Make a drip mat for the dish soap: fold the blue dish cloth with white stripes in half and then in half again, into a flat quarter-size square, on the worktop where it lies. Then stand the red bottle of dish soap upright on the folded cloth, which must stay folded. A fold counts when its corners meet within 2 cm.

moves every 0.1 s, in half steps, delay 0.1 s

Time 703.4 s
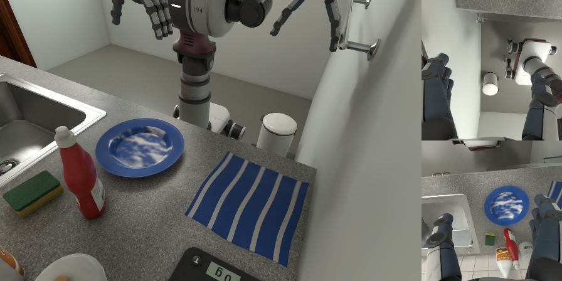C542 R460549412500600500590500457126t500425645i523574647m500574647r477574647e425480482 L564548409500600500410500543126t500576645i523426647m500426647r477426647e514470467

hold
R499508498 L499506498
R499524496502500499500e506514498 L499522496502500499500e490522487
R499542496e507528497 L496548489506500498500e482544471
R498554494502500499500e504536494 L489568478509500496500e478556455
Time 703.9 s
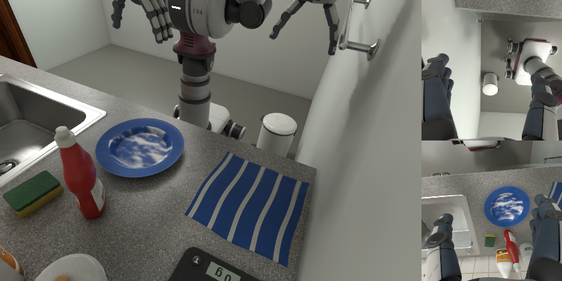C542 R460555412500600501590500457126t500425645i523574647m500574647r477574647e425483482 L564554408501600502410500543126t500576645i523426647m500426647r477426647e512474463

R498554494e500534494 L486576471510500494500e479556448
R500546500e498532494 L488570477510500494500e480554450
R501538502e496530495 L490562480509500496500e478554451
R501534502e495528498 L492558480509500496500e477554453
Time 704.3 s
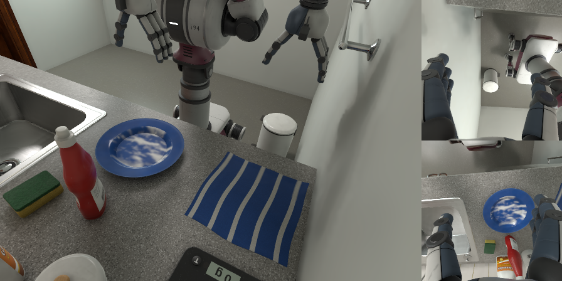C542 R460565411500600501590500457126t500425645i523574647m500574647r477574647e425490480 L561569403505599510410500543126t500576645i523426647m500426647r477426647e507486452

R501526504e494526502 L493552481509500496500e477552460
R502508506498500501500e497518508 L494530490e484538476
R502496506
hold
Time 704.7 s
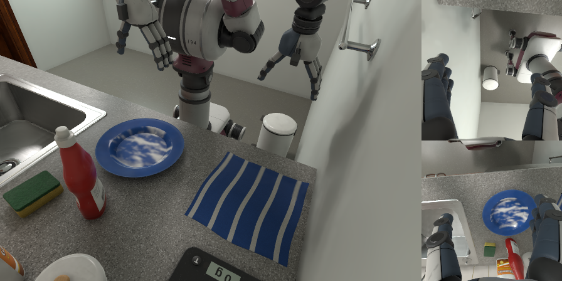C542 R460568412500600500590500457126t500425645i523574647m500574647r477574647e424494481 L560576400506599514410500543126t500576645i523426647m500426647r477426647e504494447

R501500502500500500500
R499506498
hold
Li500497499r500497499
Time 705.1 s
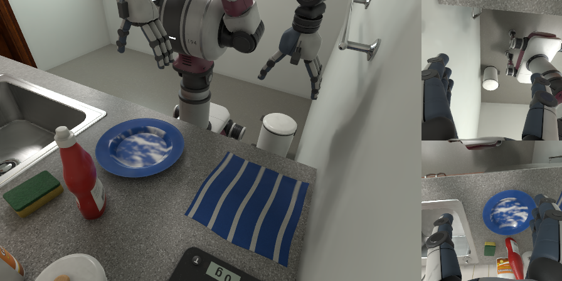C542 R460568412500600500590500457126t500425645i523574647m500574647r477574647e424494481 L560576400506599514410500543126t500576645i523426647m500426647r477426647e504494447

Li500489495r500489495
Li500482491r500482491
Li500481489r500481489
Li500485490r500485490
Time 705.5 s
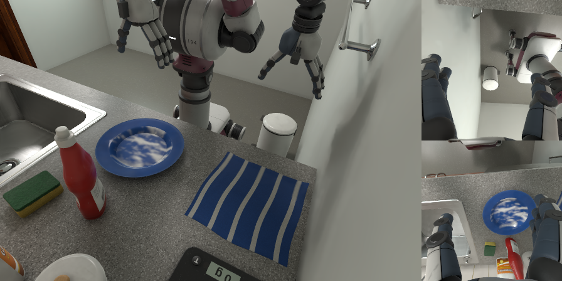C542 R460568412500600500590500457126t500425645i523574647m500574647r477574647e424494481 L560576400506599514410500543126t500576645i523410639m500426647r477410639e504494447

Li500489492r500489492
Li500492493r500492493
hold
Li500497497r500497497
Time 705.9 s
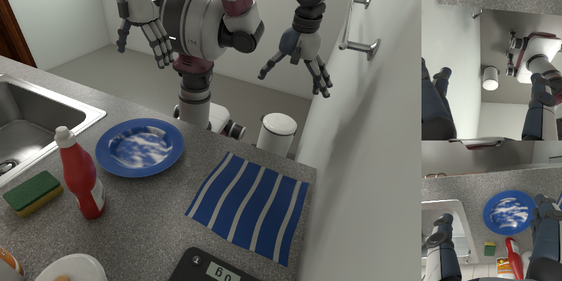C542 R460568412500600500590500457126t500425645i523574647m500574647r477574647e424494481 L560576400506599514410500543126t500576645i523399631m500426647r477399631e504494447

Ri500503499r500503499
Ri500512495r500512495
Ri500518491r500518491
Ri500518490r500518490
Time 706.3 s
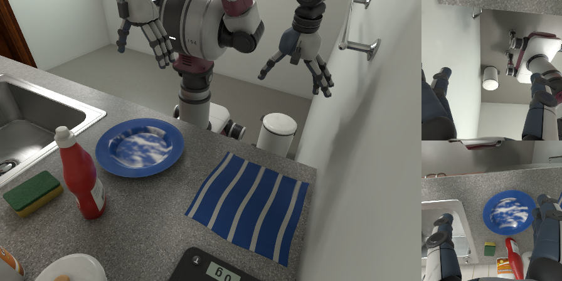C542 R460568412500600500590500457126t500425645i523584643m500574647r477584643e424494481 L560576400506599514410500543126t500576645i523398629m500426647r477398629e504494447

Ri500518487r500518487
Ri500513490r500513490
hold
Ri500504496r500504496
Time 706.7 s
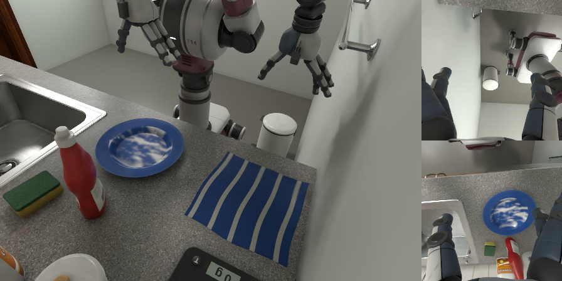C542 R460568412500600500590500457126t500424645i523600631m500574647r477600631e424494481 L560576400506599514410500543126t500576645i523398629m500426647r477398629e504494447

Rt500502500i500502498m500499500r500502498 Lt500498500m500502500
R502504495499506498500t500510500m500490500e491504495 L496502491497494499500t500490500m500510500
R506508487497514493500t500512500m500488500e480510487 L491504478496486500500t500488500m500512500
R506512478495520487500t500511500m500489500e468514480 L483508464494478500500t500489500m500511500
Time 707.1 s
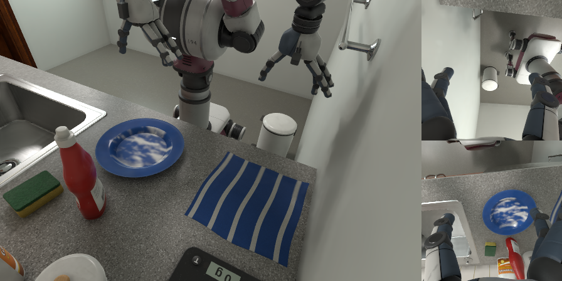C542 R461569411502600499588497453115t500432646i523602630m500565647r477602630e422495480 L559576398506599512408501538115t500568646i523398629m500435647r477398629e503495445

R507516474496526484500t500509499m500490499e464516480 L480510456490472502500t500492499m500511499
R509518475495530483500t500507499m500489499e466518479 L479510452488470503500t500493500m500511500
R510518472495530483500t500506500m500489500e464520480 L478510451488468503500t500494500m500511500
R510518472497530482500t500506500m500488500e471518481 L477512449490468502500t500493500m500512500
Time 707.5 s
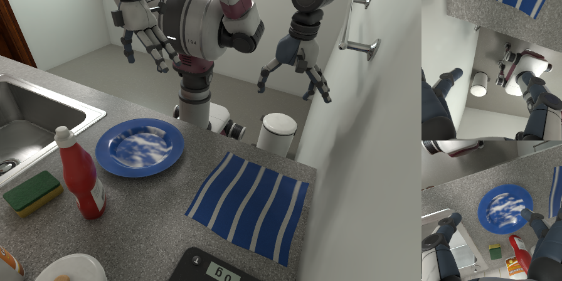C542 R463572405514599494576486436093t500441645i523602630m500552646r477602630e415499476 L555578388503600506401501517094t500559646i523398629m500448647r477398629e501498440

R512518470498530479500t500507500m500487500 L477512453490470502500t500493499m500512500
R512520471500530478500t500508500m500488500 L478510457493470503500t500492499m500512500
R512520471500528478500t500509500m500488500 L479510459494470502500t500492499m500512500
R513522469503528480500t500509500m500488500 L479512459496470501500t500492500m500512500
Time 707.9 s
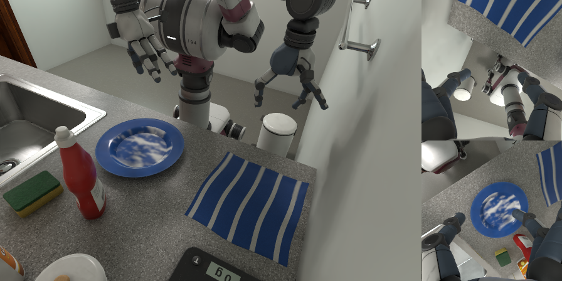C542 R466576399527596489556475421072t500448645i523602630m500538647r477602630e412502472 L550581378500600501400501494072t500551645i523398629m500461647r477398629e498502434

R513522469503528480500t500509500m500495500 L478512461498470501500t500491500m500512500
R513522469502528478500t500509500m500495500 L480510465501470502500t500490500m500506500
R514520471502528478500t500509500m500497500 L480510465501470502500t500490500m500505500
R513522469504526477500t500511500 L478512466499470503500t500489500m500504500
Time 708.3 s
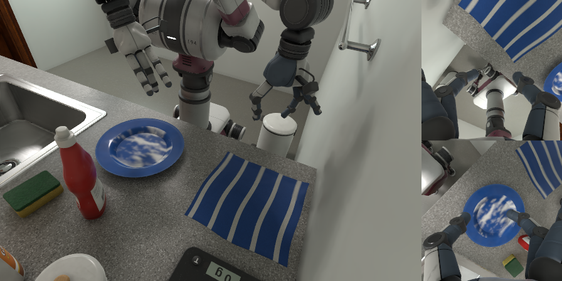C542 R469581392539591484534470411055t500458645i523602630m500531647r477602630e410506468 L545583370499600501404500471052t500541645i523398629m500471647r477398629e496507429

R513522469504526479500t500511500m500498500 L480512465500470500500t500488500
R513522469506526478500t500505499i500499501m500489498r500499501 L480510465500470500500t500488500
R516522470506526476500t500501500i500501499m500499500r500501499 L480510465501470502500t500495499i500501501m500510498r500501501
R513522469507526475500t500505499i500501500m500495499r500501500 L477510464501470502500t500499500i500499500m500501500r500499500
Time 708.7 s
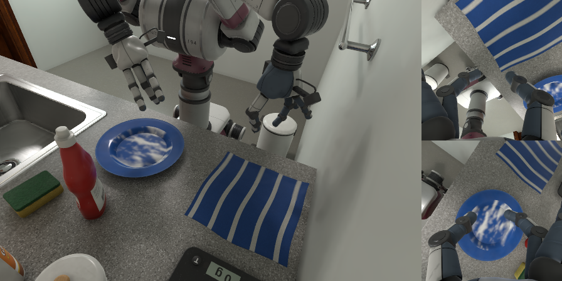C542 R473586385550584479511470405041t500466645i523602630m500525646r477602630e407511463 L540585362499600502413500450036t500530645i523398629m500476646r477398629e494512424

R513522469507526475500t500503500m500504501 L477510464501470502500t500496499i500500501m500505499r500500501
R513524469507524475500t500503500 L480512465501470502500t500497501m500496501
R516522470509524475500 L480512467501470502500t500497500i500501500e494526479
R515522468509524475500m500502500 L480510465500472500500r500500499e495528476
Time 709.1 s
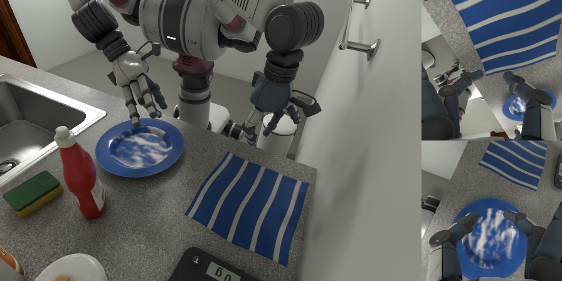C542 R476590378561575475488477403041t500469645i523602630m500528647r477602630e404518458 L536588355497600502427499432033t500528645i523398630m500477647r477399631e493517419

R513522469509522475500i500501499r500501499 L479510463500472500500i500499499e497526477
R513522469511522474500 L480512465501470502500r500497497
R514522471511522474500 L480512465501470502500r500498498
R512522471510520477500 L481510469501472502500
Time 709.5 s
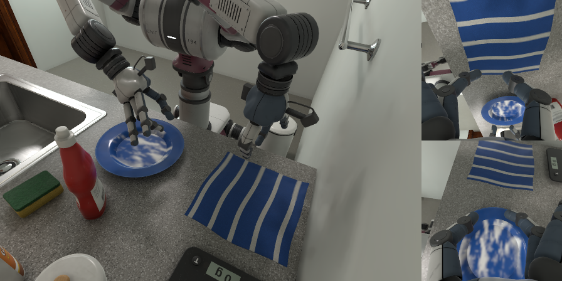C542 R479595371569565469469489406042t500469645i523601630m500529647r477601630e401527453 L531590347496600502443500418034t500527645i523397629m500475647r477401632e493523414

R511518474509518479500i500502498r500502498 L483508473500476500500
R512514480509514484500 L487506477500482500500
R507510486506510487500 L490504485500486500500r500497498
R503506492 L494502491
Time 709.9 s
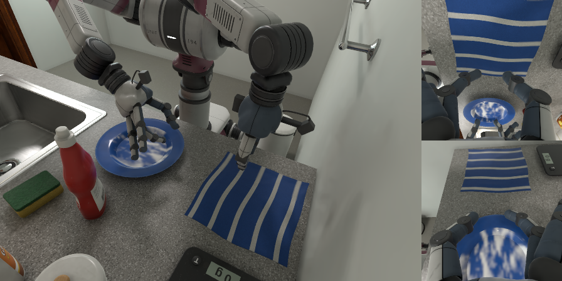C542 R481598367574558466458500409042t500469645i523601631m500529647r477601631e400534450 L528592342496600502456500410034t500527645i523397629m500475647r477401633e494526411

Lr500496496
hold
hold
L491524499501500502500
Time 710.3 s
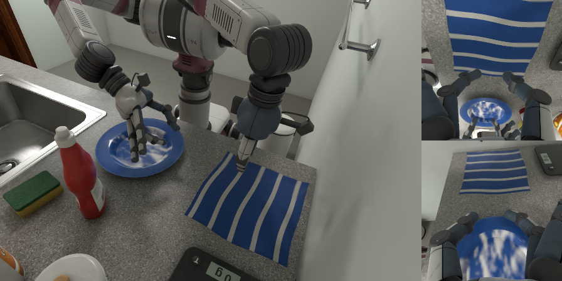C542 R482598366574558465458500409042t500469645i523601631m500529647r477601631e400535449 L528592342496600502457500410034t500527645i523397629m500475647r477398629e494526411

L481550497501502504500
L473572496502504506500e487530490
L470582495502506506500e486538486
L475580497e490536485
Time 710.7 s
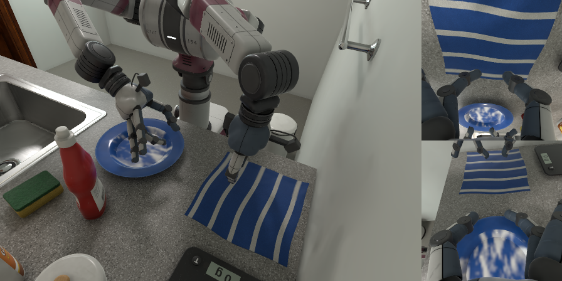C542 R481598366574558465458500409042t500469645i523601631m500529647r477601631e399535449 L522606341493600504455500411034t500527645i523397629m500475647r477398629e492532409

L484568498501502502500e492530490
L494548500e494524491
L498536501
L500526500
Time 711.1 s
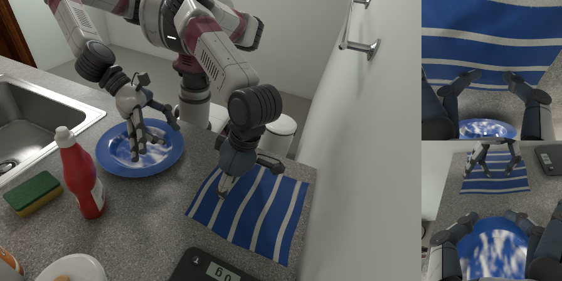C542 R481598366574558465458500409042t500469645i523601631m500529647r477601631e399535449 L520617341492600504454500411034t500527645i523397629m500475647r477398629e491537407

L500516500
L500506500498500501500
hold
hold
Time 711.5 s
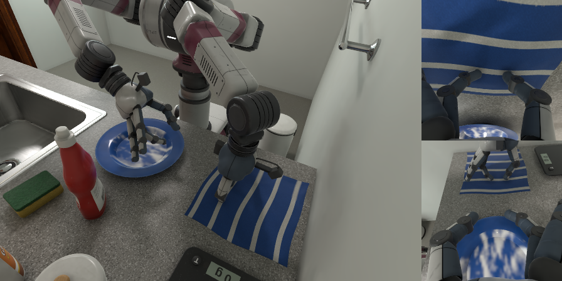C542 R481598366574558465458500409042t500469645i523601631m500529647r477601631e399535449 L520619341492600504454500411034t500527645i523397629m500476646r477398629e491538406

hold
Lt500496500m500503500
Lm500504500
Lt500496500
L500506500t500496500m500504500
Lt500496500m500504500
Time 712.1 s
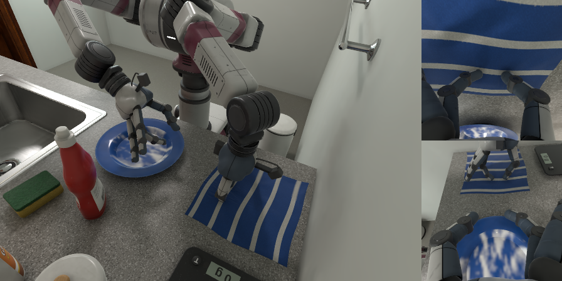C542 R481598366574558465458500409042t500469645i523601631m500529647r477601631e399535449 L520619341492600504454499411028t500524645i523397629m500479646r477398629e490538407

Lt500495500
Lm500503501
Lt500495500m500503501
L501508502t500495500m500504501
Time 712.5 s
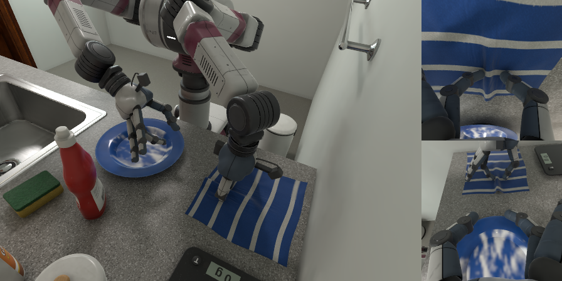C542 R481598366574558465458500409042t500469645i523601631m500529647r477601631e399535449 L520619341492600503454499411022t500522645i523397629m500482646r477398629e490538407

Lt500495500m500504500
Lt500495500m500504500
Lt500495500m500504500
L501506502t500495500m500504501
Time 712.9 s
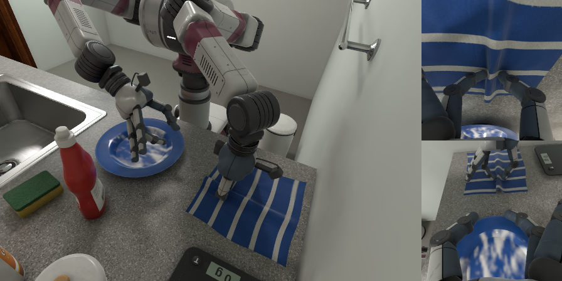C542 R481598366574558465458500409042t500469645i523601631m500529647r477601631e399535449 L520619341492600503454499411014t500519645i523397629m500486646r477398629e490538407

Lt500494500m500504501
Lm500505500
L501508502t500494500m500505500
Lt500494500m500505500
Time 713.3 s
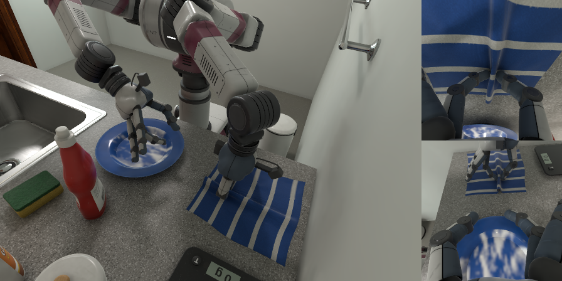C542 R481598366574558465458500409042t500469645i523601631m500529647r477601631e399535449 L520619341492600503454499411006t500515645i523397629m500491647r477398629e490538407

Lt500494499m500505500
Lt500493499m500506500
Lt500493499m500506499
L501508502t500497499m500502499
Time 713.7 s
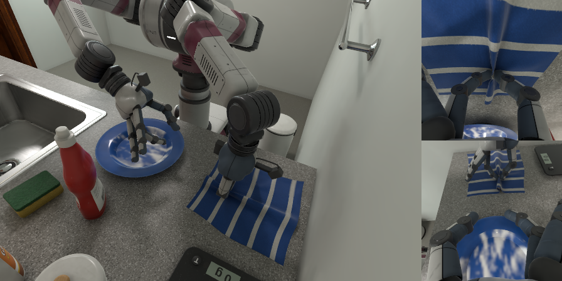C542 R481598366574558465458500409042t500469645i523601631m500529647r477601631e399535449 L520619341492600503454499411000t500512646i523397629m500495648r477398629e491538407

Lt500492497i500502502m500510496r500502502
L501508502t500487494i500506505m500517491r500504504
Lt500484492m500522488r500506505
Lt500484493i500506505r500506505
Li500506505r500506505
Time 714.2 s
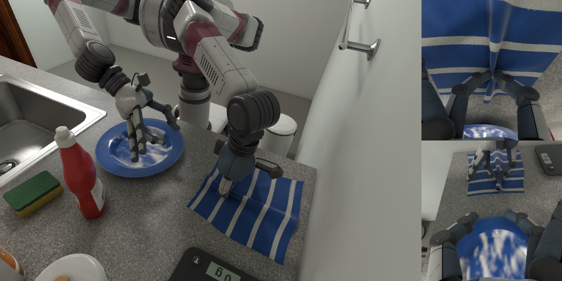C542 R481598366574558465458500409042t500469645i523601631m500529647r477601631e399535449 L520619341492600503454499411000t500512646i523402633m500495647r477402633e491538407

Li500506505r500506505
Li500507505r500507505
Li500507504
R501502497 L499506503503500501500
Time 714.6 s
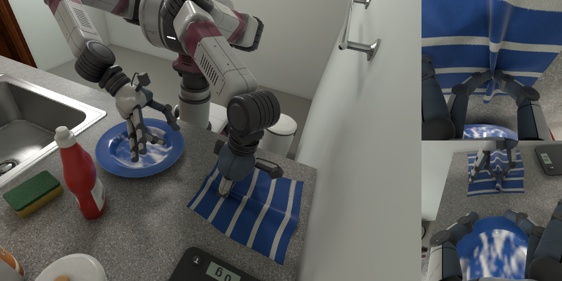C542 R481598366574558465458500409042t500469645i523601631m500529647r477601631e399535449 L520619341492600503454499411000t500512646i523409639m500495647r477409639e491538407

R502506495501502497500 L495498504504500505500i500505503r500504502
R503508490500502494500 L491488506506500509500i500507504r500505503
R503510486497502493500 L487474505507500512500r500505503
R504514483496502491500 L484466509510502515500i500504502r500505503
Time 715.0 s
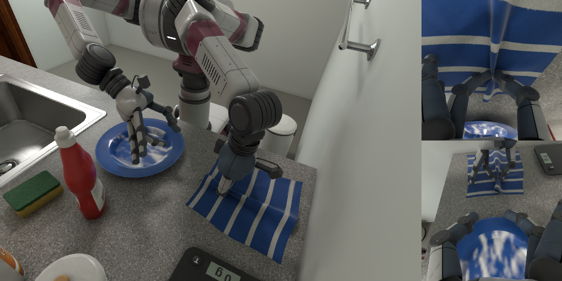C542 R482599365575555464457501410042t500469645i523601631m500529647r477601631e399539448 L519617342487599506454499411000t500512646i523417643m500495647r477414642e493536406

R506520483496502491500 L480468510509502516500i500502501
R507522484496504491500 L478474511509500516500i500502501r500502501
R503520486494504491500 L477480512509500516500
R504518490495504493500 L478484511508500514500
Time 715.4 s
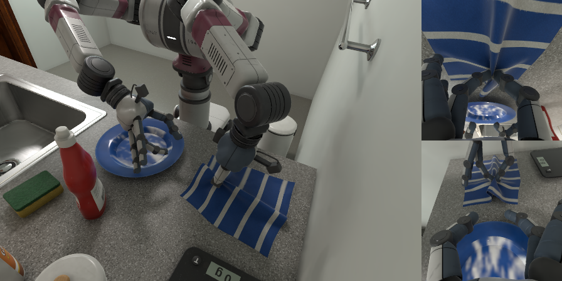C542 R483603361578549461455501411042t500469645i523601631m500529647r477601631e397547446 L514610344476596512453500412000t500511646i523420644m500495647r477418644e496532406

R505516491496504495500 L484488509506500510500
R504512494 L488492507503500507500r500501500
R501506497499500496500
R500502500499500498500 L498500501501500502500r500501500
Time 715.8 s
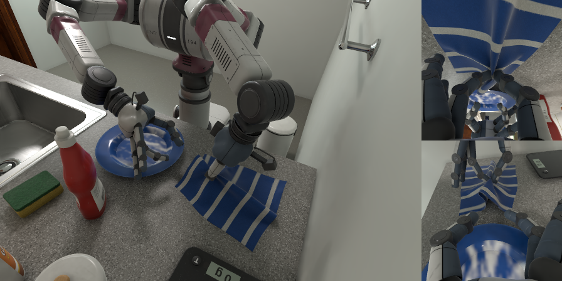C542 R484606360579546458453500412042t500469645i523601631m500529647r477601631e396551445 L511608346469594515453499412000t500511646i523420645m500495647r477419644e497530406

Lr500502501
Lr500503501
hold
hold
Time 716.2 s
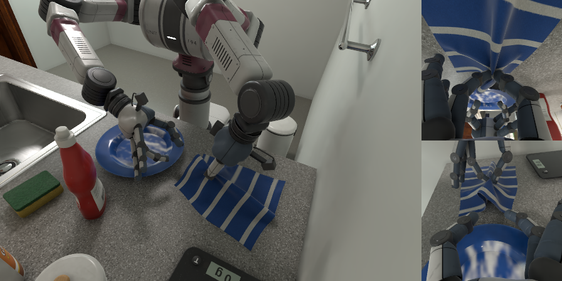C542 R484606360579545458453500412042t500469645i523601631m500529647r477601631e396551445 L511608346469594516453499412000t500511646i523420645m500495647r477422645e498530406

R510502498496500501500
R522504496490502502500
R535508495484502504500
R540512493481502506500
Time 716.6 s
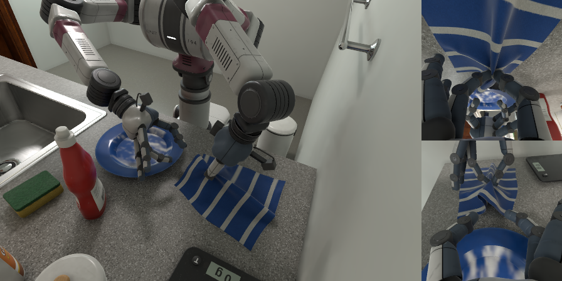C542 R488607359578544455453493412042t500469645i523601631m500529647r477601631e398553444 L511608346469594516453499412000t500511646i523420645m500495647r477423645e497530406

R545510488481502506500
R547510488483502505500
R543508485486502503500
R536508483492502501500
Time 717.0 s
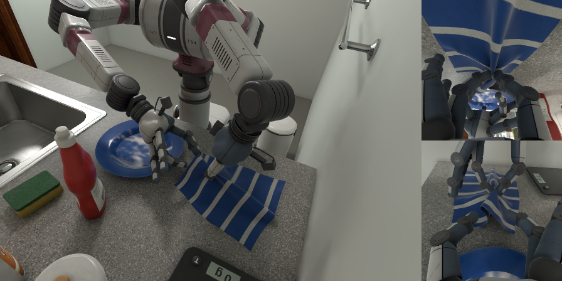C542 R498608356576541449452481414042t500469645i523601631m500529647r477601631e404557441 L511608346469594516453499412000t500511646i523420645m500495647r477423645e497530406

R526506485
R519502488
R510500494
R503502497
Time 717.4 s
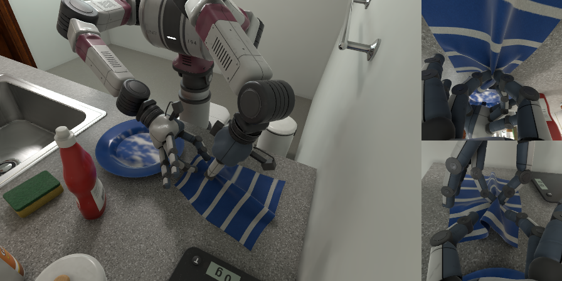C542 R502609353575540448452480415042t500469645i523601631m500529647r477601631e408559440 L511608346469594516453499412000t500511646i523420645m500495647r477423645e497530406

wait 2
Rt500502500i500502498m500498500r500502498
Rt500505500m500495500
hold
Rt500505500i500502498m500495500
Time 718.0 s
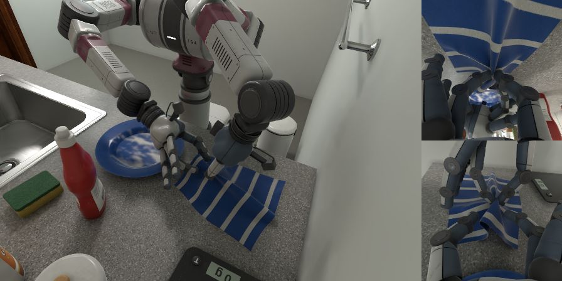C542 R502609353575540448452480415037t500471645i523601631m500526647r477601631e409559440 L511608346469594516453499412000t500511646i523420645m500495647r477423645e497530406

Rt500505500m500495500
Rt500505500m500495500
Rt500505500m500495500
Rt500505500m500495500
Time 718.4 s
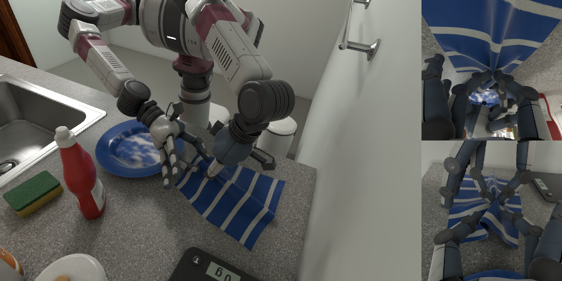C542 R502609353575540448452480415026t500477645i523600632m500521647r477600631e409559440 L511608346469594516453499412000t500511646i523420645m500495647r477423645e498530406

Rt500505500m500495500
Rt500505500m500495500
Rt500505500m500495500
Rt500505500m500495500
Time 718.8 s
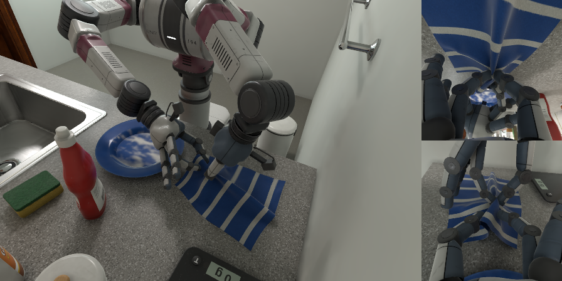C542 R502609353575540448452480415015t500482645i523600632m500515647r477600631e409559440 L511608346469594516453499412000t500511646i523420645m500495647r477423645e498530406

Rt500505500m500495500
Rt500505500m500495500
Rt500505500m500495500
Rt500505500m500495500
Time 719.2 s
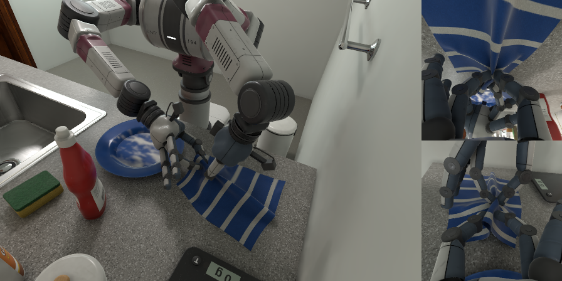C542 R502609353575540448452480415004t500487645i523600632m500509647r477600631e409559440 L511608346469594516453499412000t500511646i523420645m500495647r477423645e498530406

Rt500505500m500495500
Rt500505500m500494500
Rt500506499m500493499
Rt500507499
Rt500507497i500502498m500489495r500502498
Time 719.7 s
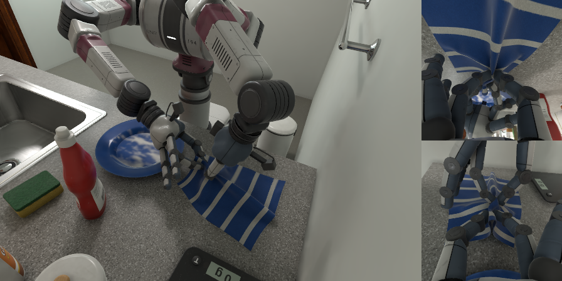C542 R502609353575540448452480415000t500491646i523599633m500507649r477599632e409559440 L511608346469594516453499412000t500511646i523420645m500495647r477423645e497530406

Rt500512495i500499501m500482491r500499501
Rt500516492i500496503m500475487r500495504
Ri500494505m500475487r500493506
Ri500493505r500493506
Ri500493505r500493505
Ri500494504
Ri500494504
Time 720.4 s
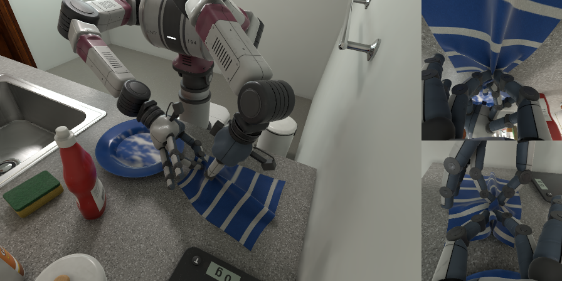C542 R502609353575540448452480415000t500491646i523591638m500507648r477590639e409559440 L511608346469594516453499412000t500511646i523420645m500495647r477423645e498530406

Ri500495503 Lt500489495i500496498m500515492r500495498
Ri500496502 Lt500501498i500488493m500499497r500486493
Lt500511499i500483489m500485499r500481489
Ri500497502r500503498 Lt500514500m500482500r500484490
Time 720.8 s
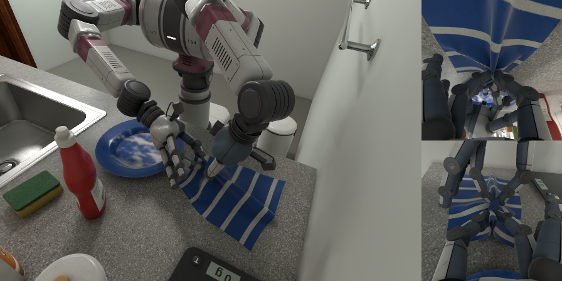C542 R502609353575540448452480415000t500491646i523585642m500507648r477586642e409559440 L511608346469594516453499412000t500512645i523414641m500494646r477414641e498530406

Ri500496502 Lt500513500i500488491m500483501r500489491
Lt500507500i500491493m500492501r500492493
Ri500499501 Lr500496496
Ri500498501 Lr500497498
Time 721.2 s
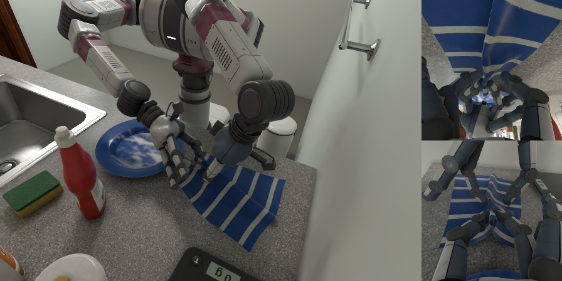C542 R502609353575540448452480415000t500491646i523581644m500507648r477586642e409559440 L511608346469594516453499412030t500524645i523399630m500477647r477402633e498530406

Ri500499500
Ri500501499 Lr500496496
Ri500500499
Ri500498501
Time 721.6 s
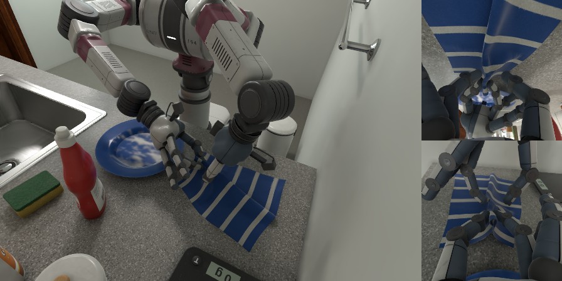C542 R502609353575540448452480415000t500491646i523581644m500507648r477586642e409559440 L511608346469594516453499412030t500525645i523397629m500477647r477399631e498530406

Lt500502500m500498500
Ri500497501 L509488494498500494500t500505500m500495500
L520472490493500488500
L534460482489500478500e487494512
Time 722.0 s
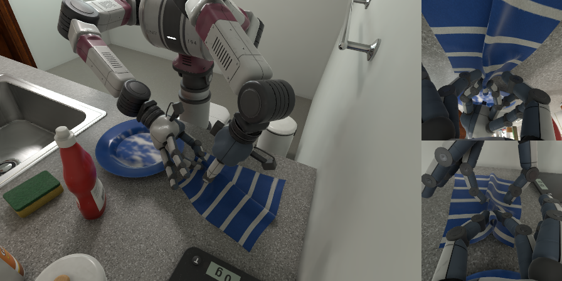C542 R502609353575540448452480415000t500491646i523578645m500507648r477586642e409559440 L512606345472595514453499412035t500527645i523397629m500474647r477398629e497529407

L544458476487500473500e485500510
L551470471486500471500
R500500500 L555482471486500469500
L553490472486500471500
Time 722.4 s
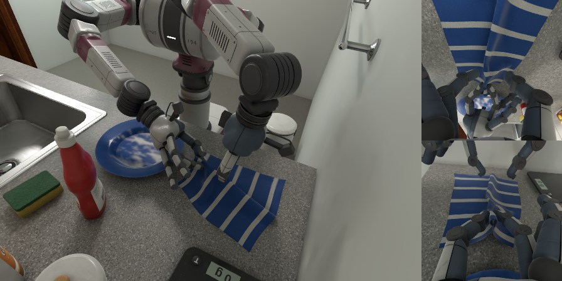C542 R502609353575540448452480415000t500491646i523577645m500507648r477587642e409559440 L522599339491599505453500412040t500529645i523397629m500472647r477398629e495530408

L546492475488500475500
L535494480490500480500
L525496486492500486500
L514498492
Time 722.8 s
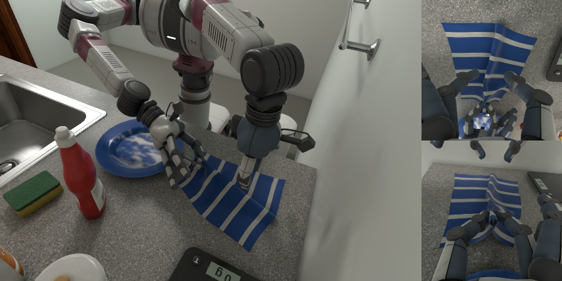C542 R502609353575540448452480415000t500491646i523577645m500507648r477587642e409559440 L532597334507600497453500412040t500530645i523397629m500472647r477398629e494531408

L506500498
L502500499499500498500
hold
L498502501
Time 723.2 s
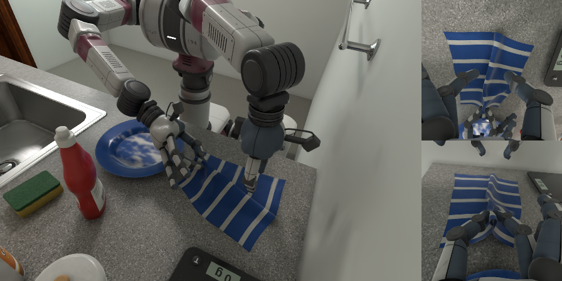C542 R502609353575540448452480415000t500491646i523577645m500507648r477587642e409559440 L533597334510599495453500412040t500530645i523397629m500472647r477398629e493532408

L503516497500502500500
L509534490500504500500
L513552484500506500500e507528480
L514564481500508500500e509536475
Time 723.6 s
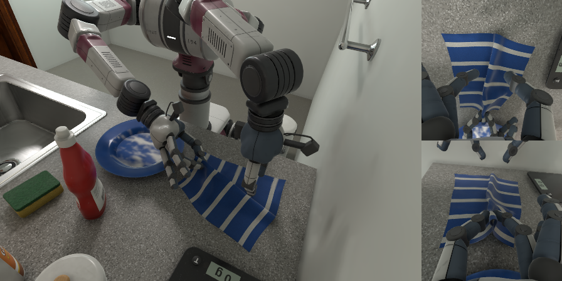C542 R502609353575540448452480415000t500491646i523577645m500507648r477587642e409559440 L534602332510599495452500413040t500530645i523397629m500472647r477398629e494535405

L511564485500506500500
L505556491
L501544497
L500532500
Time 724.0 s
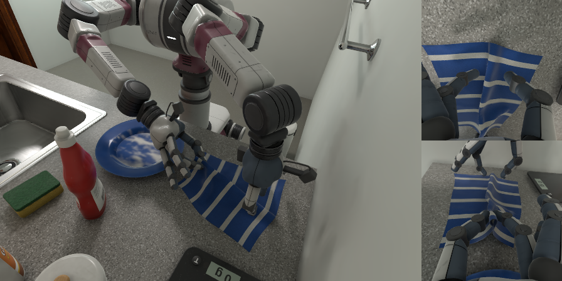C542 R502609353575540448452480415000t500491646i523577645m500507648r477587641e409559440 L536615330510599495449501414040t500530645i523397629m500472647r477398629e496541402

L502520499
L500514500
L500508500
hold
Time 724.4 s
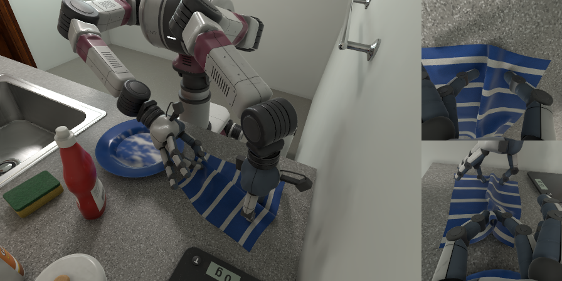C542 R502609353575540448452480415000t500491646i523577645m500507648r477587641e409559440 L536619329510599495449501414040t500530645i523397629m500472647r477398629e496542401

L500504500
hold
Lt500498500m500503500
L500506500t500495500m500505500
hold
Lm500505500
Lt500495500m500505500
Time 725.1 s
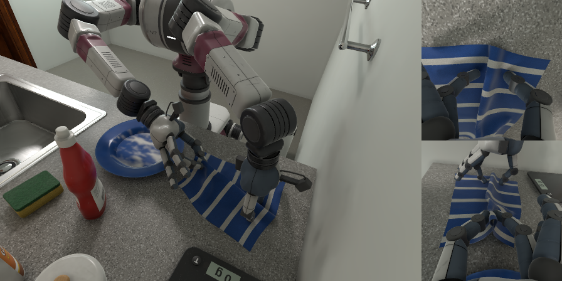C542 R502609353575540448452480415000t500491646i523577645m500507648r477587641e409559440 L536619329510599495449500414035t500527645i523397629m500475647r477398629e496542401

Lt500495500m500505500
Lt500495500m500505500
Lt500495500m500505500
Lt500495500m500505500
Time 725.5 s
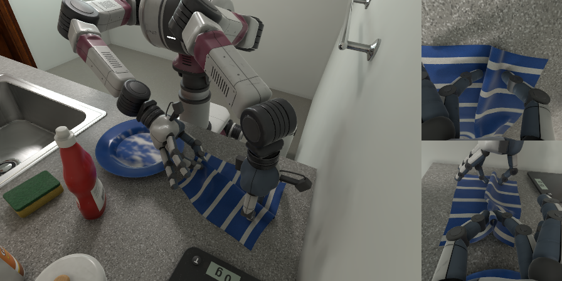C542 R502609353575540448452480415000t500491646i523577645m500507648r477587641e409559440 L536619329509599494449500414028t500525645i523397629m500479647r477398629e496542401

Lt500495500m500505500
Lt500494500m500505500
Lm500505500
Lt500494500m500505500
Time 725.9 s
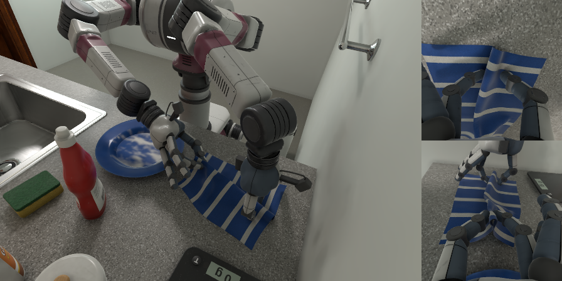C542 R502609353575540448452480415000t500491646i523577645m500507648r477587641e409559440 L536619329509599494449500414019t500522645i523397629m500485647r477398629e496542401

Lt500494500m500505500
Lt500494500m500505500
Lt500494500m500505500
Lt500493499m500505500
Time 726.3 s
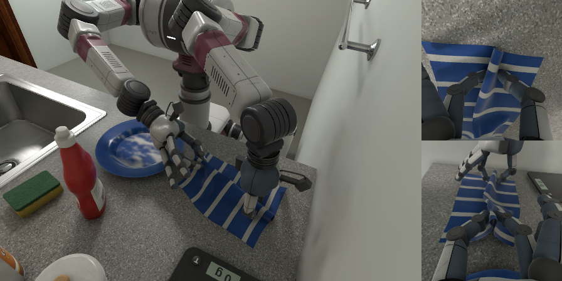C542 R502609353575540448452480415000t500491646i523577645m500507648r477587641e409559440 L536619329509599494449499414010t500518646i523397629m500490647r477398629e496542401

Lt500493499m500506500
Lt500493499m500506499
Lm500506500
Lt500494500
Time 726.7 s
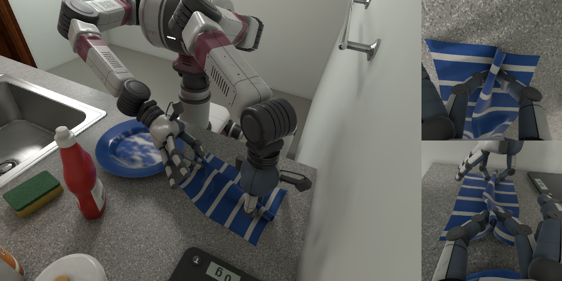C542 R502609353575540448452480415000t500491646i523577645m500507648r477587641e409559440 L536619329509599494449500414000t500513645i523397629m500496647r477398629e496542401

hold
Lt500496499m500505498
Lt500491496i500502502m500513494r500502502
Lt500486493i500505505m500521489r500505504
L501506502t500484492i500508506m500523487r500506505
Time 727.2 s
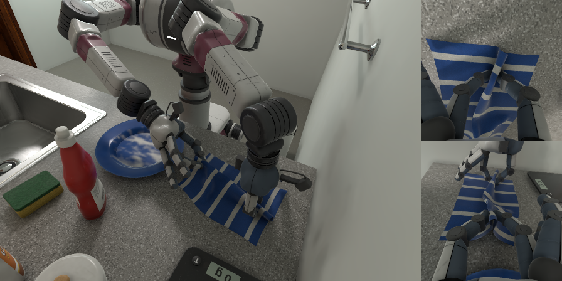C542 R502609353575540448452480415000t500491646i523577645m500507648r477587641e409559440 L536619329509599494449500414000t500513646i523398630m500496648r477398630e496542401

Li500507506r500506505
L501506502i500506505r500506505
Li500507505r500507505
Lr500507504
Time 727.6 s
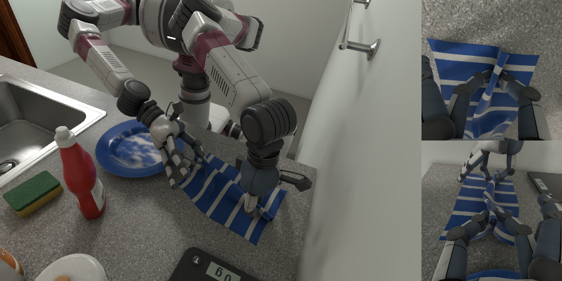C542 R502609353575540448452480415000t500491646i523577645m500507648r477587641e409559440 L536619329509599494449500414000t500513646i523406636m500497647r477406636e496542401

Lr500507504
Li500504503r500507504
R499492498502498499500 L503494503i500505503r500507504
R497482497504498499500 L503476503i500504502r500507504
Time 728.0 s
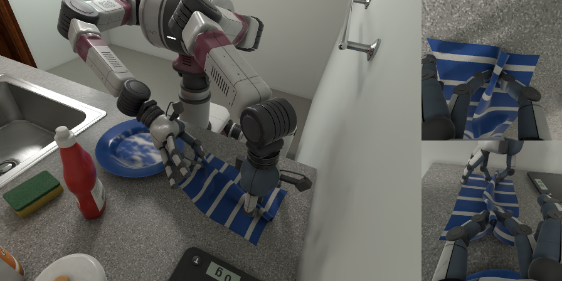C542 R502609353575540448452480415000t500491646i523577645m500507648r477587641e409559440 L536619329509599494449500414000t500513646i523412640m500497647r477414641e496542401

R497470497504498499500 L505454502500498500500i500500499r500506503
R495462498506498498500 L506440504i500501500r500505503
R496456495507498497500 L507436506502496499500t500487495i500504502m500518491r500504502
R495450493507500497500 L505438507t500491497i500506503m500512495
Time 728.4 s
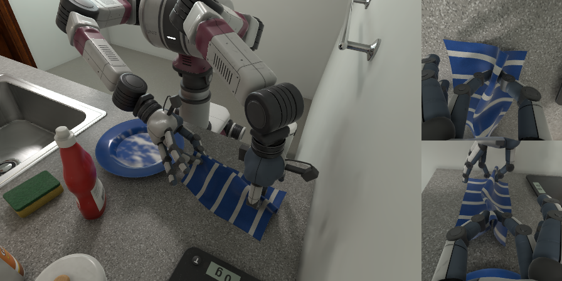C542 R501602353577541450453484413000t500491646i523577645m500507648r477587641e409553441 L537608330510599495450500414000t500513646i523415642m500497647r477421645e497536403

R496450495506500498500 L505442507501498502500r500501500
R495454498506498498500 L504446505500498500500r500499499
R495466498 L504460505500498500500r500498499e501490504
R497478497504500499500 L503474501500498500500
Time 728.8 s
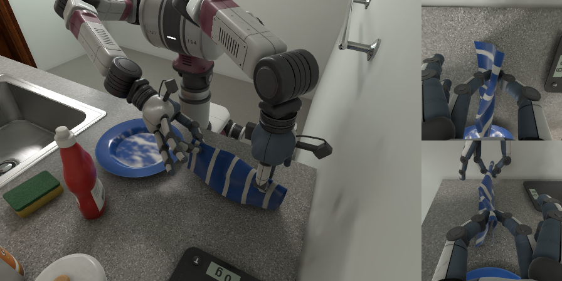C542 R500592352578541453453488412000t500491646i523577645m500507648r477587641e411546442 L538596332510599495451501413000t500514646i523420644m500497648r477422645e498531405

R499488498 L503488501r500498499
R500494500 Li500499500
L500500500
hold
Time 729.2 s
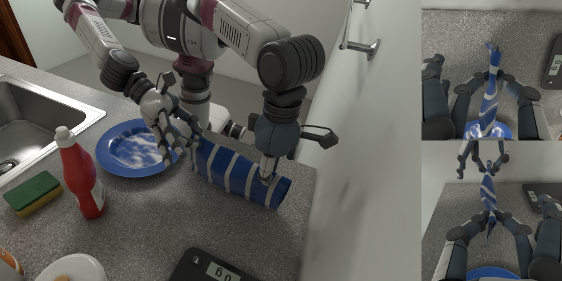C542 R500589352578542453453490412000t500491646i523577645m500507648r477587641e411544442 L539593332509599495452500412000t500514646i523420644m500497648r477420644e498530406

hold
Li500499499
hold
hold
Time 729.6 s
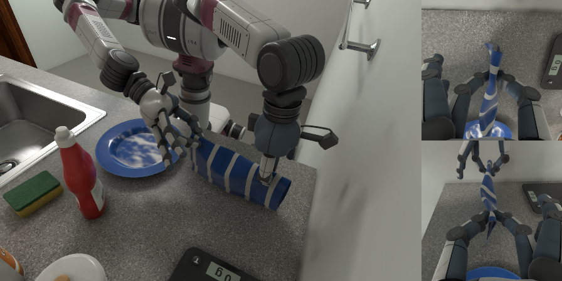C542 R500589352578542453453490412000t500491646i523577645m500507648r477587641e411545442 L539593332509599495452500412000t500514646i523419644m500497648r477420644e498531406

Li500501500
hold
hold
hold
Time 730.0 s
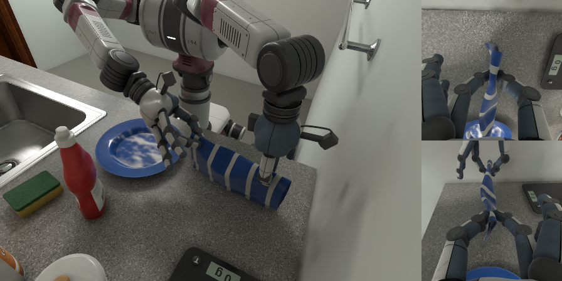C542 R500589352578542453453490412000t500491646i523577645m500507648r477587641e411545442 L539593332509599495452500412000t500514646i523420644m500497648r477420644e498531406

hold
hold
hold
hold
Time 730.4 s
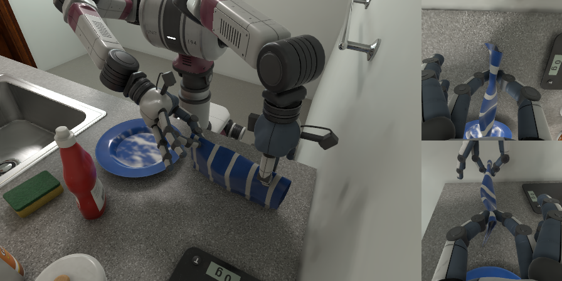C542 R500589352578542453453490412000t500491646i523577645m500507648r477587641e411545442 L539593332509599495452500412000t500514646i523420644m500497648r477420644e498531405

hold
hold
hold
R503500507 L503500507
R508500514 L509500516
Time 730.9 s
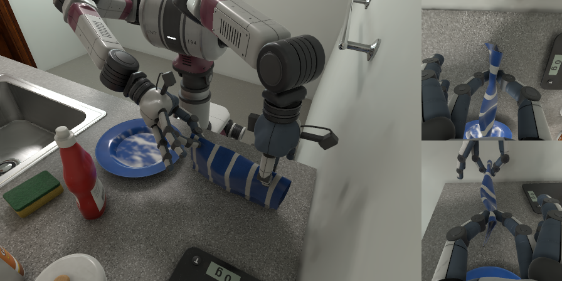C542 R500590352578542453453490412000t500491646i523577645m500507648r477587641e411544442 L539594332509599495452501412000t500514646i523420644m500497648r477420644e498530406

R511500522 L512498525
R512502525 L514500529
R512504525 L514502531
R514506525 L516506530
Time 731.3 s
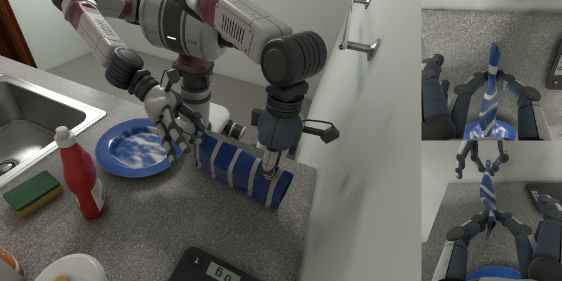C542 R502590356578542453453489412000t500491646i523577645m500507648r477587641e409542443 L541594337509599495452500412000t500514646i523420644m500497648r477420644e496528409

R513512523 L516508528
R511518522 L512514525
R506522515 L509518516
R505522507 L506518509
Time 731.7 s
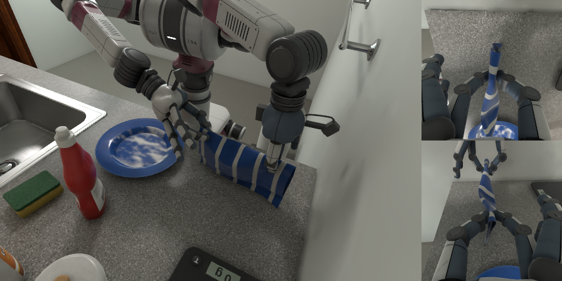C542 R505593361578542453453489412000t500491646i523577645m500507648r477587641e408543443 L544596343509599495452500412000t500514646i523420644m500497648r477420644e494526411

R503520503 L503516503
R501514502 L501512502
R500508500
hold
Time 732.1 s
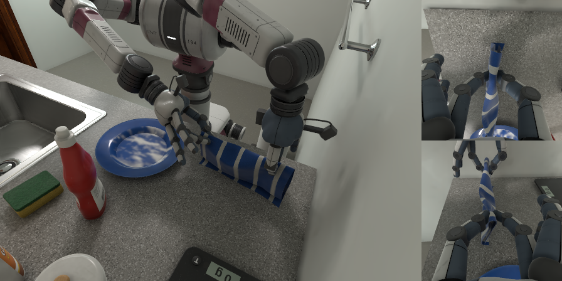C542 R505596362578542453453490412000t500491646i523577645m500507648r477587641e408546443 L545599344509599495452500412000t500514646i523420644m500497648r477420644e494527410

hold
hold
hold
hold
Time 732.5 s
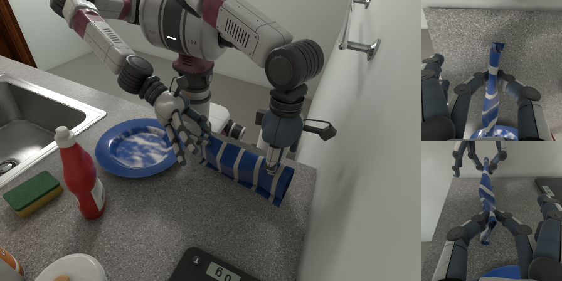C542 R505597362578542453453490412000t500491646i523577645m500507648r477587641e408546443 L545599344509599495452501412000t500514646i523420644m500497648r477420644e494527410

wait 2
R497504497 L498502494
R495508493 L494504490
R494512491 L493506488
R496512491 L492504486
R497510493 L492504486
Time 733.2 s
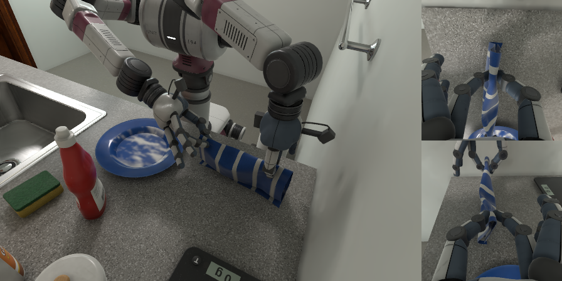C542 R504598360578542453453490412000t500491646i523577645m500507648r477587641e408548442 L544600342510599496452501412000t500514646i523420644m500497648r477420644e495528409

R495510493 L493504488
R496508495 L494502491
R499506496 L496502495
R504504505 L501502502
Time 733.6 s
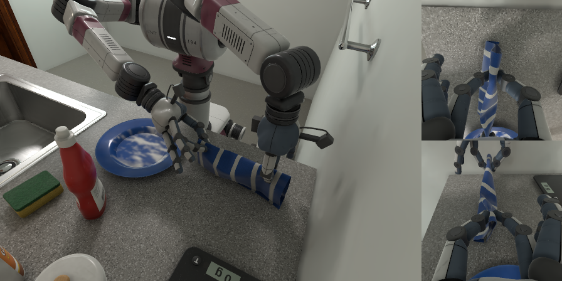C542 R504600359578542453453490412000t500491646i523577645m500507648r477587641e408550442 L542600339510599496452501412000t500514646i523420644m500497648r477420644e495529408

R507504512 L505504507
R511506522500502500500 L506506510500502500500
R516508528500504500500 L508508514499502498500e491504504
R518510529 L509510516499502498500
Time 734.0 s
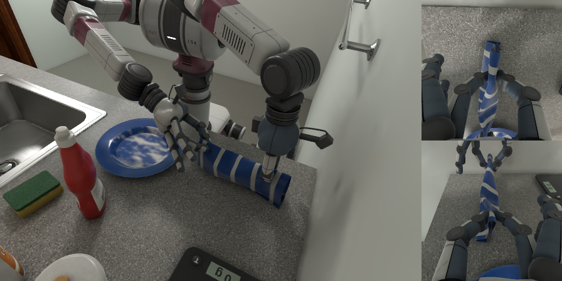C542 R506602362577542452452490413000t500491646i523577645m500507648r477587641e407549442 L543601341510599495451501413000t500514646i523420644m500497648r477420644e494529409

R517512527500502500500 L509514518499502498500
R516516528500504500500 L512518519
R516518528 L512522519501504497500
R515518526500502500500 L510526520
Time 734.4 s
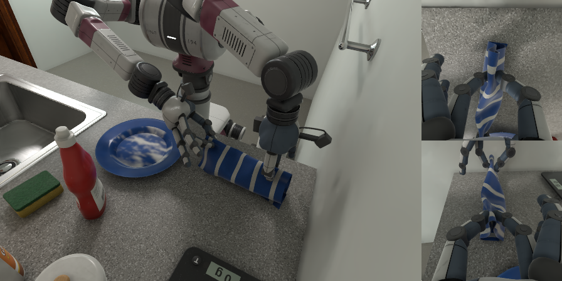C542 R509604368576541450450489414000t500491646i523577645m500507648r477587641e407550442 L546605345511599495450501413000t500514646i523420644m500497648r477420644e493529410

R513518523500502500500 L509528518
R513516521500502500500 L510528515499502498500
R513516521500502500500 L509528516
R512516519500502500500 L509528516
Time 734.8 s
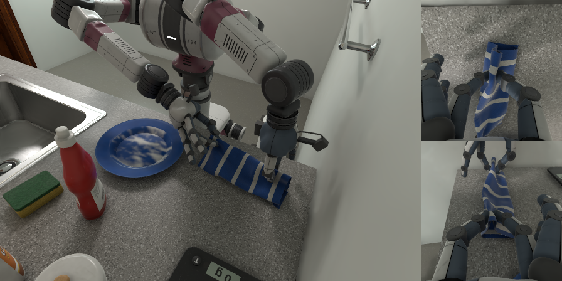C542 R512608373575541449448489415000t500491646i523577645m500507648r477587641e407552442 L548611348512599495448502414000t500514646i523420644m500497648r477420644e492530410

R511514517500502500500 L508524514
R510510513 L506520510
R506508510 L505514507500502500500
hold
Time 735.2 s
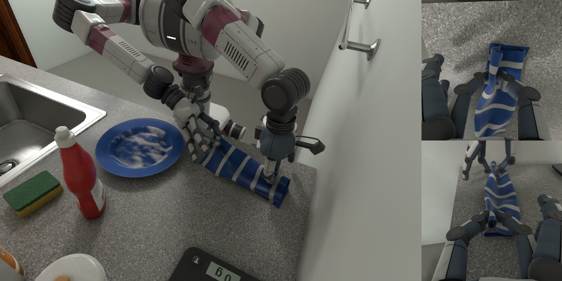C542 R514611377575541448447489416000t500491646i523577645m500507648r477587641e407553441 L549616351512599494448502415000t500514646i523420644m500497648r477420644e492531409

hold
hold
R501500502 L502500506498500501500e496502501
R501500504 L504500509496500501500
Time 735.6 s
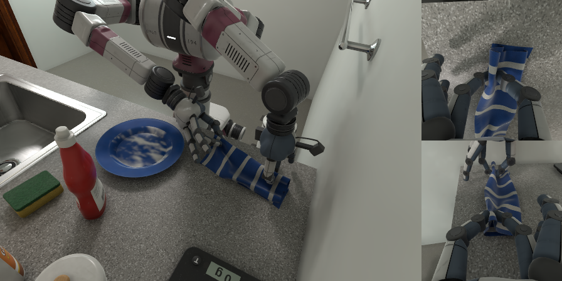C542 R514611377575541448447489416000t500491646i523577645m500507648r477587641e407553441 L550616351512599494448501415000t500514646i523420644m500497648r477420644e492531410

R502500506 L508498514494500502500
R505500507 L509498516493500503500
R505500507 L509498516493500503500
R502500506 L508498514494500502500
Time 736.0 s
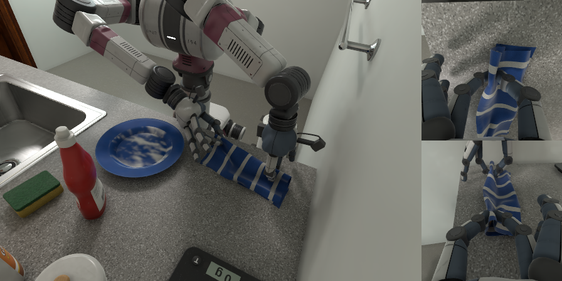C542 R515611378575541448447489416000t500491646i523577645m500507648r477587641e407553441 L551616354510599490448496415000t500514646i523420644m500497648r477420644e492528411

R501500504 L506498510496500501500
L505500507496500501500
hold
hold
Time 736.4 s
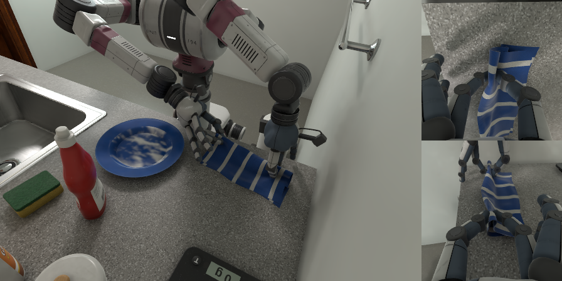C542 R516611379575541448447489416000t500491646i523577645m500507648r477587641e407553441 L552616356509599486448493415000t500514646i523420644m500497648r477420644e493526412

hold
Rt500513493i500503499m500479488r500504497 Lt500492497i500497499m500510495r500498499
Rt500502496i500511495m500493494 Lt500500498i500490494m500498498r500490495
Rt500489499i500520488m500510498r500511492 Lt500508499i500484490m500485499r500485491
Rt500485499i500518488m500516499 Lt500511499i500482488m500481499r500482489
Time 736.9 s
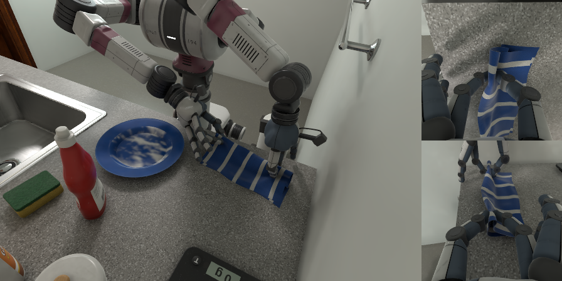C542 R516611379575541448447489416000t500490645i523584642m500507647r477587641e407553441 L552616356509599486448493415000t500514645i523415641m500496647r477415641e493526412

Rt500483500i500513491m500518500 Lt500511500i500486490m500482500r500486489
Rt500490500i500509493m500511500 Lt500507500m500490500r500491493
Rt500496500m500504500r500504496 Lt500503500i500496497
Rr500504496
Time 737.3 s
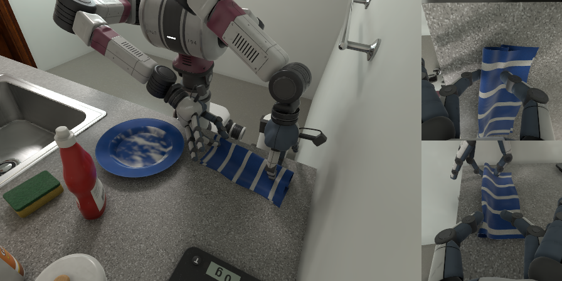C542 R516611379575541448447489416030t500475645i523601630m500523646r477598634e407553441 L552616356509599486448493415029t500524645i523399630m500478647r477398630e493526412

Ri500502498
Rr500507494
hold
hold
R499496509r500502498 L506494510t500503500m500497500
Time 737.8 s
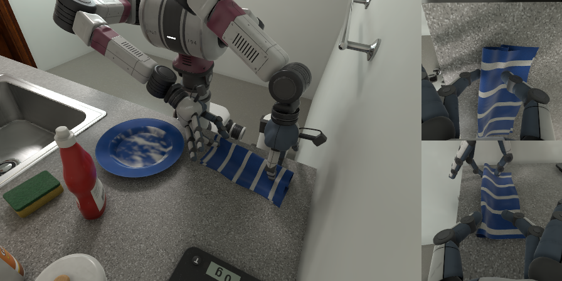C542 R516611379575541448447489416031t500475645i523601631m500524646r477602630e407553441 L552616356509599486448493415030t500524645i523397629m500477647r477398629e493526412

R497490519 L513484521500502500500
R482478531501500502500 L514466531503506501500
R467470535503500503500 L512450536505512502500
R452466530504500505500 L501442525508520503500
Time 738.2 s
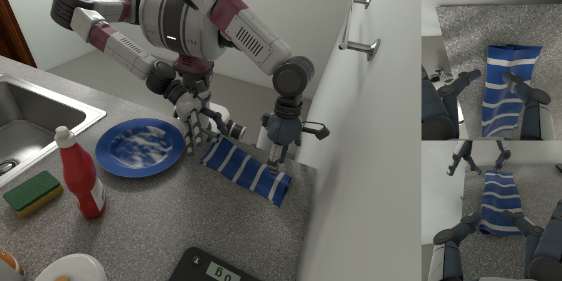C542 R513608383574542448447489416031t500475645i523601631m500524646r477603629e403547444 L555611361508599487445493417035t500527645i523397629m500474647r477398629e494520416

R447468523505500507500 L489446511510526504500e504480516
R456476513507500506500 L484460502510532503500e501486513
R465482505 L483472500506536500500
R475484503505498502500 L485478500504536499500
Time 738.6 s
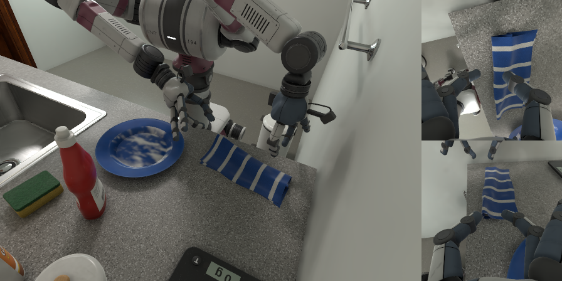C542 R503602388573547450447491415031t500475645i523601631m500524646r477603629e398536450 L552600364504600492429497430036t500527645i523397629m500474647r477398629e495516419

R477488503 L485484500504536500500
R478490500503498501500 L484486498503538501500
R481490501504498500500 L484488498502538499500
R481490501504498500500 L483486500502536499500
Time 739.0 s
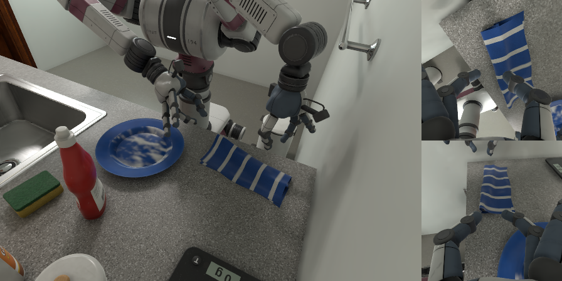C542 R498599388573549452449492415031t500475645i523601631m500524646r477603629e395533453 L549597364502600494412499452036t500527645i523397629m500474647r477398629e496512422

R481490501503498503500 L485486500502536499500
R483490500503498503500 L484488498503536501500
R483490500504500500500 L484488498503536501500
R481490501504500500500 L484488498504538499500
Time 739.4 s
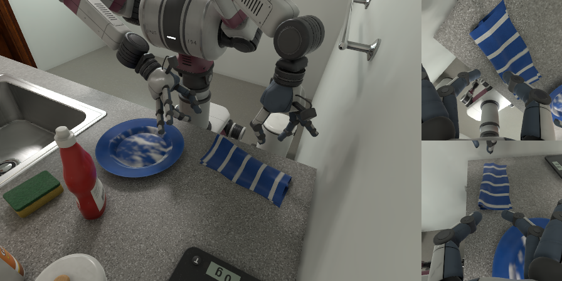C542 R494597389573551454450494414031t500475645i523601631m500524646r477603629e394529455 L545594363500600495402499478036t500527645i523397629m500474647r477398629e497509425

R481490501503498501500 L484486498502536499500e501494508
R481490501503498501500 L485486500502536499500
R481490501504498500500 L485486500502536499500
R481488501505498502500 L484486498503536501500
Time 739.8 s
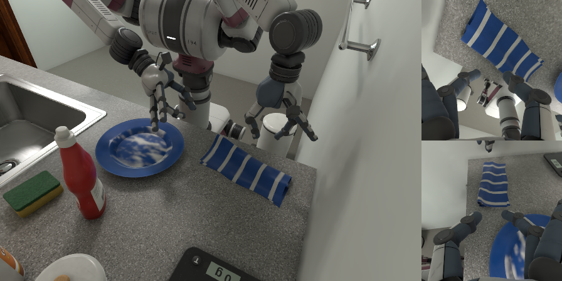C542 R490595389573552456451496413031t500475645i523601631m500524646r477603629e392526458 L542591363500600497400501506036t500527645i523397629m500474647r477398629e498507427

R481488501 L485488500503538501500
R483490500503500501500 L487488499502538499500
R481492501504500500500 L484486498502536499500
R483492500 L484488498504532499500
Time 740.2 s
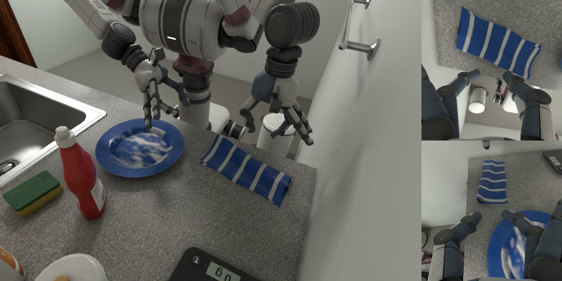C542 R486593389573554458451498413031t500475645i523601631m500524646r477603629e391523461 L539588363500600498406500533036t500527645i523397629m500474647r477398629e500505429

R487492501503498501500 L488490498502528499500
R489494500 L491492499503522501500
R491496499 L494494500503514501500
L496498500500506500500
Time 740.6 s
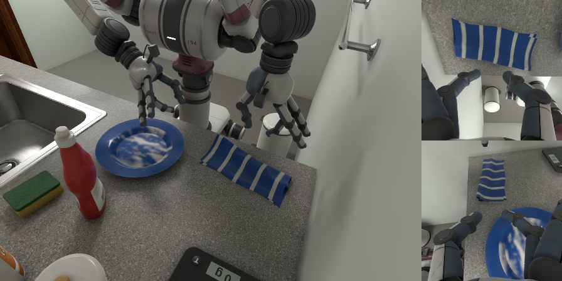C542 R483591390573555460452500412031t500475645i523601631m500524646r477603629e390522462 L536586363500600500414500551036t500527645i523397629m500474647r477398629e501503430

hold
hold
hold
L491514510500502500500
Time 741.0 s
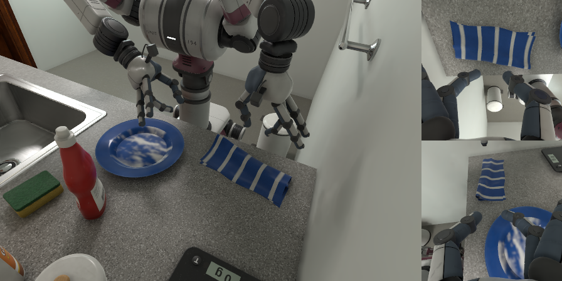C542 R483591390573555460452500412031t500475645i523601631m500524646r477603629e390522462 L536586363500600500415500552036t500527645i523397629m500474647r477398629e501503430

L480530521
L471542531500502500500
L465550538500502500500e485496521
L462556541500502500500e494490522
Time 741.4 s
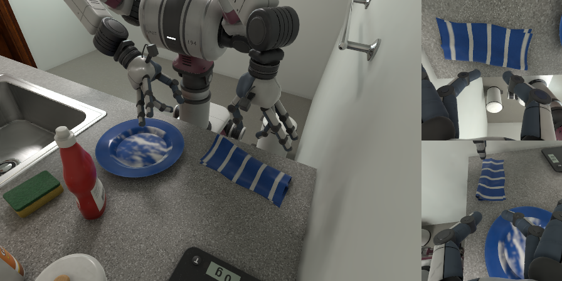C542 R483591389573555460452500412031t500475645i523601631m500524646r477603629e390522462 L530594369500600500415500553036t500527645i523397629m500474647r477398629e497503433

L462556541500502500500e504486520
L466558539500502500500
L474560538500502500500e506496504
L487558533e520492492
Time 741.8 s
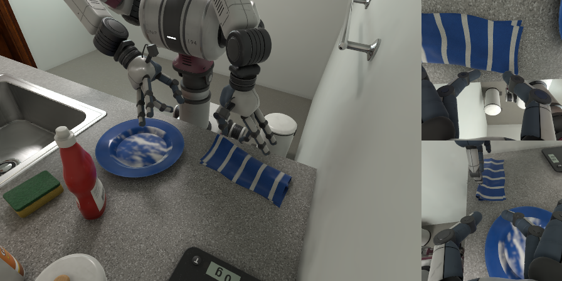C542 R483591389573555460452500412031t500475645i523601631m500524646r477603629e390522462 L523607377501600500416501555036t500527645i523397629m500474647r477398629e498502436

L498550527
L504540520
L501530514
L501524508
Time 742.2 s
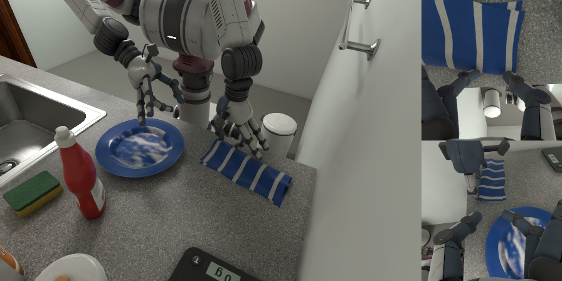C542 R483591389573555460452500412031t500475645i523601631m500524646r477603629e390522462 L523616382500600500416500555036t500527645i523397629m500474647r477398629e500501433

L501518504
R501498502 L503510501
L500502500
L501488497
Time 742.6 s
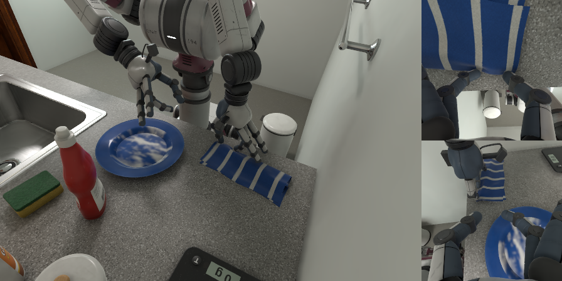C542 R483591390573555460452500412031t500475645i523601631m500524646r477603629e390521462 L523619383500600500416500555035t500527645i523397629m500474647r477398629e501502432

L501470493t500501500
L509442484
L517424474
L527424461
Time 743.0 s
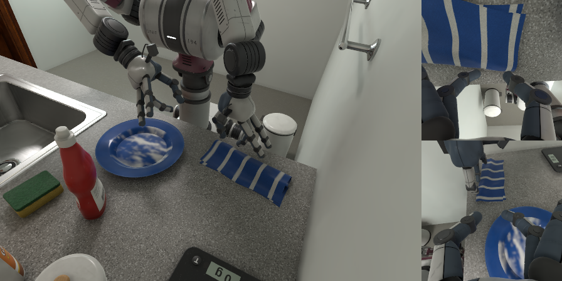C542 R483591390573555460452499412031t500475645i523601631m500524646r477603629e390521462 L525607379500600500416500555036t500528645i523397629m500474647r477398629e501499437

L536432451
L536442451e517502483
L532452457e508506482
L523462467e509506484
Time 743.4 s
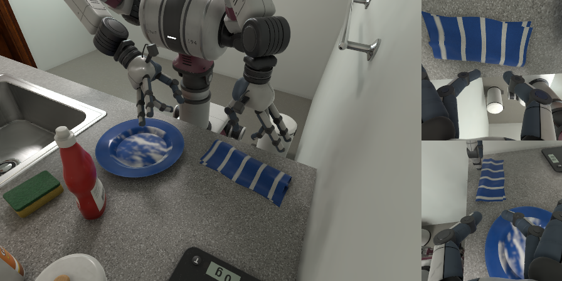C542 R483591390573555460452500412031t500475645i523601631m500524646r477603629e390521462 L532594369500600500416500555036t500528645i523397629m500474647r477398629e505499434

L517474478e511502489
L509488490e507500495
L503496497e501500497
hold
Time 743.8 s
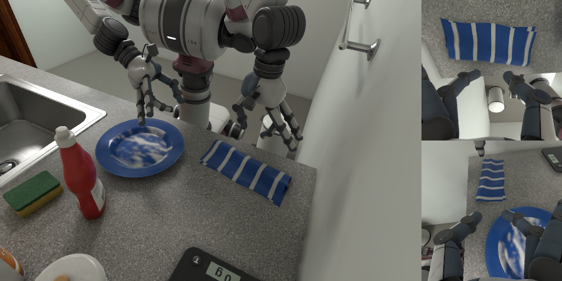C542 R483591390573555460452500412031t500475645i523601631m500524646r477603629e390521462 L535591366500600500416500555036t500528645i523397629m500474647r477398629e506499433

hold
hold
hold
L501522491
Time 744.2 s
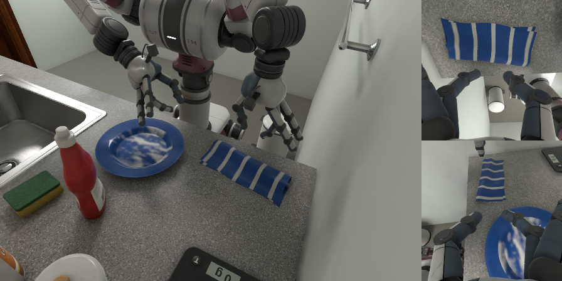C542 R483591390573555460452500412031t500475645i523601631m500524646r477603629e390521462 L535591366500600500416500555036t500528645i523397629m500474647r477398629e506499432

R500500500 L501548482
L505574474501502502500
L504586473
L504582479
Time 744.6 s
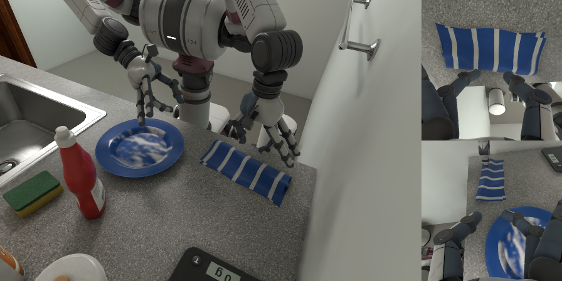C542 R483591390573555460452500412031t500475645i523601631m500524646r477603629e390521462 L535605361499600501417499556036t500528645i523397629m500474647r477398629e509504423

L504568488
L500550494
L499536498
L500524500
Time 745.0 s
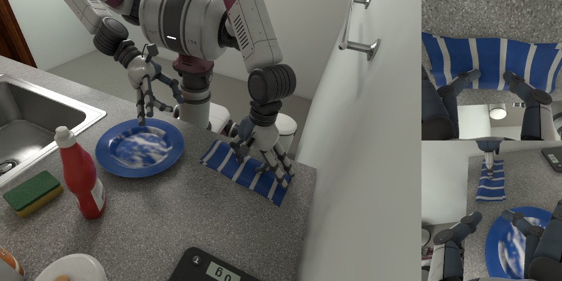C542 R483591390573555460452499412031t500475645i523601631m500524646r477603629e390521462 L536617359499600500417499556036t500528645i523397629m500474647r477398629e510509416

L501516502
hold
hold
Lt500499500
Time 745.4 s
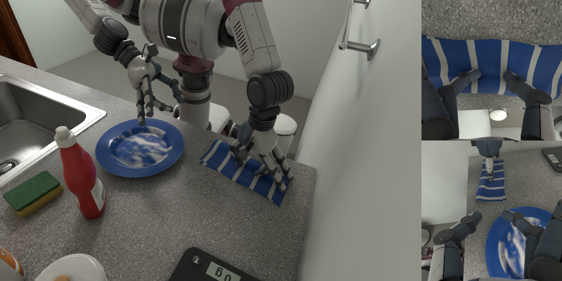C542 R483591390573555460452500412031t500475645i523601631m500524646r477603629e390521462 L536619360500600500417500556036t500528645i523397629m500474646r477398629e510510415

L500502500
hold
L500504500
hold
hold
L500506500m500499501
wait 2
Lt500497500m500502501
Lt500495500m500504500
Lm500505500
Lt500495500m500505500
Lt500495500m500505500
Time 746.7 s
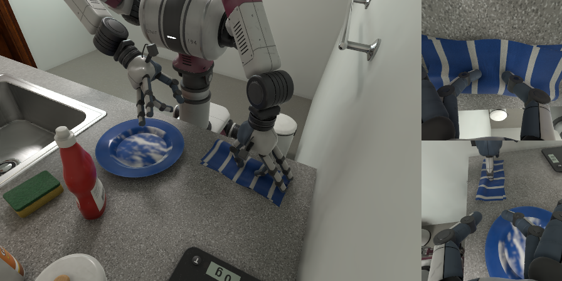C542 R483591390573555460452500412031t500475645i523601631m500524646r477603629e390522462 L536619360500600500417500556030t500525645i523397629m500477646r477398629e510510415

L500506500500500500500t500495500m500504500
Lt500495500m500504500
Lt500495500m500504500
Lm500504500
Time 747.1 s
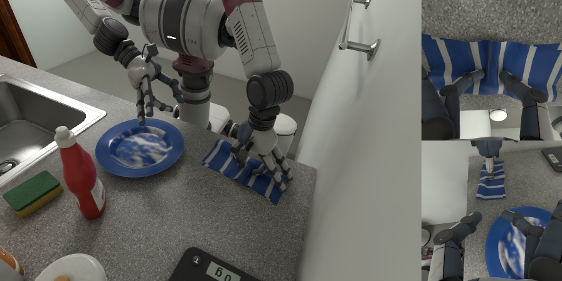C542 R483591390573555460452500412031t500475645i523601631m500524646r477603629e390522462 L536619360499600500417500556021t500520645i523397629m500481646r477398629e511510415

Lt500496500m500504500
Lt500496500
Lt500496500m500504500
Lt500496501
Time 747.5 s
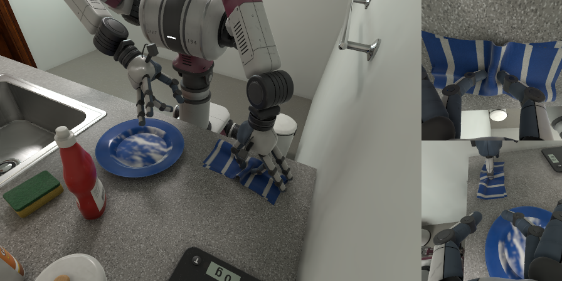C542 R483591390573555460452500412031t500475645i523601631m500524646r477603629e390521462 L536619360499600500417499556014t500516644i523397629m500485646r477398629e511510415

Lt500496501m500503501
Lt500496501m500503501
Lt500495500m500504500
Lt500495500m500505500
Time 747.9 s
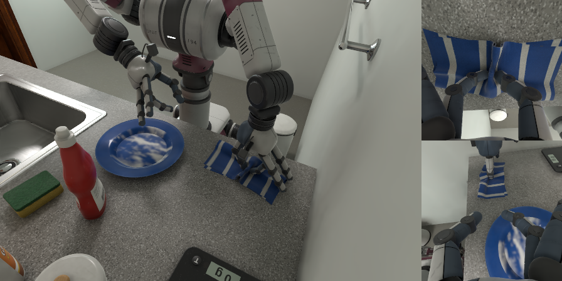C542 R483591390573555460452499412031t500475645i523601631m500524646r477603629e390521462 L536619360499600500417499556006t500512645i523397629m500488647r477398629e511510415

Lt500495500m500505500
Lt500501500m500505500
L500506500t500498499m500503499
L500506500t500493497i500502502m500510496r500503502
Lt500488495i500505504m500517492r500506505
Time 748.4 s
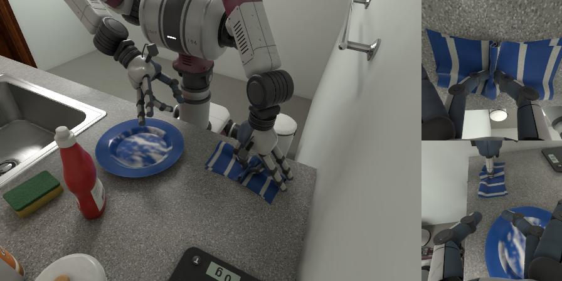C542 R483591390573555460452500412031t500475645i523601631m500524646r477603629e390522462 L536619360499600500417500556001t500510645i523397629m500491647r477398630e510510415

Lt500486494i500507506m500520490r500506505
Li500506505r500506505
Li500506505r500506505
Li500506505r500507505
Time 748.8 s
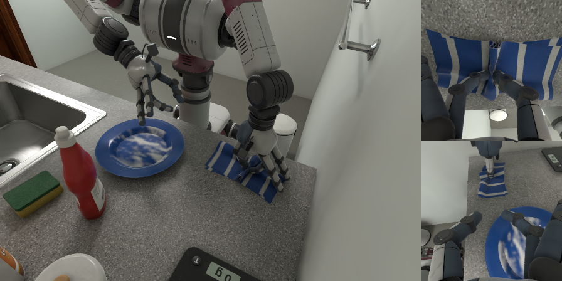C542 R483591390573555460452499412031t500475645i523601631m500524646r477603629e390521462 L536619360499600500417500556000t500510645i523404635m500492646r477405636e510510415

Li500507505r500507504
Lr500507504
Lr500507504
Li500502501r500507504
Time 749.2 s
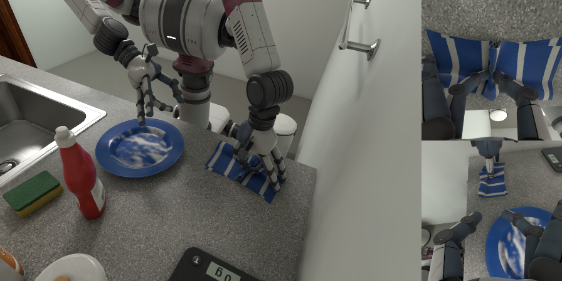C542 R483591390573555460452499412031t500475645i523601631m500524646r477603629e390521462 L536619360499600500417500556000t500510645i523411640m500492646r477414641e510510415

L501494497i500502501r500507504
L503480497i500502501r500506503
L502462495i500504502
L501450497
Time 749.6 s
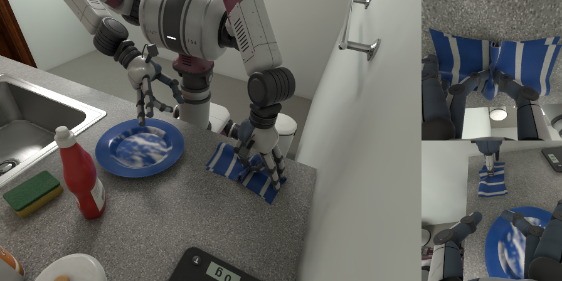C542 R483591390573555460452500412031t500475645i523601631m500524646r477603629e390521462 L536614359499600500417500556000t500509645i523414641m500492646r477421645e510508417

L502446495501498497500i500504502r500502500
L502448488i500504502
L500448485i500504502
L502448484
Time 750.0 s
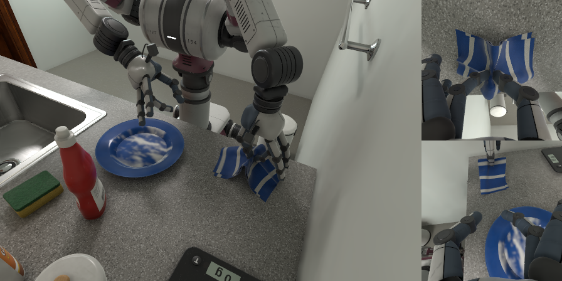C542 R483591390573555460452500412031t500475645i523601631m500524646r477603629e390521462 L536603357501600500416500555000t500509645i523418644m500492646r477423645e509505421

L503452486i500503501
L502460488
L500470489i500502501
L501478493
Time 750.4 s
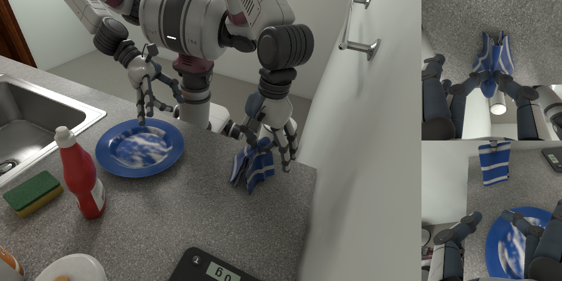C542 R483591390573555460452500412031t500475645i523601631m500524646r477603629e390521462 L537594354501600500416500555000t500509645i523421645m500492646r477423645e510504422

L501488497
Li500501500
L499500498
hold
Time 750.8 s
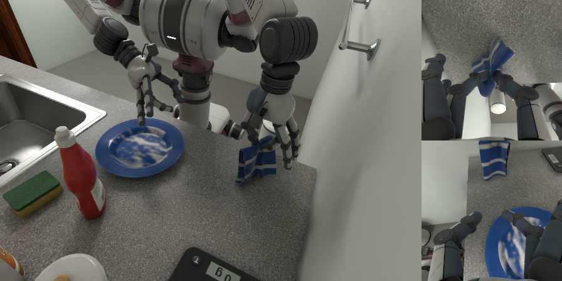C542 R483591390573555460452500412031t500475645i523601631m500524646r477603629e390521462 L537592354501600500416500555000t500509645i523423645m500492646r477423645e510504423

hold
hold
hold
hold
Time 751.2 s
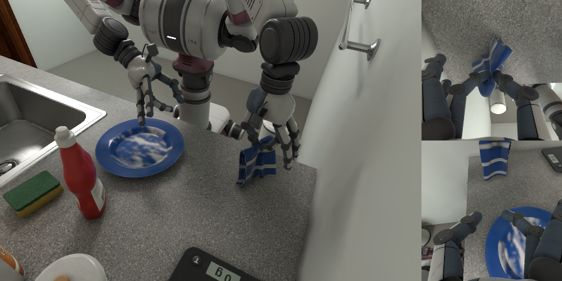C542 R483591390573555460452499412031t500475645i523601631m500524646r477603629e390521462 L537592354501600500416500555000t500509645i523423645m500492646r477423645e510504423

hold
hold
hold
hold
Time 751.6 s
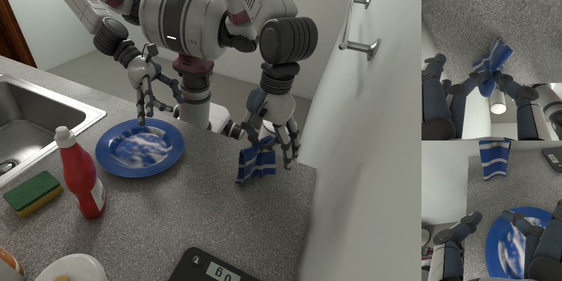C542 R483591390573555460452500412031t500475645i523601631m500524646r477603629e390521462 L537592354501600500416500555000t500509645i523423645m500492646r477423645e510504423

hold
hold
hold
hold
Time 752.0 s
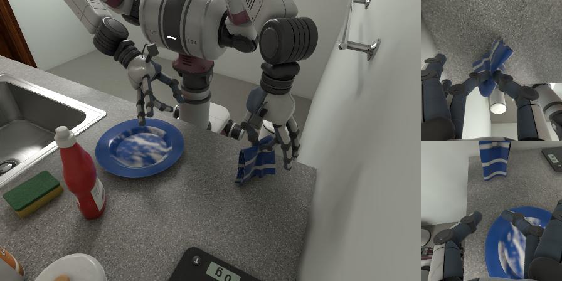C542 R483591390573555460452500412031t500475645i523601631m500524646r477603629e390521462 L537592354501600500416500555000t500509645i523423645m500492646r477423645e510504423

hold
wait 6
Le534484504
Le561474508
Le570474509
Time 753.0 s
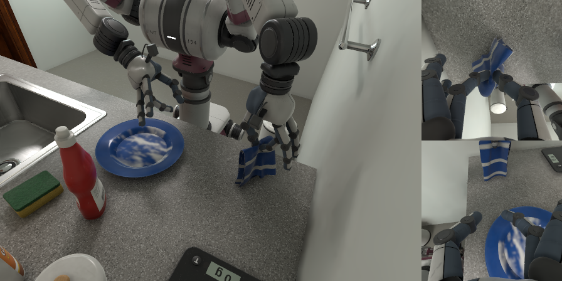C542 R483591390573555460452500412031t500475645i523601631m500524646r477603629e390521462 L537592354501600500416500555000t500509645i523423645m500492646r477423645e517501423

Le567480506
R486494497503506501500 L500500500497500499500
R471486492503514503500 L502498499496502495500e507494508
R452478487501522504500 L502496499494502490500
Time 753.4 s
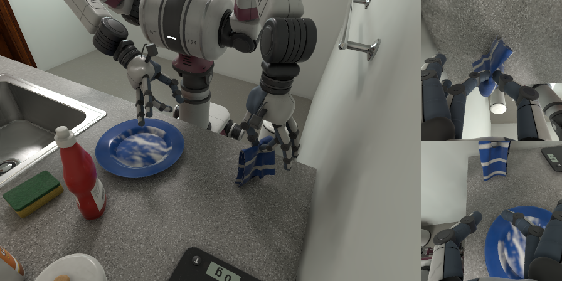C542 R481590389571556458449500414031t500475645i523601631m500524646r477603629e391519465 L537592354501600499417502555000t500509645i523423645m500492646r477423645e525498425

R439472483501528504500 L502498499490500487500
R432468480501532504500 L504498499490500485500
R433468477501534504500 L504496499490500485500
R435472472501534504500 L504498499490500485500
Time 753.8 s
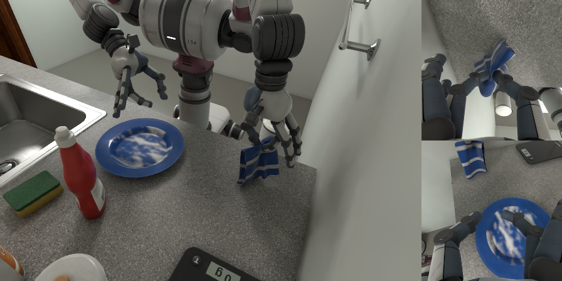C542 R467584385560558445432500427031t500475645i523601631m500524646r477603629e392509473 L538591353511599492418514555000t500509645i523423645m500491647r477423645e519497428

R435476468501534502500 L503500497490500485500
R437478461497534499500 L503500497490500485500
R441482455495534498500 L503500497490500485500
R445488449493534499500 L504500499489500483500
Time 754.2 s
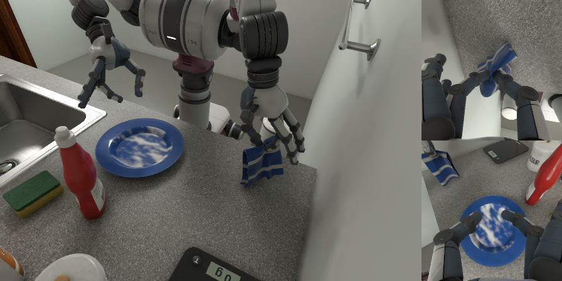C542 R453579377544558431416499446031t500475645i523601631m500524646r477603629e395504477 L539591353522596485420527553000t500509645i523423645m500491647r477423645e511498431

R447490444492532497500 L504500499489500483500
R451492447492530497500 L504500499490500485500
R455492453492526497500 L503500497492500486500
R468492463495522498500 L504502499494500490500
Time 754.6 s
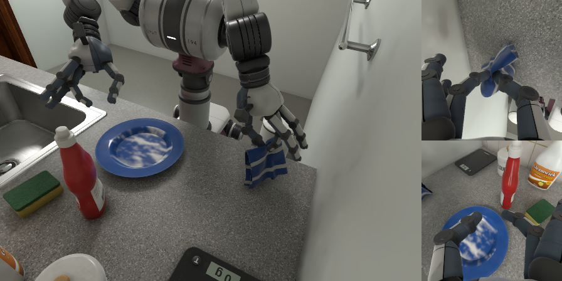C542 R442577366528553420406499466031t500475645i523601631m500524646r477603629e398505474 L540591352533592477424540551000t500509645i523423645m500491647r477423645e502501433

R477496475497516497500 L501502497495500493500
R488498486497508499500 L500500500
L498500501499500498500
L500500500
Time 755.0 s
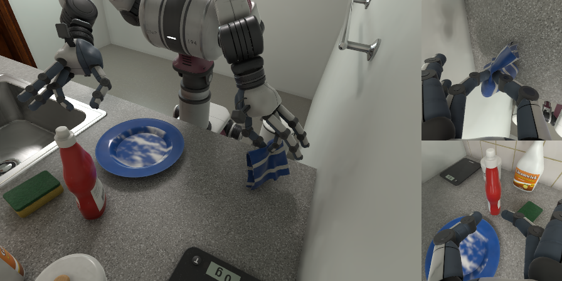C542 R437576361521551416403500475031t500475645i523601631m500524646r477603629e399506473 L540591352537589475426545550000t500509645i523423645m500491647r477423645e500502434

hold
R500500500
hold
hold
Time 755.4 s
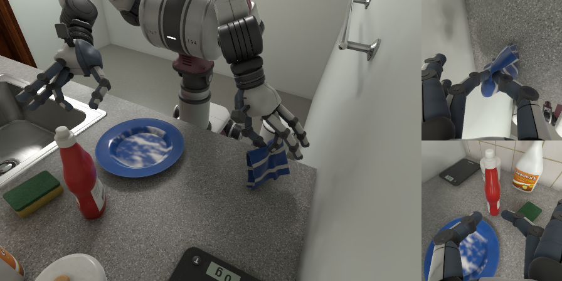C542 R437576361521551416403500475031t500475645i523601631m500523646r477603629e399506473 L540591352537589475426545550000t500509645i523423645m500491647r477423645e500502434

Le519490499
Le540480499
Le553476498
Le554478496
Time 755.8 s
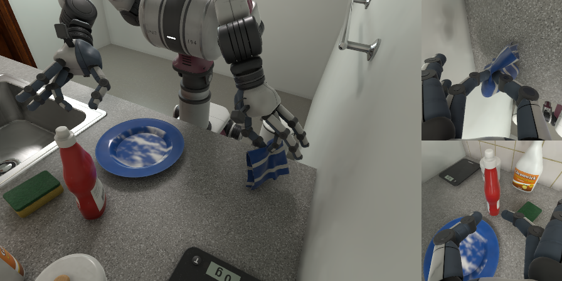C542 R437576361521551416403500475031t500475645i523601631m500524646r477603629e399506473 L540591352538589475426545550000t500509645i523423645m500491647r477423645e507498433

R500500500500502500500 Le556480495
Le556484495
L495506504
L488510507
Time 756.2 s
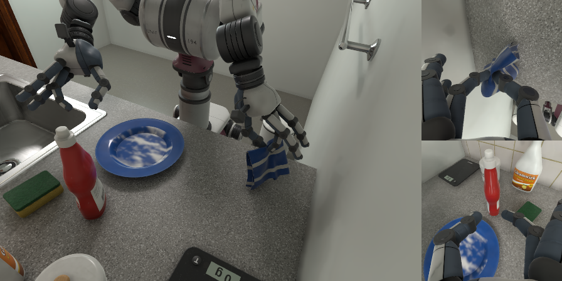C542 R437576361520551416403500476031t500475645i523601631m500523646r477603629e399506473 L540592352537589474426545550000t500509645i523423645m500491647r477423645e516495433

L479510513e491500506
L474508517
L473508519
L471506520
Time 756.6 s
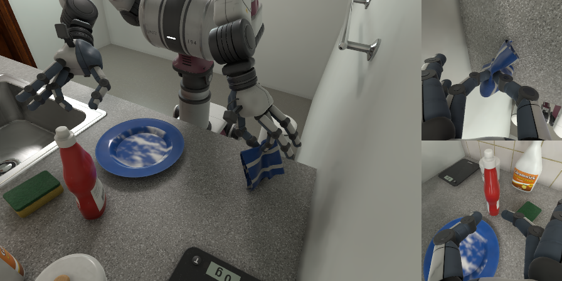C542 R437576361521551416403500476031t500475645i523601631m500523646r477603629e399506473 L536594355537589475426545549000t500509645i523423645m500491647r477423645e513495435

L469504519
L469504519
L471506520
L471508518e490500508
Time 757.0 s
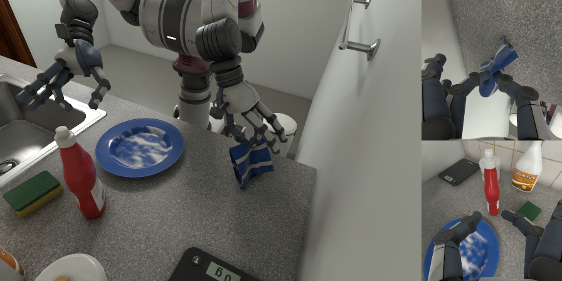C542 R437576361521551416403500476031t500475645i523601631m500524646r477603629e399506473 L529595359538589474426545549000t500509645i523423645m500491647r477423645e509495438

L474510517e495500504
L482512514503498501500
L485512510
L488508507500500500500
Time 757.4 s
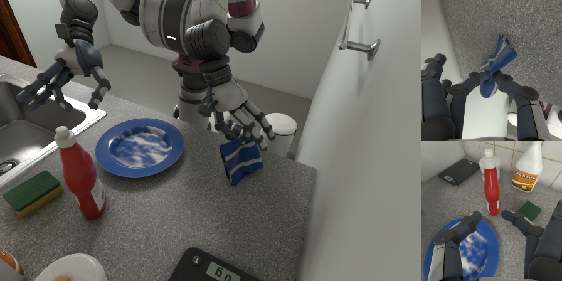C542 R437576361521551416403500476031t500475645i523601631m500523646r477603629e399506473 L524597362538589476425545549000t500509645i523423645m500491647r477423645e507496439

L494504502
hold
L500502500
hold
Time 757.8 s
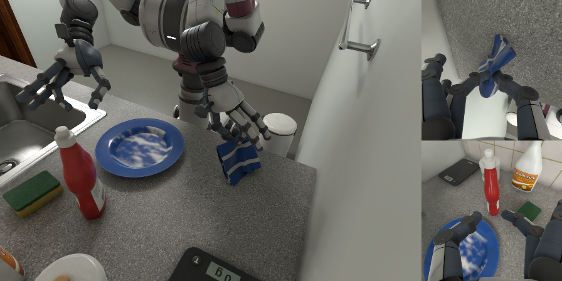C542 R437576361521551416403500476031t500475645i523601631m500524646r477603629e399506473 L523598363538589475426545549000t500509645i523423645m500491647r477423645e506496439

hold
hold
Le510498498
Le527494491
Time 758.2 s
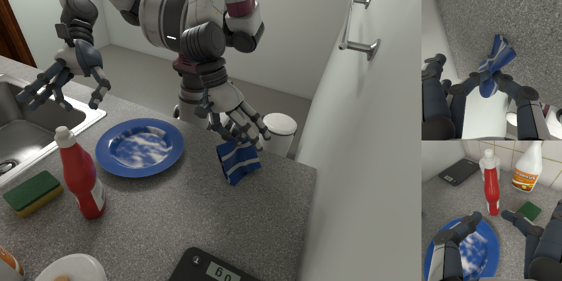C542 R437576361521551416403500476031t500475645i523601631m500523646r477603629e399506473 L523598363538589475426545549000t500509645i523423645m500491647r477423645e507496439

Le540490488
Le548490485
L497502503e533494487
L490510506e507500495
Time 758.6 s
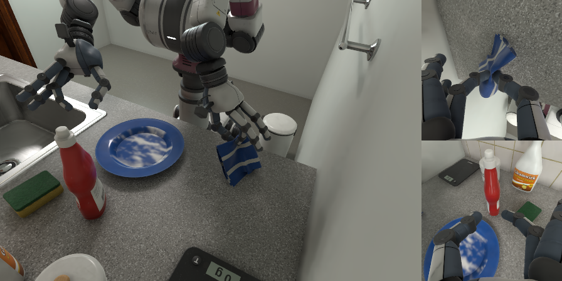C542 R437576361521551416403500476031t500475645i523601631m500523646r477603629e399506473 L523598363538589475426545549000t500509645i523423645m500491647r477423645e515494436

L481520512e485506500
L474526517e473508502
L471528518e476508499
L473532517e478510494
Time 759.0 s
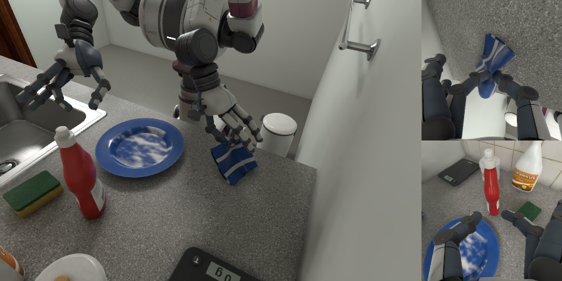C542 R437576361521551416403500476031t500475645i523601631m500524646r477603629e399506473 L518603366538589475426545549000t500509645i523423645m500491647r477423645e511496436

L474536517e474514493
L474536517499500498500e467516498
L476534516e463516500
L480530514497500497500e464516501
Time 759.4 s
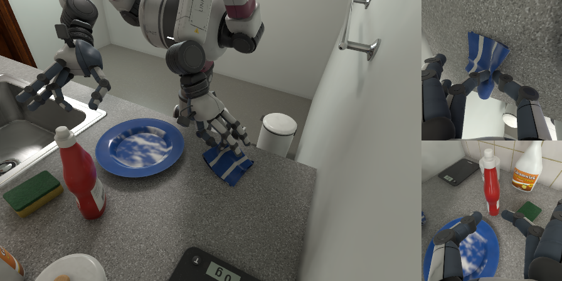C542 R437576361521551416403500476031t500475645i523601631m500524646r477603629e399506473 L512611370539589475426546549000t500509645i523423645m500491647r477423645e504499435

L485524510e468514502
L490520506499500498500e477512501
L493512503499500498500e486508501
Le494504500
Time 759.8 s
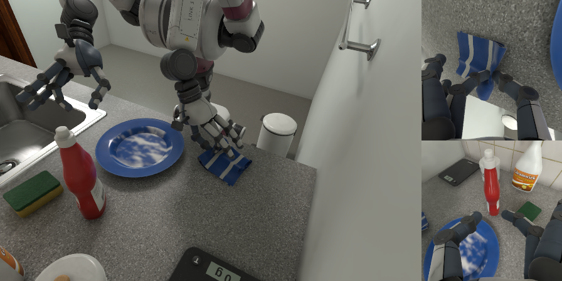C542 R437576361521551416403500476031t500475645i523601631m500524646r477603629e399506473 L510615372540588473427548548000t500509645i523423645m500491647r477423645e498502435

hold
hold
hold
Lt500489495i500497499m500517492r500497499
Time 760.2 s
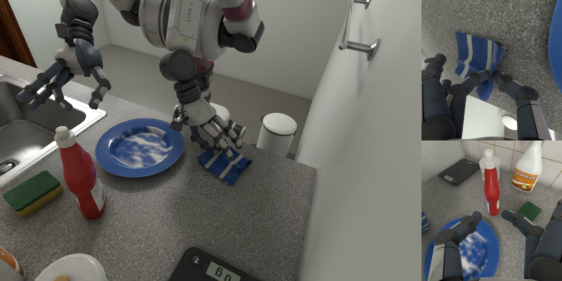C542 R437576361521551416403500476031t500475645i523601631m500523646r477603629e399506473 L510615372540588473427548548000t500509645i523423645m500491647r477423645e498502435

Lt500499498i500489494m500505496r500488494
Lt500510500i500484491m500492499r500480488
Lt500514500i500482489m500487500r500482489
Lt500515500i500484489m500485501r500487491
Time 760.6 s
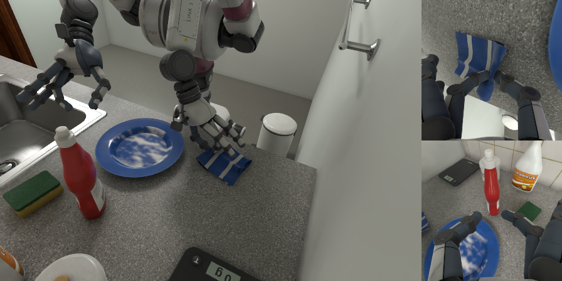C542 R437576361521551416403500476031t500475645i523601631m500523646r477603629e399506473 L510615372540588473427548548011t500515645i523408637m500486645r477406636e498502435

Lt500509500i500490492m500491501r500493495
Lt500504500r500495496
Li500498498
Li500496497
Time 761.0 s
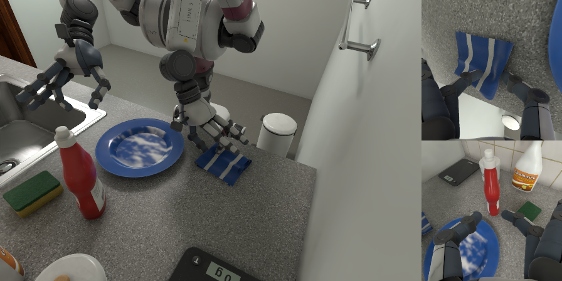C542 R437576361521551416403500476031t500475645i523601631m500524646r477603629e399506473 L510615372540588473427548548028t500524645i523400632m500478646r477398630e498502435

hold
Li500498498
hold
hold
L493494505t500504500m500496500
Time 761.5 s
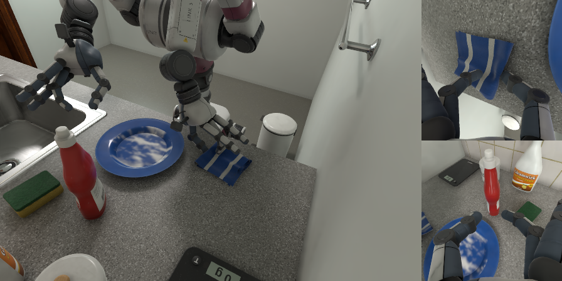C542 R437576361521551416403500476031t500475645i523601631m500523646r477603629e399506473 L510615372540588473427548548029t500524645i523398629m500478646r477398630e498502435

L487484510501502504500
L482466514506502510500
L481454512510500515500
L491456506510500515500e578468495
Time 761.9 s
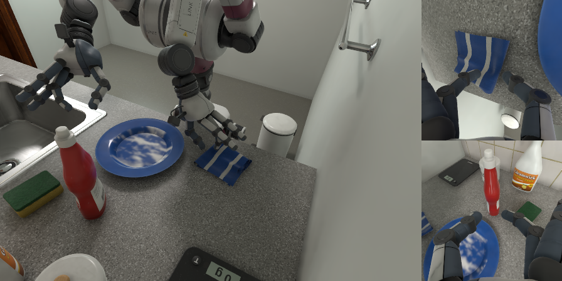C542 R437576361521551416403500476031t500475645i523601631m500524646r477603629e399506473 L507610374536590476425543550035t500527645i523398629m500474646r477398630e506497438

L501464502512500514500e609476471
L504470500512500514500e660494438
L513466495511500517500e701520422
L528456489513500521500e716552426
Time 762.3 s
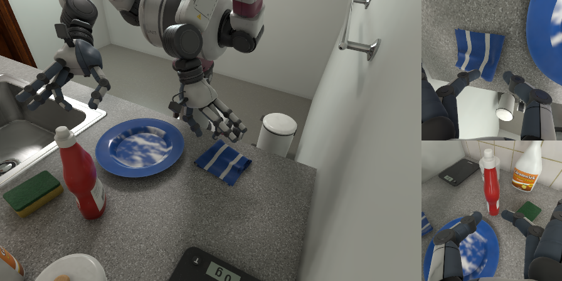C542 R437576361521551416403500476031t500475645i523601631m500523646r477603629e399506473 L506602375526595483421530554036t500528645i523398629m500474646r477398629e538495427

L539454489513498523500e696572445
L540462488513498521500e654578464
L535472490512500514500e608566480
L526480494509500512500e567548490
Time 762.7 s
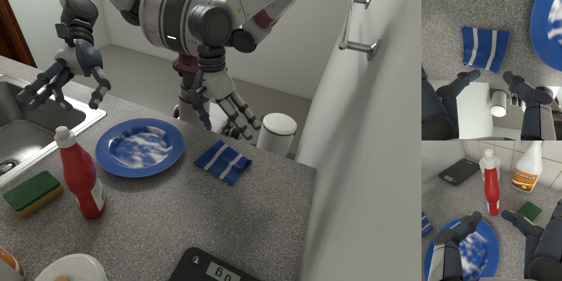C542 R437576361521551416403500476031t500475645i523601631m500523646r477603629e399506473 L514593372510599492417513555036t500528645i523398629m500474646r477398629e572510418

L516488498507500508500e537528496
L506494500503500503500e514512499
L500500500
hold
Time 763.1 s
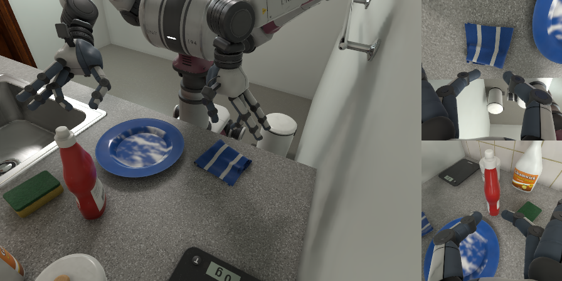C542 R437576361521551416403500476031t500475645i523601631m500523646r477603629e399506473 L517591372506600496417507555036t500528645i523398629m500474646r477398629e577514418

hold
L507516501501502502500t500506500m500494500e515520490
L514534499503506503500e531544481
L522550496504508505500e542564477
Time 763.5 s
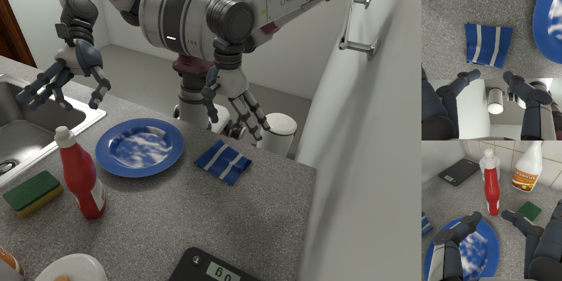C542 R437576361521550416403500476031t500475645i523601631m500524646r477603629e399506473 L517593372505600496418506556041t500530645i523398629m500471647r477398629e580518416

L526558494504508505500e549576478
L525560497504506505500e546576481
L523562499502506506500e539576484
L515560500e526556490
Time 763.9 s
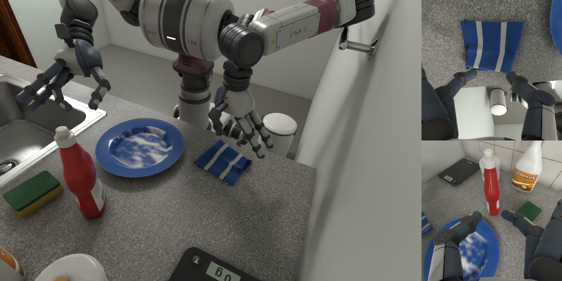C542 R437575361521550416403500476031t500475645i523601631m500523646r477603629e399505473 L521603371502600498421503562048t500533645i523398629m500468647r477398629e588532412

R517500493 L508494493500500500500
hold
hold
hold
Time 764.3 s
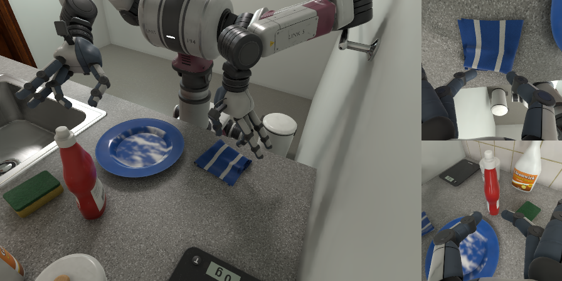C542 R437575362521550416403500476031t500475645i523601631m500523646r477603629e400505473 L521603372503600498421503561048t500533645i523398629m500468647r477398629e588531412

hold
L506506493
Le495488504
hold
Le494482507
hold
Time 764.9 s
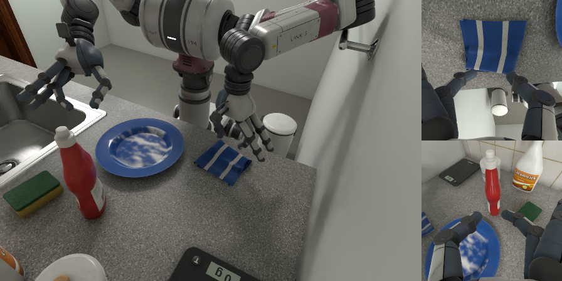C542 R437575361521551416403500476031t500475645i523601631m500523646r477603629e400505473 L522604371502600499421502561048t500533645i523398629m500468647r477398629e587529413

R500500500
hold
hold
Le496494501
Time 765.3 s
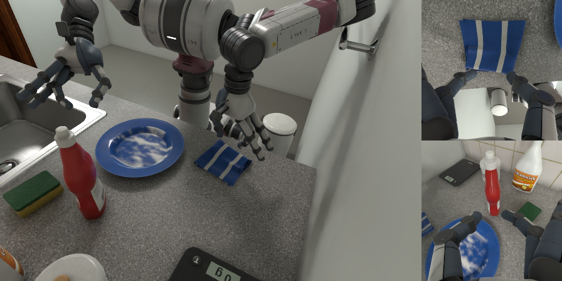C542 R437575361521551416403500476031t500475645i523601631m500523646r477603629e400505473 L522604371502600499421502561048t500533645i523398629m500468647r477398629e586528413

Le486474508
L500500500e475456514
Le470450516
Le472456516
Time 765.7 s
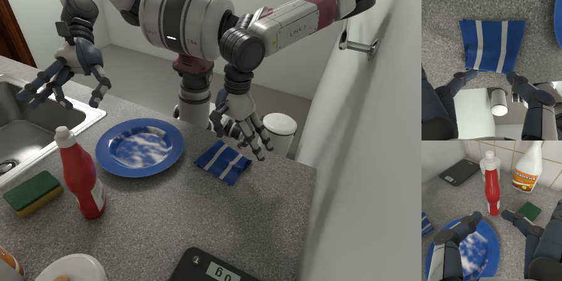C542 R437575361521551416403500476031t500475645i523601631m500523646r477603629e400505473 L522604371502600499421502561048t500533645i523398629m500468647r477398629e582520416

hold
hold
hold
hold
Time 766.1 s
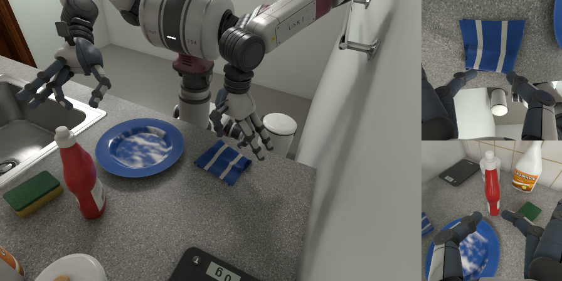C542 R437575361521551416403500476031t500475645i523601631m500523646r477603629e400505473 L522604371502600499421502561048t500533645i523398629m500468647r477398629e580518417

hold
L501502502502500499500
L501506508506502498500e486488501
L500512517512506497500e470476501
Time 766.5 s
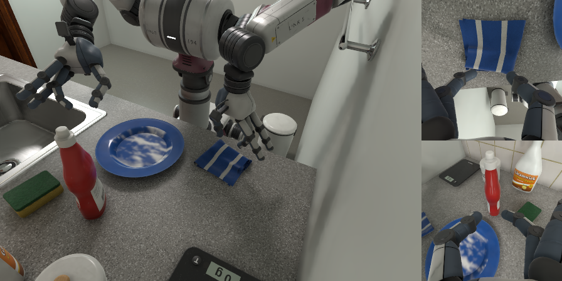C542 R437575361521551416403500476031t500475645i523601631m500523646r477603629e400505473 L522604372502600500421502561048t500533645i523398629m500468647r477398629e579517417

L500516528518508497500e453466501
L503516535524508495500e439458503
L504516537526506496500e422454505
L502512532525502497500e409452509
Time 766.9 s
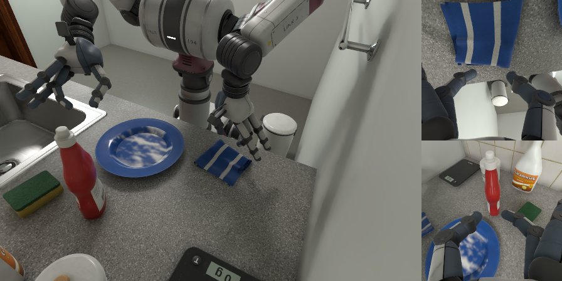C542 R437575361521551416403500476031t500475645i523601631m500523646r477603629e400505473 L523607378506599514425495566048t500533645i523398629m500468647r477398629e566508418

L502504521520498501500e398452515
L502496506510496503500e392454522
L500490489500494504500e388462527
L499484475491492506500e388470532
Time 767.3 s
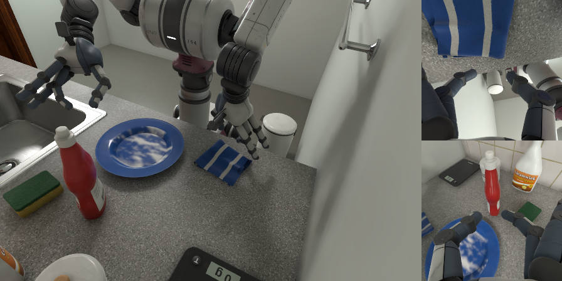C542 R437575361521551416403500476031t500475645i523601631m500523646r477603629e400505473 L523607382505597525424488563048t500533645i523398629m500468647r477398629e544499422

L497476460483494507500e393480534
L499468453478496504500e405486536
L499466453475498501500e418492533
L498468458477500501500e434496529
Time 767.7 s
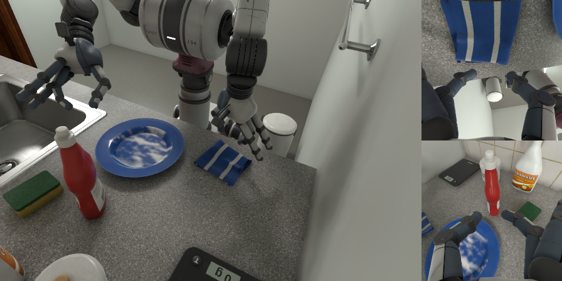C542 R437575361521551416403500476031t500475645i523601631m500523646r477603629e400505473 L523602373501599512422493562048t500533645i523398629m500468647r477398629e523495429

L497474467481500501500e451500522
L498484479487500501500e471500514
hold
hold
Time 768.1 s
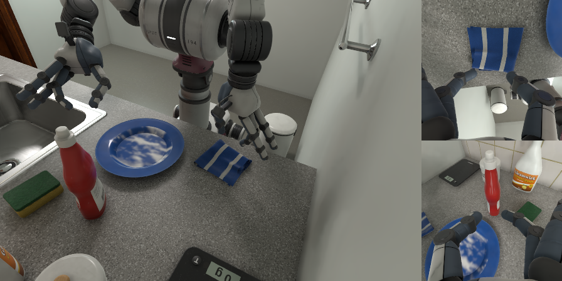C542 R437575361521551416403500476031t500475645i523601631m500523646r477603629e400505473 L522597366500600500422500562048t500533645i523398629m500468647r477398629e516495433

hold
hold
L502516506
L505532513
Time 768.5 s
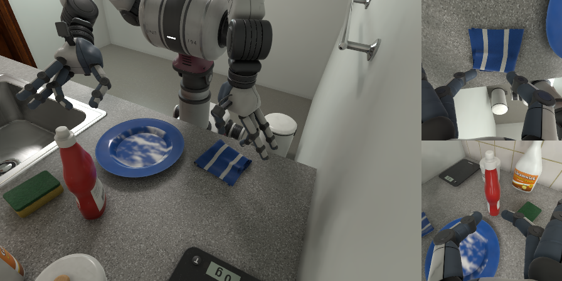C542 R437575361521551416403500476031t500475645i523601631m500523646r477603629e400505473 L522598366500600500422500562048t500533645i523398629m500468647r477398629e516495432

L507550519
L506560521
L507558517
L504550511
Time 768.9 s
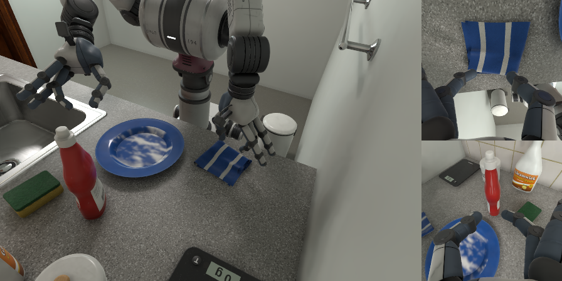C542 R437575361521551416403500476031t500475645i523601631m500523646r477603629e400505473 L524609370500600500422500562048t500533645i523398629m500468647r477398629e517497428

L502540506
L501530504
L501522502
L500518500
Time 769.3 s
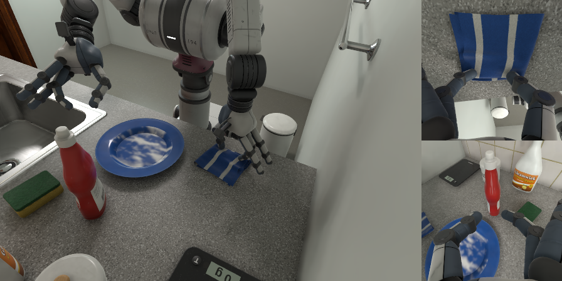C542 R437575361521551416403500476031t500475645i523601631m500523646r477603629e400505473 L524617372500600500422500562048t500533645i523398629m500468647r477398629e518500424

hold
L500504500
hold
hold
Rr500499501
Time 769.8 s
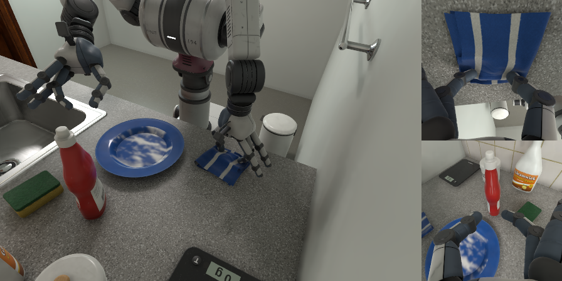C542 R437575361521551416403500476031t500475645i523601631m500523646r477603629e400505473 L524618372500600500422500562047t500533645i523398629m500468646r477398629e518500424

Rt500492503i500498502m500508503r500495504
Rt500475505i500488508m500524504r500486510
Rt500461503i500483512m500541502r500477515
Rt500457498i500478513m500542498r500476514
Rt500468495i500488506m500529496r500483509 Lm500499501
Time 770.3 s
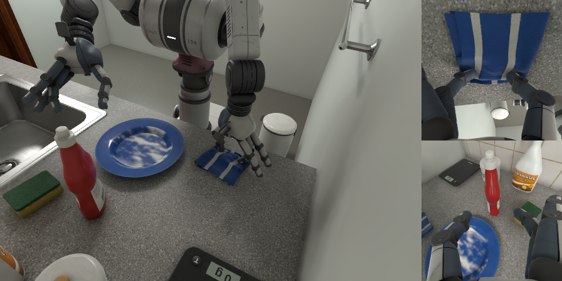C542 R437575361521551416403500476099t500443650i523582644m500560651r477583643e400505473 L524618372500600500422500562047t500533645i523398629m500468646r477398629e518500424

Rt500481495m500514496
Rt500490497i500502498 Lt500501501
Rt500495498i500504497
R501502497t500503499i500496498m500496500r500494500 L500498500
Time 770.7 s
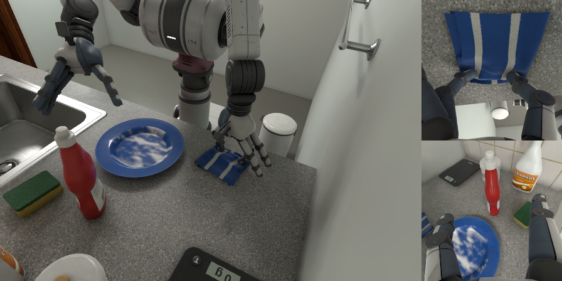C542 R437575361521551416403500476126t500425645i523572649m500573647r477574647e400505473 L524618372500600500422500562047t500534645i523398629m500468647r477398629e517500424

R502506488t500512500i500490498m500488500r500488500 L501484497
R504512479r500489500 L501466493500498500500t500501500
R506520467498498501500t500510499i500495497m500490499r500489499 L503442481
R507526458t500507499i500493498m500490499r500489499 L506426467500496500500t500500499m500500499
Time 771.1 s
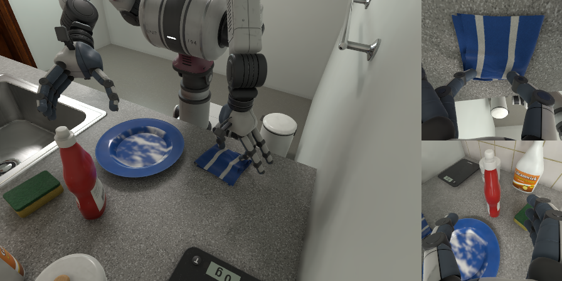C542 R438578357521550416403500476107t500436645i523562647m500561647r477561647e401508469 L525611370500600500421500561049t500534645i523398629m500468647r477398629e517498427

R507530454t500506500i500490500m500489500r500489500 L507428448500492500500
R510528455t500506500i500489500m500488500r500488500 L506436435500490500500
R510528455t500507500i500488500m500488500r500489500 L508440428500490500500
R510528455500498500500t500508500i500489500m500495500r500495500 L507440426500490500500
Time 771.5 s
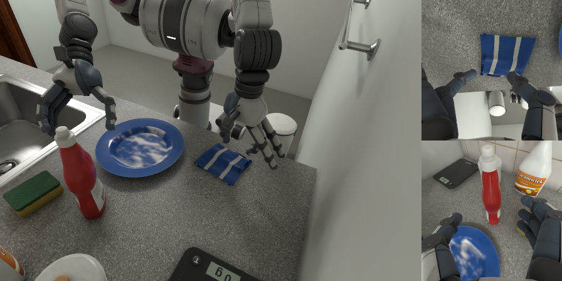C542 R440584347521550416403500475087t500443645i523550647m500547647r477547646e404515461 L526596357500600500417500556049t500534645i523398629m500468646r477398629e518499426

R510526455t500509500i500496500m500496500r500496500 L508442428500488500500
R512528454t500509500i500496500m500498500 L508444428500488500500
R512528454t500499500i500499500m500499500 L507444426500490500500
R511526457t500502500i500496500m500496500r500496500 L506444429500490500500
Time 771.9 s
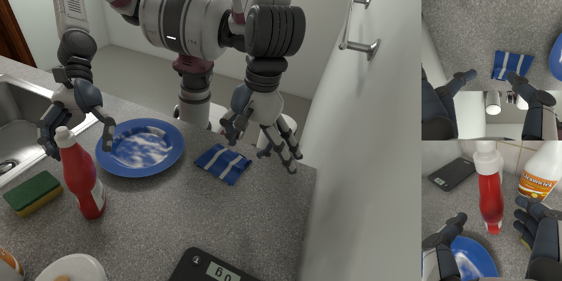C542 R443590337522550417403500474076t500450645i523544647m500544647r477544646e409523453 L528583341500600500413500549049t500534645i523398629m500468646r477398629e520505417

R510522461t500503500i500499500m500499500r500499500 L506450435500490500500
R509518468t500506500 L506456446500492500500
R506514476t500506500i500498500m500498500r500498500 L505468459498494501500
R503510486t500503500i500501500m500501500r500501500 L504480473498496501500
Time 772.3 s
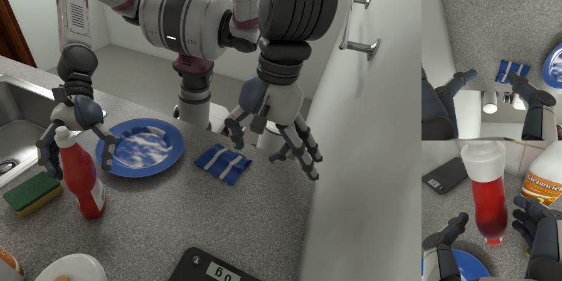C542 R444594330522550417403500474071t500454645i523542647m500542647r477542646e414530448 L529574329500600500410500543049t500534645i523398629m500468646r477398629e523512408

R500504494t500503500i500498500m500498500r500498500 L501490487
Rt500501500i500501500m500501500r500501500
hold
hold
Rt500504500i500495500m500495500r500495500
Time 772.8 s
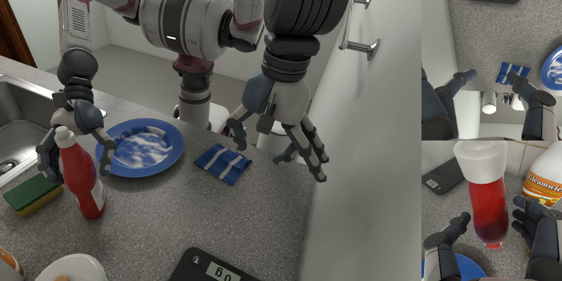C542 R444595329522550416403500474069t500456645i523543647m500542647r477542646e415531447 L529572327500600500410500543049t500534645i523398629m500468646r477398629e524514407

Rt500511500i500488500m500488500r500488500
Rt500511500m500488500r500488500
Rt500512500i500488500m500488500r500488500
Rt500512500i500489500m500489500r500490500
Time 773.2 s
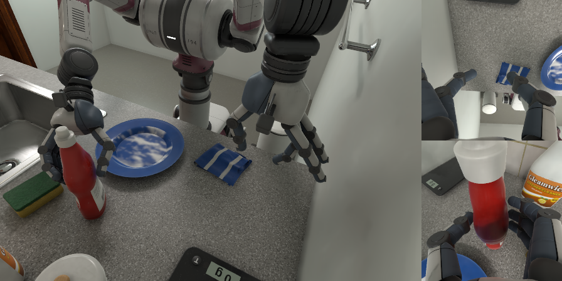C542 R444595329522550416403500474048t500465645i523531647m500531647r477531647e415531447 L529572327500600500410500543049t500534645i523398629m500468646r477398629e524514407

Rt500503499i500499500m500499500r500499500
Rt500509497i500498499m500496499r500497499
R502500499t500517495i500494498m500493498r500494498
Rt500519494i500492497m500490497r500492497
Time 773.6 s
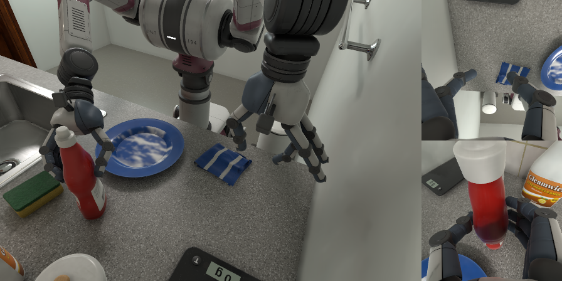C542 R445595329522550416403500474045t500468645i523529647m500530647r477529647e415531447 L529573327500600500410500543049t500534645i523398629m500468646r477398629e524514407

Rt500520494i500489497m500487497r500489497
hold
Rr500489498
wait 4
Re488504503
hold
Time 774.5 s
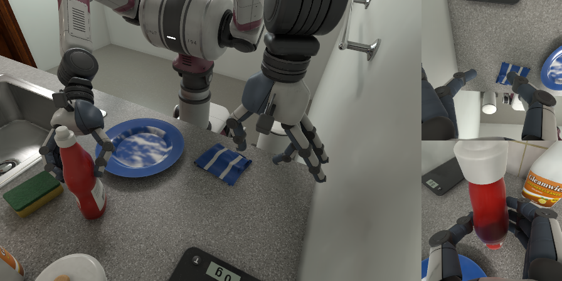C542 R445595329522550416403500474044t500468645i523528646m500530647r477529646e415531447 L529572327500600500410500543049t500534645i523398629m500468646r477398629e524514407

hold
Re479508502
hold
Re471516499
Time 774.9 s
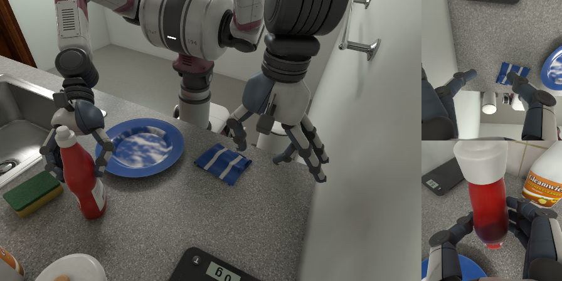C542 R445595329522550416403500475044t500468645i523528646m500530647r477528646e412532447 L529573327500600500410500543049t500534645i523398629m500468646r477398629e524514407

Re462526496
Re451534500
Re450542499
Re448552499
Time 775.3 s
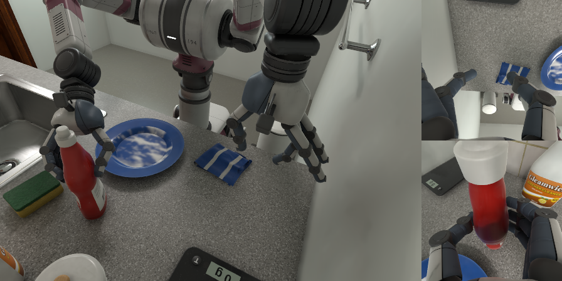C542 R445595329522550416403499475044t500468645i523528646m500530647r477528646e402539447 L529573327500600500410500543049t500534645i523398629m500468646r477398629e524514407

R500500500e452558500
R501494502e465546499
R506478504497498499500e482514503
R519456510497494499500e495482509
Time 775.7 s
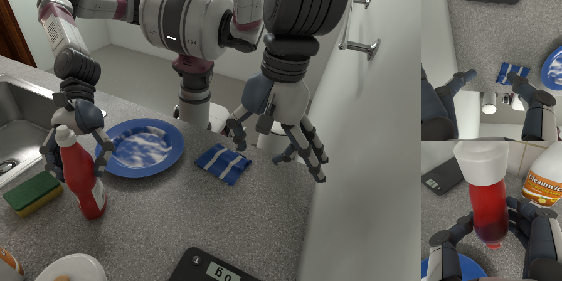C542 R445594329522550416403500474044t500468645i523528646m500530647r477529646e395548446 L529573327500600500410500543049t500534645i523398629m500468646r477398629e524514407

R535430518499490498500e504460511
R552430529500486500500e506462510
R568448535500484500500
R578472540500480500500
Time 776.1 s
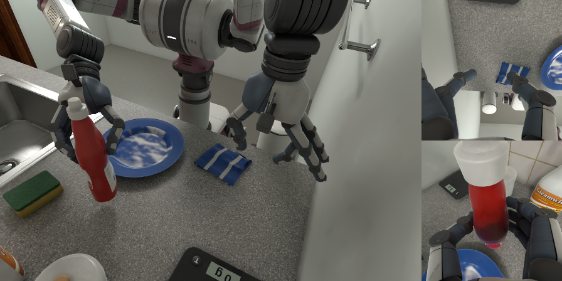C542 R456581334530550419406500465044t500468645i523528646m500530647r477529646e396540449 L529572327500600500410500543049t500534645i523398629m500468646r477398629e524513407

R584484544499478498500
R585492546500478500500
R587494545500478500500
R586494543500478500500
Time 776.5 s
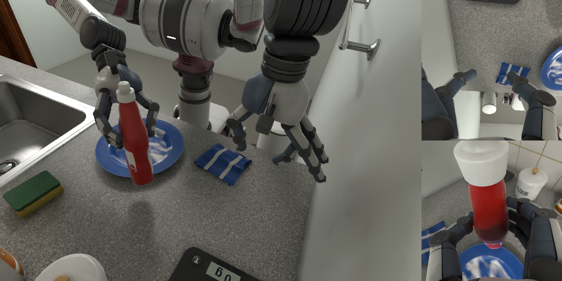C542 R474579344543550424413500451044t500468645i523528646m500530647r477529646e399538448 L529572327500600500410500543049t500534645i523398629m500468646r477398629e524514407

R586496543502478499500
R584496544502478499500
R585496546500478500500
R584496544499478498500
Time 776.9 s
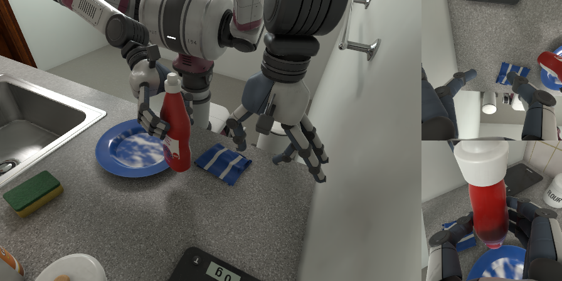C542 R493578353554550432422500437044t500468645i523528646m500530647r477529646e404538447 L529573327500600500410500543049t500534645i523398629m500468646r477398629e524514407

R586498543499478498500
R581512541500482500500
R574532539500486500500
R560548532500490500500
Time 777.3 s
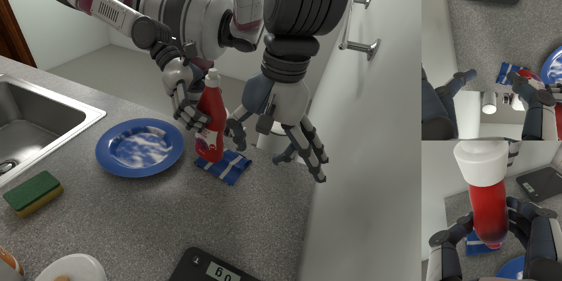C542 R511581362563550440431500427044t500468645i523528646m500530647r477529646e412539444 L529573327500600500410500543049t500534645i523398629m500468646r477398629e524514407

R539554521
R520546512
R507532506
R501516502
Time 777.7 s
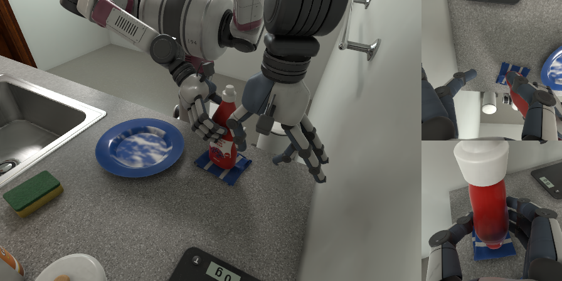C542 R517591365564550442433500426044t500468645i523528646m500530647r477529646e415544442 L529573327500600500410500543049t500534645i523398629m500468646r477398629e524514407

R499506503
hold
hold
R502498499
R504498499500498500500
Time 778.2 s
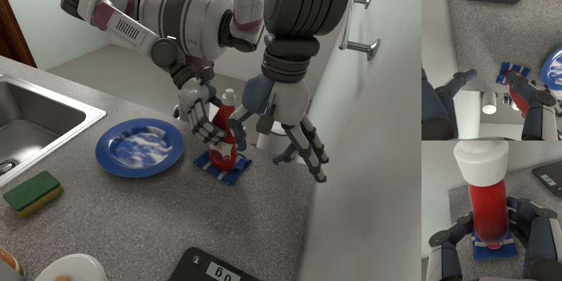C542 R517592365564550442433500426044t500468645i523528646m500530647r477529646e415544442 L529573327500600500410500543049t500534645i523398629m500468646r477398629e524514407

R504498499500496500500
R504498499500496500500
R504500499500496500500
R504498499
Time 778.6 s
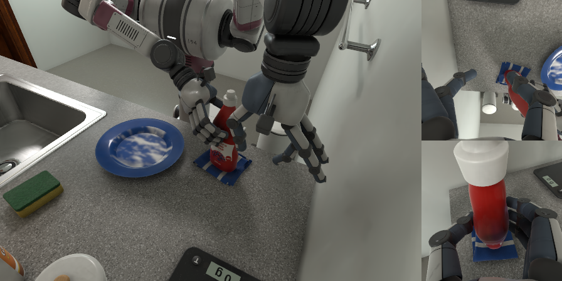C542 R518593364566550443435500424044t500468645i523528646m500530647r477529646e417544442 L529573327500600500410500543049t500534645i523398629m500468646r477398629e524514407

hold
hold
hold
R501486502
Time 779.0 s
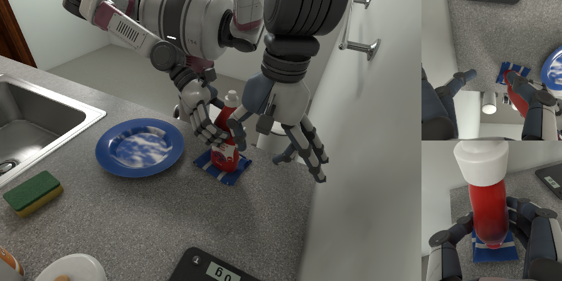C542 R518593364566550444435500424044t500468645i523528646m500530647r477529646e417544441 L529573327500600500410500543049t500534645i523398629m500468646r477398629e524514407

R499474503
R489466504500508500500
R478466509500516500500
R472472511500520500500
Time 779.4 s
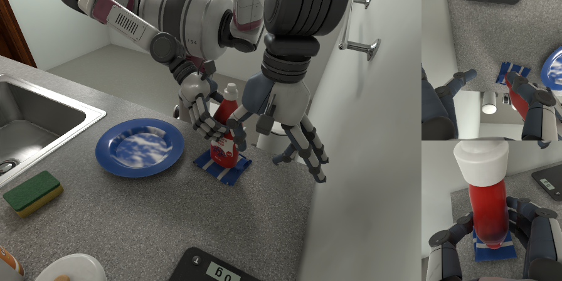C542 R516587365563550440431500428044t500468645i523528646m500530647r477529646e416539443 L529573327500600500410500543049t500534645i523398629m500468646r477398629e524514407

R472480511500522500500
R478486509500518500500
R483490507500514500500
hold
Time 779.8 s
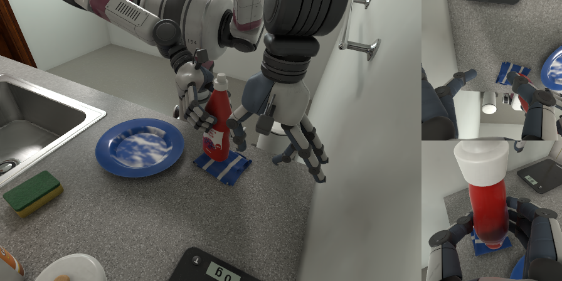C542 R511584366554550432422500438044t500468645i523528646m500530647r477529646e412538445 L529573327500600500410500543049t500534645i523398629m500468646r477398629e524514407

hold
hold
L501520508499500498500
L502544516
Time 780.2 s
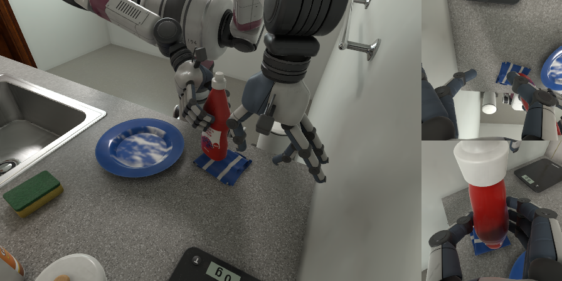C542 R511584366553550432421500438044t500468645i523528646m500530647r477529646e412538445 L529574328500600500410500543049t500534645i523398629m500468646r477398629e524513408

L503564525499500496500
L505576528498500494500
Rt500519495i500491499m500487497r500488497 L506582532498500494500
L506584532498498494500
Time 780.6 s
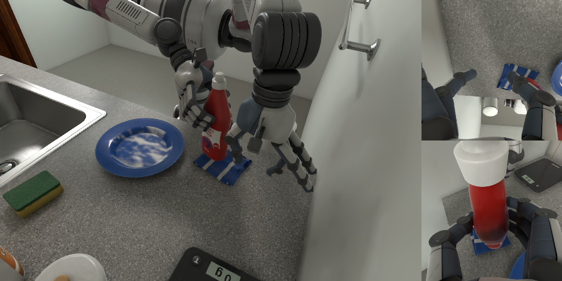C542 R511584366553550432421500438044t500468645i523528646m500530647r477528646e412538445 L530590334503600499410504543049t500534645i523398629m500468646r477398629e520511411

L506584530
L504582531499500496500
L505572528498500494500
L505560524
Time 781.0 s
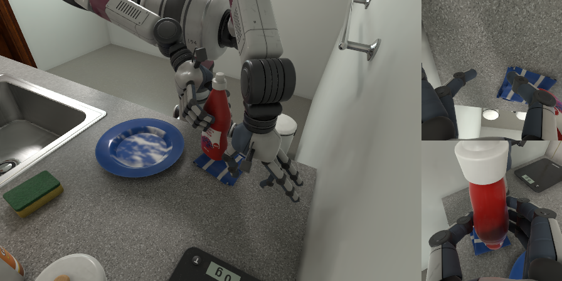C542 R511584366553550432421500438044t500468645i523528647m500530647r477528646e412538445 L532608340507600497410507542049t500534645i523398629m500468646r477398629e516512411

L503544518499500498500
L503528512499500498500
L500514506
L499504503
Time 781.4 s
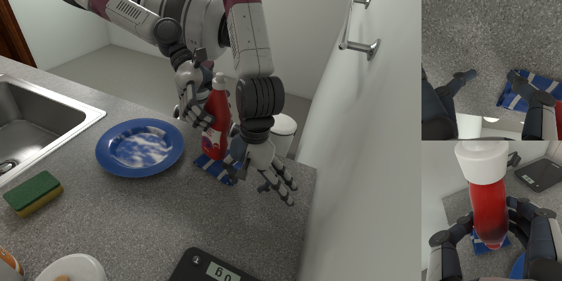C542 R511584366553550432421500438044t500468645i523528647m500530647r477528646e412538445 L532615343508600497410509542049t500534645i523398629m500468646r477398629e515513410

hold
hold
L498506501498502501500
L498514501
L498516501
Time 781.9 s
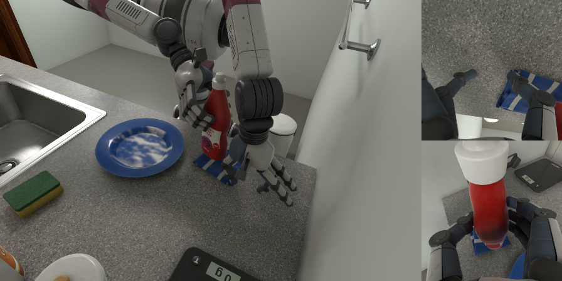C542 R511584366553550432421500438044t500468645i523528647m500530647r477528646e412538445 L532616342508600496410509543049t500534645i523398629m500468646r477398629e515513410

L499512503
L499508503
L500504500
L500504500
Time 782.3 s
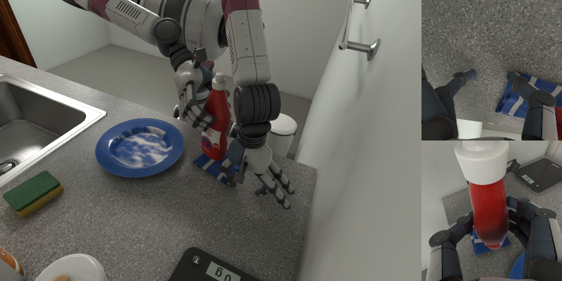C542 R511584366553550432421500438044t500468645i523528647m500530647r477528646e412538445 L532618343508600496410509543048t500534644i523398629m500468646r477398629e515514409

hold
Lt500500501
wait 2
L499502498
L498502494
L497502493
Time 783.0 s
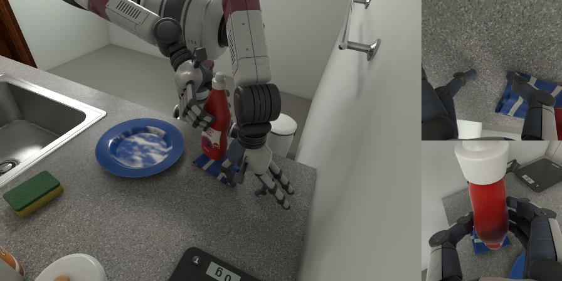C542 R511584367553550432421500438044t500468645i523528647m500530647r477528646e412538445 L531618342507600496410508543048t500533645i523398629m500468646r477398629e515515409

L495502493
L493502494
L493502494
L495502498
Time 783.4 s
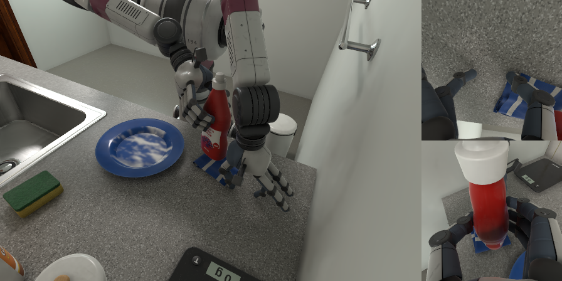C542 R511584366553550432421500438044t500468645i523528647m500530647r477528646e412538445 L530618341507600496410509543047t500533645i523398629m500468646r477398629e515515408

Lt500502500
hold
hold
R494498507 L500492500
R488496513 L498482501500498500500
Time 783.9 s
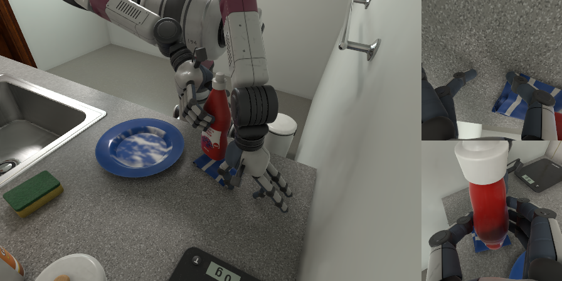C542 R511584367553550432421500438044t500468645i523528647m500530647r477528646e411538445 L530618341508600496410509543048t500533645i523398629m500468646r477398629e514515408

R486496519 L494476502500488500500
R486496519i500490498 L490476506500476500500t500500501
R489500515 L488484507500468500500t500499500
R491498510 L485494506499466503500t500499500
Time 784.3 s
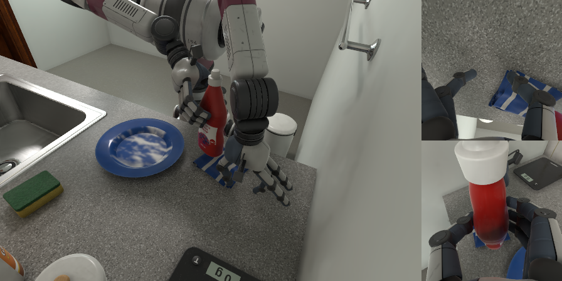C542 R508584370553550432421500438044t500468645i523528647m500530647r477528646e408537446 L529613342508600497406508532049t500534645i523398629m500468646r477398629e511514411

R495498509 L485500506501466502500
R495498509 L485500506501466502500
R495498509 L485500506501466502500
R494498507 L486500508501466502500
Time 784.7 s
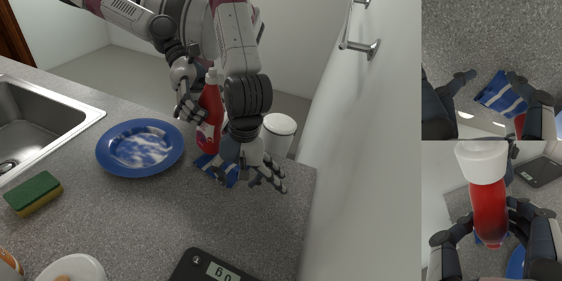C542 R507584372553550432421500438044t500468645i523528647m500530647r477528646e406537446 L525613343507600499400507506048t500534645i523398629m500468646r477398629e507516411

R496498506 L488500507499466503500
R494498507 L486502508499466503500
R495496509 L485502506501468502500
R494498507 L485500506501468502500
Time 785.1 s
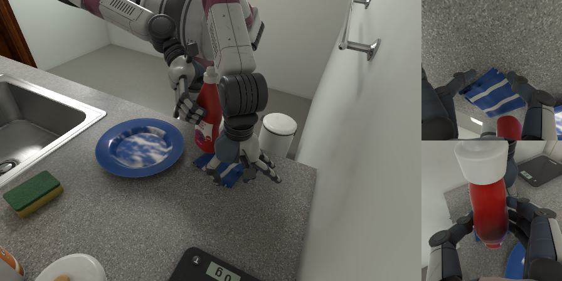C542 R506584373553550432421500438044t500468645i523528647m500530647r477528646e405537447 L522613344505600500402505481048t500534645i523398629m500468646r477398629e503517412

R496498506 L490500506500470500500
R496498506 L490502506500474500500
L491506504501482502500
R499498503 L494506502501488502500
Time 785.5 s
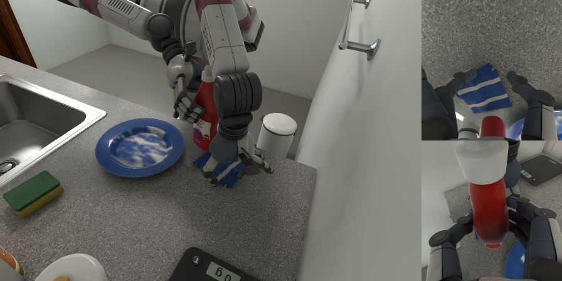C542 R505584374553550432421500438044t500468645i523528647m500530647r477528646e404537447 L520614346505600501408505461048t500534645i523398629m500468646r477398629e500518413

R499498503
hold
hold
hold
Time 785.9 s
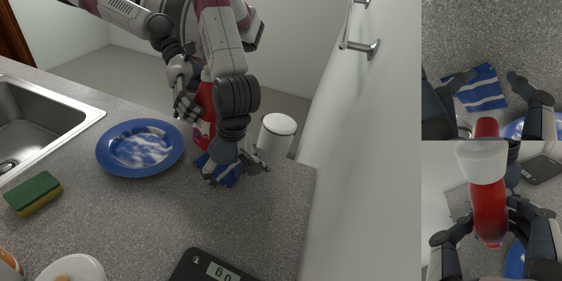C542 R504584374553550432421500438044t500468645i523528647m500530647r477528646e403537447 L519614346504600502410504457048t500534645i523398629m500468646r477398629e500518413

L503502501t500495500m500504500
L505504502t500489500m500511500
L504506500t500496499i500501501m500505499r500501501
L502506499t500497500i500499500m500502500r500499500
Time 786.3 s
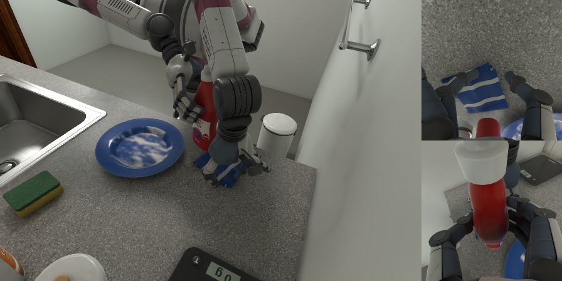C542 R505584374553550432421500438044t500468645i523528647m500530647r477528646e403537447 L520615346504600502410504457035t500527645i523398629m500475646r477398629e501519412

L500508500t500495500m500504501
L499508503t500495500m500503501
L499508503m500504500
L500508500t500496499i500501500m500506498
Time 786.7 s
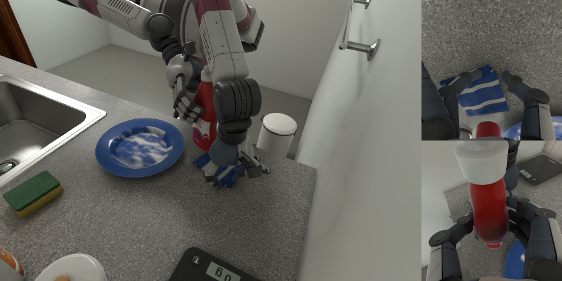C542 R505584374553550432421500438044t500468645i523528647m500530647r477528646e403537447 L520617346504600502410504457029t500524645i523398630m500477647r477398630e501519412

L500508500t500491498i500503502m500513496r500502502
L500508500t500498499i500499499m500503499r500499499
L501506502t500501501i500498498m500497502
L501504502i500497498m500494502
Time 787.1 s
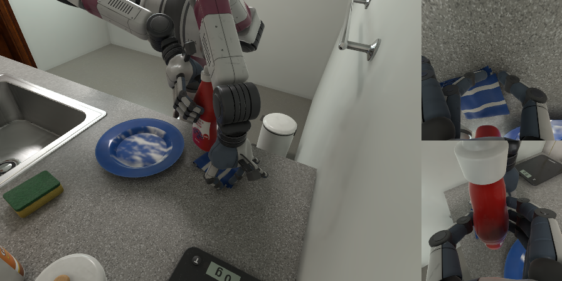C542 R505584374553550432421500438044t500468645i523528647m500530647r477528646e403537447 L520619346504600502410504457019t500520644i523402633m500483645r477399631e501520411

L500502500t500503501i500496496r500498498
Lm500497501
Lm500497501
Li500498498
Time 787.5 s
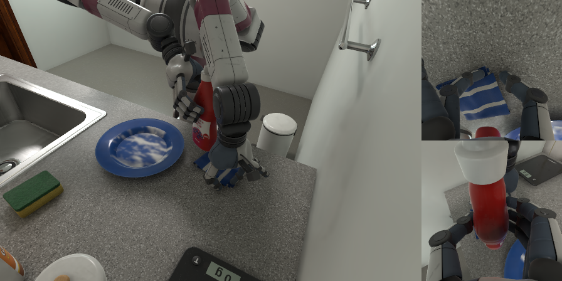C542 R505584374553550432421500438044t500468645i523528647m500530647r477528646e403537447 L520619346504600502410504457023t500522645i523398630m500480646r477399631e501520411

Lt500497500m500502501r500498498
Lt500496500m500503500
Lt500495500m500504500
Lt500498499m500503499r500498498
Lt500495498i500503503m500509497r500500499
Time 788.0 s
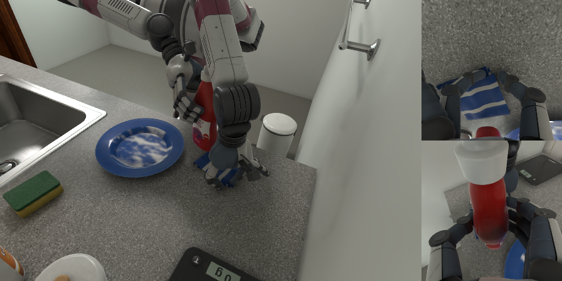C542 R505584374553550432421500438044t500468645i523528647m500530647r477528646e403537447 L520619346504600502410504457017t500518645i523398629m500483646r477400631e501520411

Lt500499500i500499500m500501500r500498498
Lt500495499i500503503m500507498r500499499
Lt500491497i500506505m500511496r500501501
Lt500500501i500500499m500500501r500496496
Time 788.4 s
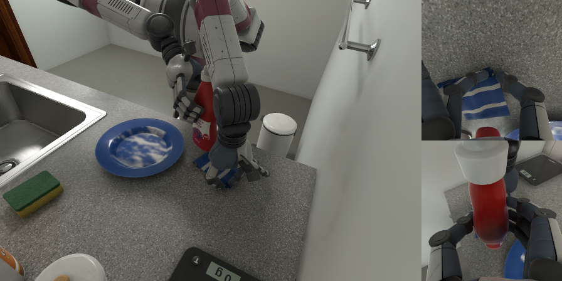C542 R505584374553550432421500438044t500468645i523528647m500530647r477528646e403537447 L520619346504600502410504457005t500513643i523401633m500491644r477402634e501520411

Rt500518496i500490497m500486496 Lt500498500i500498498m500503500r500497498
Lt500497500i500500499m500503500r500501501
Lt500497499i500503502m500503499r500505504
Lt500499500i500503502m500500501
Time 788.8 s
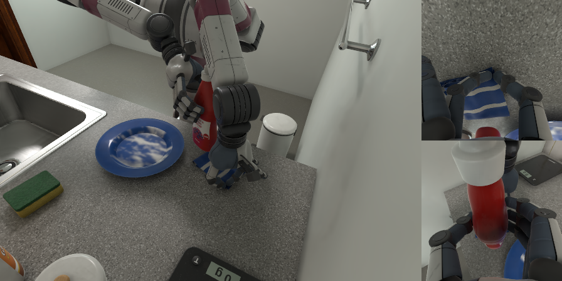C542 R505584374553550432421500438044t500467645i523527646m500529646r477527646e403537447 L520619346504600502410504457000t500511643i523407637m500494643r477403634e501520411

Li500499500m500498502r500503502
Lt500501501i500496497m500497502r500500499
Lt500501501i500494495r500498498
L500496500t500502501i500495496m500497501r500496497
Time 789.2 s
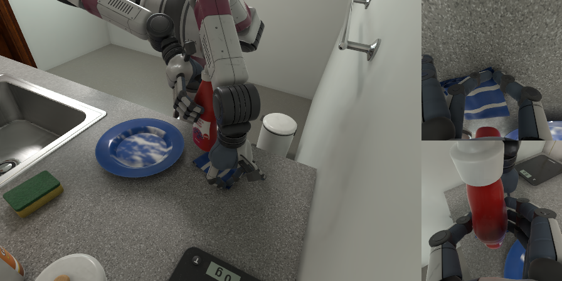C542 R505584374553550432421500438044t500467645i523527646m500529646r477527646e403537447 L520619346504600502410504457001t500511644i523406637m500493645r477406636e501520411

L500492500t500505501i500494495m500493501r500494496
Rt500520495i500492498m500488497r500490497 L501488502t500507501i500493494m500491502r500494495
L503486503t500507501i500494495m500492501r500495496
L503488503
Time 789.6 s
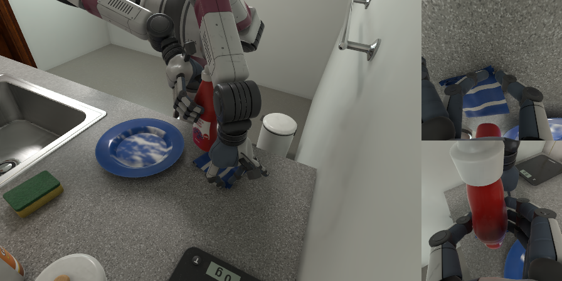C542 R505584374553550432421500438044t500467645i523527646m500529646r477527646e403537447 L520617346504600502410504457014t500517645i523399631m500485646r477399631e501519412

L503492501
L501494502
hold
L501498502499502498500
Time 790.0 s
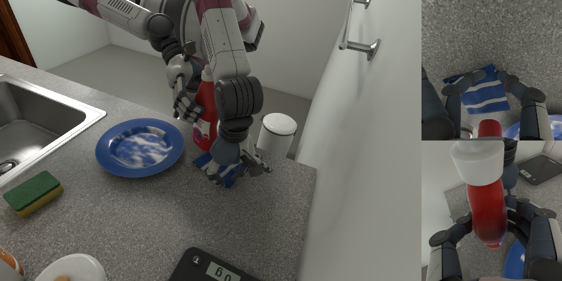C542 R505584374553550432421500438044t500467645i523527646m500529646r477527646e403537447 L521615346504600502410504457019t500519645i523397629m500482646r477397629e501518412

L500500500
L500500500500500500500t500501500m500498500
R494498500 L501494502500492500500t500510500m500490500
R485498500 L504484505500484500500t500518500m500482500
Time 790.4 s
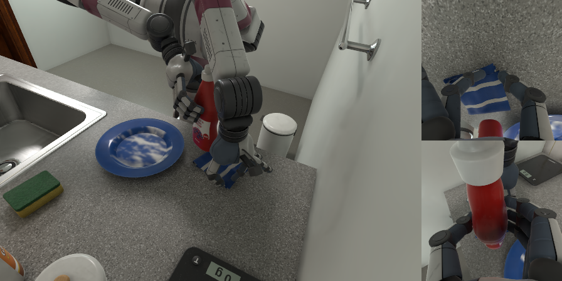C542 R504584374553550432421500438044t500467645i523527646m500529646r477527646e403537448 L521615346504600502410505456023t500521645i523397629m500480647r477397629e500518413

R478496500 L506482509498476501500t500522500m500478500
R478496498 L507486512498468501500m500484500e488498509
R480498497 L510492515500464500500e486502508
R480498497 L510498515501464502500e488502507
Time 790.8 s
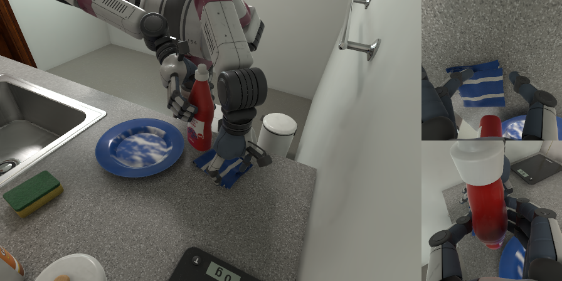C542 R500584374553550432421500438044t500467645i523527646m500529646r477527646e400536449 L522612349504600502422504437063t500541645i523397629m500460647r477397629e498517415

R482498499 L510500515499464503500e491500506
R486496501 L511500517500462500500e493500505
R486498501 L512500514500462500500e490502506
R482500499 L510500513500464500500e493500505
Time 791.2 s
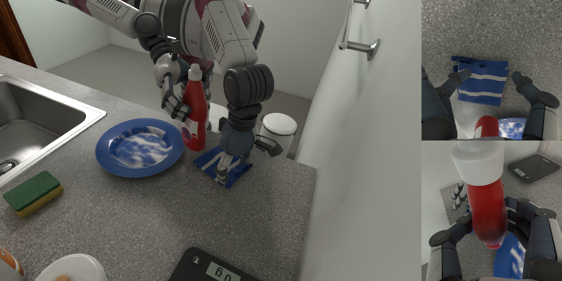C542 R496584374553550432421500438044t500467645i523527646m500529646r477527646e397536450 L525612352502600502443503418066t500542645i523397629m500459647r477397629e497518416

R484498498 L508500514500468500500e493500505
R489496500 L510500513500470500500e494502502
R491496499 L508500510500476500500e494502502
R491498499 L505500507500484500500e494502502
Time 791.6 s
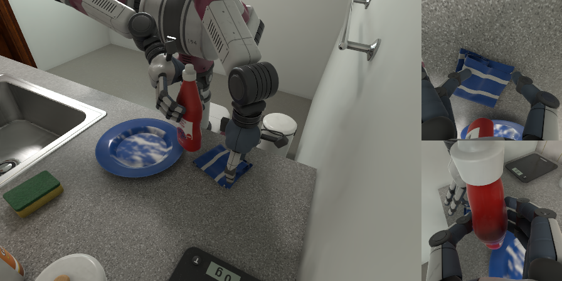C542 R494584373553550432421500438044t500467645i523527646m500529646r477527646e395536451 L527612354501600502462503407066t500543645i523397629m500459647r477397629e495518417

L502500506500492500500
hold
hold
L499508498498500501500
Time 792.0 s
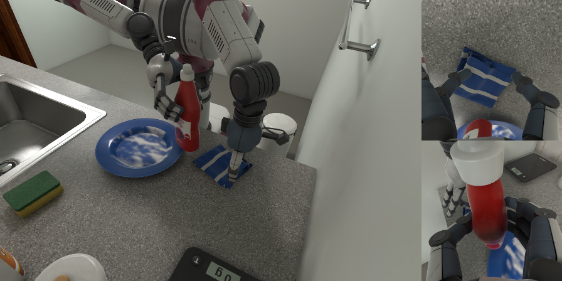C542 R493584373553550432421500438044t500467645i523527646m500529646r477527646e395536451 L527612355501600503466503406066t500543645i523397629m500459647r477397629e495518417

L497514499496500501500
L497518499496500501500
L500518500496500501500
L500516500
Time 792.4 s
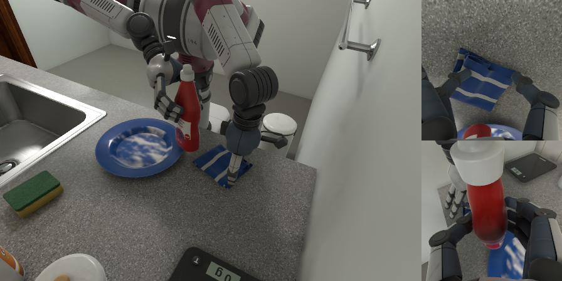C542 R493584373553550432421500438044t500467645i523527646m500529646r477527646e395536451 L527616354500600500466500406066t500543645i523397629m500459647r477397629e495518416

L501514502
L500510500
L500508500
L500506500
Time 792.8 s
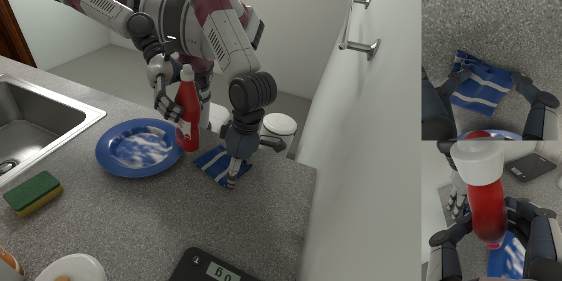C542 R493584373553550432421500438044t500467645i523527646m500529646r477527646e395536451 L527618354500600500466500406066t500543645i523397629m500459647r477397629e495519415

hold
hold
L500504500503500501500
L500504500504500500500
L500504500504500499500
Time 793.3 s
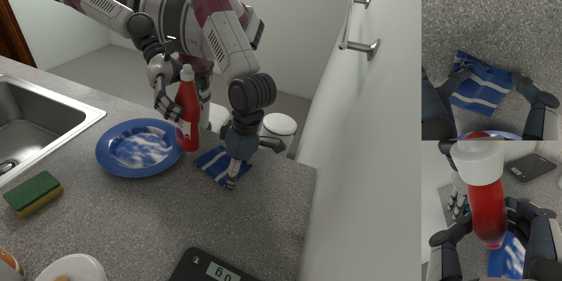C542 R493584373553550432421500438044t500467645i523527646m500529646r477527646e395536451 L527619354500600501466501406066t500543645i523397629m500459646r477397629e495520415

hold
hold
L500500500
Lt500501500m500499501
hold
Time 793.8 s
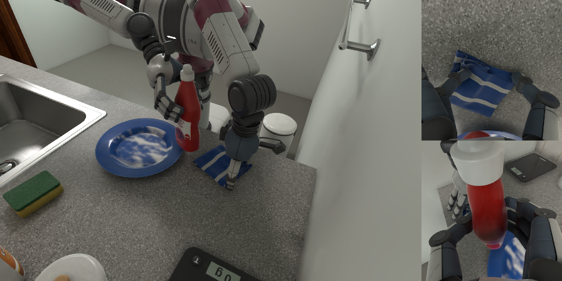C542 R493584373553550432421500438044t500467645i523527646m500529646r477527646e395536451 L526618354501600502466503406067t500543645i523397629m500459647r477397629e495520415

hold
L500500500
Lt500501499m500499500
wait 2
Lt500501500m500498500
Lt500504501m500494500
Lm500493500
hold
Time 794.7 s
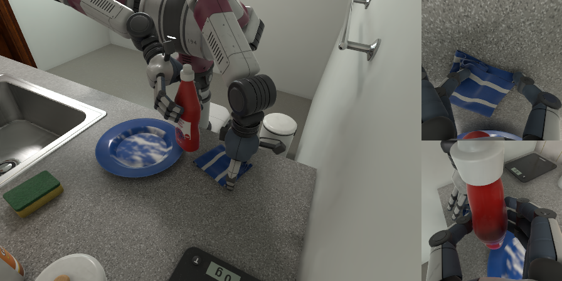C542 R493584373553550432421500438044t500467645i523527646m500529646r477527646e395536451 L526618354501600503466503406074t500546645i523397629m500455647r477397629e495520415

Lm500495499
hold
hold
Lm500499500
Lt500497499m500503500
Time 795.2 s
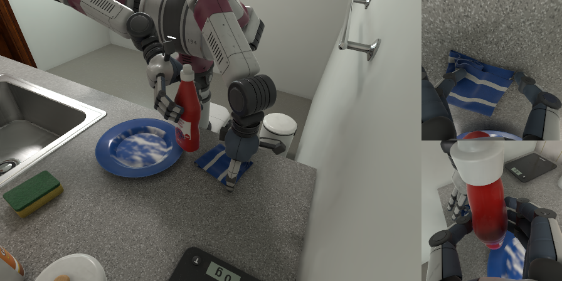C542 R493584373553550432421500438044t500467645i523527646m500529646r477527646e395536451 L526619354501600503466503406079t500548645i523397629m500451646r477397629e495520415

L501492502502498506500t500496500m500506501
L503484503503496514500
L508484503506494521500t500498500m500506500
L509490505509494527500m500505500
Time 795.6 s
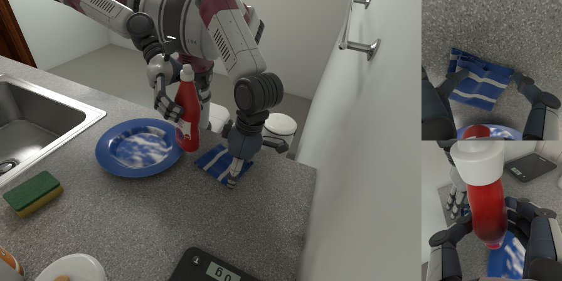C542 R493584373553550432421500438044t500467645i523527646m500529646r477527646e395536451 L527616355492600505468502405070t500544645i523397629m500456647r477397629e501518413

L509494505509494529500t500497500m500505500
L510494504509494529500i500501501m500504500
L509494505507496523500t500498500i500501500m500502500
L507496506505496517500t500497500m500505500
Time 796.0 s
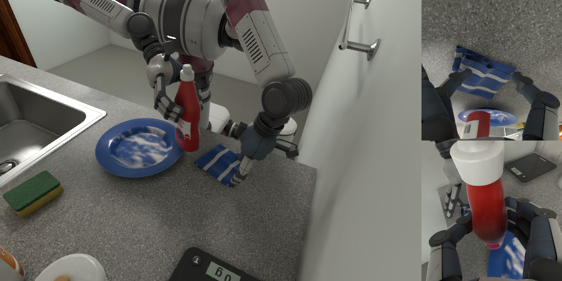C542 R493584373553550432421500438044t500467645i523527646m500529646r477527646e395536451 L529615356472595511471502404064t500542645i523398630m500461647r477397629e513516409

L501498504502498510500t500492499i500503503m500513498r500503502
Lt500499500i500498499m500499500r500500499
L500500500m500496500r500499499
Li500499499
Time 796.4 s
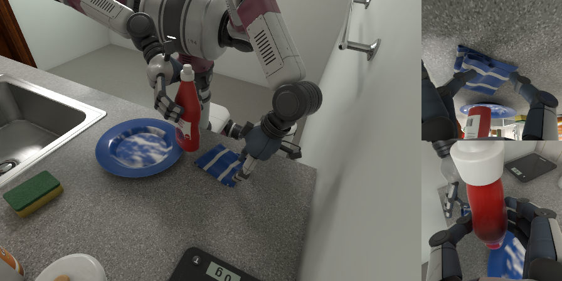C542 R493584373553550432421500438044t500467645i523527646m500529646r477527646e395536451 L529615356468594511472502404057t500539645i523398629m500464646r477399630e516515408

hold
L500502500502500499500
L500504500504500499500i500498498
L500508500
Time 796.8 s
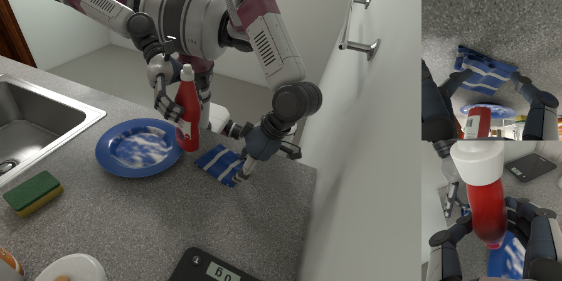C542 R493584373553550432421500438044t500467645i523527646m500529646r477527646e395536451 L529615356468594513472503404061t500540645i523399631m500461646r477397629e516516407

L500510500
L500512500
L500510500
L500508500
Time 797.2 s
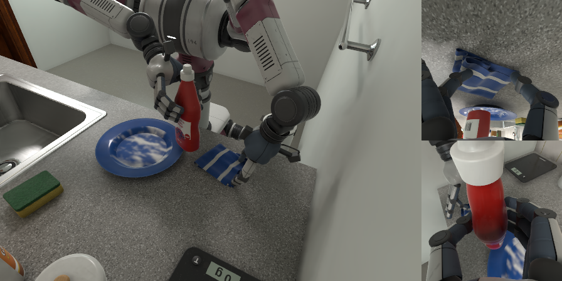C542 R493584373553550432421500438044t500467645i523527646m500529646r477527646e395536451 L529617356468594513472504404061t500540645i523399631m500461646r477397629e516517406

L501506502
L501506502
L500506500
hold
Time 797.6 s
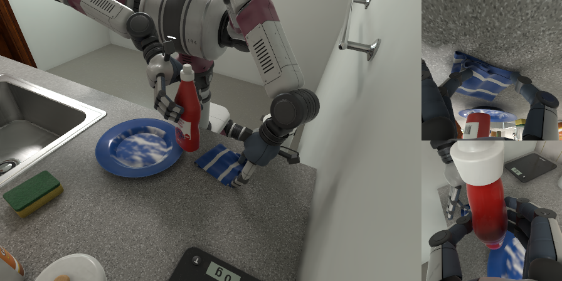C542 R493584373553550432421500438044t500467645i523527646m500529646r477527646e395536451 L529618356468594513472503404061t500540645i523399631m500461646r477397629e516518406

hold
L499500503493502503500
L500496504484504504500
L500496504486508503500
L496500501494510502500m500500501
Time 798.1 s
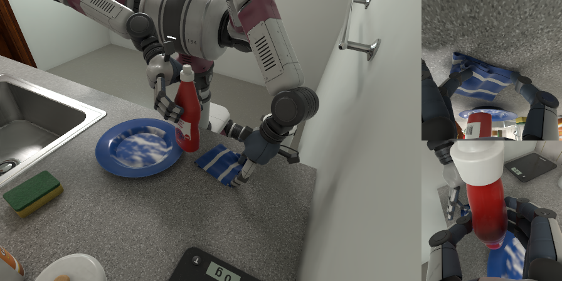C542 R493584373553550432421500438044t500467645i523527646m500529646r477527646e395536451 L529618356466594507470496405061t500540645i523399631m500461646r477397629e518514408

L497504499504508500500
L499506498509504496500
L500506500509502496500
hold
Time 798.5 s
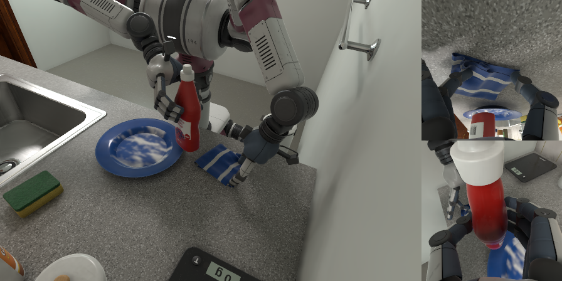C542 R493584373553550432421500438044t500467645i523527646m500529646r477527646e395536451 L528618356468594511465499406061t500540645i523399631m500461647r477397629e517517406

L500504500502500499500
hold
hold
Lt500504500m500495500
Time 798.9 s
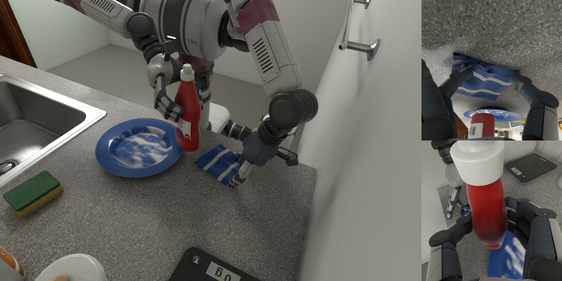C542 R493584373553550432421500438044t500467645i523527646m500529646r477527646e395536451 L528619356468594513465501406061t500540645i523399631m500462647r477397629e517517406

L500504500502500499500t500506500m500493500
Lt500507500m500492500
L500506500502500499500t500507500m500492500
hold
Lt500506500m500494500
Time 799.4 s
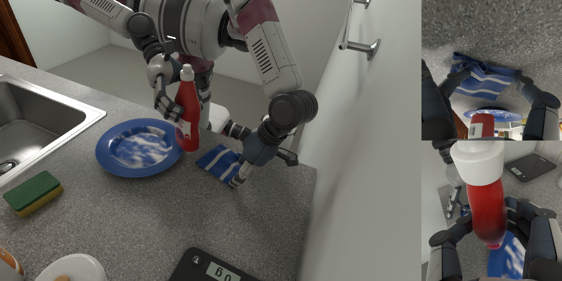C542 R493584373553550432421500438044t500467645i523527646m500529646r477527646e395536451 L528619356469594514465502406070t500544645i523399631m500457647r477397629e517518406

hold
Lt500505500m500496500
Lt500505500
R502498499
R512498493500496500500
R525500486500492500500 Lt500503500
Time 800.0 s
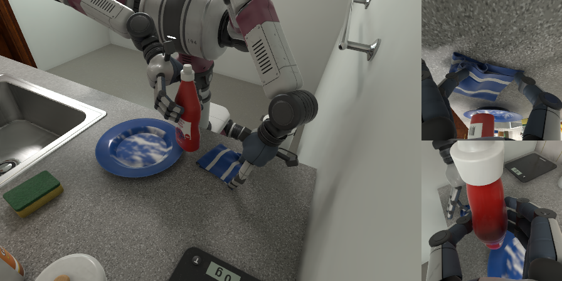C542 R494584373554550432422500437044t500467645i523527646m500529646r477527646e396536451 L528619356469594514465502406074t500547645i523399631m500455646r477397629e517518406

R539502478500488500500 Lt500501500i500499499m500499500
R548504474500484500500 Lt500496500m500507500r500502502
R549506472500484500500 Lt500491500i500503503m500512499r500506505
R549506472500486500500e566484488 Li500506505m500513499
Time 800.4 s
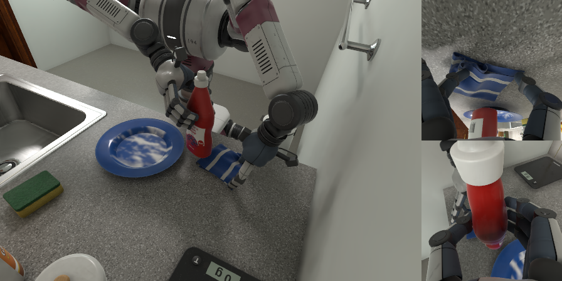C542 R504585367561550439429500430044t500467645i523527646m500529646r477527646e407533448 L528619356469594514465502406069t500546644i523400632m500459646r477399631e517518406

R542506477500490500500e555498487 Li500508506m500509500r500506505
R536508481e542510486 Lt500492500r500506505
R525508488500498500500e526512490 Li500502502r500506505
R516506491e519508493 Li500501501m500501500r500503502
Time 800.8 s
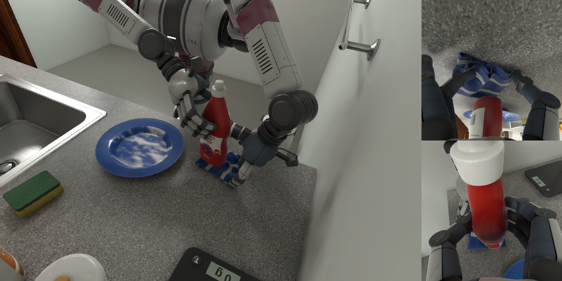C542 R512588363564551442433500426044t500467645i523527646m500529646r477527646e416534445 L528619356469594514465502406056t500541645i523407637m500467646r477406636e517518406

Re507504497 Li500500499r500498498
R502500499 Li500497498r500495496
Li500495496m500500501
Lt500497500i500493494r500493494
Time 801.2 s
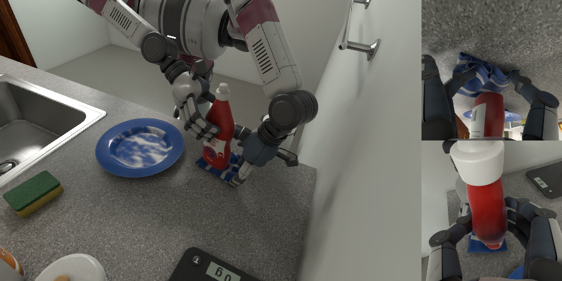C542 R513588363564550442433500426044t500467645i523527646m500529646r477527646e417535445 L528619356469594514465502406055t500539645i523406637m500467646r477406637e517518406

Li500494495r500494495
Lr500496497
Rt500521495i500493499m500489498 L501504502t500499500i500497498m500498500r500497498
L501502502500498500500t500503500i500496497m500493500r500496497
Lt500506500i500496497m500490500r500496496
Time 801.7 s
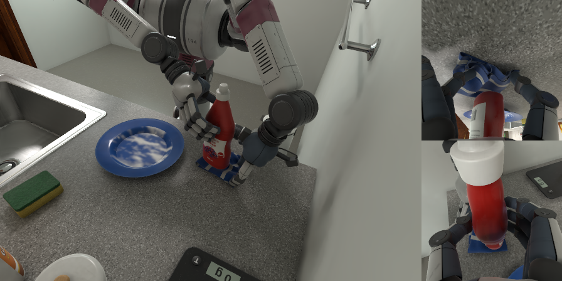C542 R513588363564550442433500426044t500467645i523528646m500529646r477528646e417535445 L528619356469594514465502406055t500539645i523402634m500467646r477403634e517518406

L501502502500500500500t500507500i500496496m500490500r500495496
Lt500507500m500491500
Lt500506500m500492500
Lr500496496
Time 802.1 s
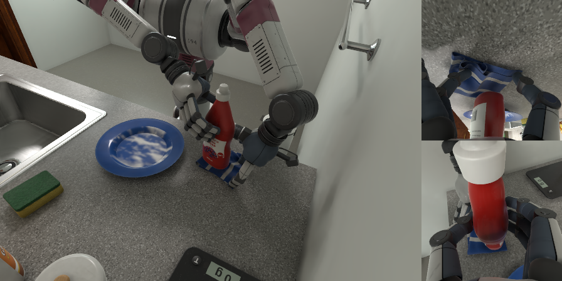C542 R513588362564550442433500426044t500468645i523528647m500529646r477528646e417535445 L528619356468594514465502406070t500545645i523399630m500457646r477400632e517517406

Li500499499m500495501r500497497
hold
Lt500501501r500498498
Rt500520494i500491498m500487497 Lt500498500m500503500
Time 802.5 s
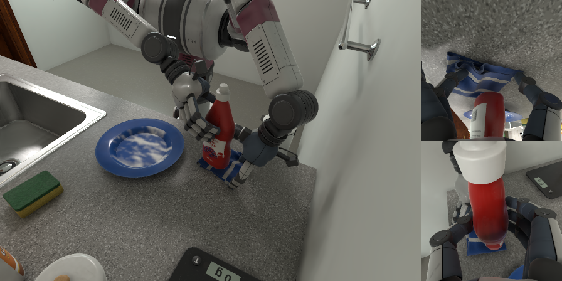C542 R513588362564550442433500426044t500468645i523528647m500529646r477528646e417535445 L528619356469594514465502406077t500548645i523398629m500453647r477400632e517518406

R500500500 Lt500492500i500503503m500512499r500500499
R498508501497500499500e496510495 Lt500486499i500505504m500520498r500503502
R498514501e491518493 Lt500485499i500506505m500521498r500505504
R498516501e489520494 Lt500487499i500506505m500513499r500505504
R500512500e491518495 Lt500490499i500506505r500504503
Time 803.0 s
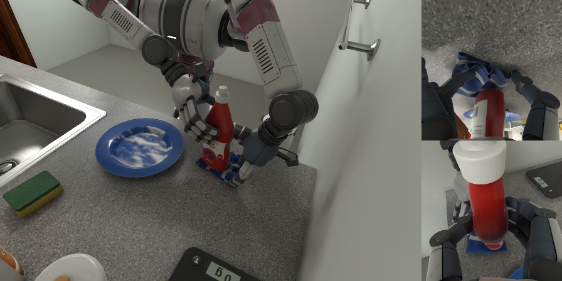C542 R512591362564549441433500426044t500468645i523528647m500529646r477528646e416538444 L528619356468594513465502406048t500538644i523402633m500472645r477407637e517517406

R501508502e496514495 Lt500492500i500507505
R498508501e497510497 Li500507504r500501500
R498508501 Li500505503m500500501r500498498
Li500502501r500495497
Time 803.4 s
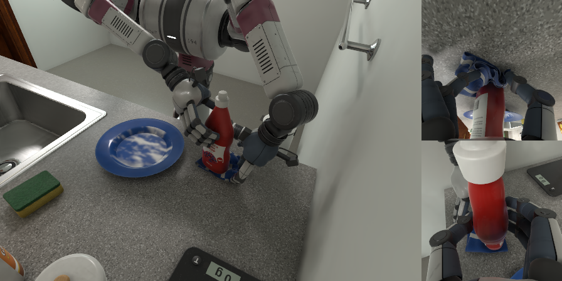C542 R512593362564549441433500426044t500468645i523528647m500529646r477528646e415540443 L528619356468594513465502406038t500530644i523411639m500475645r477410639e517517406

R501502502 Li500498499r500498499
Li500495497m500500501r500498499
Li500494496r500498498
Li500494496r500495496
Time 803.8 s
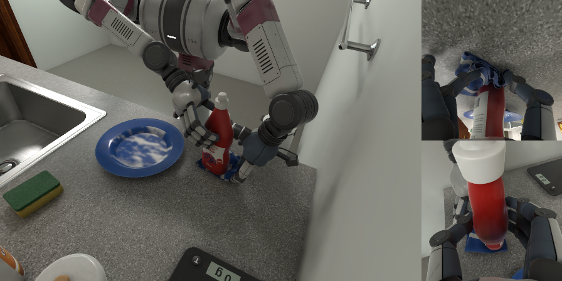C542 R513593362564549441433500426044t500468645i523528647m500529646r477528646e415541443 L528619356468594513465502406037t500529644i523408638m500474646r477406637e517517406

Lm500499500r500496497
Lt500504501i500496497m500494501r500493494
Lt500512501i500495496m500487501r500494494
Lt500517501i500494495m500482501r500496497
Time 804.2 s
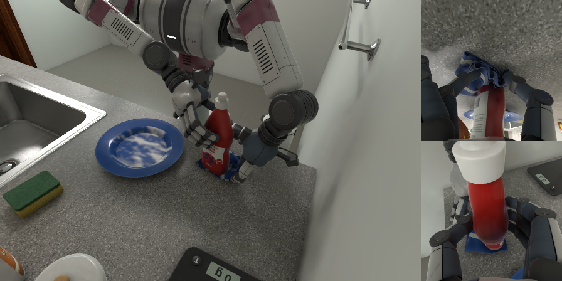C542 R513593362564549441433500426044t500468645i523528647m500529646r477528646e415541443 L528619356469594514465502406039t500529644i523403634m500473646r477403634e517517406

Lt500517500m500482500
L498504501t500515500m500485500r500496496
Lt500512499m500488499r500497497
L500502500t500510499
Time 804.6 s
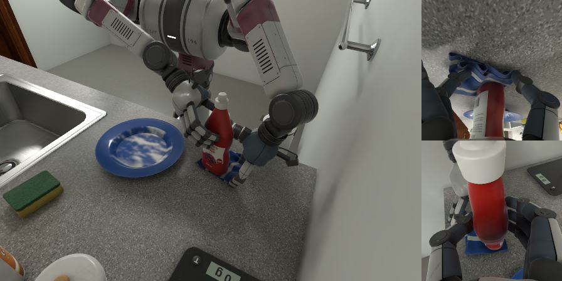C542 R513594363564549441433500426044t500468645i523528647m500529646r477528646e415541443 L528619356468594514465502406071t500545645i523398630m500456646r477400631e517517406

Lm500493500
Lt500502500r500499499
Lt500495501m500504501
Lt500489501i500503502m500513500r500503503
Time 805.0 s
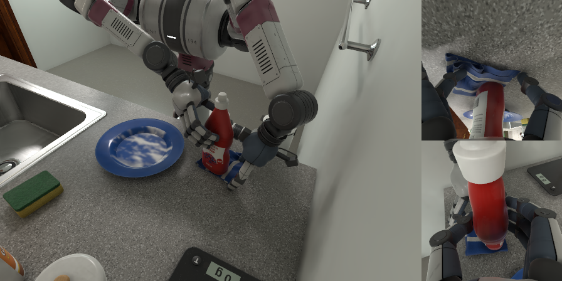C542 R513594363564549441433500426044t500468645i523528647m500529646r477528646e415541443 L528619356469594514465502406082t500551644i523398630m500452646r477398629e517518406

Lt500496500i500500499m500503500r500499500
Lt500495500i500501500m500506500r500501501
L500504500t500491500i500503503m500511499r500503502
Li500504504r500507506
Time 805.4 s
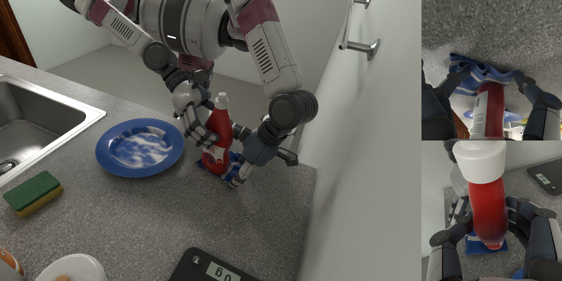C542 R513594363564549441433500426044t500468645i523528647m500529646r477528646e415541443 L528619356468594514465502406069t500546645i523400630m500459646r477401632e517517406

Li500506505m500509500r500507505
Lt500492500i500506505r500504503
Li500506505r500501501
Li500506504r500501501
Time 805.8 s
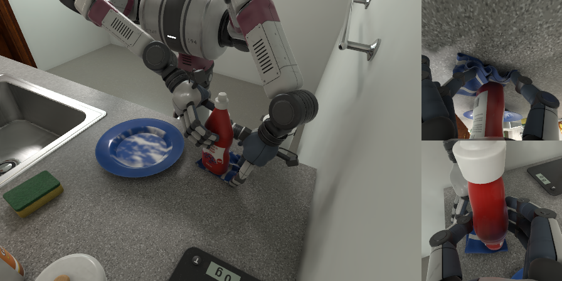C542 R513594363564549441433500426044t500468645i523528647m500529646r477528646e415541443 L528619356468594513465502406054t500539645i523406636m500467646r477407637e517517406

Li500501500r500499499
Li500496497m500501500r500496497
Li500496497r500495496
Li500497498r500494495
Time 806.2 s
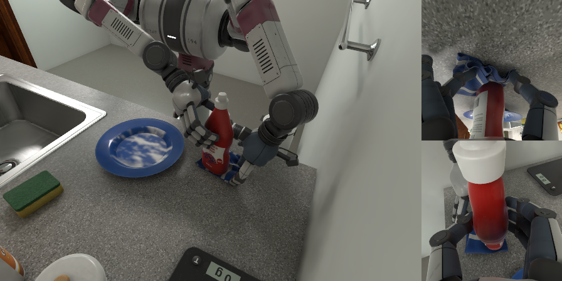C542 R513594363564549441433500426044t500468645i523528647m500529646r477528646e415541443 L528619356468594513465502406053t500538645i523405636m500467646r477405636e517517406

Li500499499
Li500498498r500496497
Li500498498m500500501
Lt500498500i500497498r500495496
hold
L500500500t500498500i500498499
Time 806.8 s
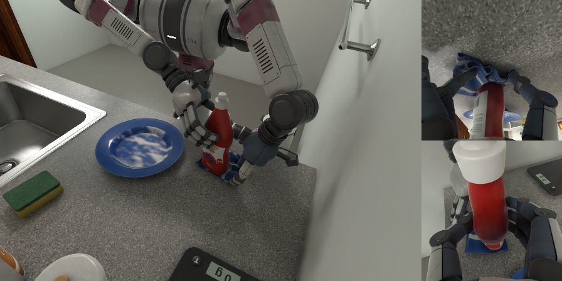C542 R513594363564549441433500426044t500468645i523528647m500529646r477528646e415541443 L528619356468594513465502406053t500538645i523402633m500467646r477401633e517517406

Li500499499
Lt500498500i500498498r500499499
Lt500498500m500501500
hold
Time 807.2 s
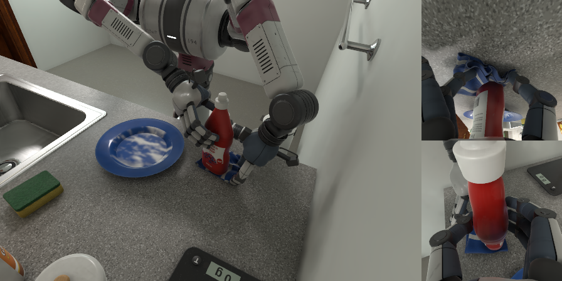C542 R513593363564549441433500426044t500468645i523528647m500529646r477528646e415541443 L528619356469594514465502406051t500536645i523402633m500467647r477401632e517517406

L500502500498500501500t500499500i500496496m500499500r500498498
L498504501t500507500m500492500r500497497
L499504503498500501500t500516500m500483500r500496496
L499504503498500501500t500519500i500494494m500480500
L500504500t500517500m500481500r500497498
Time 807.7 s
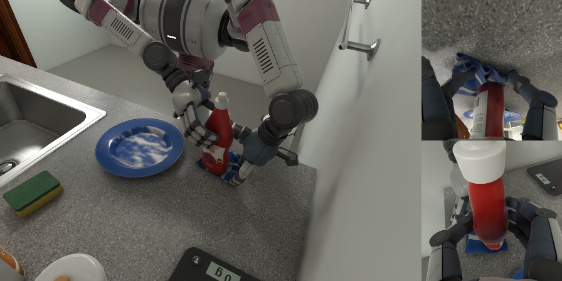C542 R513593363564549441433500426044t500468645i523528647m500529646r477528646e415541443 L528619356468594513465501406066t500543645i523402633m500460646r477401632e517517406

L500504500496500501500t500509499m500484499
L501502502494500502500i500496496m500487499r500496496
R500498500 L501502504493500503500t500501500r500498498
L503496501493500503500m500491500
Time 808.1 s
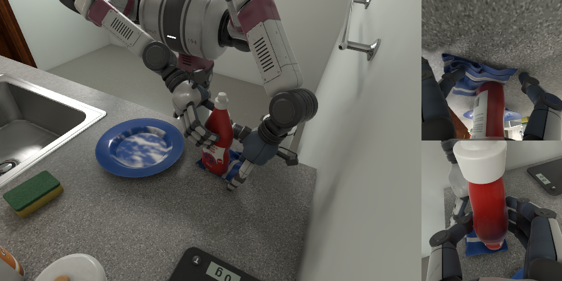C542 R513593363564549441433500426044t500468645i523528647m500529646r477528646e415541443 L528619356467594511465498406091t500555645i523401632m500446646r477399630e518516407

L503488501m500493500
L500480500
L500472500502500499500i500496496m500501500
L500472500506500498500m500506500
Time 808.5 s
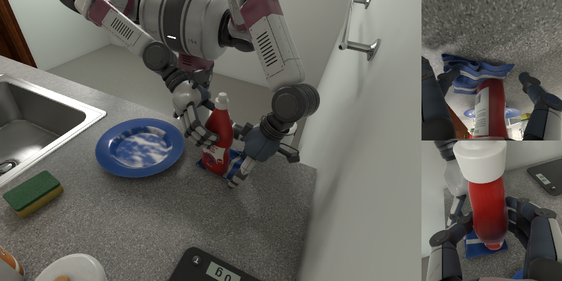C542 R513593362564549441433500426044t500468645i523528647m500529646r477528646e415541443 L528615357466594508466496406098t500555645i523402633m500440646r477398629e518513409

L499476498509500496500m500507501
L499482498507500497500
L499490498504500499500i500496496m500503500
hold
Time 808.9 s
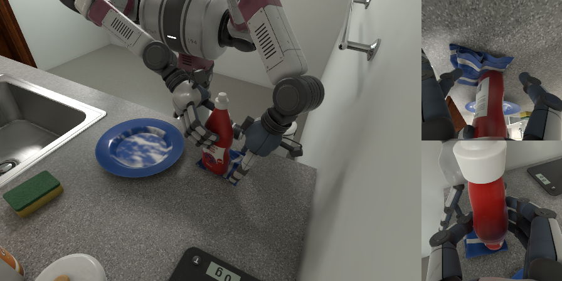C542 R513593362564549441433500426044t500468645i523528647m500529646r477528646e415541443 L528611356468594513466501406091t500555645i523402633m500446647r477398629e517513409

hold
Lt500499500i500494494
L501500497497504499500
L503496490495512498500
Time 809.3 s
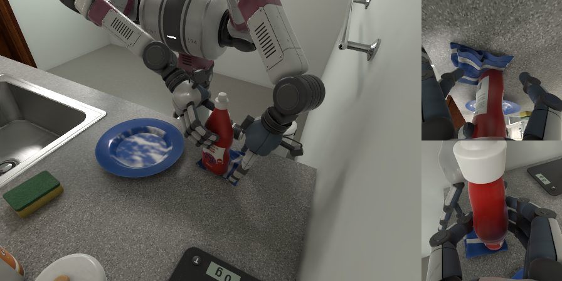C542 R513593362564549441433500426044t500468645i523528647m500529646r477528646e415541443 L528611356469594513465501406090t500555645i523401633m500447646r477398629e517514409

L506490483493520494500i500496496
R498500501 L509486475491526493500
L510486472488530492500
L510486472488532492500
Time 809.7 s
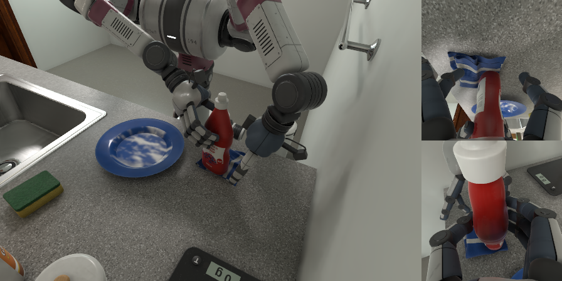C542 R512593362564549441433500426044t500468645i523528647m500529646r477528646e415541443 L530608351475596512448497415090t500555645i523401633m500447646r477398629e517514409

R500500500 L507486474488532492500
L503488475488532492500i500496496
L499490477491532493500
L497492477491532493500
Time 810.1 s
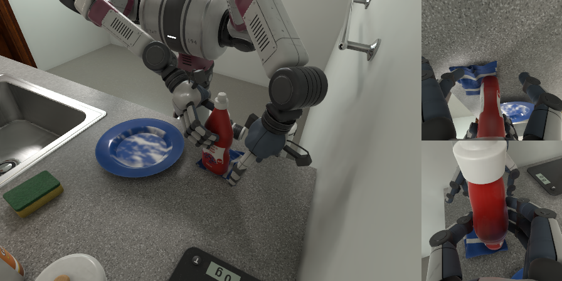C542 R512594362564549441433500426044t500468645i523528647m500529646r477528646e415541443 L531605346484598509429495430090t500555645i523402633m500447646r477398629e517514408

L497492477491532495500
L494492479491534495500i500496496
L493494481493534494500
L491496482493534494500
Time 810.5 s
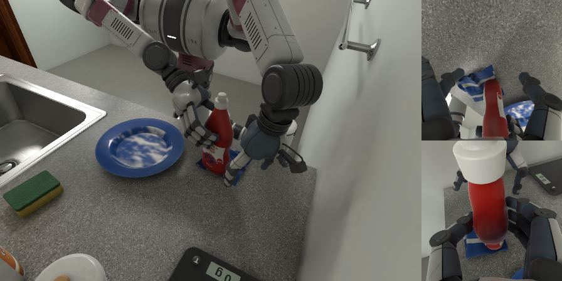C542 R513594362564549441433500426044t500468645i523528647m500529646r477528646e415541443 L530604341490599507413495451090t500555645i523402633m500447646r477398629e516515408

L491496482493534494500
L490494480493532494500i500496496
L488496481494532496500
L487496484494534496500
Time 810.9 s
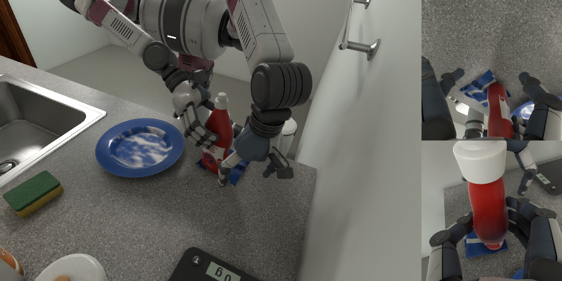C542 R512594362564549441433500426044t500468645i523528647m500529646r477528646e415541443 L528603337495600504404496474090t500555645i523402633m500447646r477398629e515516407

L490496485494532496500
L490496485494528496500i500496496
L493498488496524495500
L494498491497518497500
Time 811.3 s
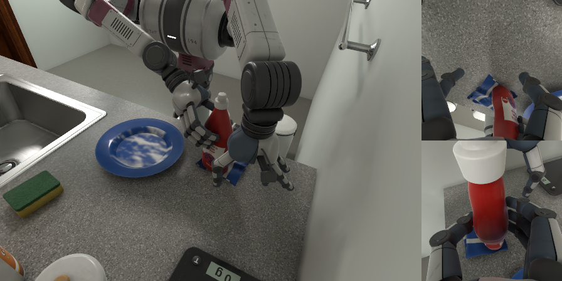C542 R513594362564549441433500426044t500468645i523528647m500529646r477528646e415541443 L526602334499600501400499496090t500555645i523402634m500447646r477398629e515517407

L496498495497510499500
Li500496496
L500500500500502500500
hold
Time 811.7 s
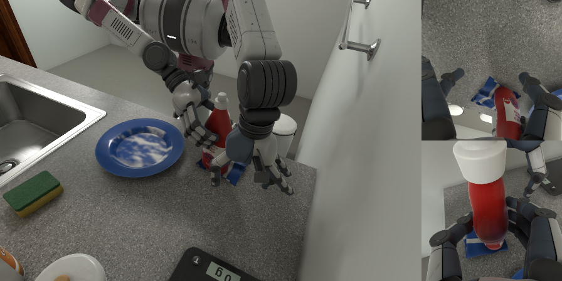C542 R512594362564549441433500426044t500468645i523528647m500529646r477528646e415541443 L526602333500600500400500501090t500555645i523403634m500447646r477398629e515517407

Rr500490498
L501500502500496500500t500492500i500495495m500508500
L504502505503488503500t500488500m500513500
R500498500 L506502510506480504500m500512500
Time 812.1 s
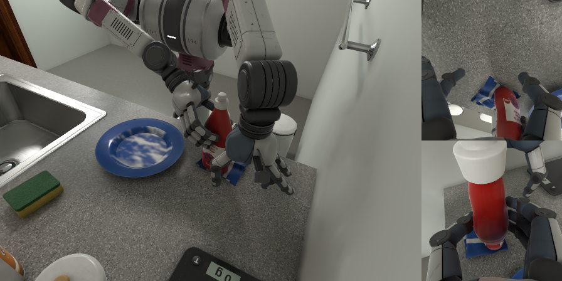C542 R512594363564549441433500426044t500468645i523528647m500529646r477528646e415541443 L526602333499600501400499497079t500550645i523403634m500453646r477398629e515517407

R500496500 L510504515507472506500t500492500m500505500
L511504517507468508500t500495500m500503500
R500496500 L512504519507466508500t500505500m500504500
R500496500 L512504519509466507500t500501500i500497497m500511499r500503502
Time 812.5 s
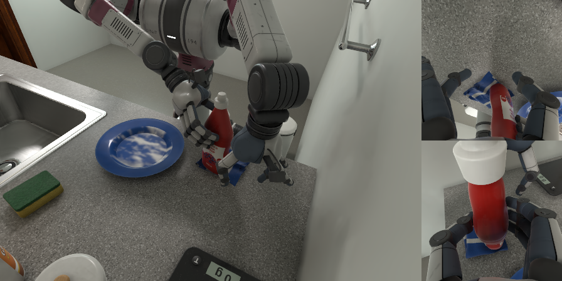C542 R513593362564550441433500426044t500468645i523528647m500529646r477528646e415540443 L528603337493600505403495474066t500544645i523402634m500460646r477398629e517516407

R498494501 L512502519509468507500t500500499i500495496m500501500r500499500
R499494503 L512504519508468510500t500492499i500496497m500507499r500501501e507500497
R501494502 L511504522510468509500t500496500i500493494m500495501r500498499
L509506522509468507500i500497497
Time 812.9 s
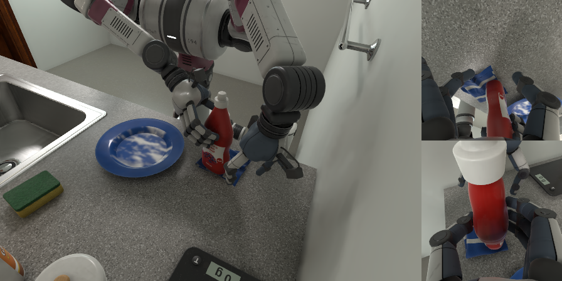C542 R513593363564550441433500426044t500468645i523528647m500529646r477528646e415540443 L531604341485598509413492451058t500541645i523399631m500466646r477398630e519516406

R500496500 L509508522509468507500
R500494500 L507508523512468508500
R502494499 L503510525512468508500
L502514527512468508500
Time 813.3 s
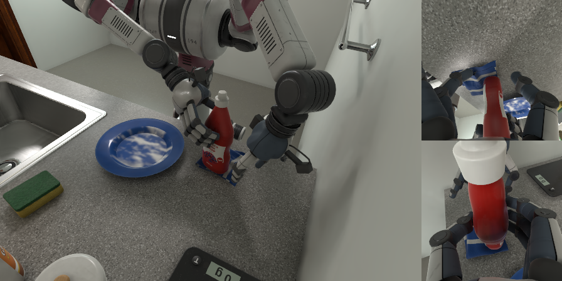C542 R513592362564549441433500426044t500468645i523528647m500529646r477528646e416539443 L532606346477596513428492431063t500541645i523398629m500461647r477397629e521515407

R503498501 L499516530514470509500
R503496501 L496518532514470509500
R504496500 L494518533514470509500
R504496500 L494518533514472509500
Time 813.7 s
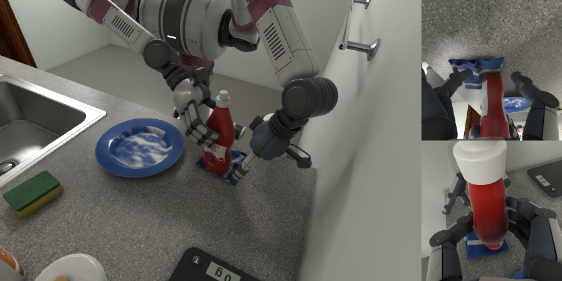C542 R513592362564549441433500426044t500468645i523528647m500529646r477528646e416539443 L531609353467593516447495416063t500541645i523398629m500461647r477397629e522515407

L495518530514476509500
R502498499 L495514526512480508500
R502498499 L497510519509486505500
L496506512505490502500
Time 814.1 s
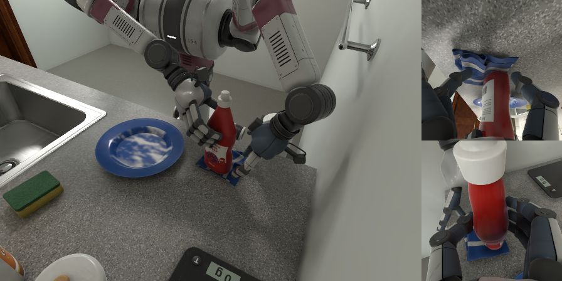C542 R514592362564549441433500426044t500468645i523528647m500529646r477528646e417539443 L530612358459590518460500408063t500541645i523398629m500461647r477397629e524514406

hold
hold
hold
L503510501
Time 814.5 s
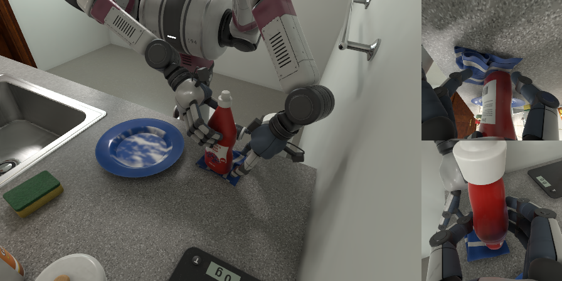C542 R514592362564549441433500426044t500468645i523528647m500529646r477528646e417539443 L529613359459589518462501407063t500541645i523398629m500461647r477397629e524514406

R498500501 L503518501
L500520500
R500500500 L500518500
R501498502 L500512500
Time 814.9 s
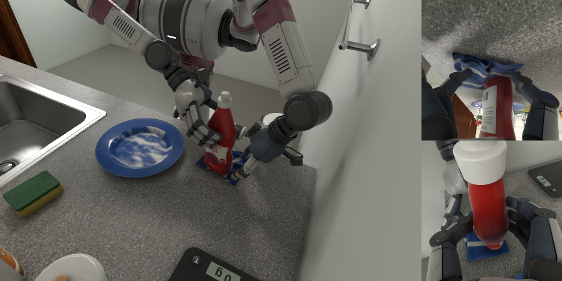C542 R514592362564549441433500426044t500468645i523528647m500529646r477528646e417540443 L530617359459589518462501407063t500541645i523398629m500461647r477397629e524516405

L500508500
L500506500
hold
hold
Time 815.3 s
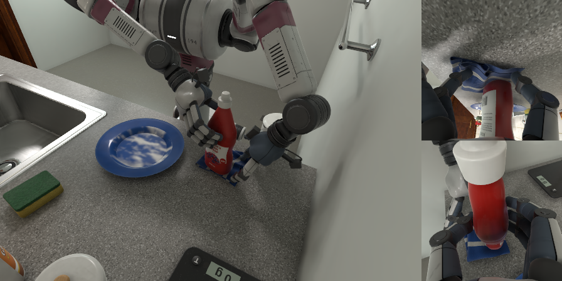C542 R514592362564549441433500426044t500468645i523528647m500529646r477528646e417540443 L530618359459589518462501407063t500541645i523398629m500461647r477397629e525517404

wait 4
L500502500
L500504500
hold
hold
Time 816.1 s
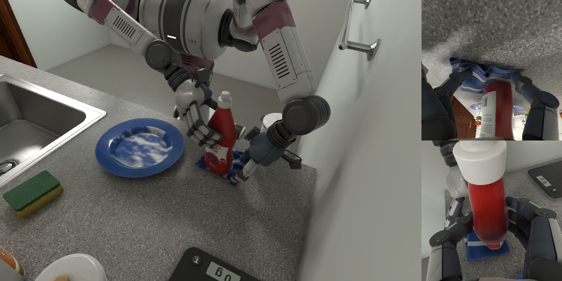C542 R514592362564549441433500426044t500468645i523528647m500529646r477528646e417540443 L530619359459589518462501407063t500541645i523398629m500461647r477397629e525517404

hold
L501502504t500495500m500505500
L503502507
L503502507m500505500
L502502506m500505499
L501502504t500492499i500504503m500512498r500502502
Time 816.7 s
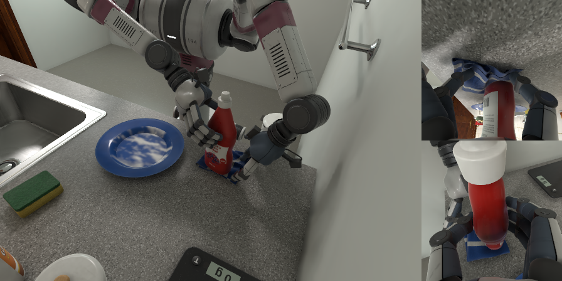C542 R514592362564549441433500426044t500468645i523528647m500529646r477528646e417540443 L530619360459589518462501407055t500538645i523398629m500465647r477397629e525517404

Lt500487498i500506505m500519496r500506505
Lt500487497i500506505m500517496r500507506
Lt500490498i500506505m500510498r500507505
Lt500494500i500506505m500502501r500506505
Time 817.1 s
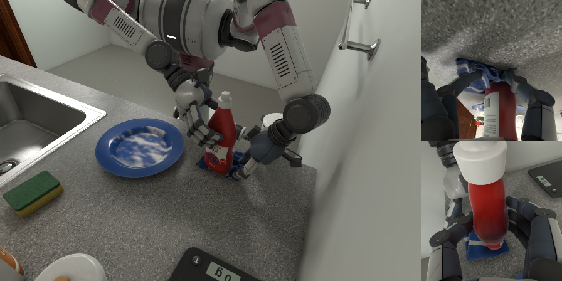C542 R514592362564549441433500426044t500468645i523528647m500529646r477528646e417540443 L530619360459589518462501407028t500527643i523403634m500482643r477403634e525517404

Li500507505m500500502r500507505
Lt500497501i500507504r500507504
Li500505503r500503502
Li500503502m500500501r500501500
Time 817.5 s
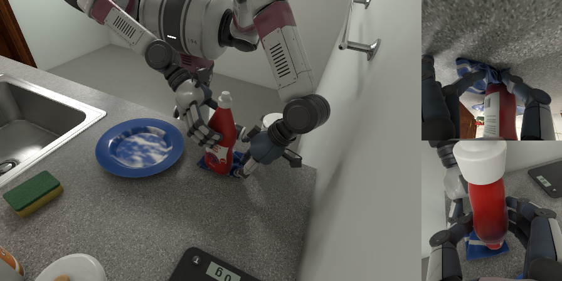C542 R514592362564549441433500426044t500468645i523528647m500529646r477528646e417540443 L530619360459589518462501407023t500523644i523412640m500483645r477412640e525517404

L500498500m500499501
L500486500t500502501i500496498m500496501r500496497
L500476500t500506501i500489492m500491501r500489493
L501470502t500508501i500486489m500489501r500488491
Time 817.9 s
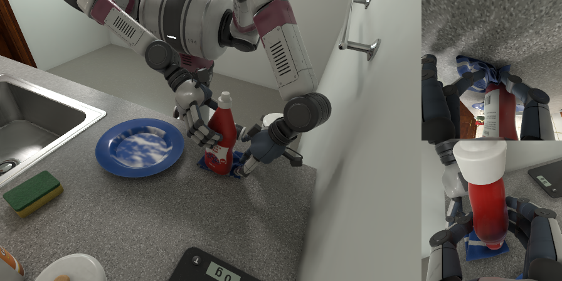C542 R514592362564549441433500426044t500468645i523528647m500529646r477528646e417540443 L530616360459589518462501407027t500524644i523408638m500479646r477407637e525515405

L499472503r500490492
L498482501
L500490500
hold
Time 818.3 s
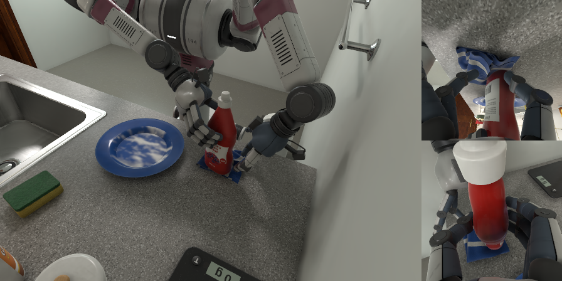C542 R514592362564549441433500426044t500468645i523528647m500529646r477528646e417540443 L530612360459589518462501407041t500530645i523398629m500471646r477398629e524513407

hold
hold
L498512501503500501500
L497522499504500500500
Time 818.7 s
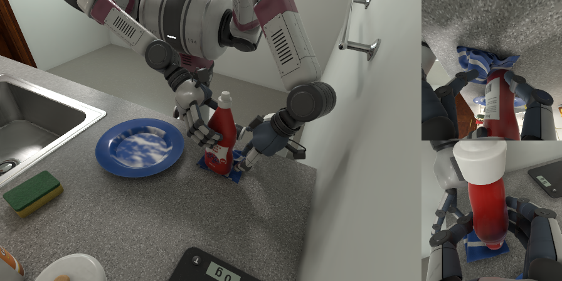C542 R514592362564549441433500426044t500468645i523528647m500529646r477528646e417540443 L530613360459589519462502407041t500530645i523398629m500471646r477398629e525514406

L499524498506502498500
L500522500
L500516500502500499500
L500512500
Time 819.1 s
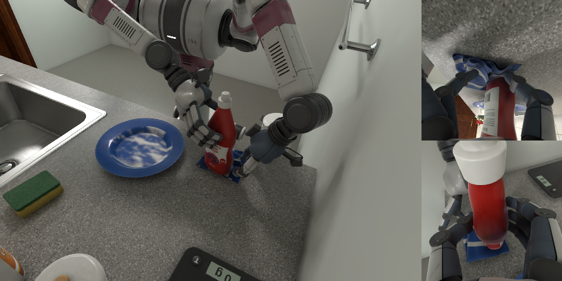C542 R514592362564549441433500426044t500468645i523528647m500529646r477528646e417540443 L530617360460589522461505408041t500530645i523398629m500471646r477398629e524517404

L500510500
hold
hold
L500506500
Lt500502500
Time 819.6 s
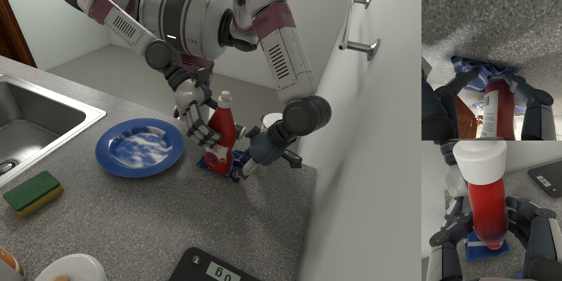C542 R514592362564549441433500426044t500468645i523528647m500529646r477528646e417540443 L530618360459589521462504408041t500529644i523398629m500471646r477398629e525518403

hold
Lt500503501
hold
Lt500508501m500495500
L501504502t500518501m500487500
Lt500521500
L501504502t500521500m500491500
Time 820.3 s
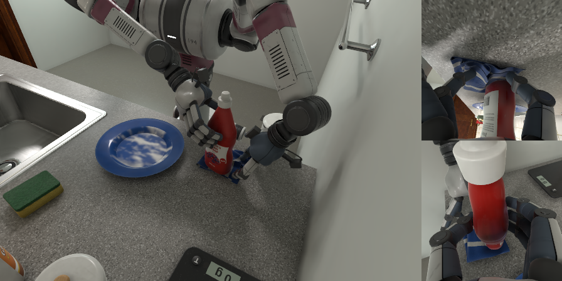C542 R514592362564549441433500426044t500468645i523528647m500529646r477528646e417540443 L530618360459589521462504408059t500539645i523398629m500462647r477398629e525518403

L501504504t500517499
Lm500497500
L501504502
L501504502t500497501i500501501m500506500r500500501
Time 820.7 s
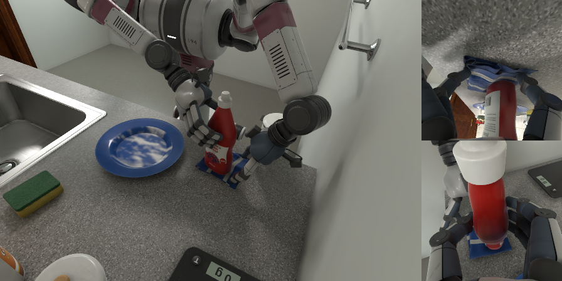C542 R514592362564549441433500426044t500468645i523528647m500529646r477528646e417540443 L530618361459589521462504408077t500552644i523398629m500458646r477398629e525517404

L501500504t500488501i500505504m500514499r500504504
L501488502t500482500i500506505m500521497r500506505
L501474502t500483500i500506505m500517497r500508506
L500468500t500488499i500506505m500510498r500507505
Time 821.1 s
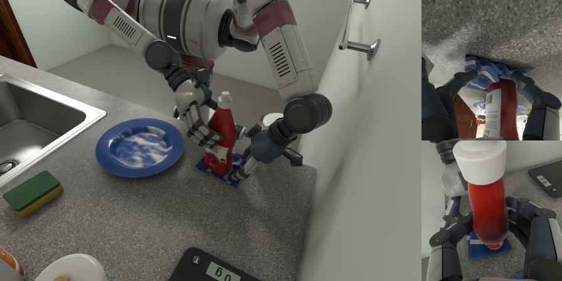C542 R514592362564549441433500426044t500468645i523528647m500529646r477528646e417540443 L531616361459589522462505408046t500539645i523403633m500476644r477403634e525516405

L498472501t500501500i500495496m500487502r500494495
L498482501t500508501m500480503
L500490500i500493494m500481502
Lt500506500
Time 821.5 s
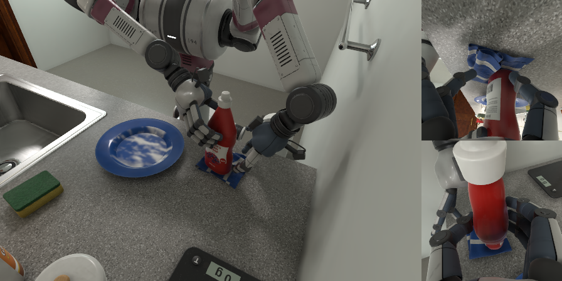C542 R514592362564549441433500426044t500468645i523528647m500529646r477528646e417540443 L530611361460589522462505408062t500541645i523399630m500462647r477398630e524514407

hold
hold
hold
R497496499 L499502496500504500500t500496500m500504500
R495496498 L496502491498506501500t500493500m500507500
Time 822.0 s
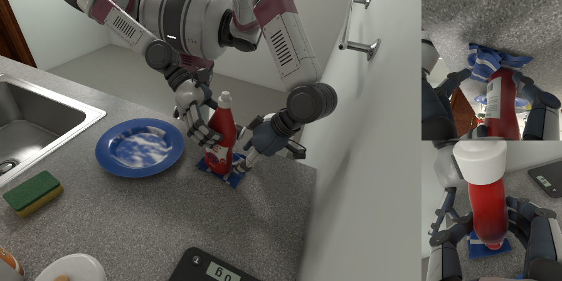C542 R514592362564549441433500426044t500468645i523528647m500529646r477528646e417539443 L531611361460589522461505408068t500544645i523397629m500458646r477398629e524514406

R494496496 L493504488496508501500t500496500i500501501r500501500
R494496496 L493506488496508501500i500500501m500503500r500500499
R497496497 L495504487496510501500t500495500m500505500r500499499
R497500497 L495504487496510501500m500505500
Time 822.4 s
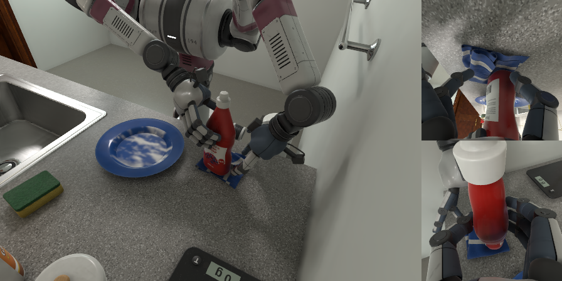C542 R513592361564549441433500426044t500468645i523528647m500529646r477528646e417539443 L529612358460589522456503410058t500539645i523397629m500464646r477399630e525516405

R497500497 L496504489496508501500
R497500497 L497504493t500499500m500501500r500501501
L499500496498502501500t500494499i500501500m500509498r500503503
L500500500t500497500i500499499m500501500r500501501
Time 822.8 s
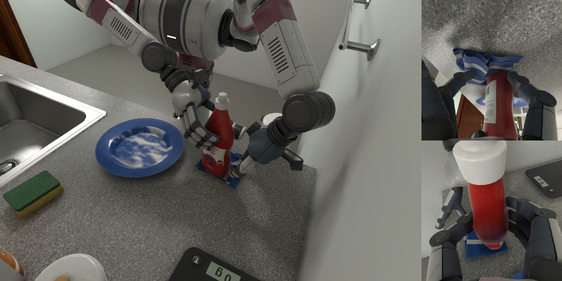C542 R513592360564549441433500426044t500468645i523528647m500529646r477528646e417540443 L528613356461589523451501413050t500535645i523399631m500468646r477397629e525517404

Lt500495499i500499499m500506499r500501501
Lt500500501m500497501r500500499
Li500496496r500498498
L500510500498500501500e494506496
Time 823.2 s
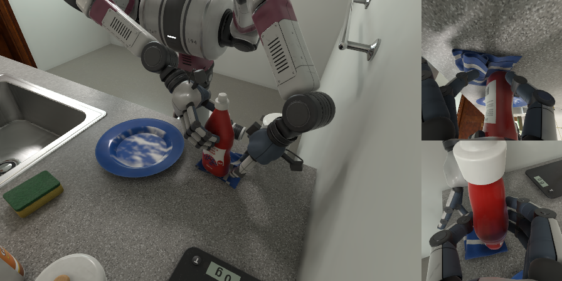C542 R513592360564549441433500426044t500468645i523528647m500529646r477528646e417540443 L528613356460589522451500413043t500532645i523401632m500472646r477400632e525517404

L501518502
L501522502496500501500i500497498
L501520502
L500516500i500497497
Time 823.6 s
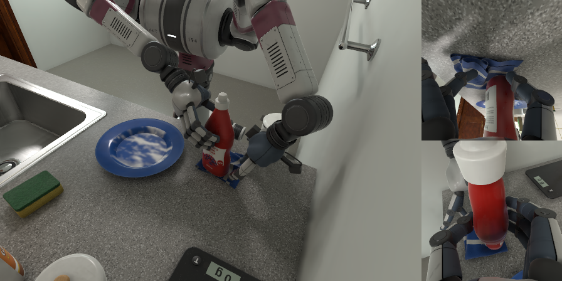C542 R513592360564549441433500426044t500468645i523528647m500529646r477528646e417540443 L529617356460589521451498413046t500533645i523399631m500469647r477399631e525519403

L500510500
Lt500500499i500499499
hold
hold
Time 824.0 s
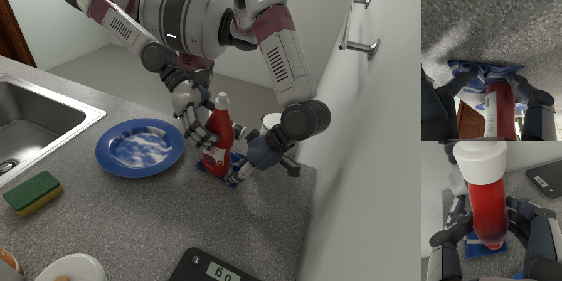C542 R513592360564549441433500426044t500468645i523528647m500529646r477528646e417540443 L529618356460589521451498413046t500533645i523397629m500470646r477399631e525519402

L500504500502500499500
L499504498504500499500
Lt500499500
Lm500499501
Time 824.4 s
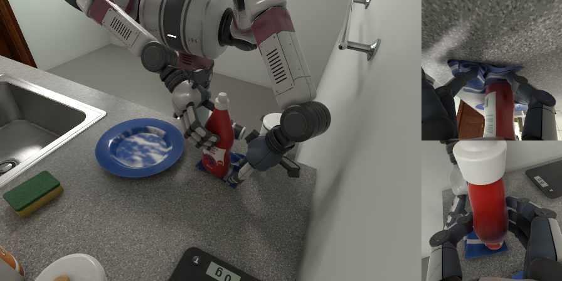C542 R513592360564549441433500426044t500468645i523528647m500529646r477528646e417540443 L528619356460589522451500413046t500533644i523397629m500469646r477399631e525520402

hold
Lt500500501
Lt500505501m500495500
L503504503t500506501m500494500
L504504505t500507500m500493500
L505504507
L505506507t500506500m500494500
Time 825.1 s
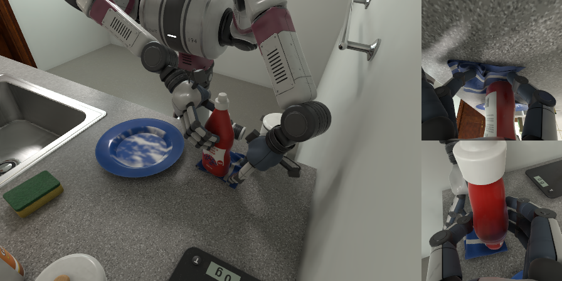C542 R513592360564549441433500426044t500468645i523528647m500529646r477528646e417540443 L529619356460589522451500413052t500536645i523397629m500466646r477399631e525520402

L504504505
L503502503m500494501
L501486502
L501470502t500501501m500498501r500498498
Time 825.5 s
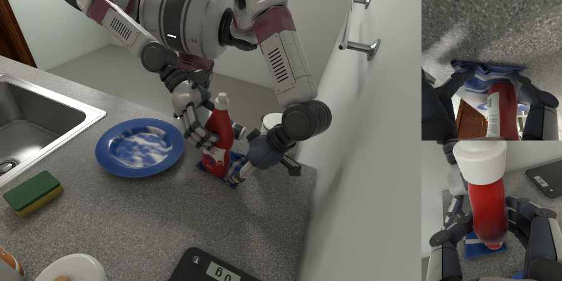C542 R513592360564549441433500426044t500468645i523528647m500529646r477528646e417540443 L530618357460589522451500413058t500539645i523397629m500464646r477399631e525519402

L501466502t500495500i500502502m500508499r500500499
L501474502t500489499i500506505m500517497r500502502
L500486500t500498500i500499500m500501500r500498498
L498496501502500499500r500497497
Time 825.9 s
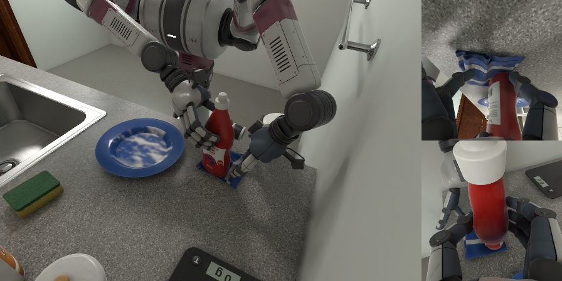C542 R513592360564549441433500426044t500468645i523528647m500529646r477528646e417540443 L530612357460589522451500413045t500535645i523400632m500472645r477402633e525516405

Li500497497r500496496
hold
Lm500499500
R501498504
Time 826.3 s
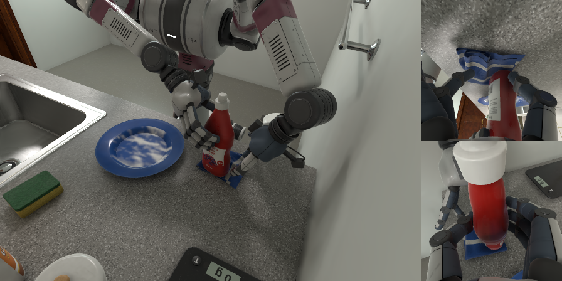C542 R513592360564549441433500426044t500468645i523528647m500529646r477528646e417540443 L529612357461589523451501413055t500537645i523398629m500465647r477402633e525516405

R505500507503500501500
R505502507
R504502505500500500500
R501504502
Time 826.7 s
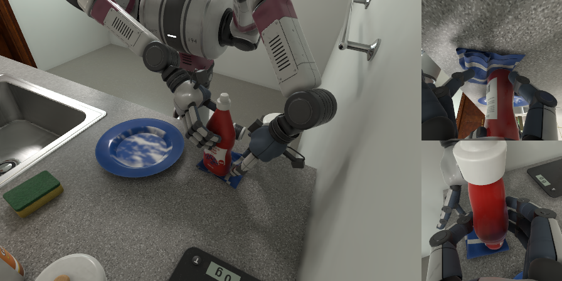C542 R514593361564550442433500426044t500468645i523528647m500529646r477528646e418539443 L529612357461589523451501413055t500537645i523398629m500465647r477402633e525516405

hold
R498502501
hold
hold
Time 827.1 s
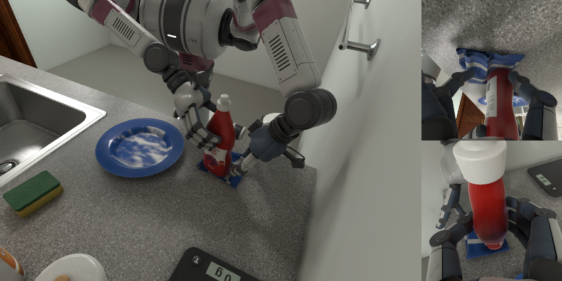C542 R514593361564550442433500426044t500468645i523528647m500529646r477528646e418539443 L529612358461589523451501413055t500537645i523398629m500465647r477402633e525516405

hold
R500502500 L507480495496500495500
R500504500 L513456488492500490500
L516434485490500485500
L517424483490500480500
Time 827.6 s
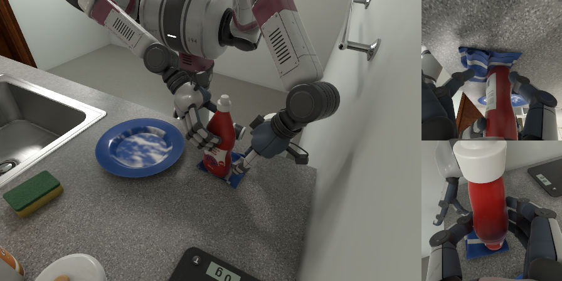C542 R514594361564550442433500426044t500468645i523528647m500529646r477528646e418540443 L531606356465592519451500413055t500537645i523398629m500465647r477402633e522512408

L517418478489500478500
L516418481489500478500
L515426483488500481500
L511436485491500484500
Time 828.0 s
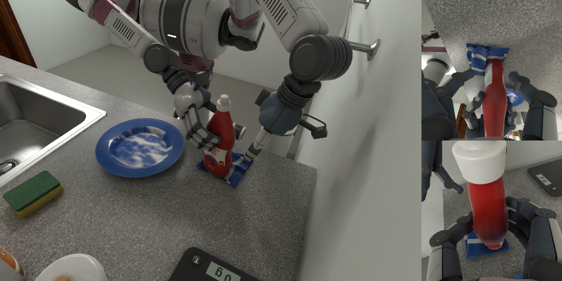C542 R514594361564550442433500426044t500468645i523528647m500529646r477528646e418540443 L535589352480597511451500413055t500537645i523398629m500465647r477402633e517507415

L508452488493500488500
L505468491494500491500
L503482497
hold
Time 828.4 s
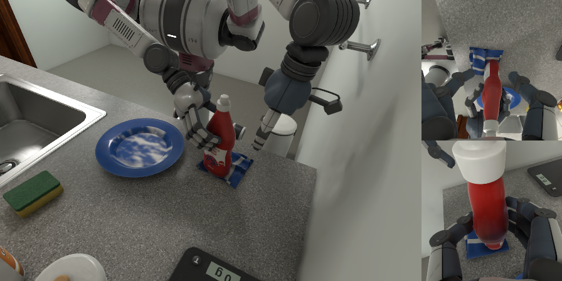C542 R514594361564550442433500426044t500468645i523528647m500529646r477528646e418540443 L537580349488599506451499413055t500537645i523398629m500465647r477402633e515505418

hold
hold
R500498500
hold
hold
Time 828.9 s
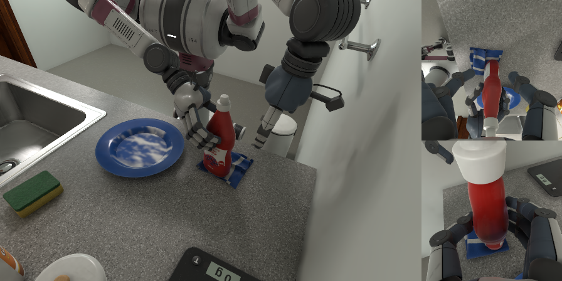C542 R514594361564550442433500426044t500468645i523528647m500529646r477528646e418539443 L537579349488599506451499413055t500537645i523398629m500465647r477402633e515505418

hold
hold
R500498500
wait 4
Ri500490497m500487496r500491498
hold
R500500500t500516496i500492498m500489497r500492499
Rt500506499i500497500m500496500r500497500
Rt500499500i500501500m500501500r500501500
Rt500498500i500502500m500502500r500502500
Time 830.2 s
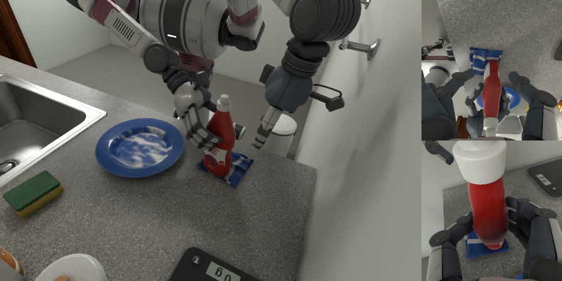C542 R514594361564550442433500426046t500467645i523529647m500530647r477529647e418539443 L537579349488599506451499413055t500537645i523398629m500465647r477402633e515505418

Rt500497500i500503500m500503500r500503500
Rt500496500i500504500m500504500r500504500
Rt500489500i500512500m500511500r500511500
Rt500482499i500517500m500515500r500516500
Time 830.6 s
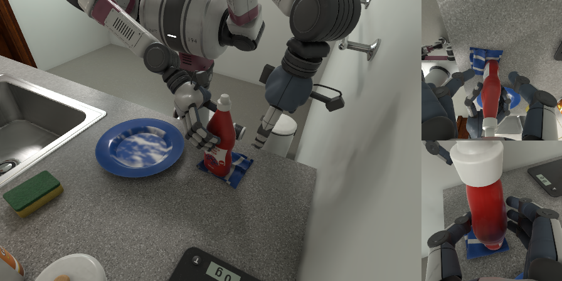C542 R514593361564550442433500426055t500462645i523534647m500535647r477534647e418539443 L537579349488599506451499413055t500537645i523398629m500465647r477402633e515505418

Rt500483499m500513500r500514500
Rt500492500
Rt500499500
hold
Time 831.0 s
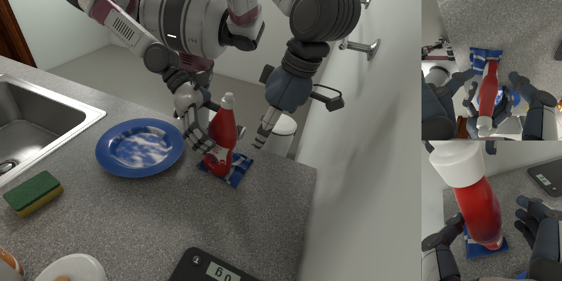C542 R514593361564550442433500426081t500449645i523547647m500547647r477547647e418539443 L537579349488599506451499413055t500537645i523398629m500465647r477402633e515505418

hold
hold
hold
hold
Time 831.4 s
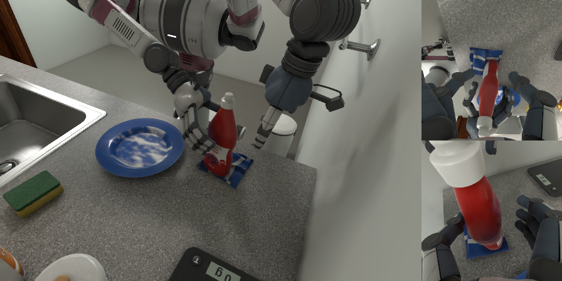C542 R514594361564550442433500426080t500450645i523548647m500548647r477547647e418539443 L537579349488599506451499413055t500537645i523398629m500465647r477402633e515505418

R498500501
R492496507
R483492516
R469478530
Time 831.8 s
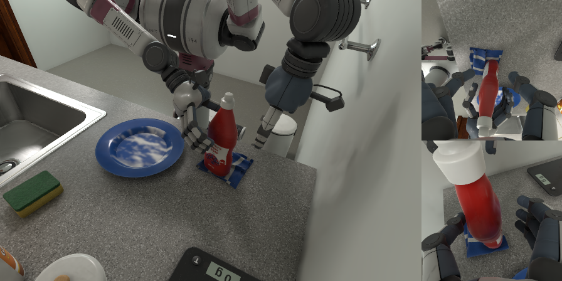C542 R512593362564550442433500426080t500450645i523548647m500548647r477547647e416538444 L537579349487599506451499413055t500537645i523398629m500465647r477402633e515505418

R456466541
R451456545
R454450542
R460444540
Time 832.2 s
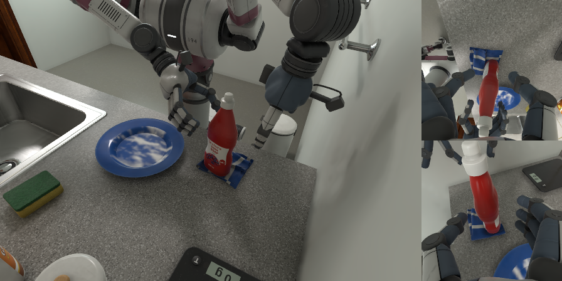C542 R502584371564550441432500426080t500450645i523548647m500548647r477547647e404531450 L537579349488599506451499413055t500537645i523398629m500465647r477402633e515505418

R463442536e465450542
R468446532e468458539
R472452526 L499500498
R478462520
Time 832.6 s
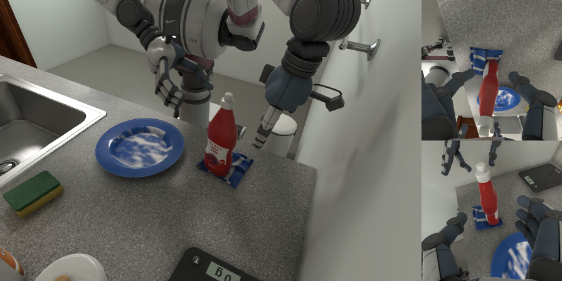C542 R495572378564550441432500426080t500450645i523548647m500548647r477547647e397521459 L537579349488599506451499413055t500537645i523398629m500465647r477402633e515506418

R486472514
R495486509
R499498503
hold
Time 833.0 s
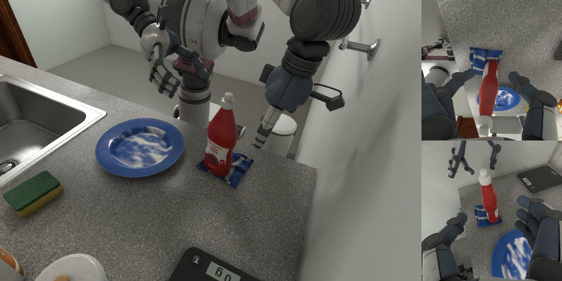C542 R493568380564550442433500426080t500450645i523548647m500548647r477547647e394520461 L537579349488599506451499413055t500537645i523398629m500465647r477402633e515506418

hold
hold
hold
R499500498
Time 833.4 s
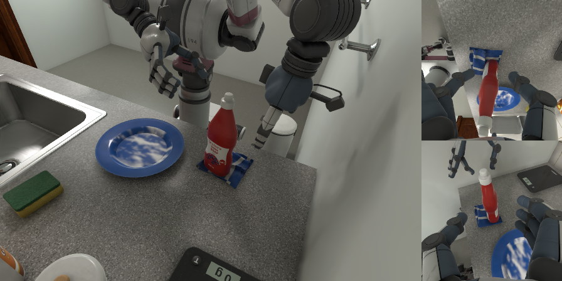C542 R493568380564550442433500426080t500450645i523548647m500548647r477547647e394520461 L537579349487599506451499413055t500537645i523398629m500465647r477402633e515506418

hold
hold
hold
hold
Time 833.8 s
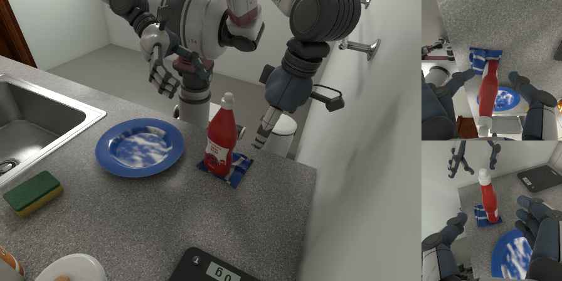C542 R493568380564550442433500426080t500450645i523548647m500548647r477547647e394521461 L537579349488599506451499413055t500537645i523398629m500465647r477402633e515506418

hold
hold
hold
hold
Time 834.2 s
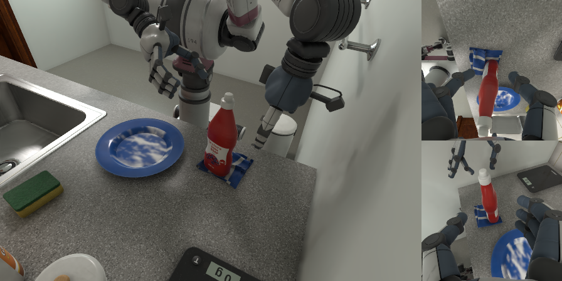C542 R493568380564550442433500426080t500450645i523548647m500548647r477547647e394521461 L537579349488599506451499413055t500537645i523398629m500465647r477402633e515506418

hold
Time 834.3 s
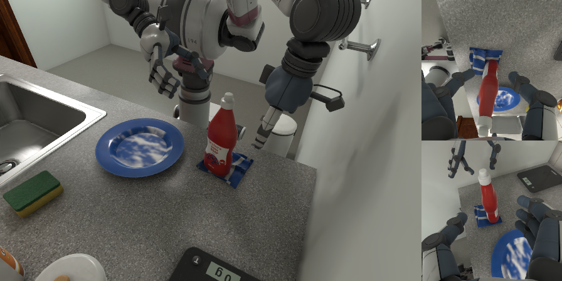C542 R493568380564550442433500426080t500450645i523548647m500548647r477547647e394521461 L537579349488599506451499413055t500537645i523398629m500465647r477402633e515506418

hold
hold
hold
hold
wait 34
done
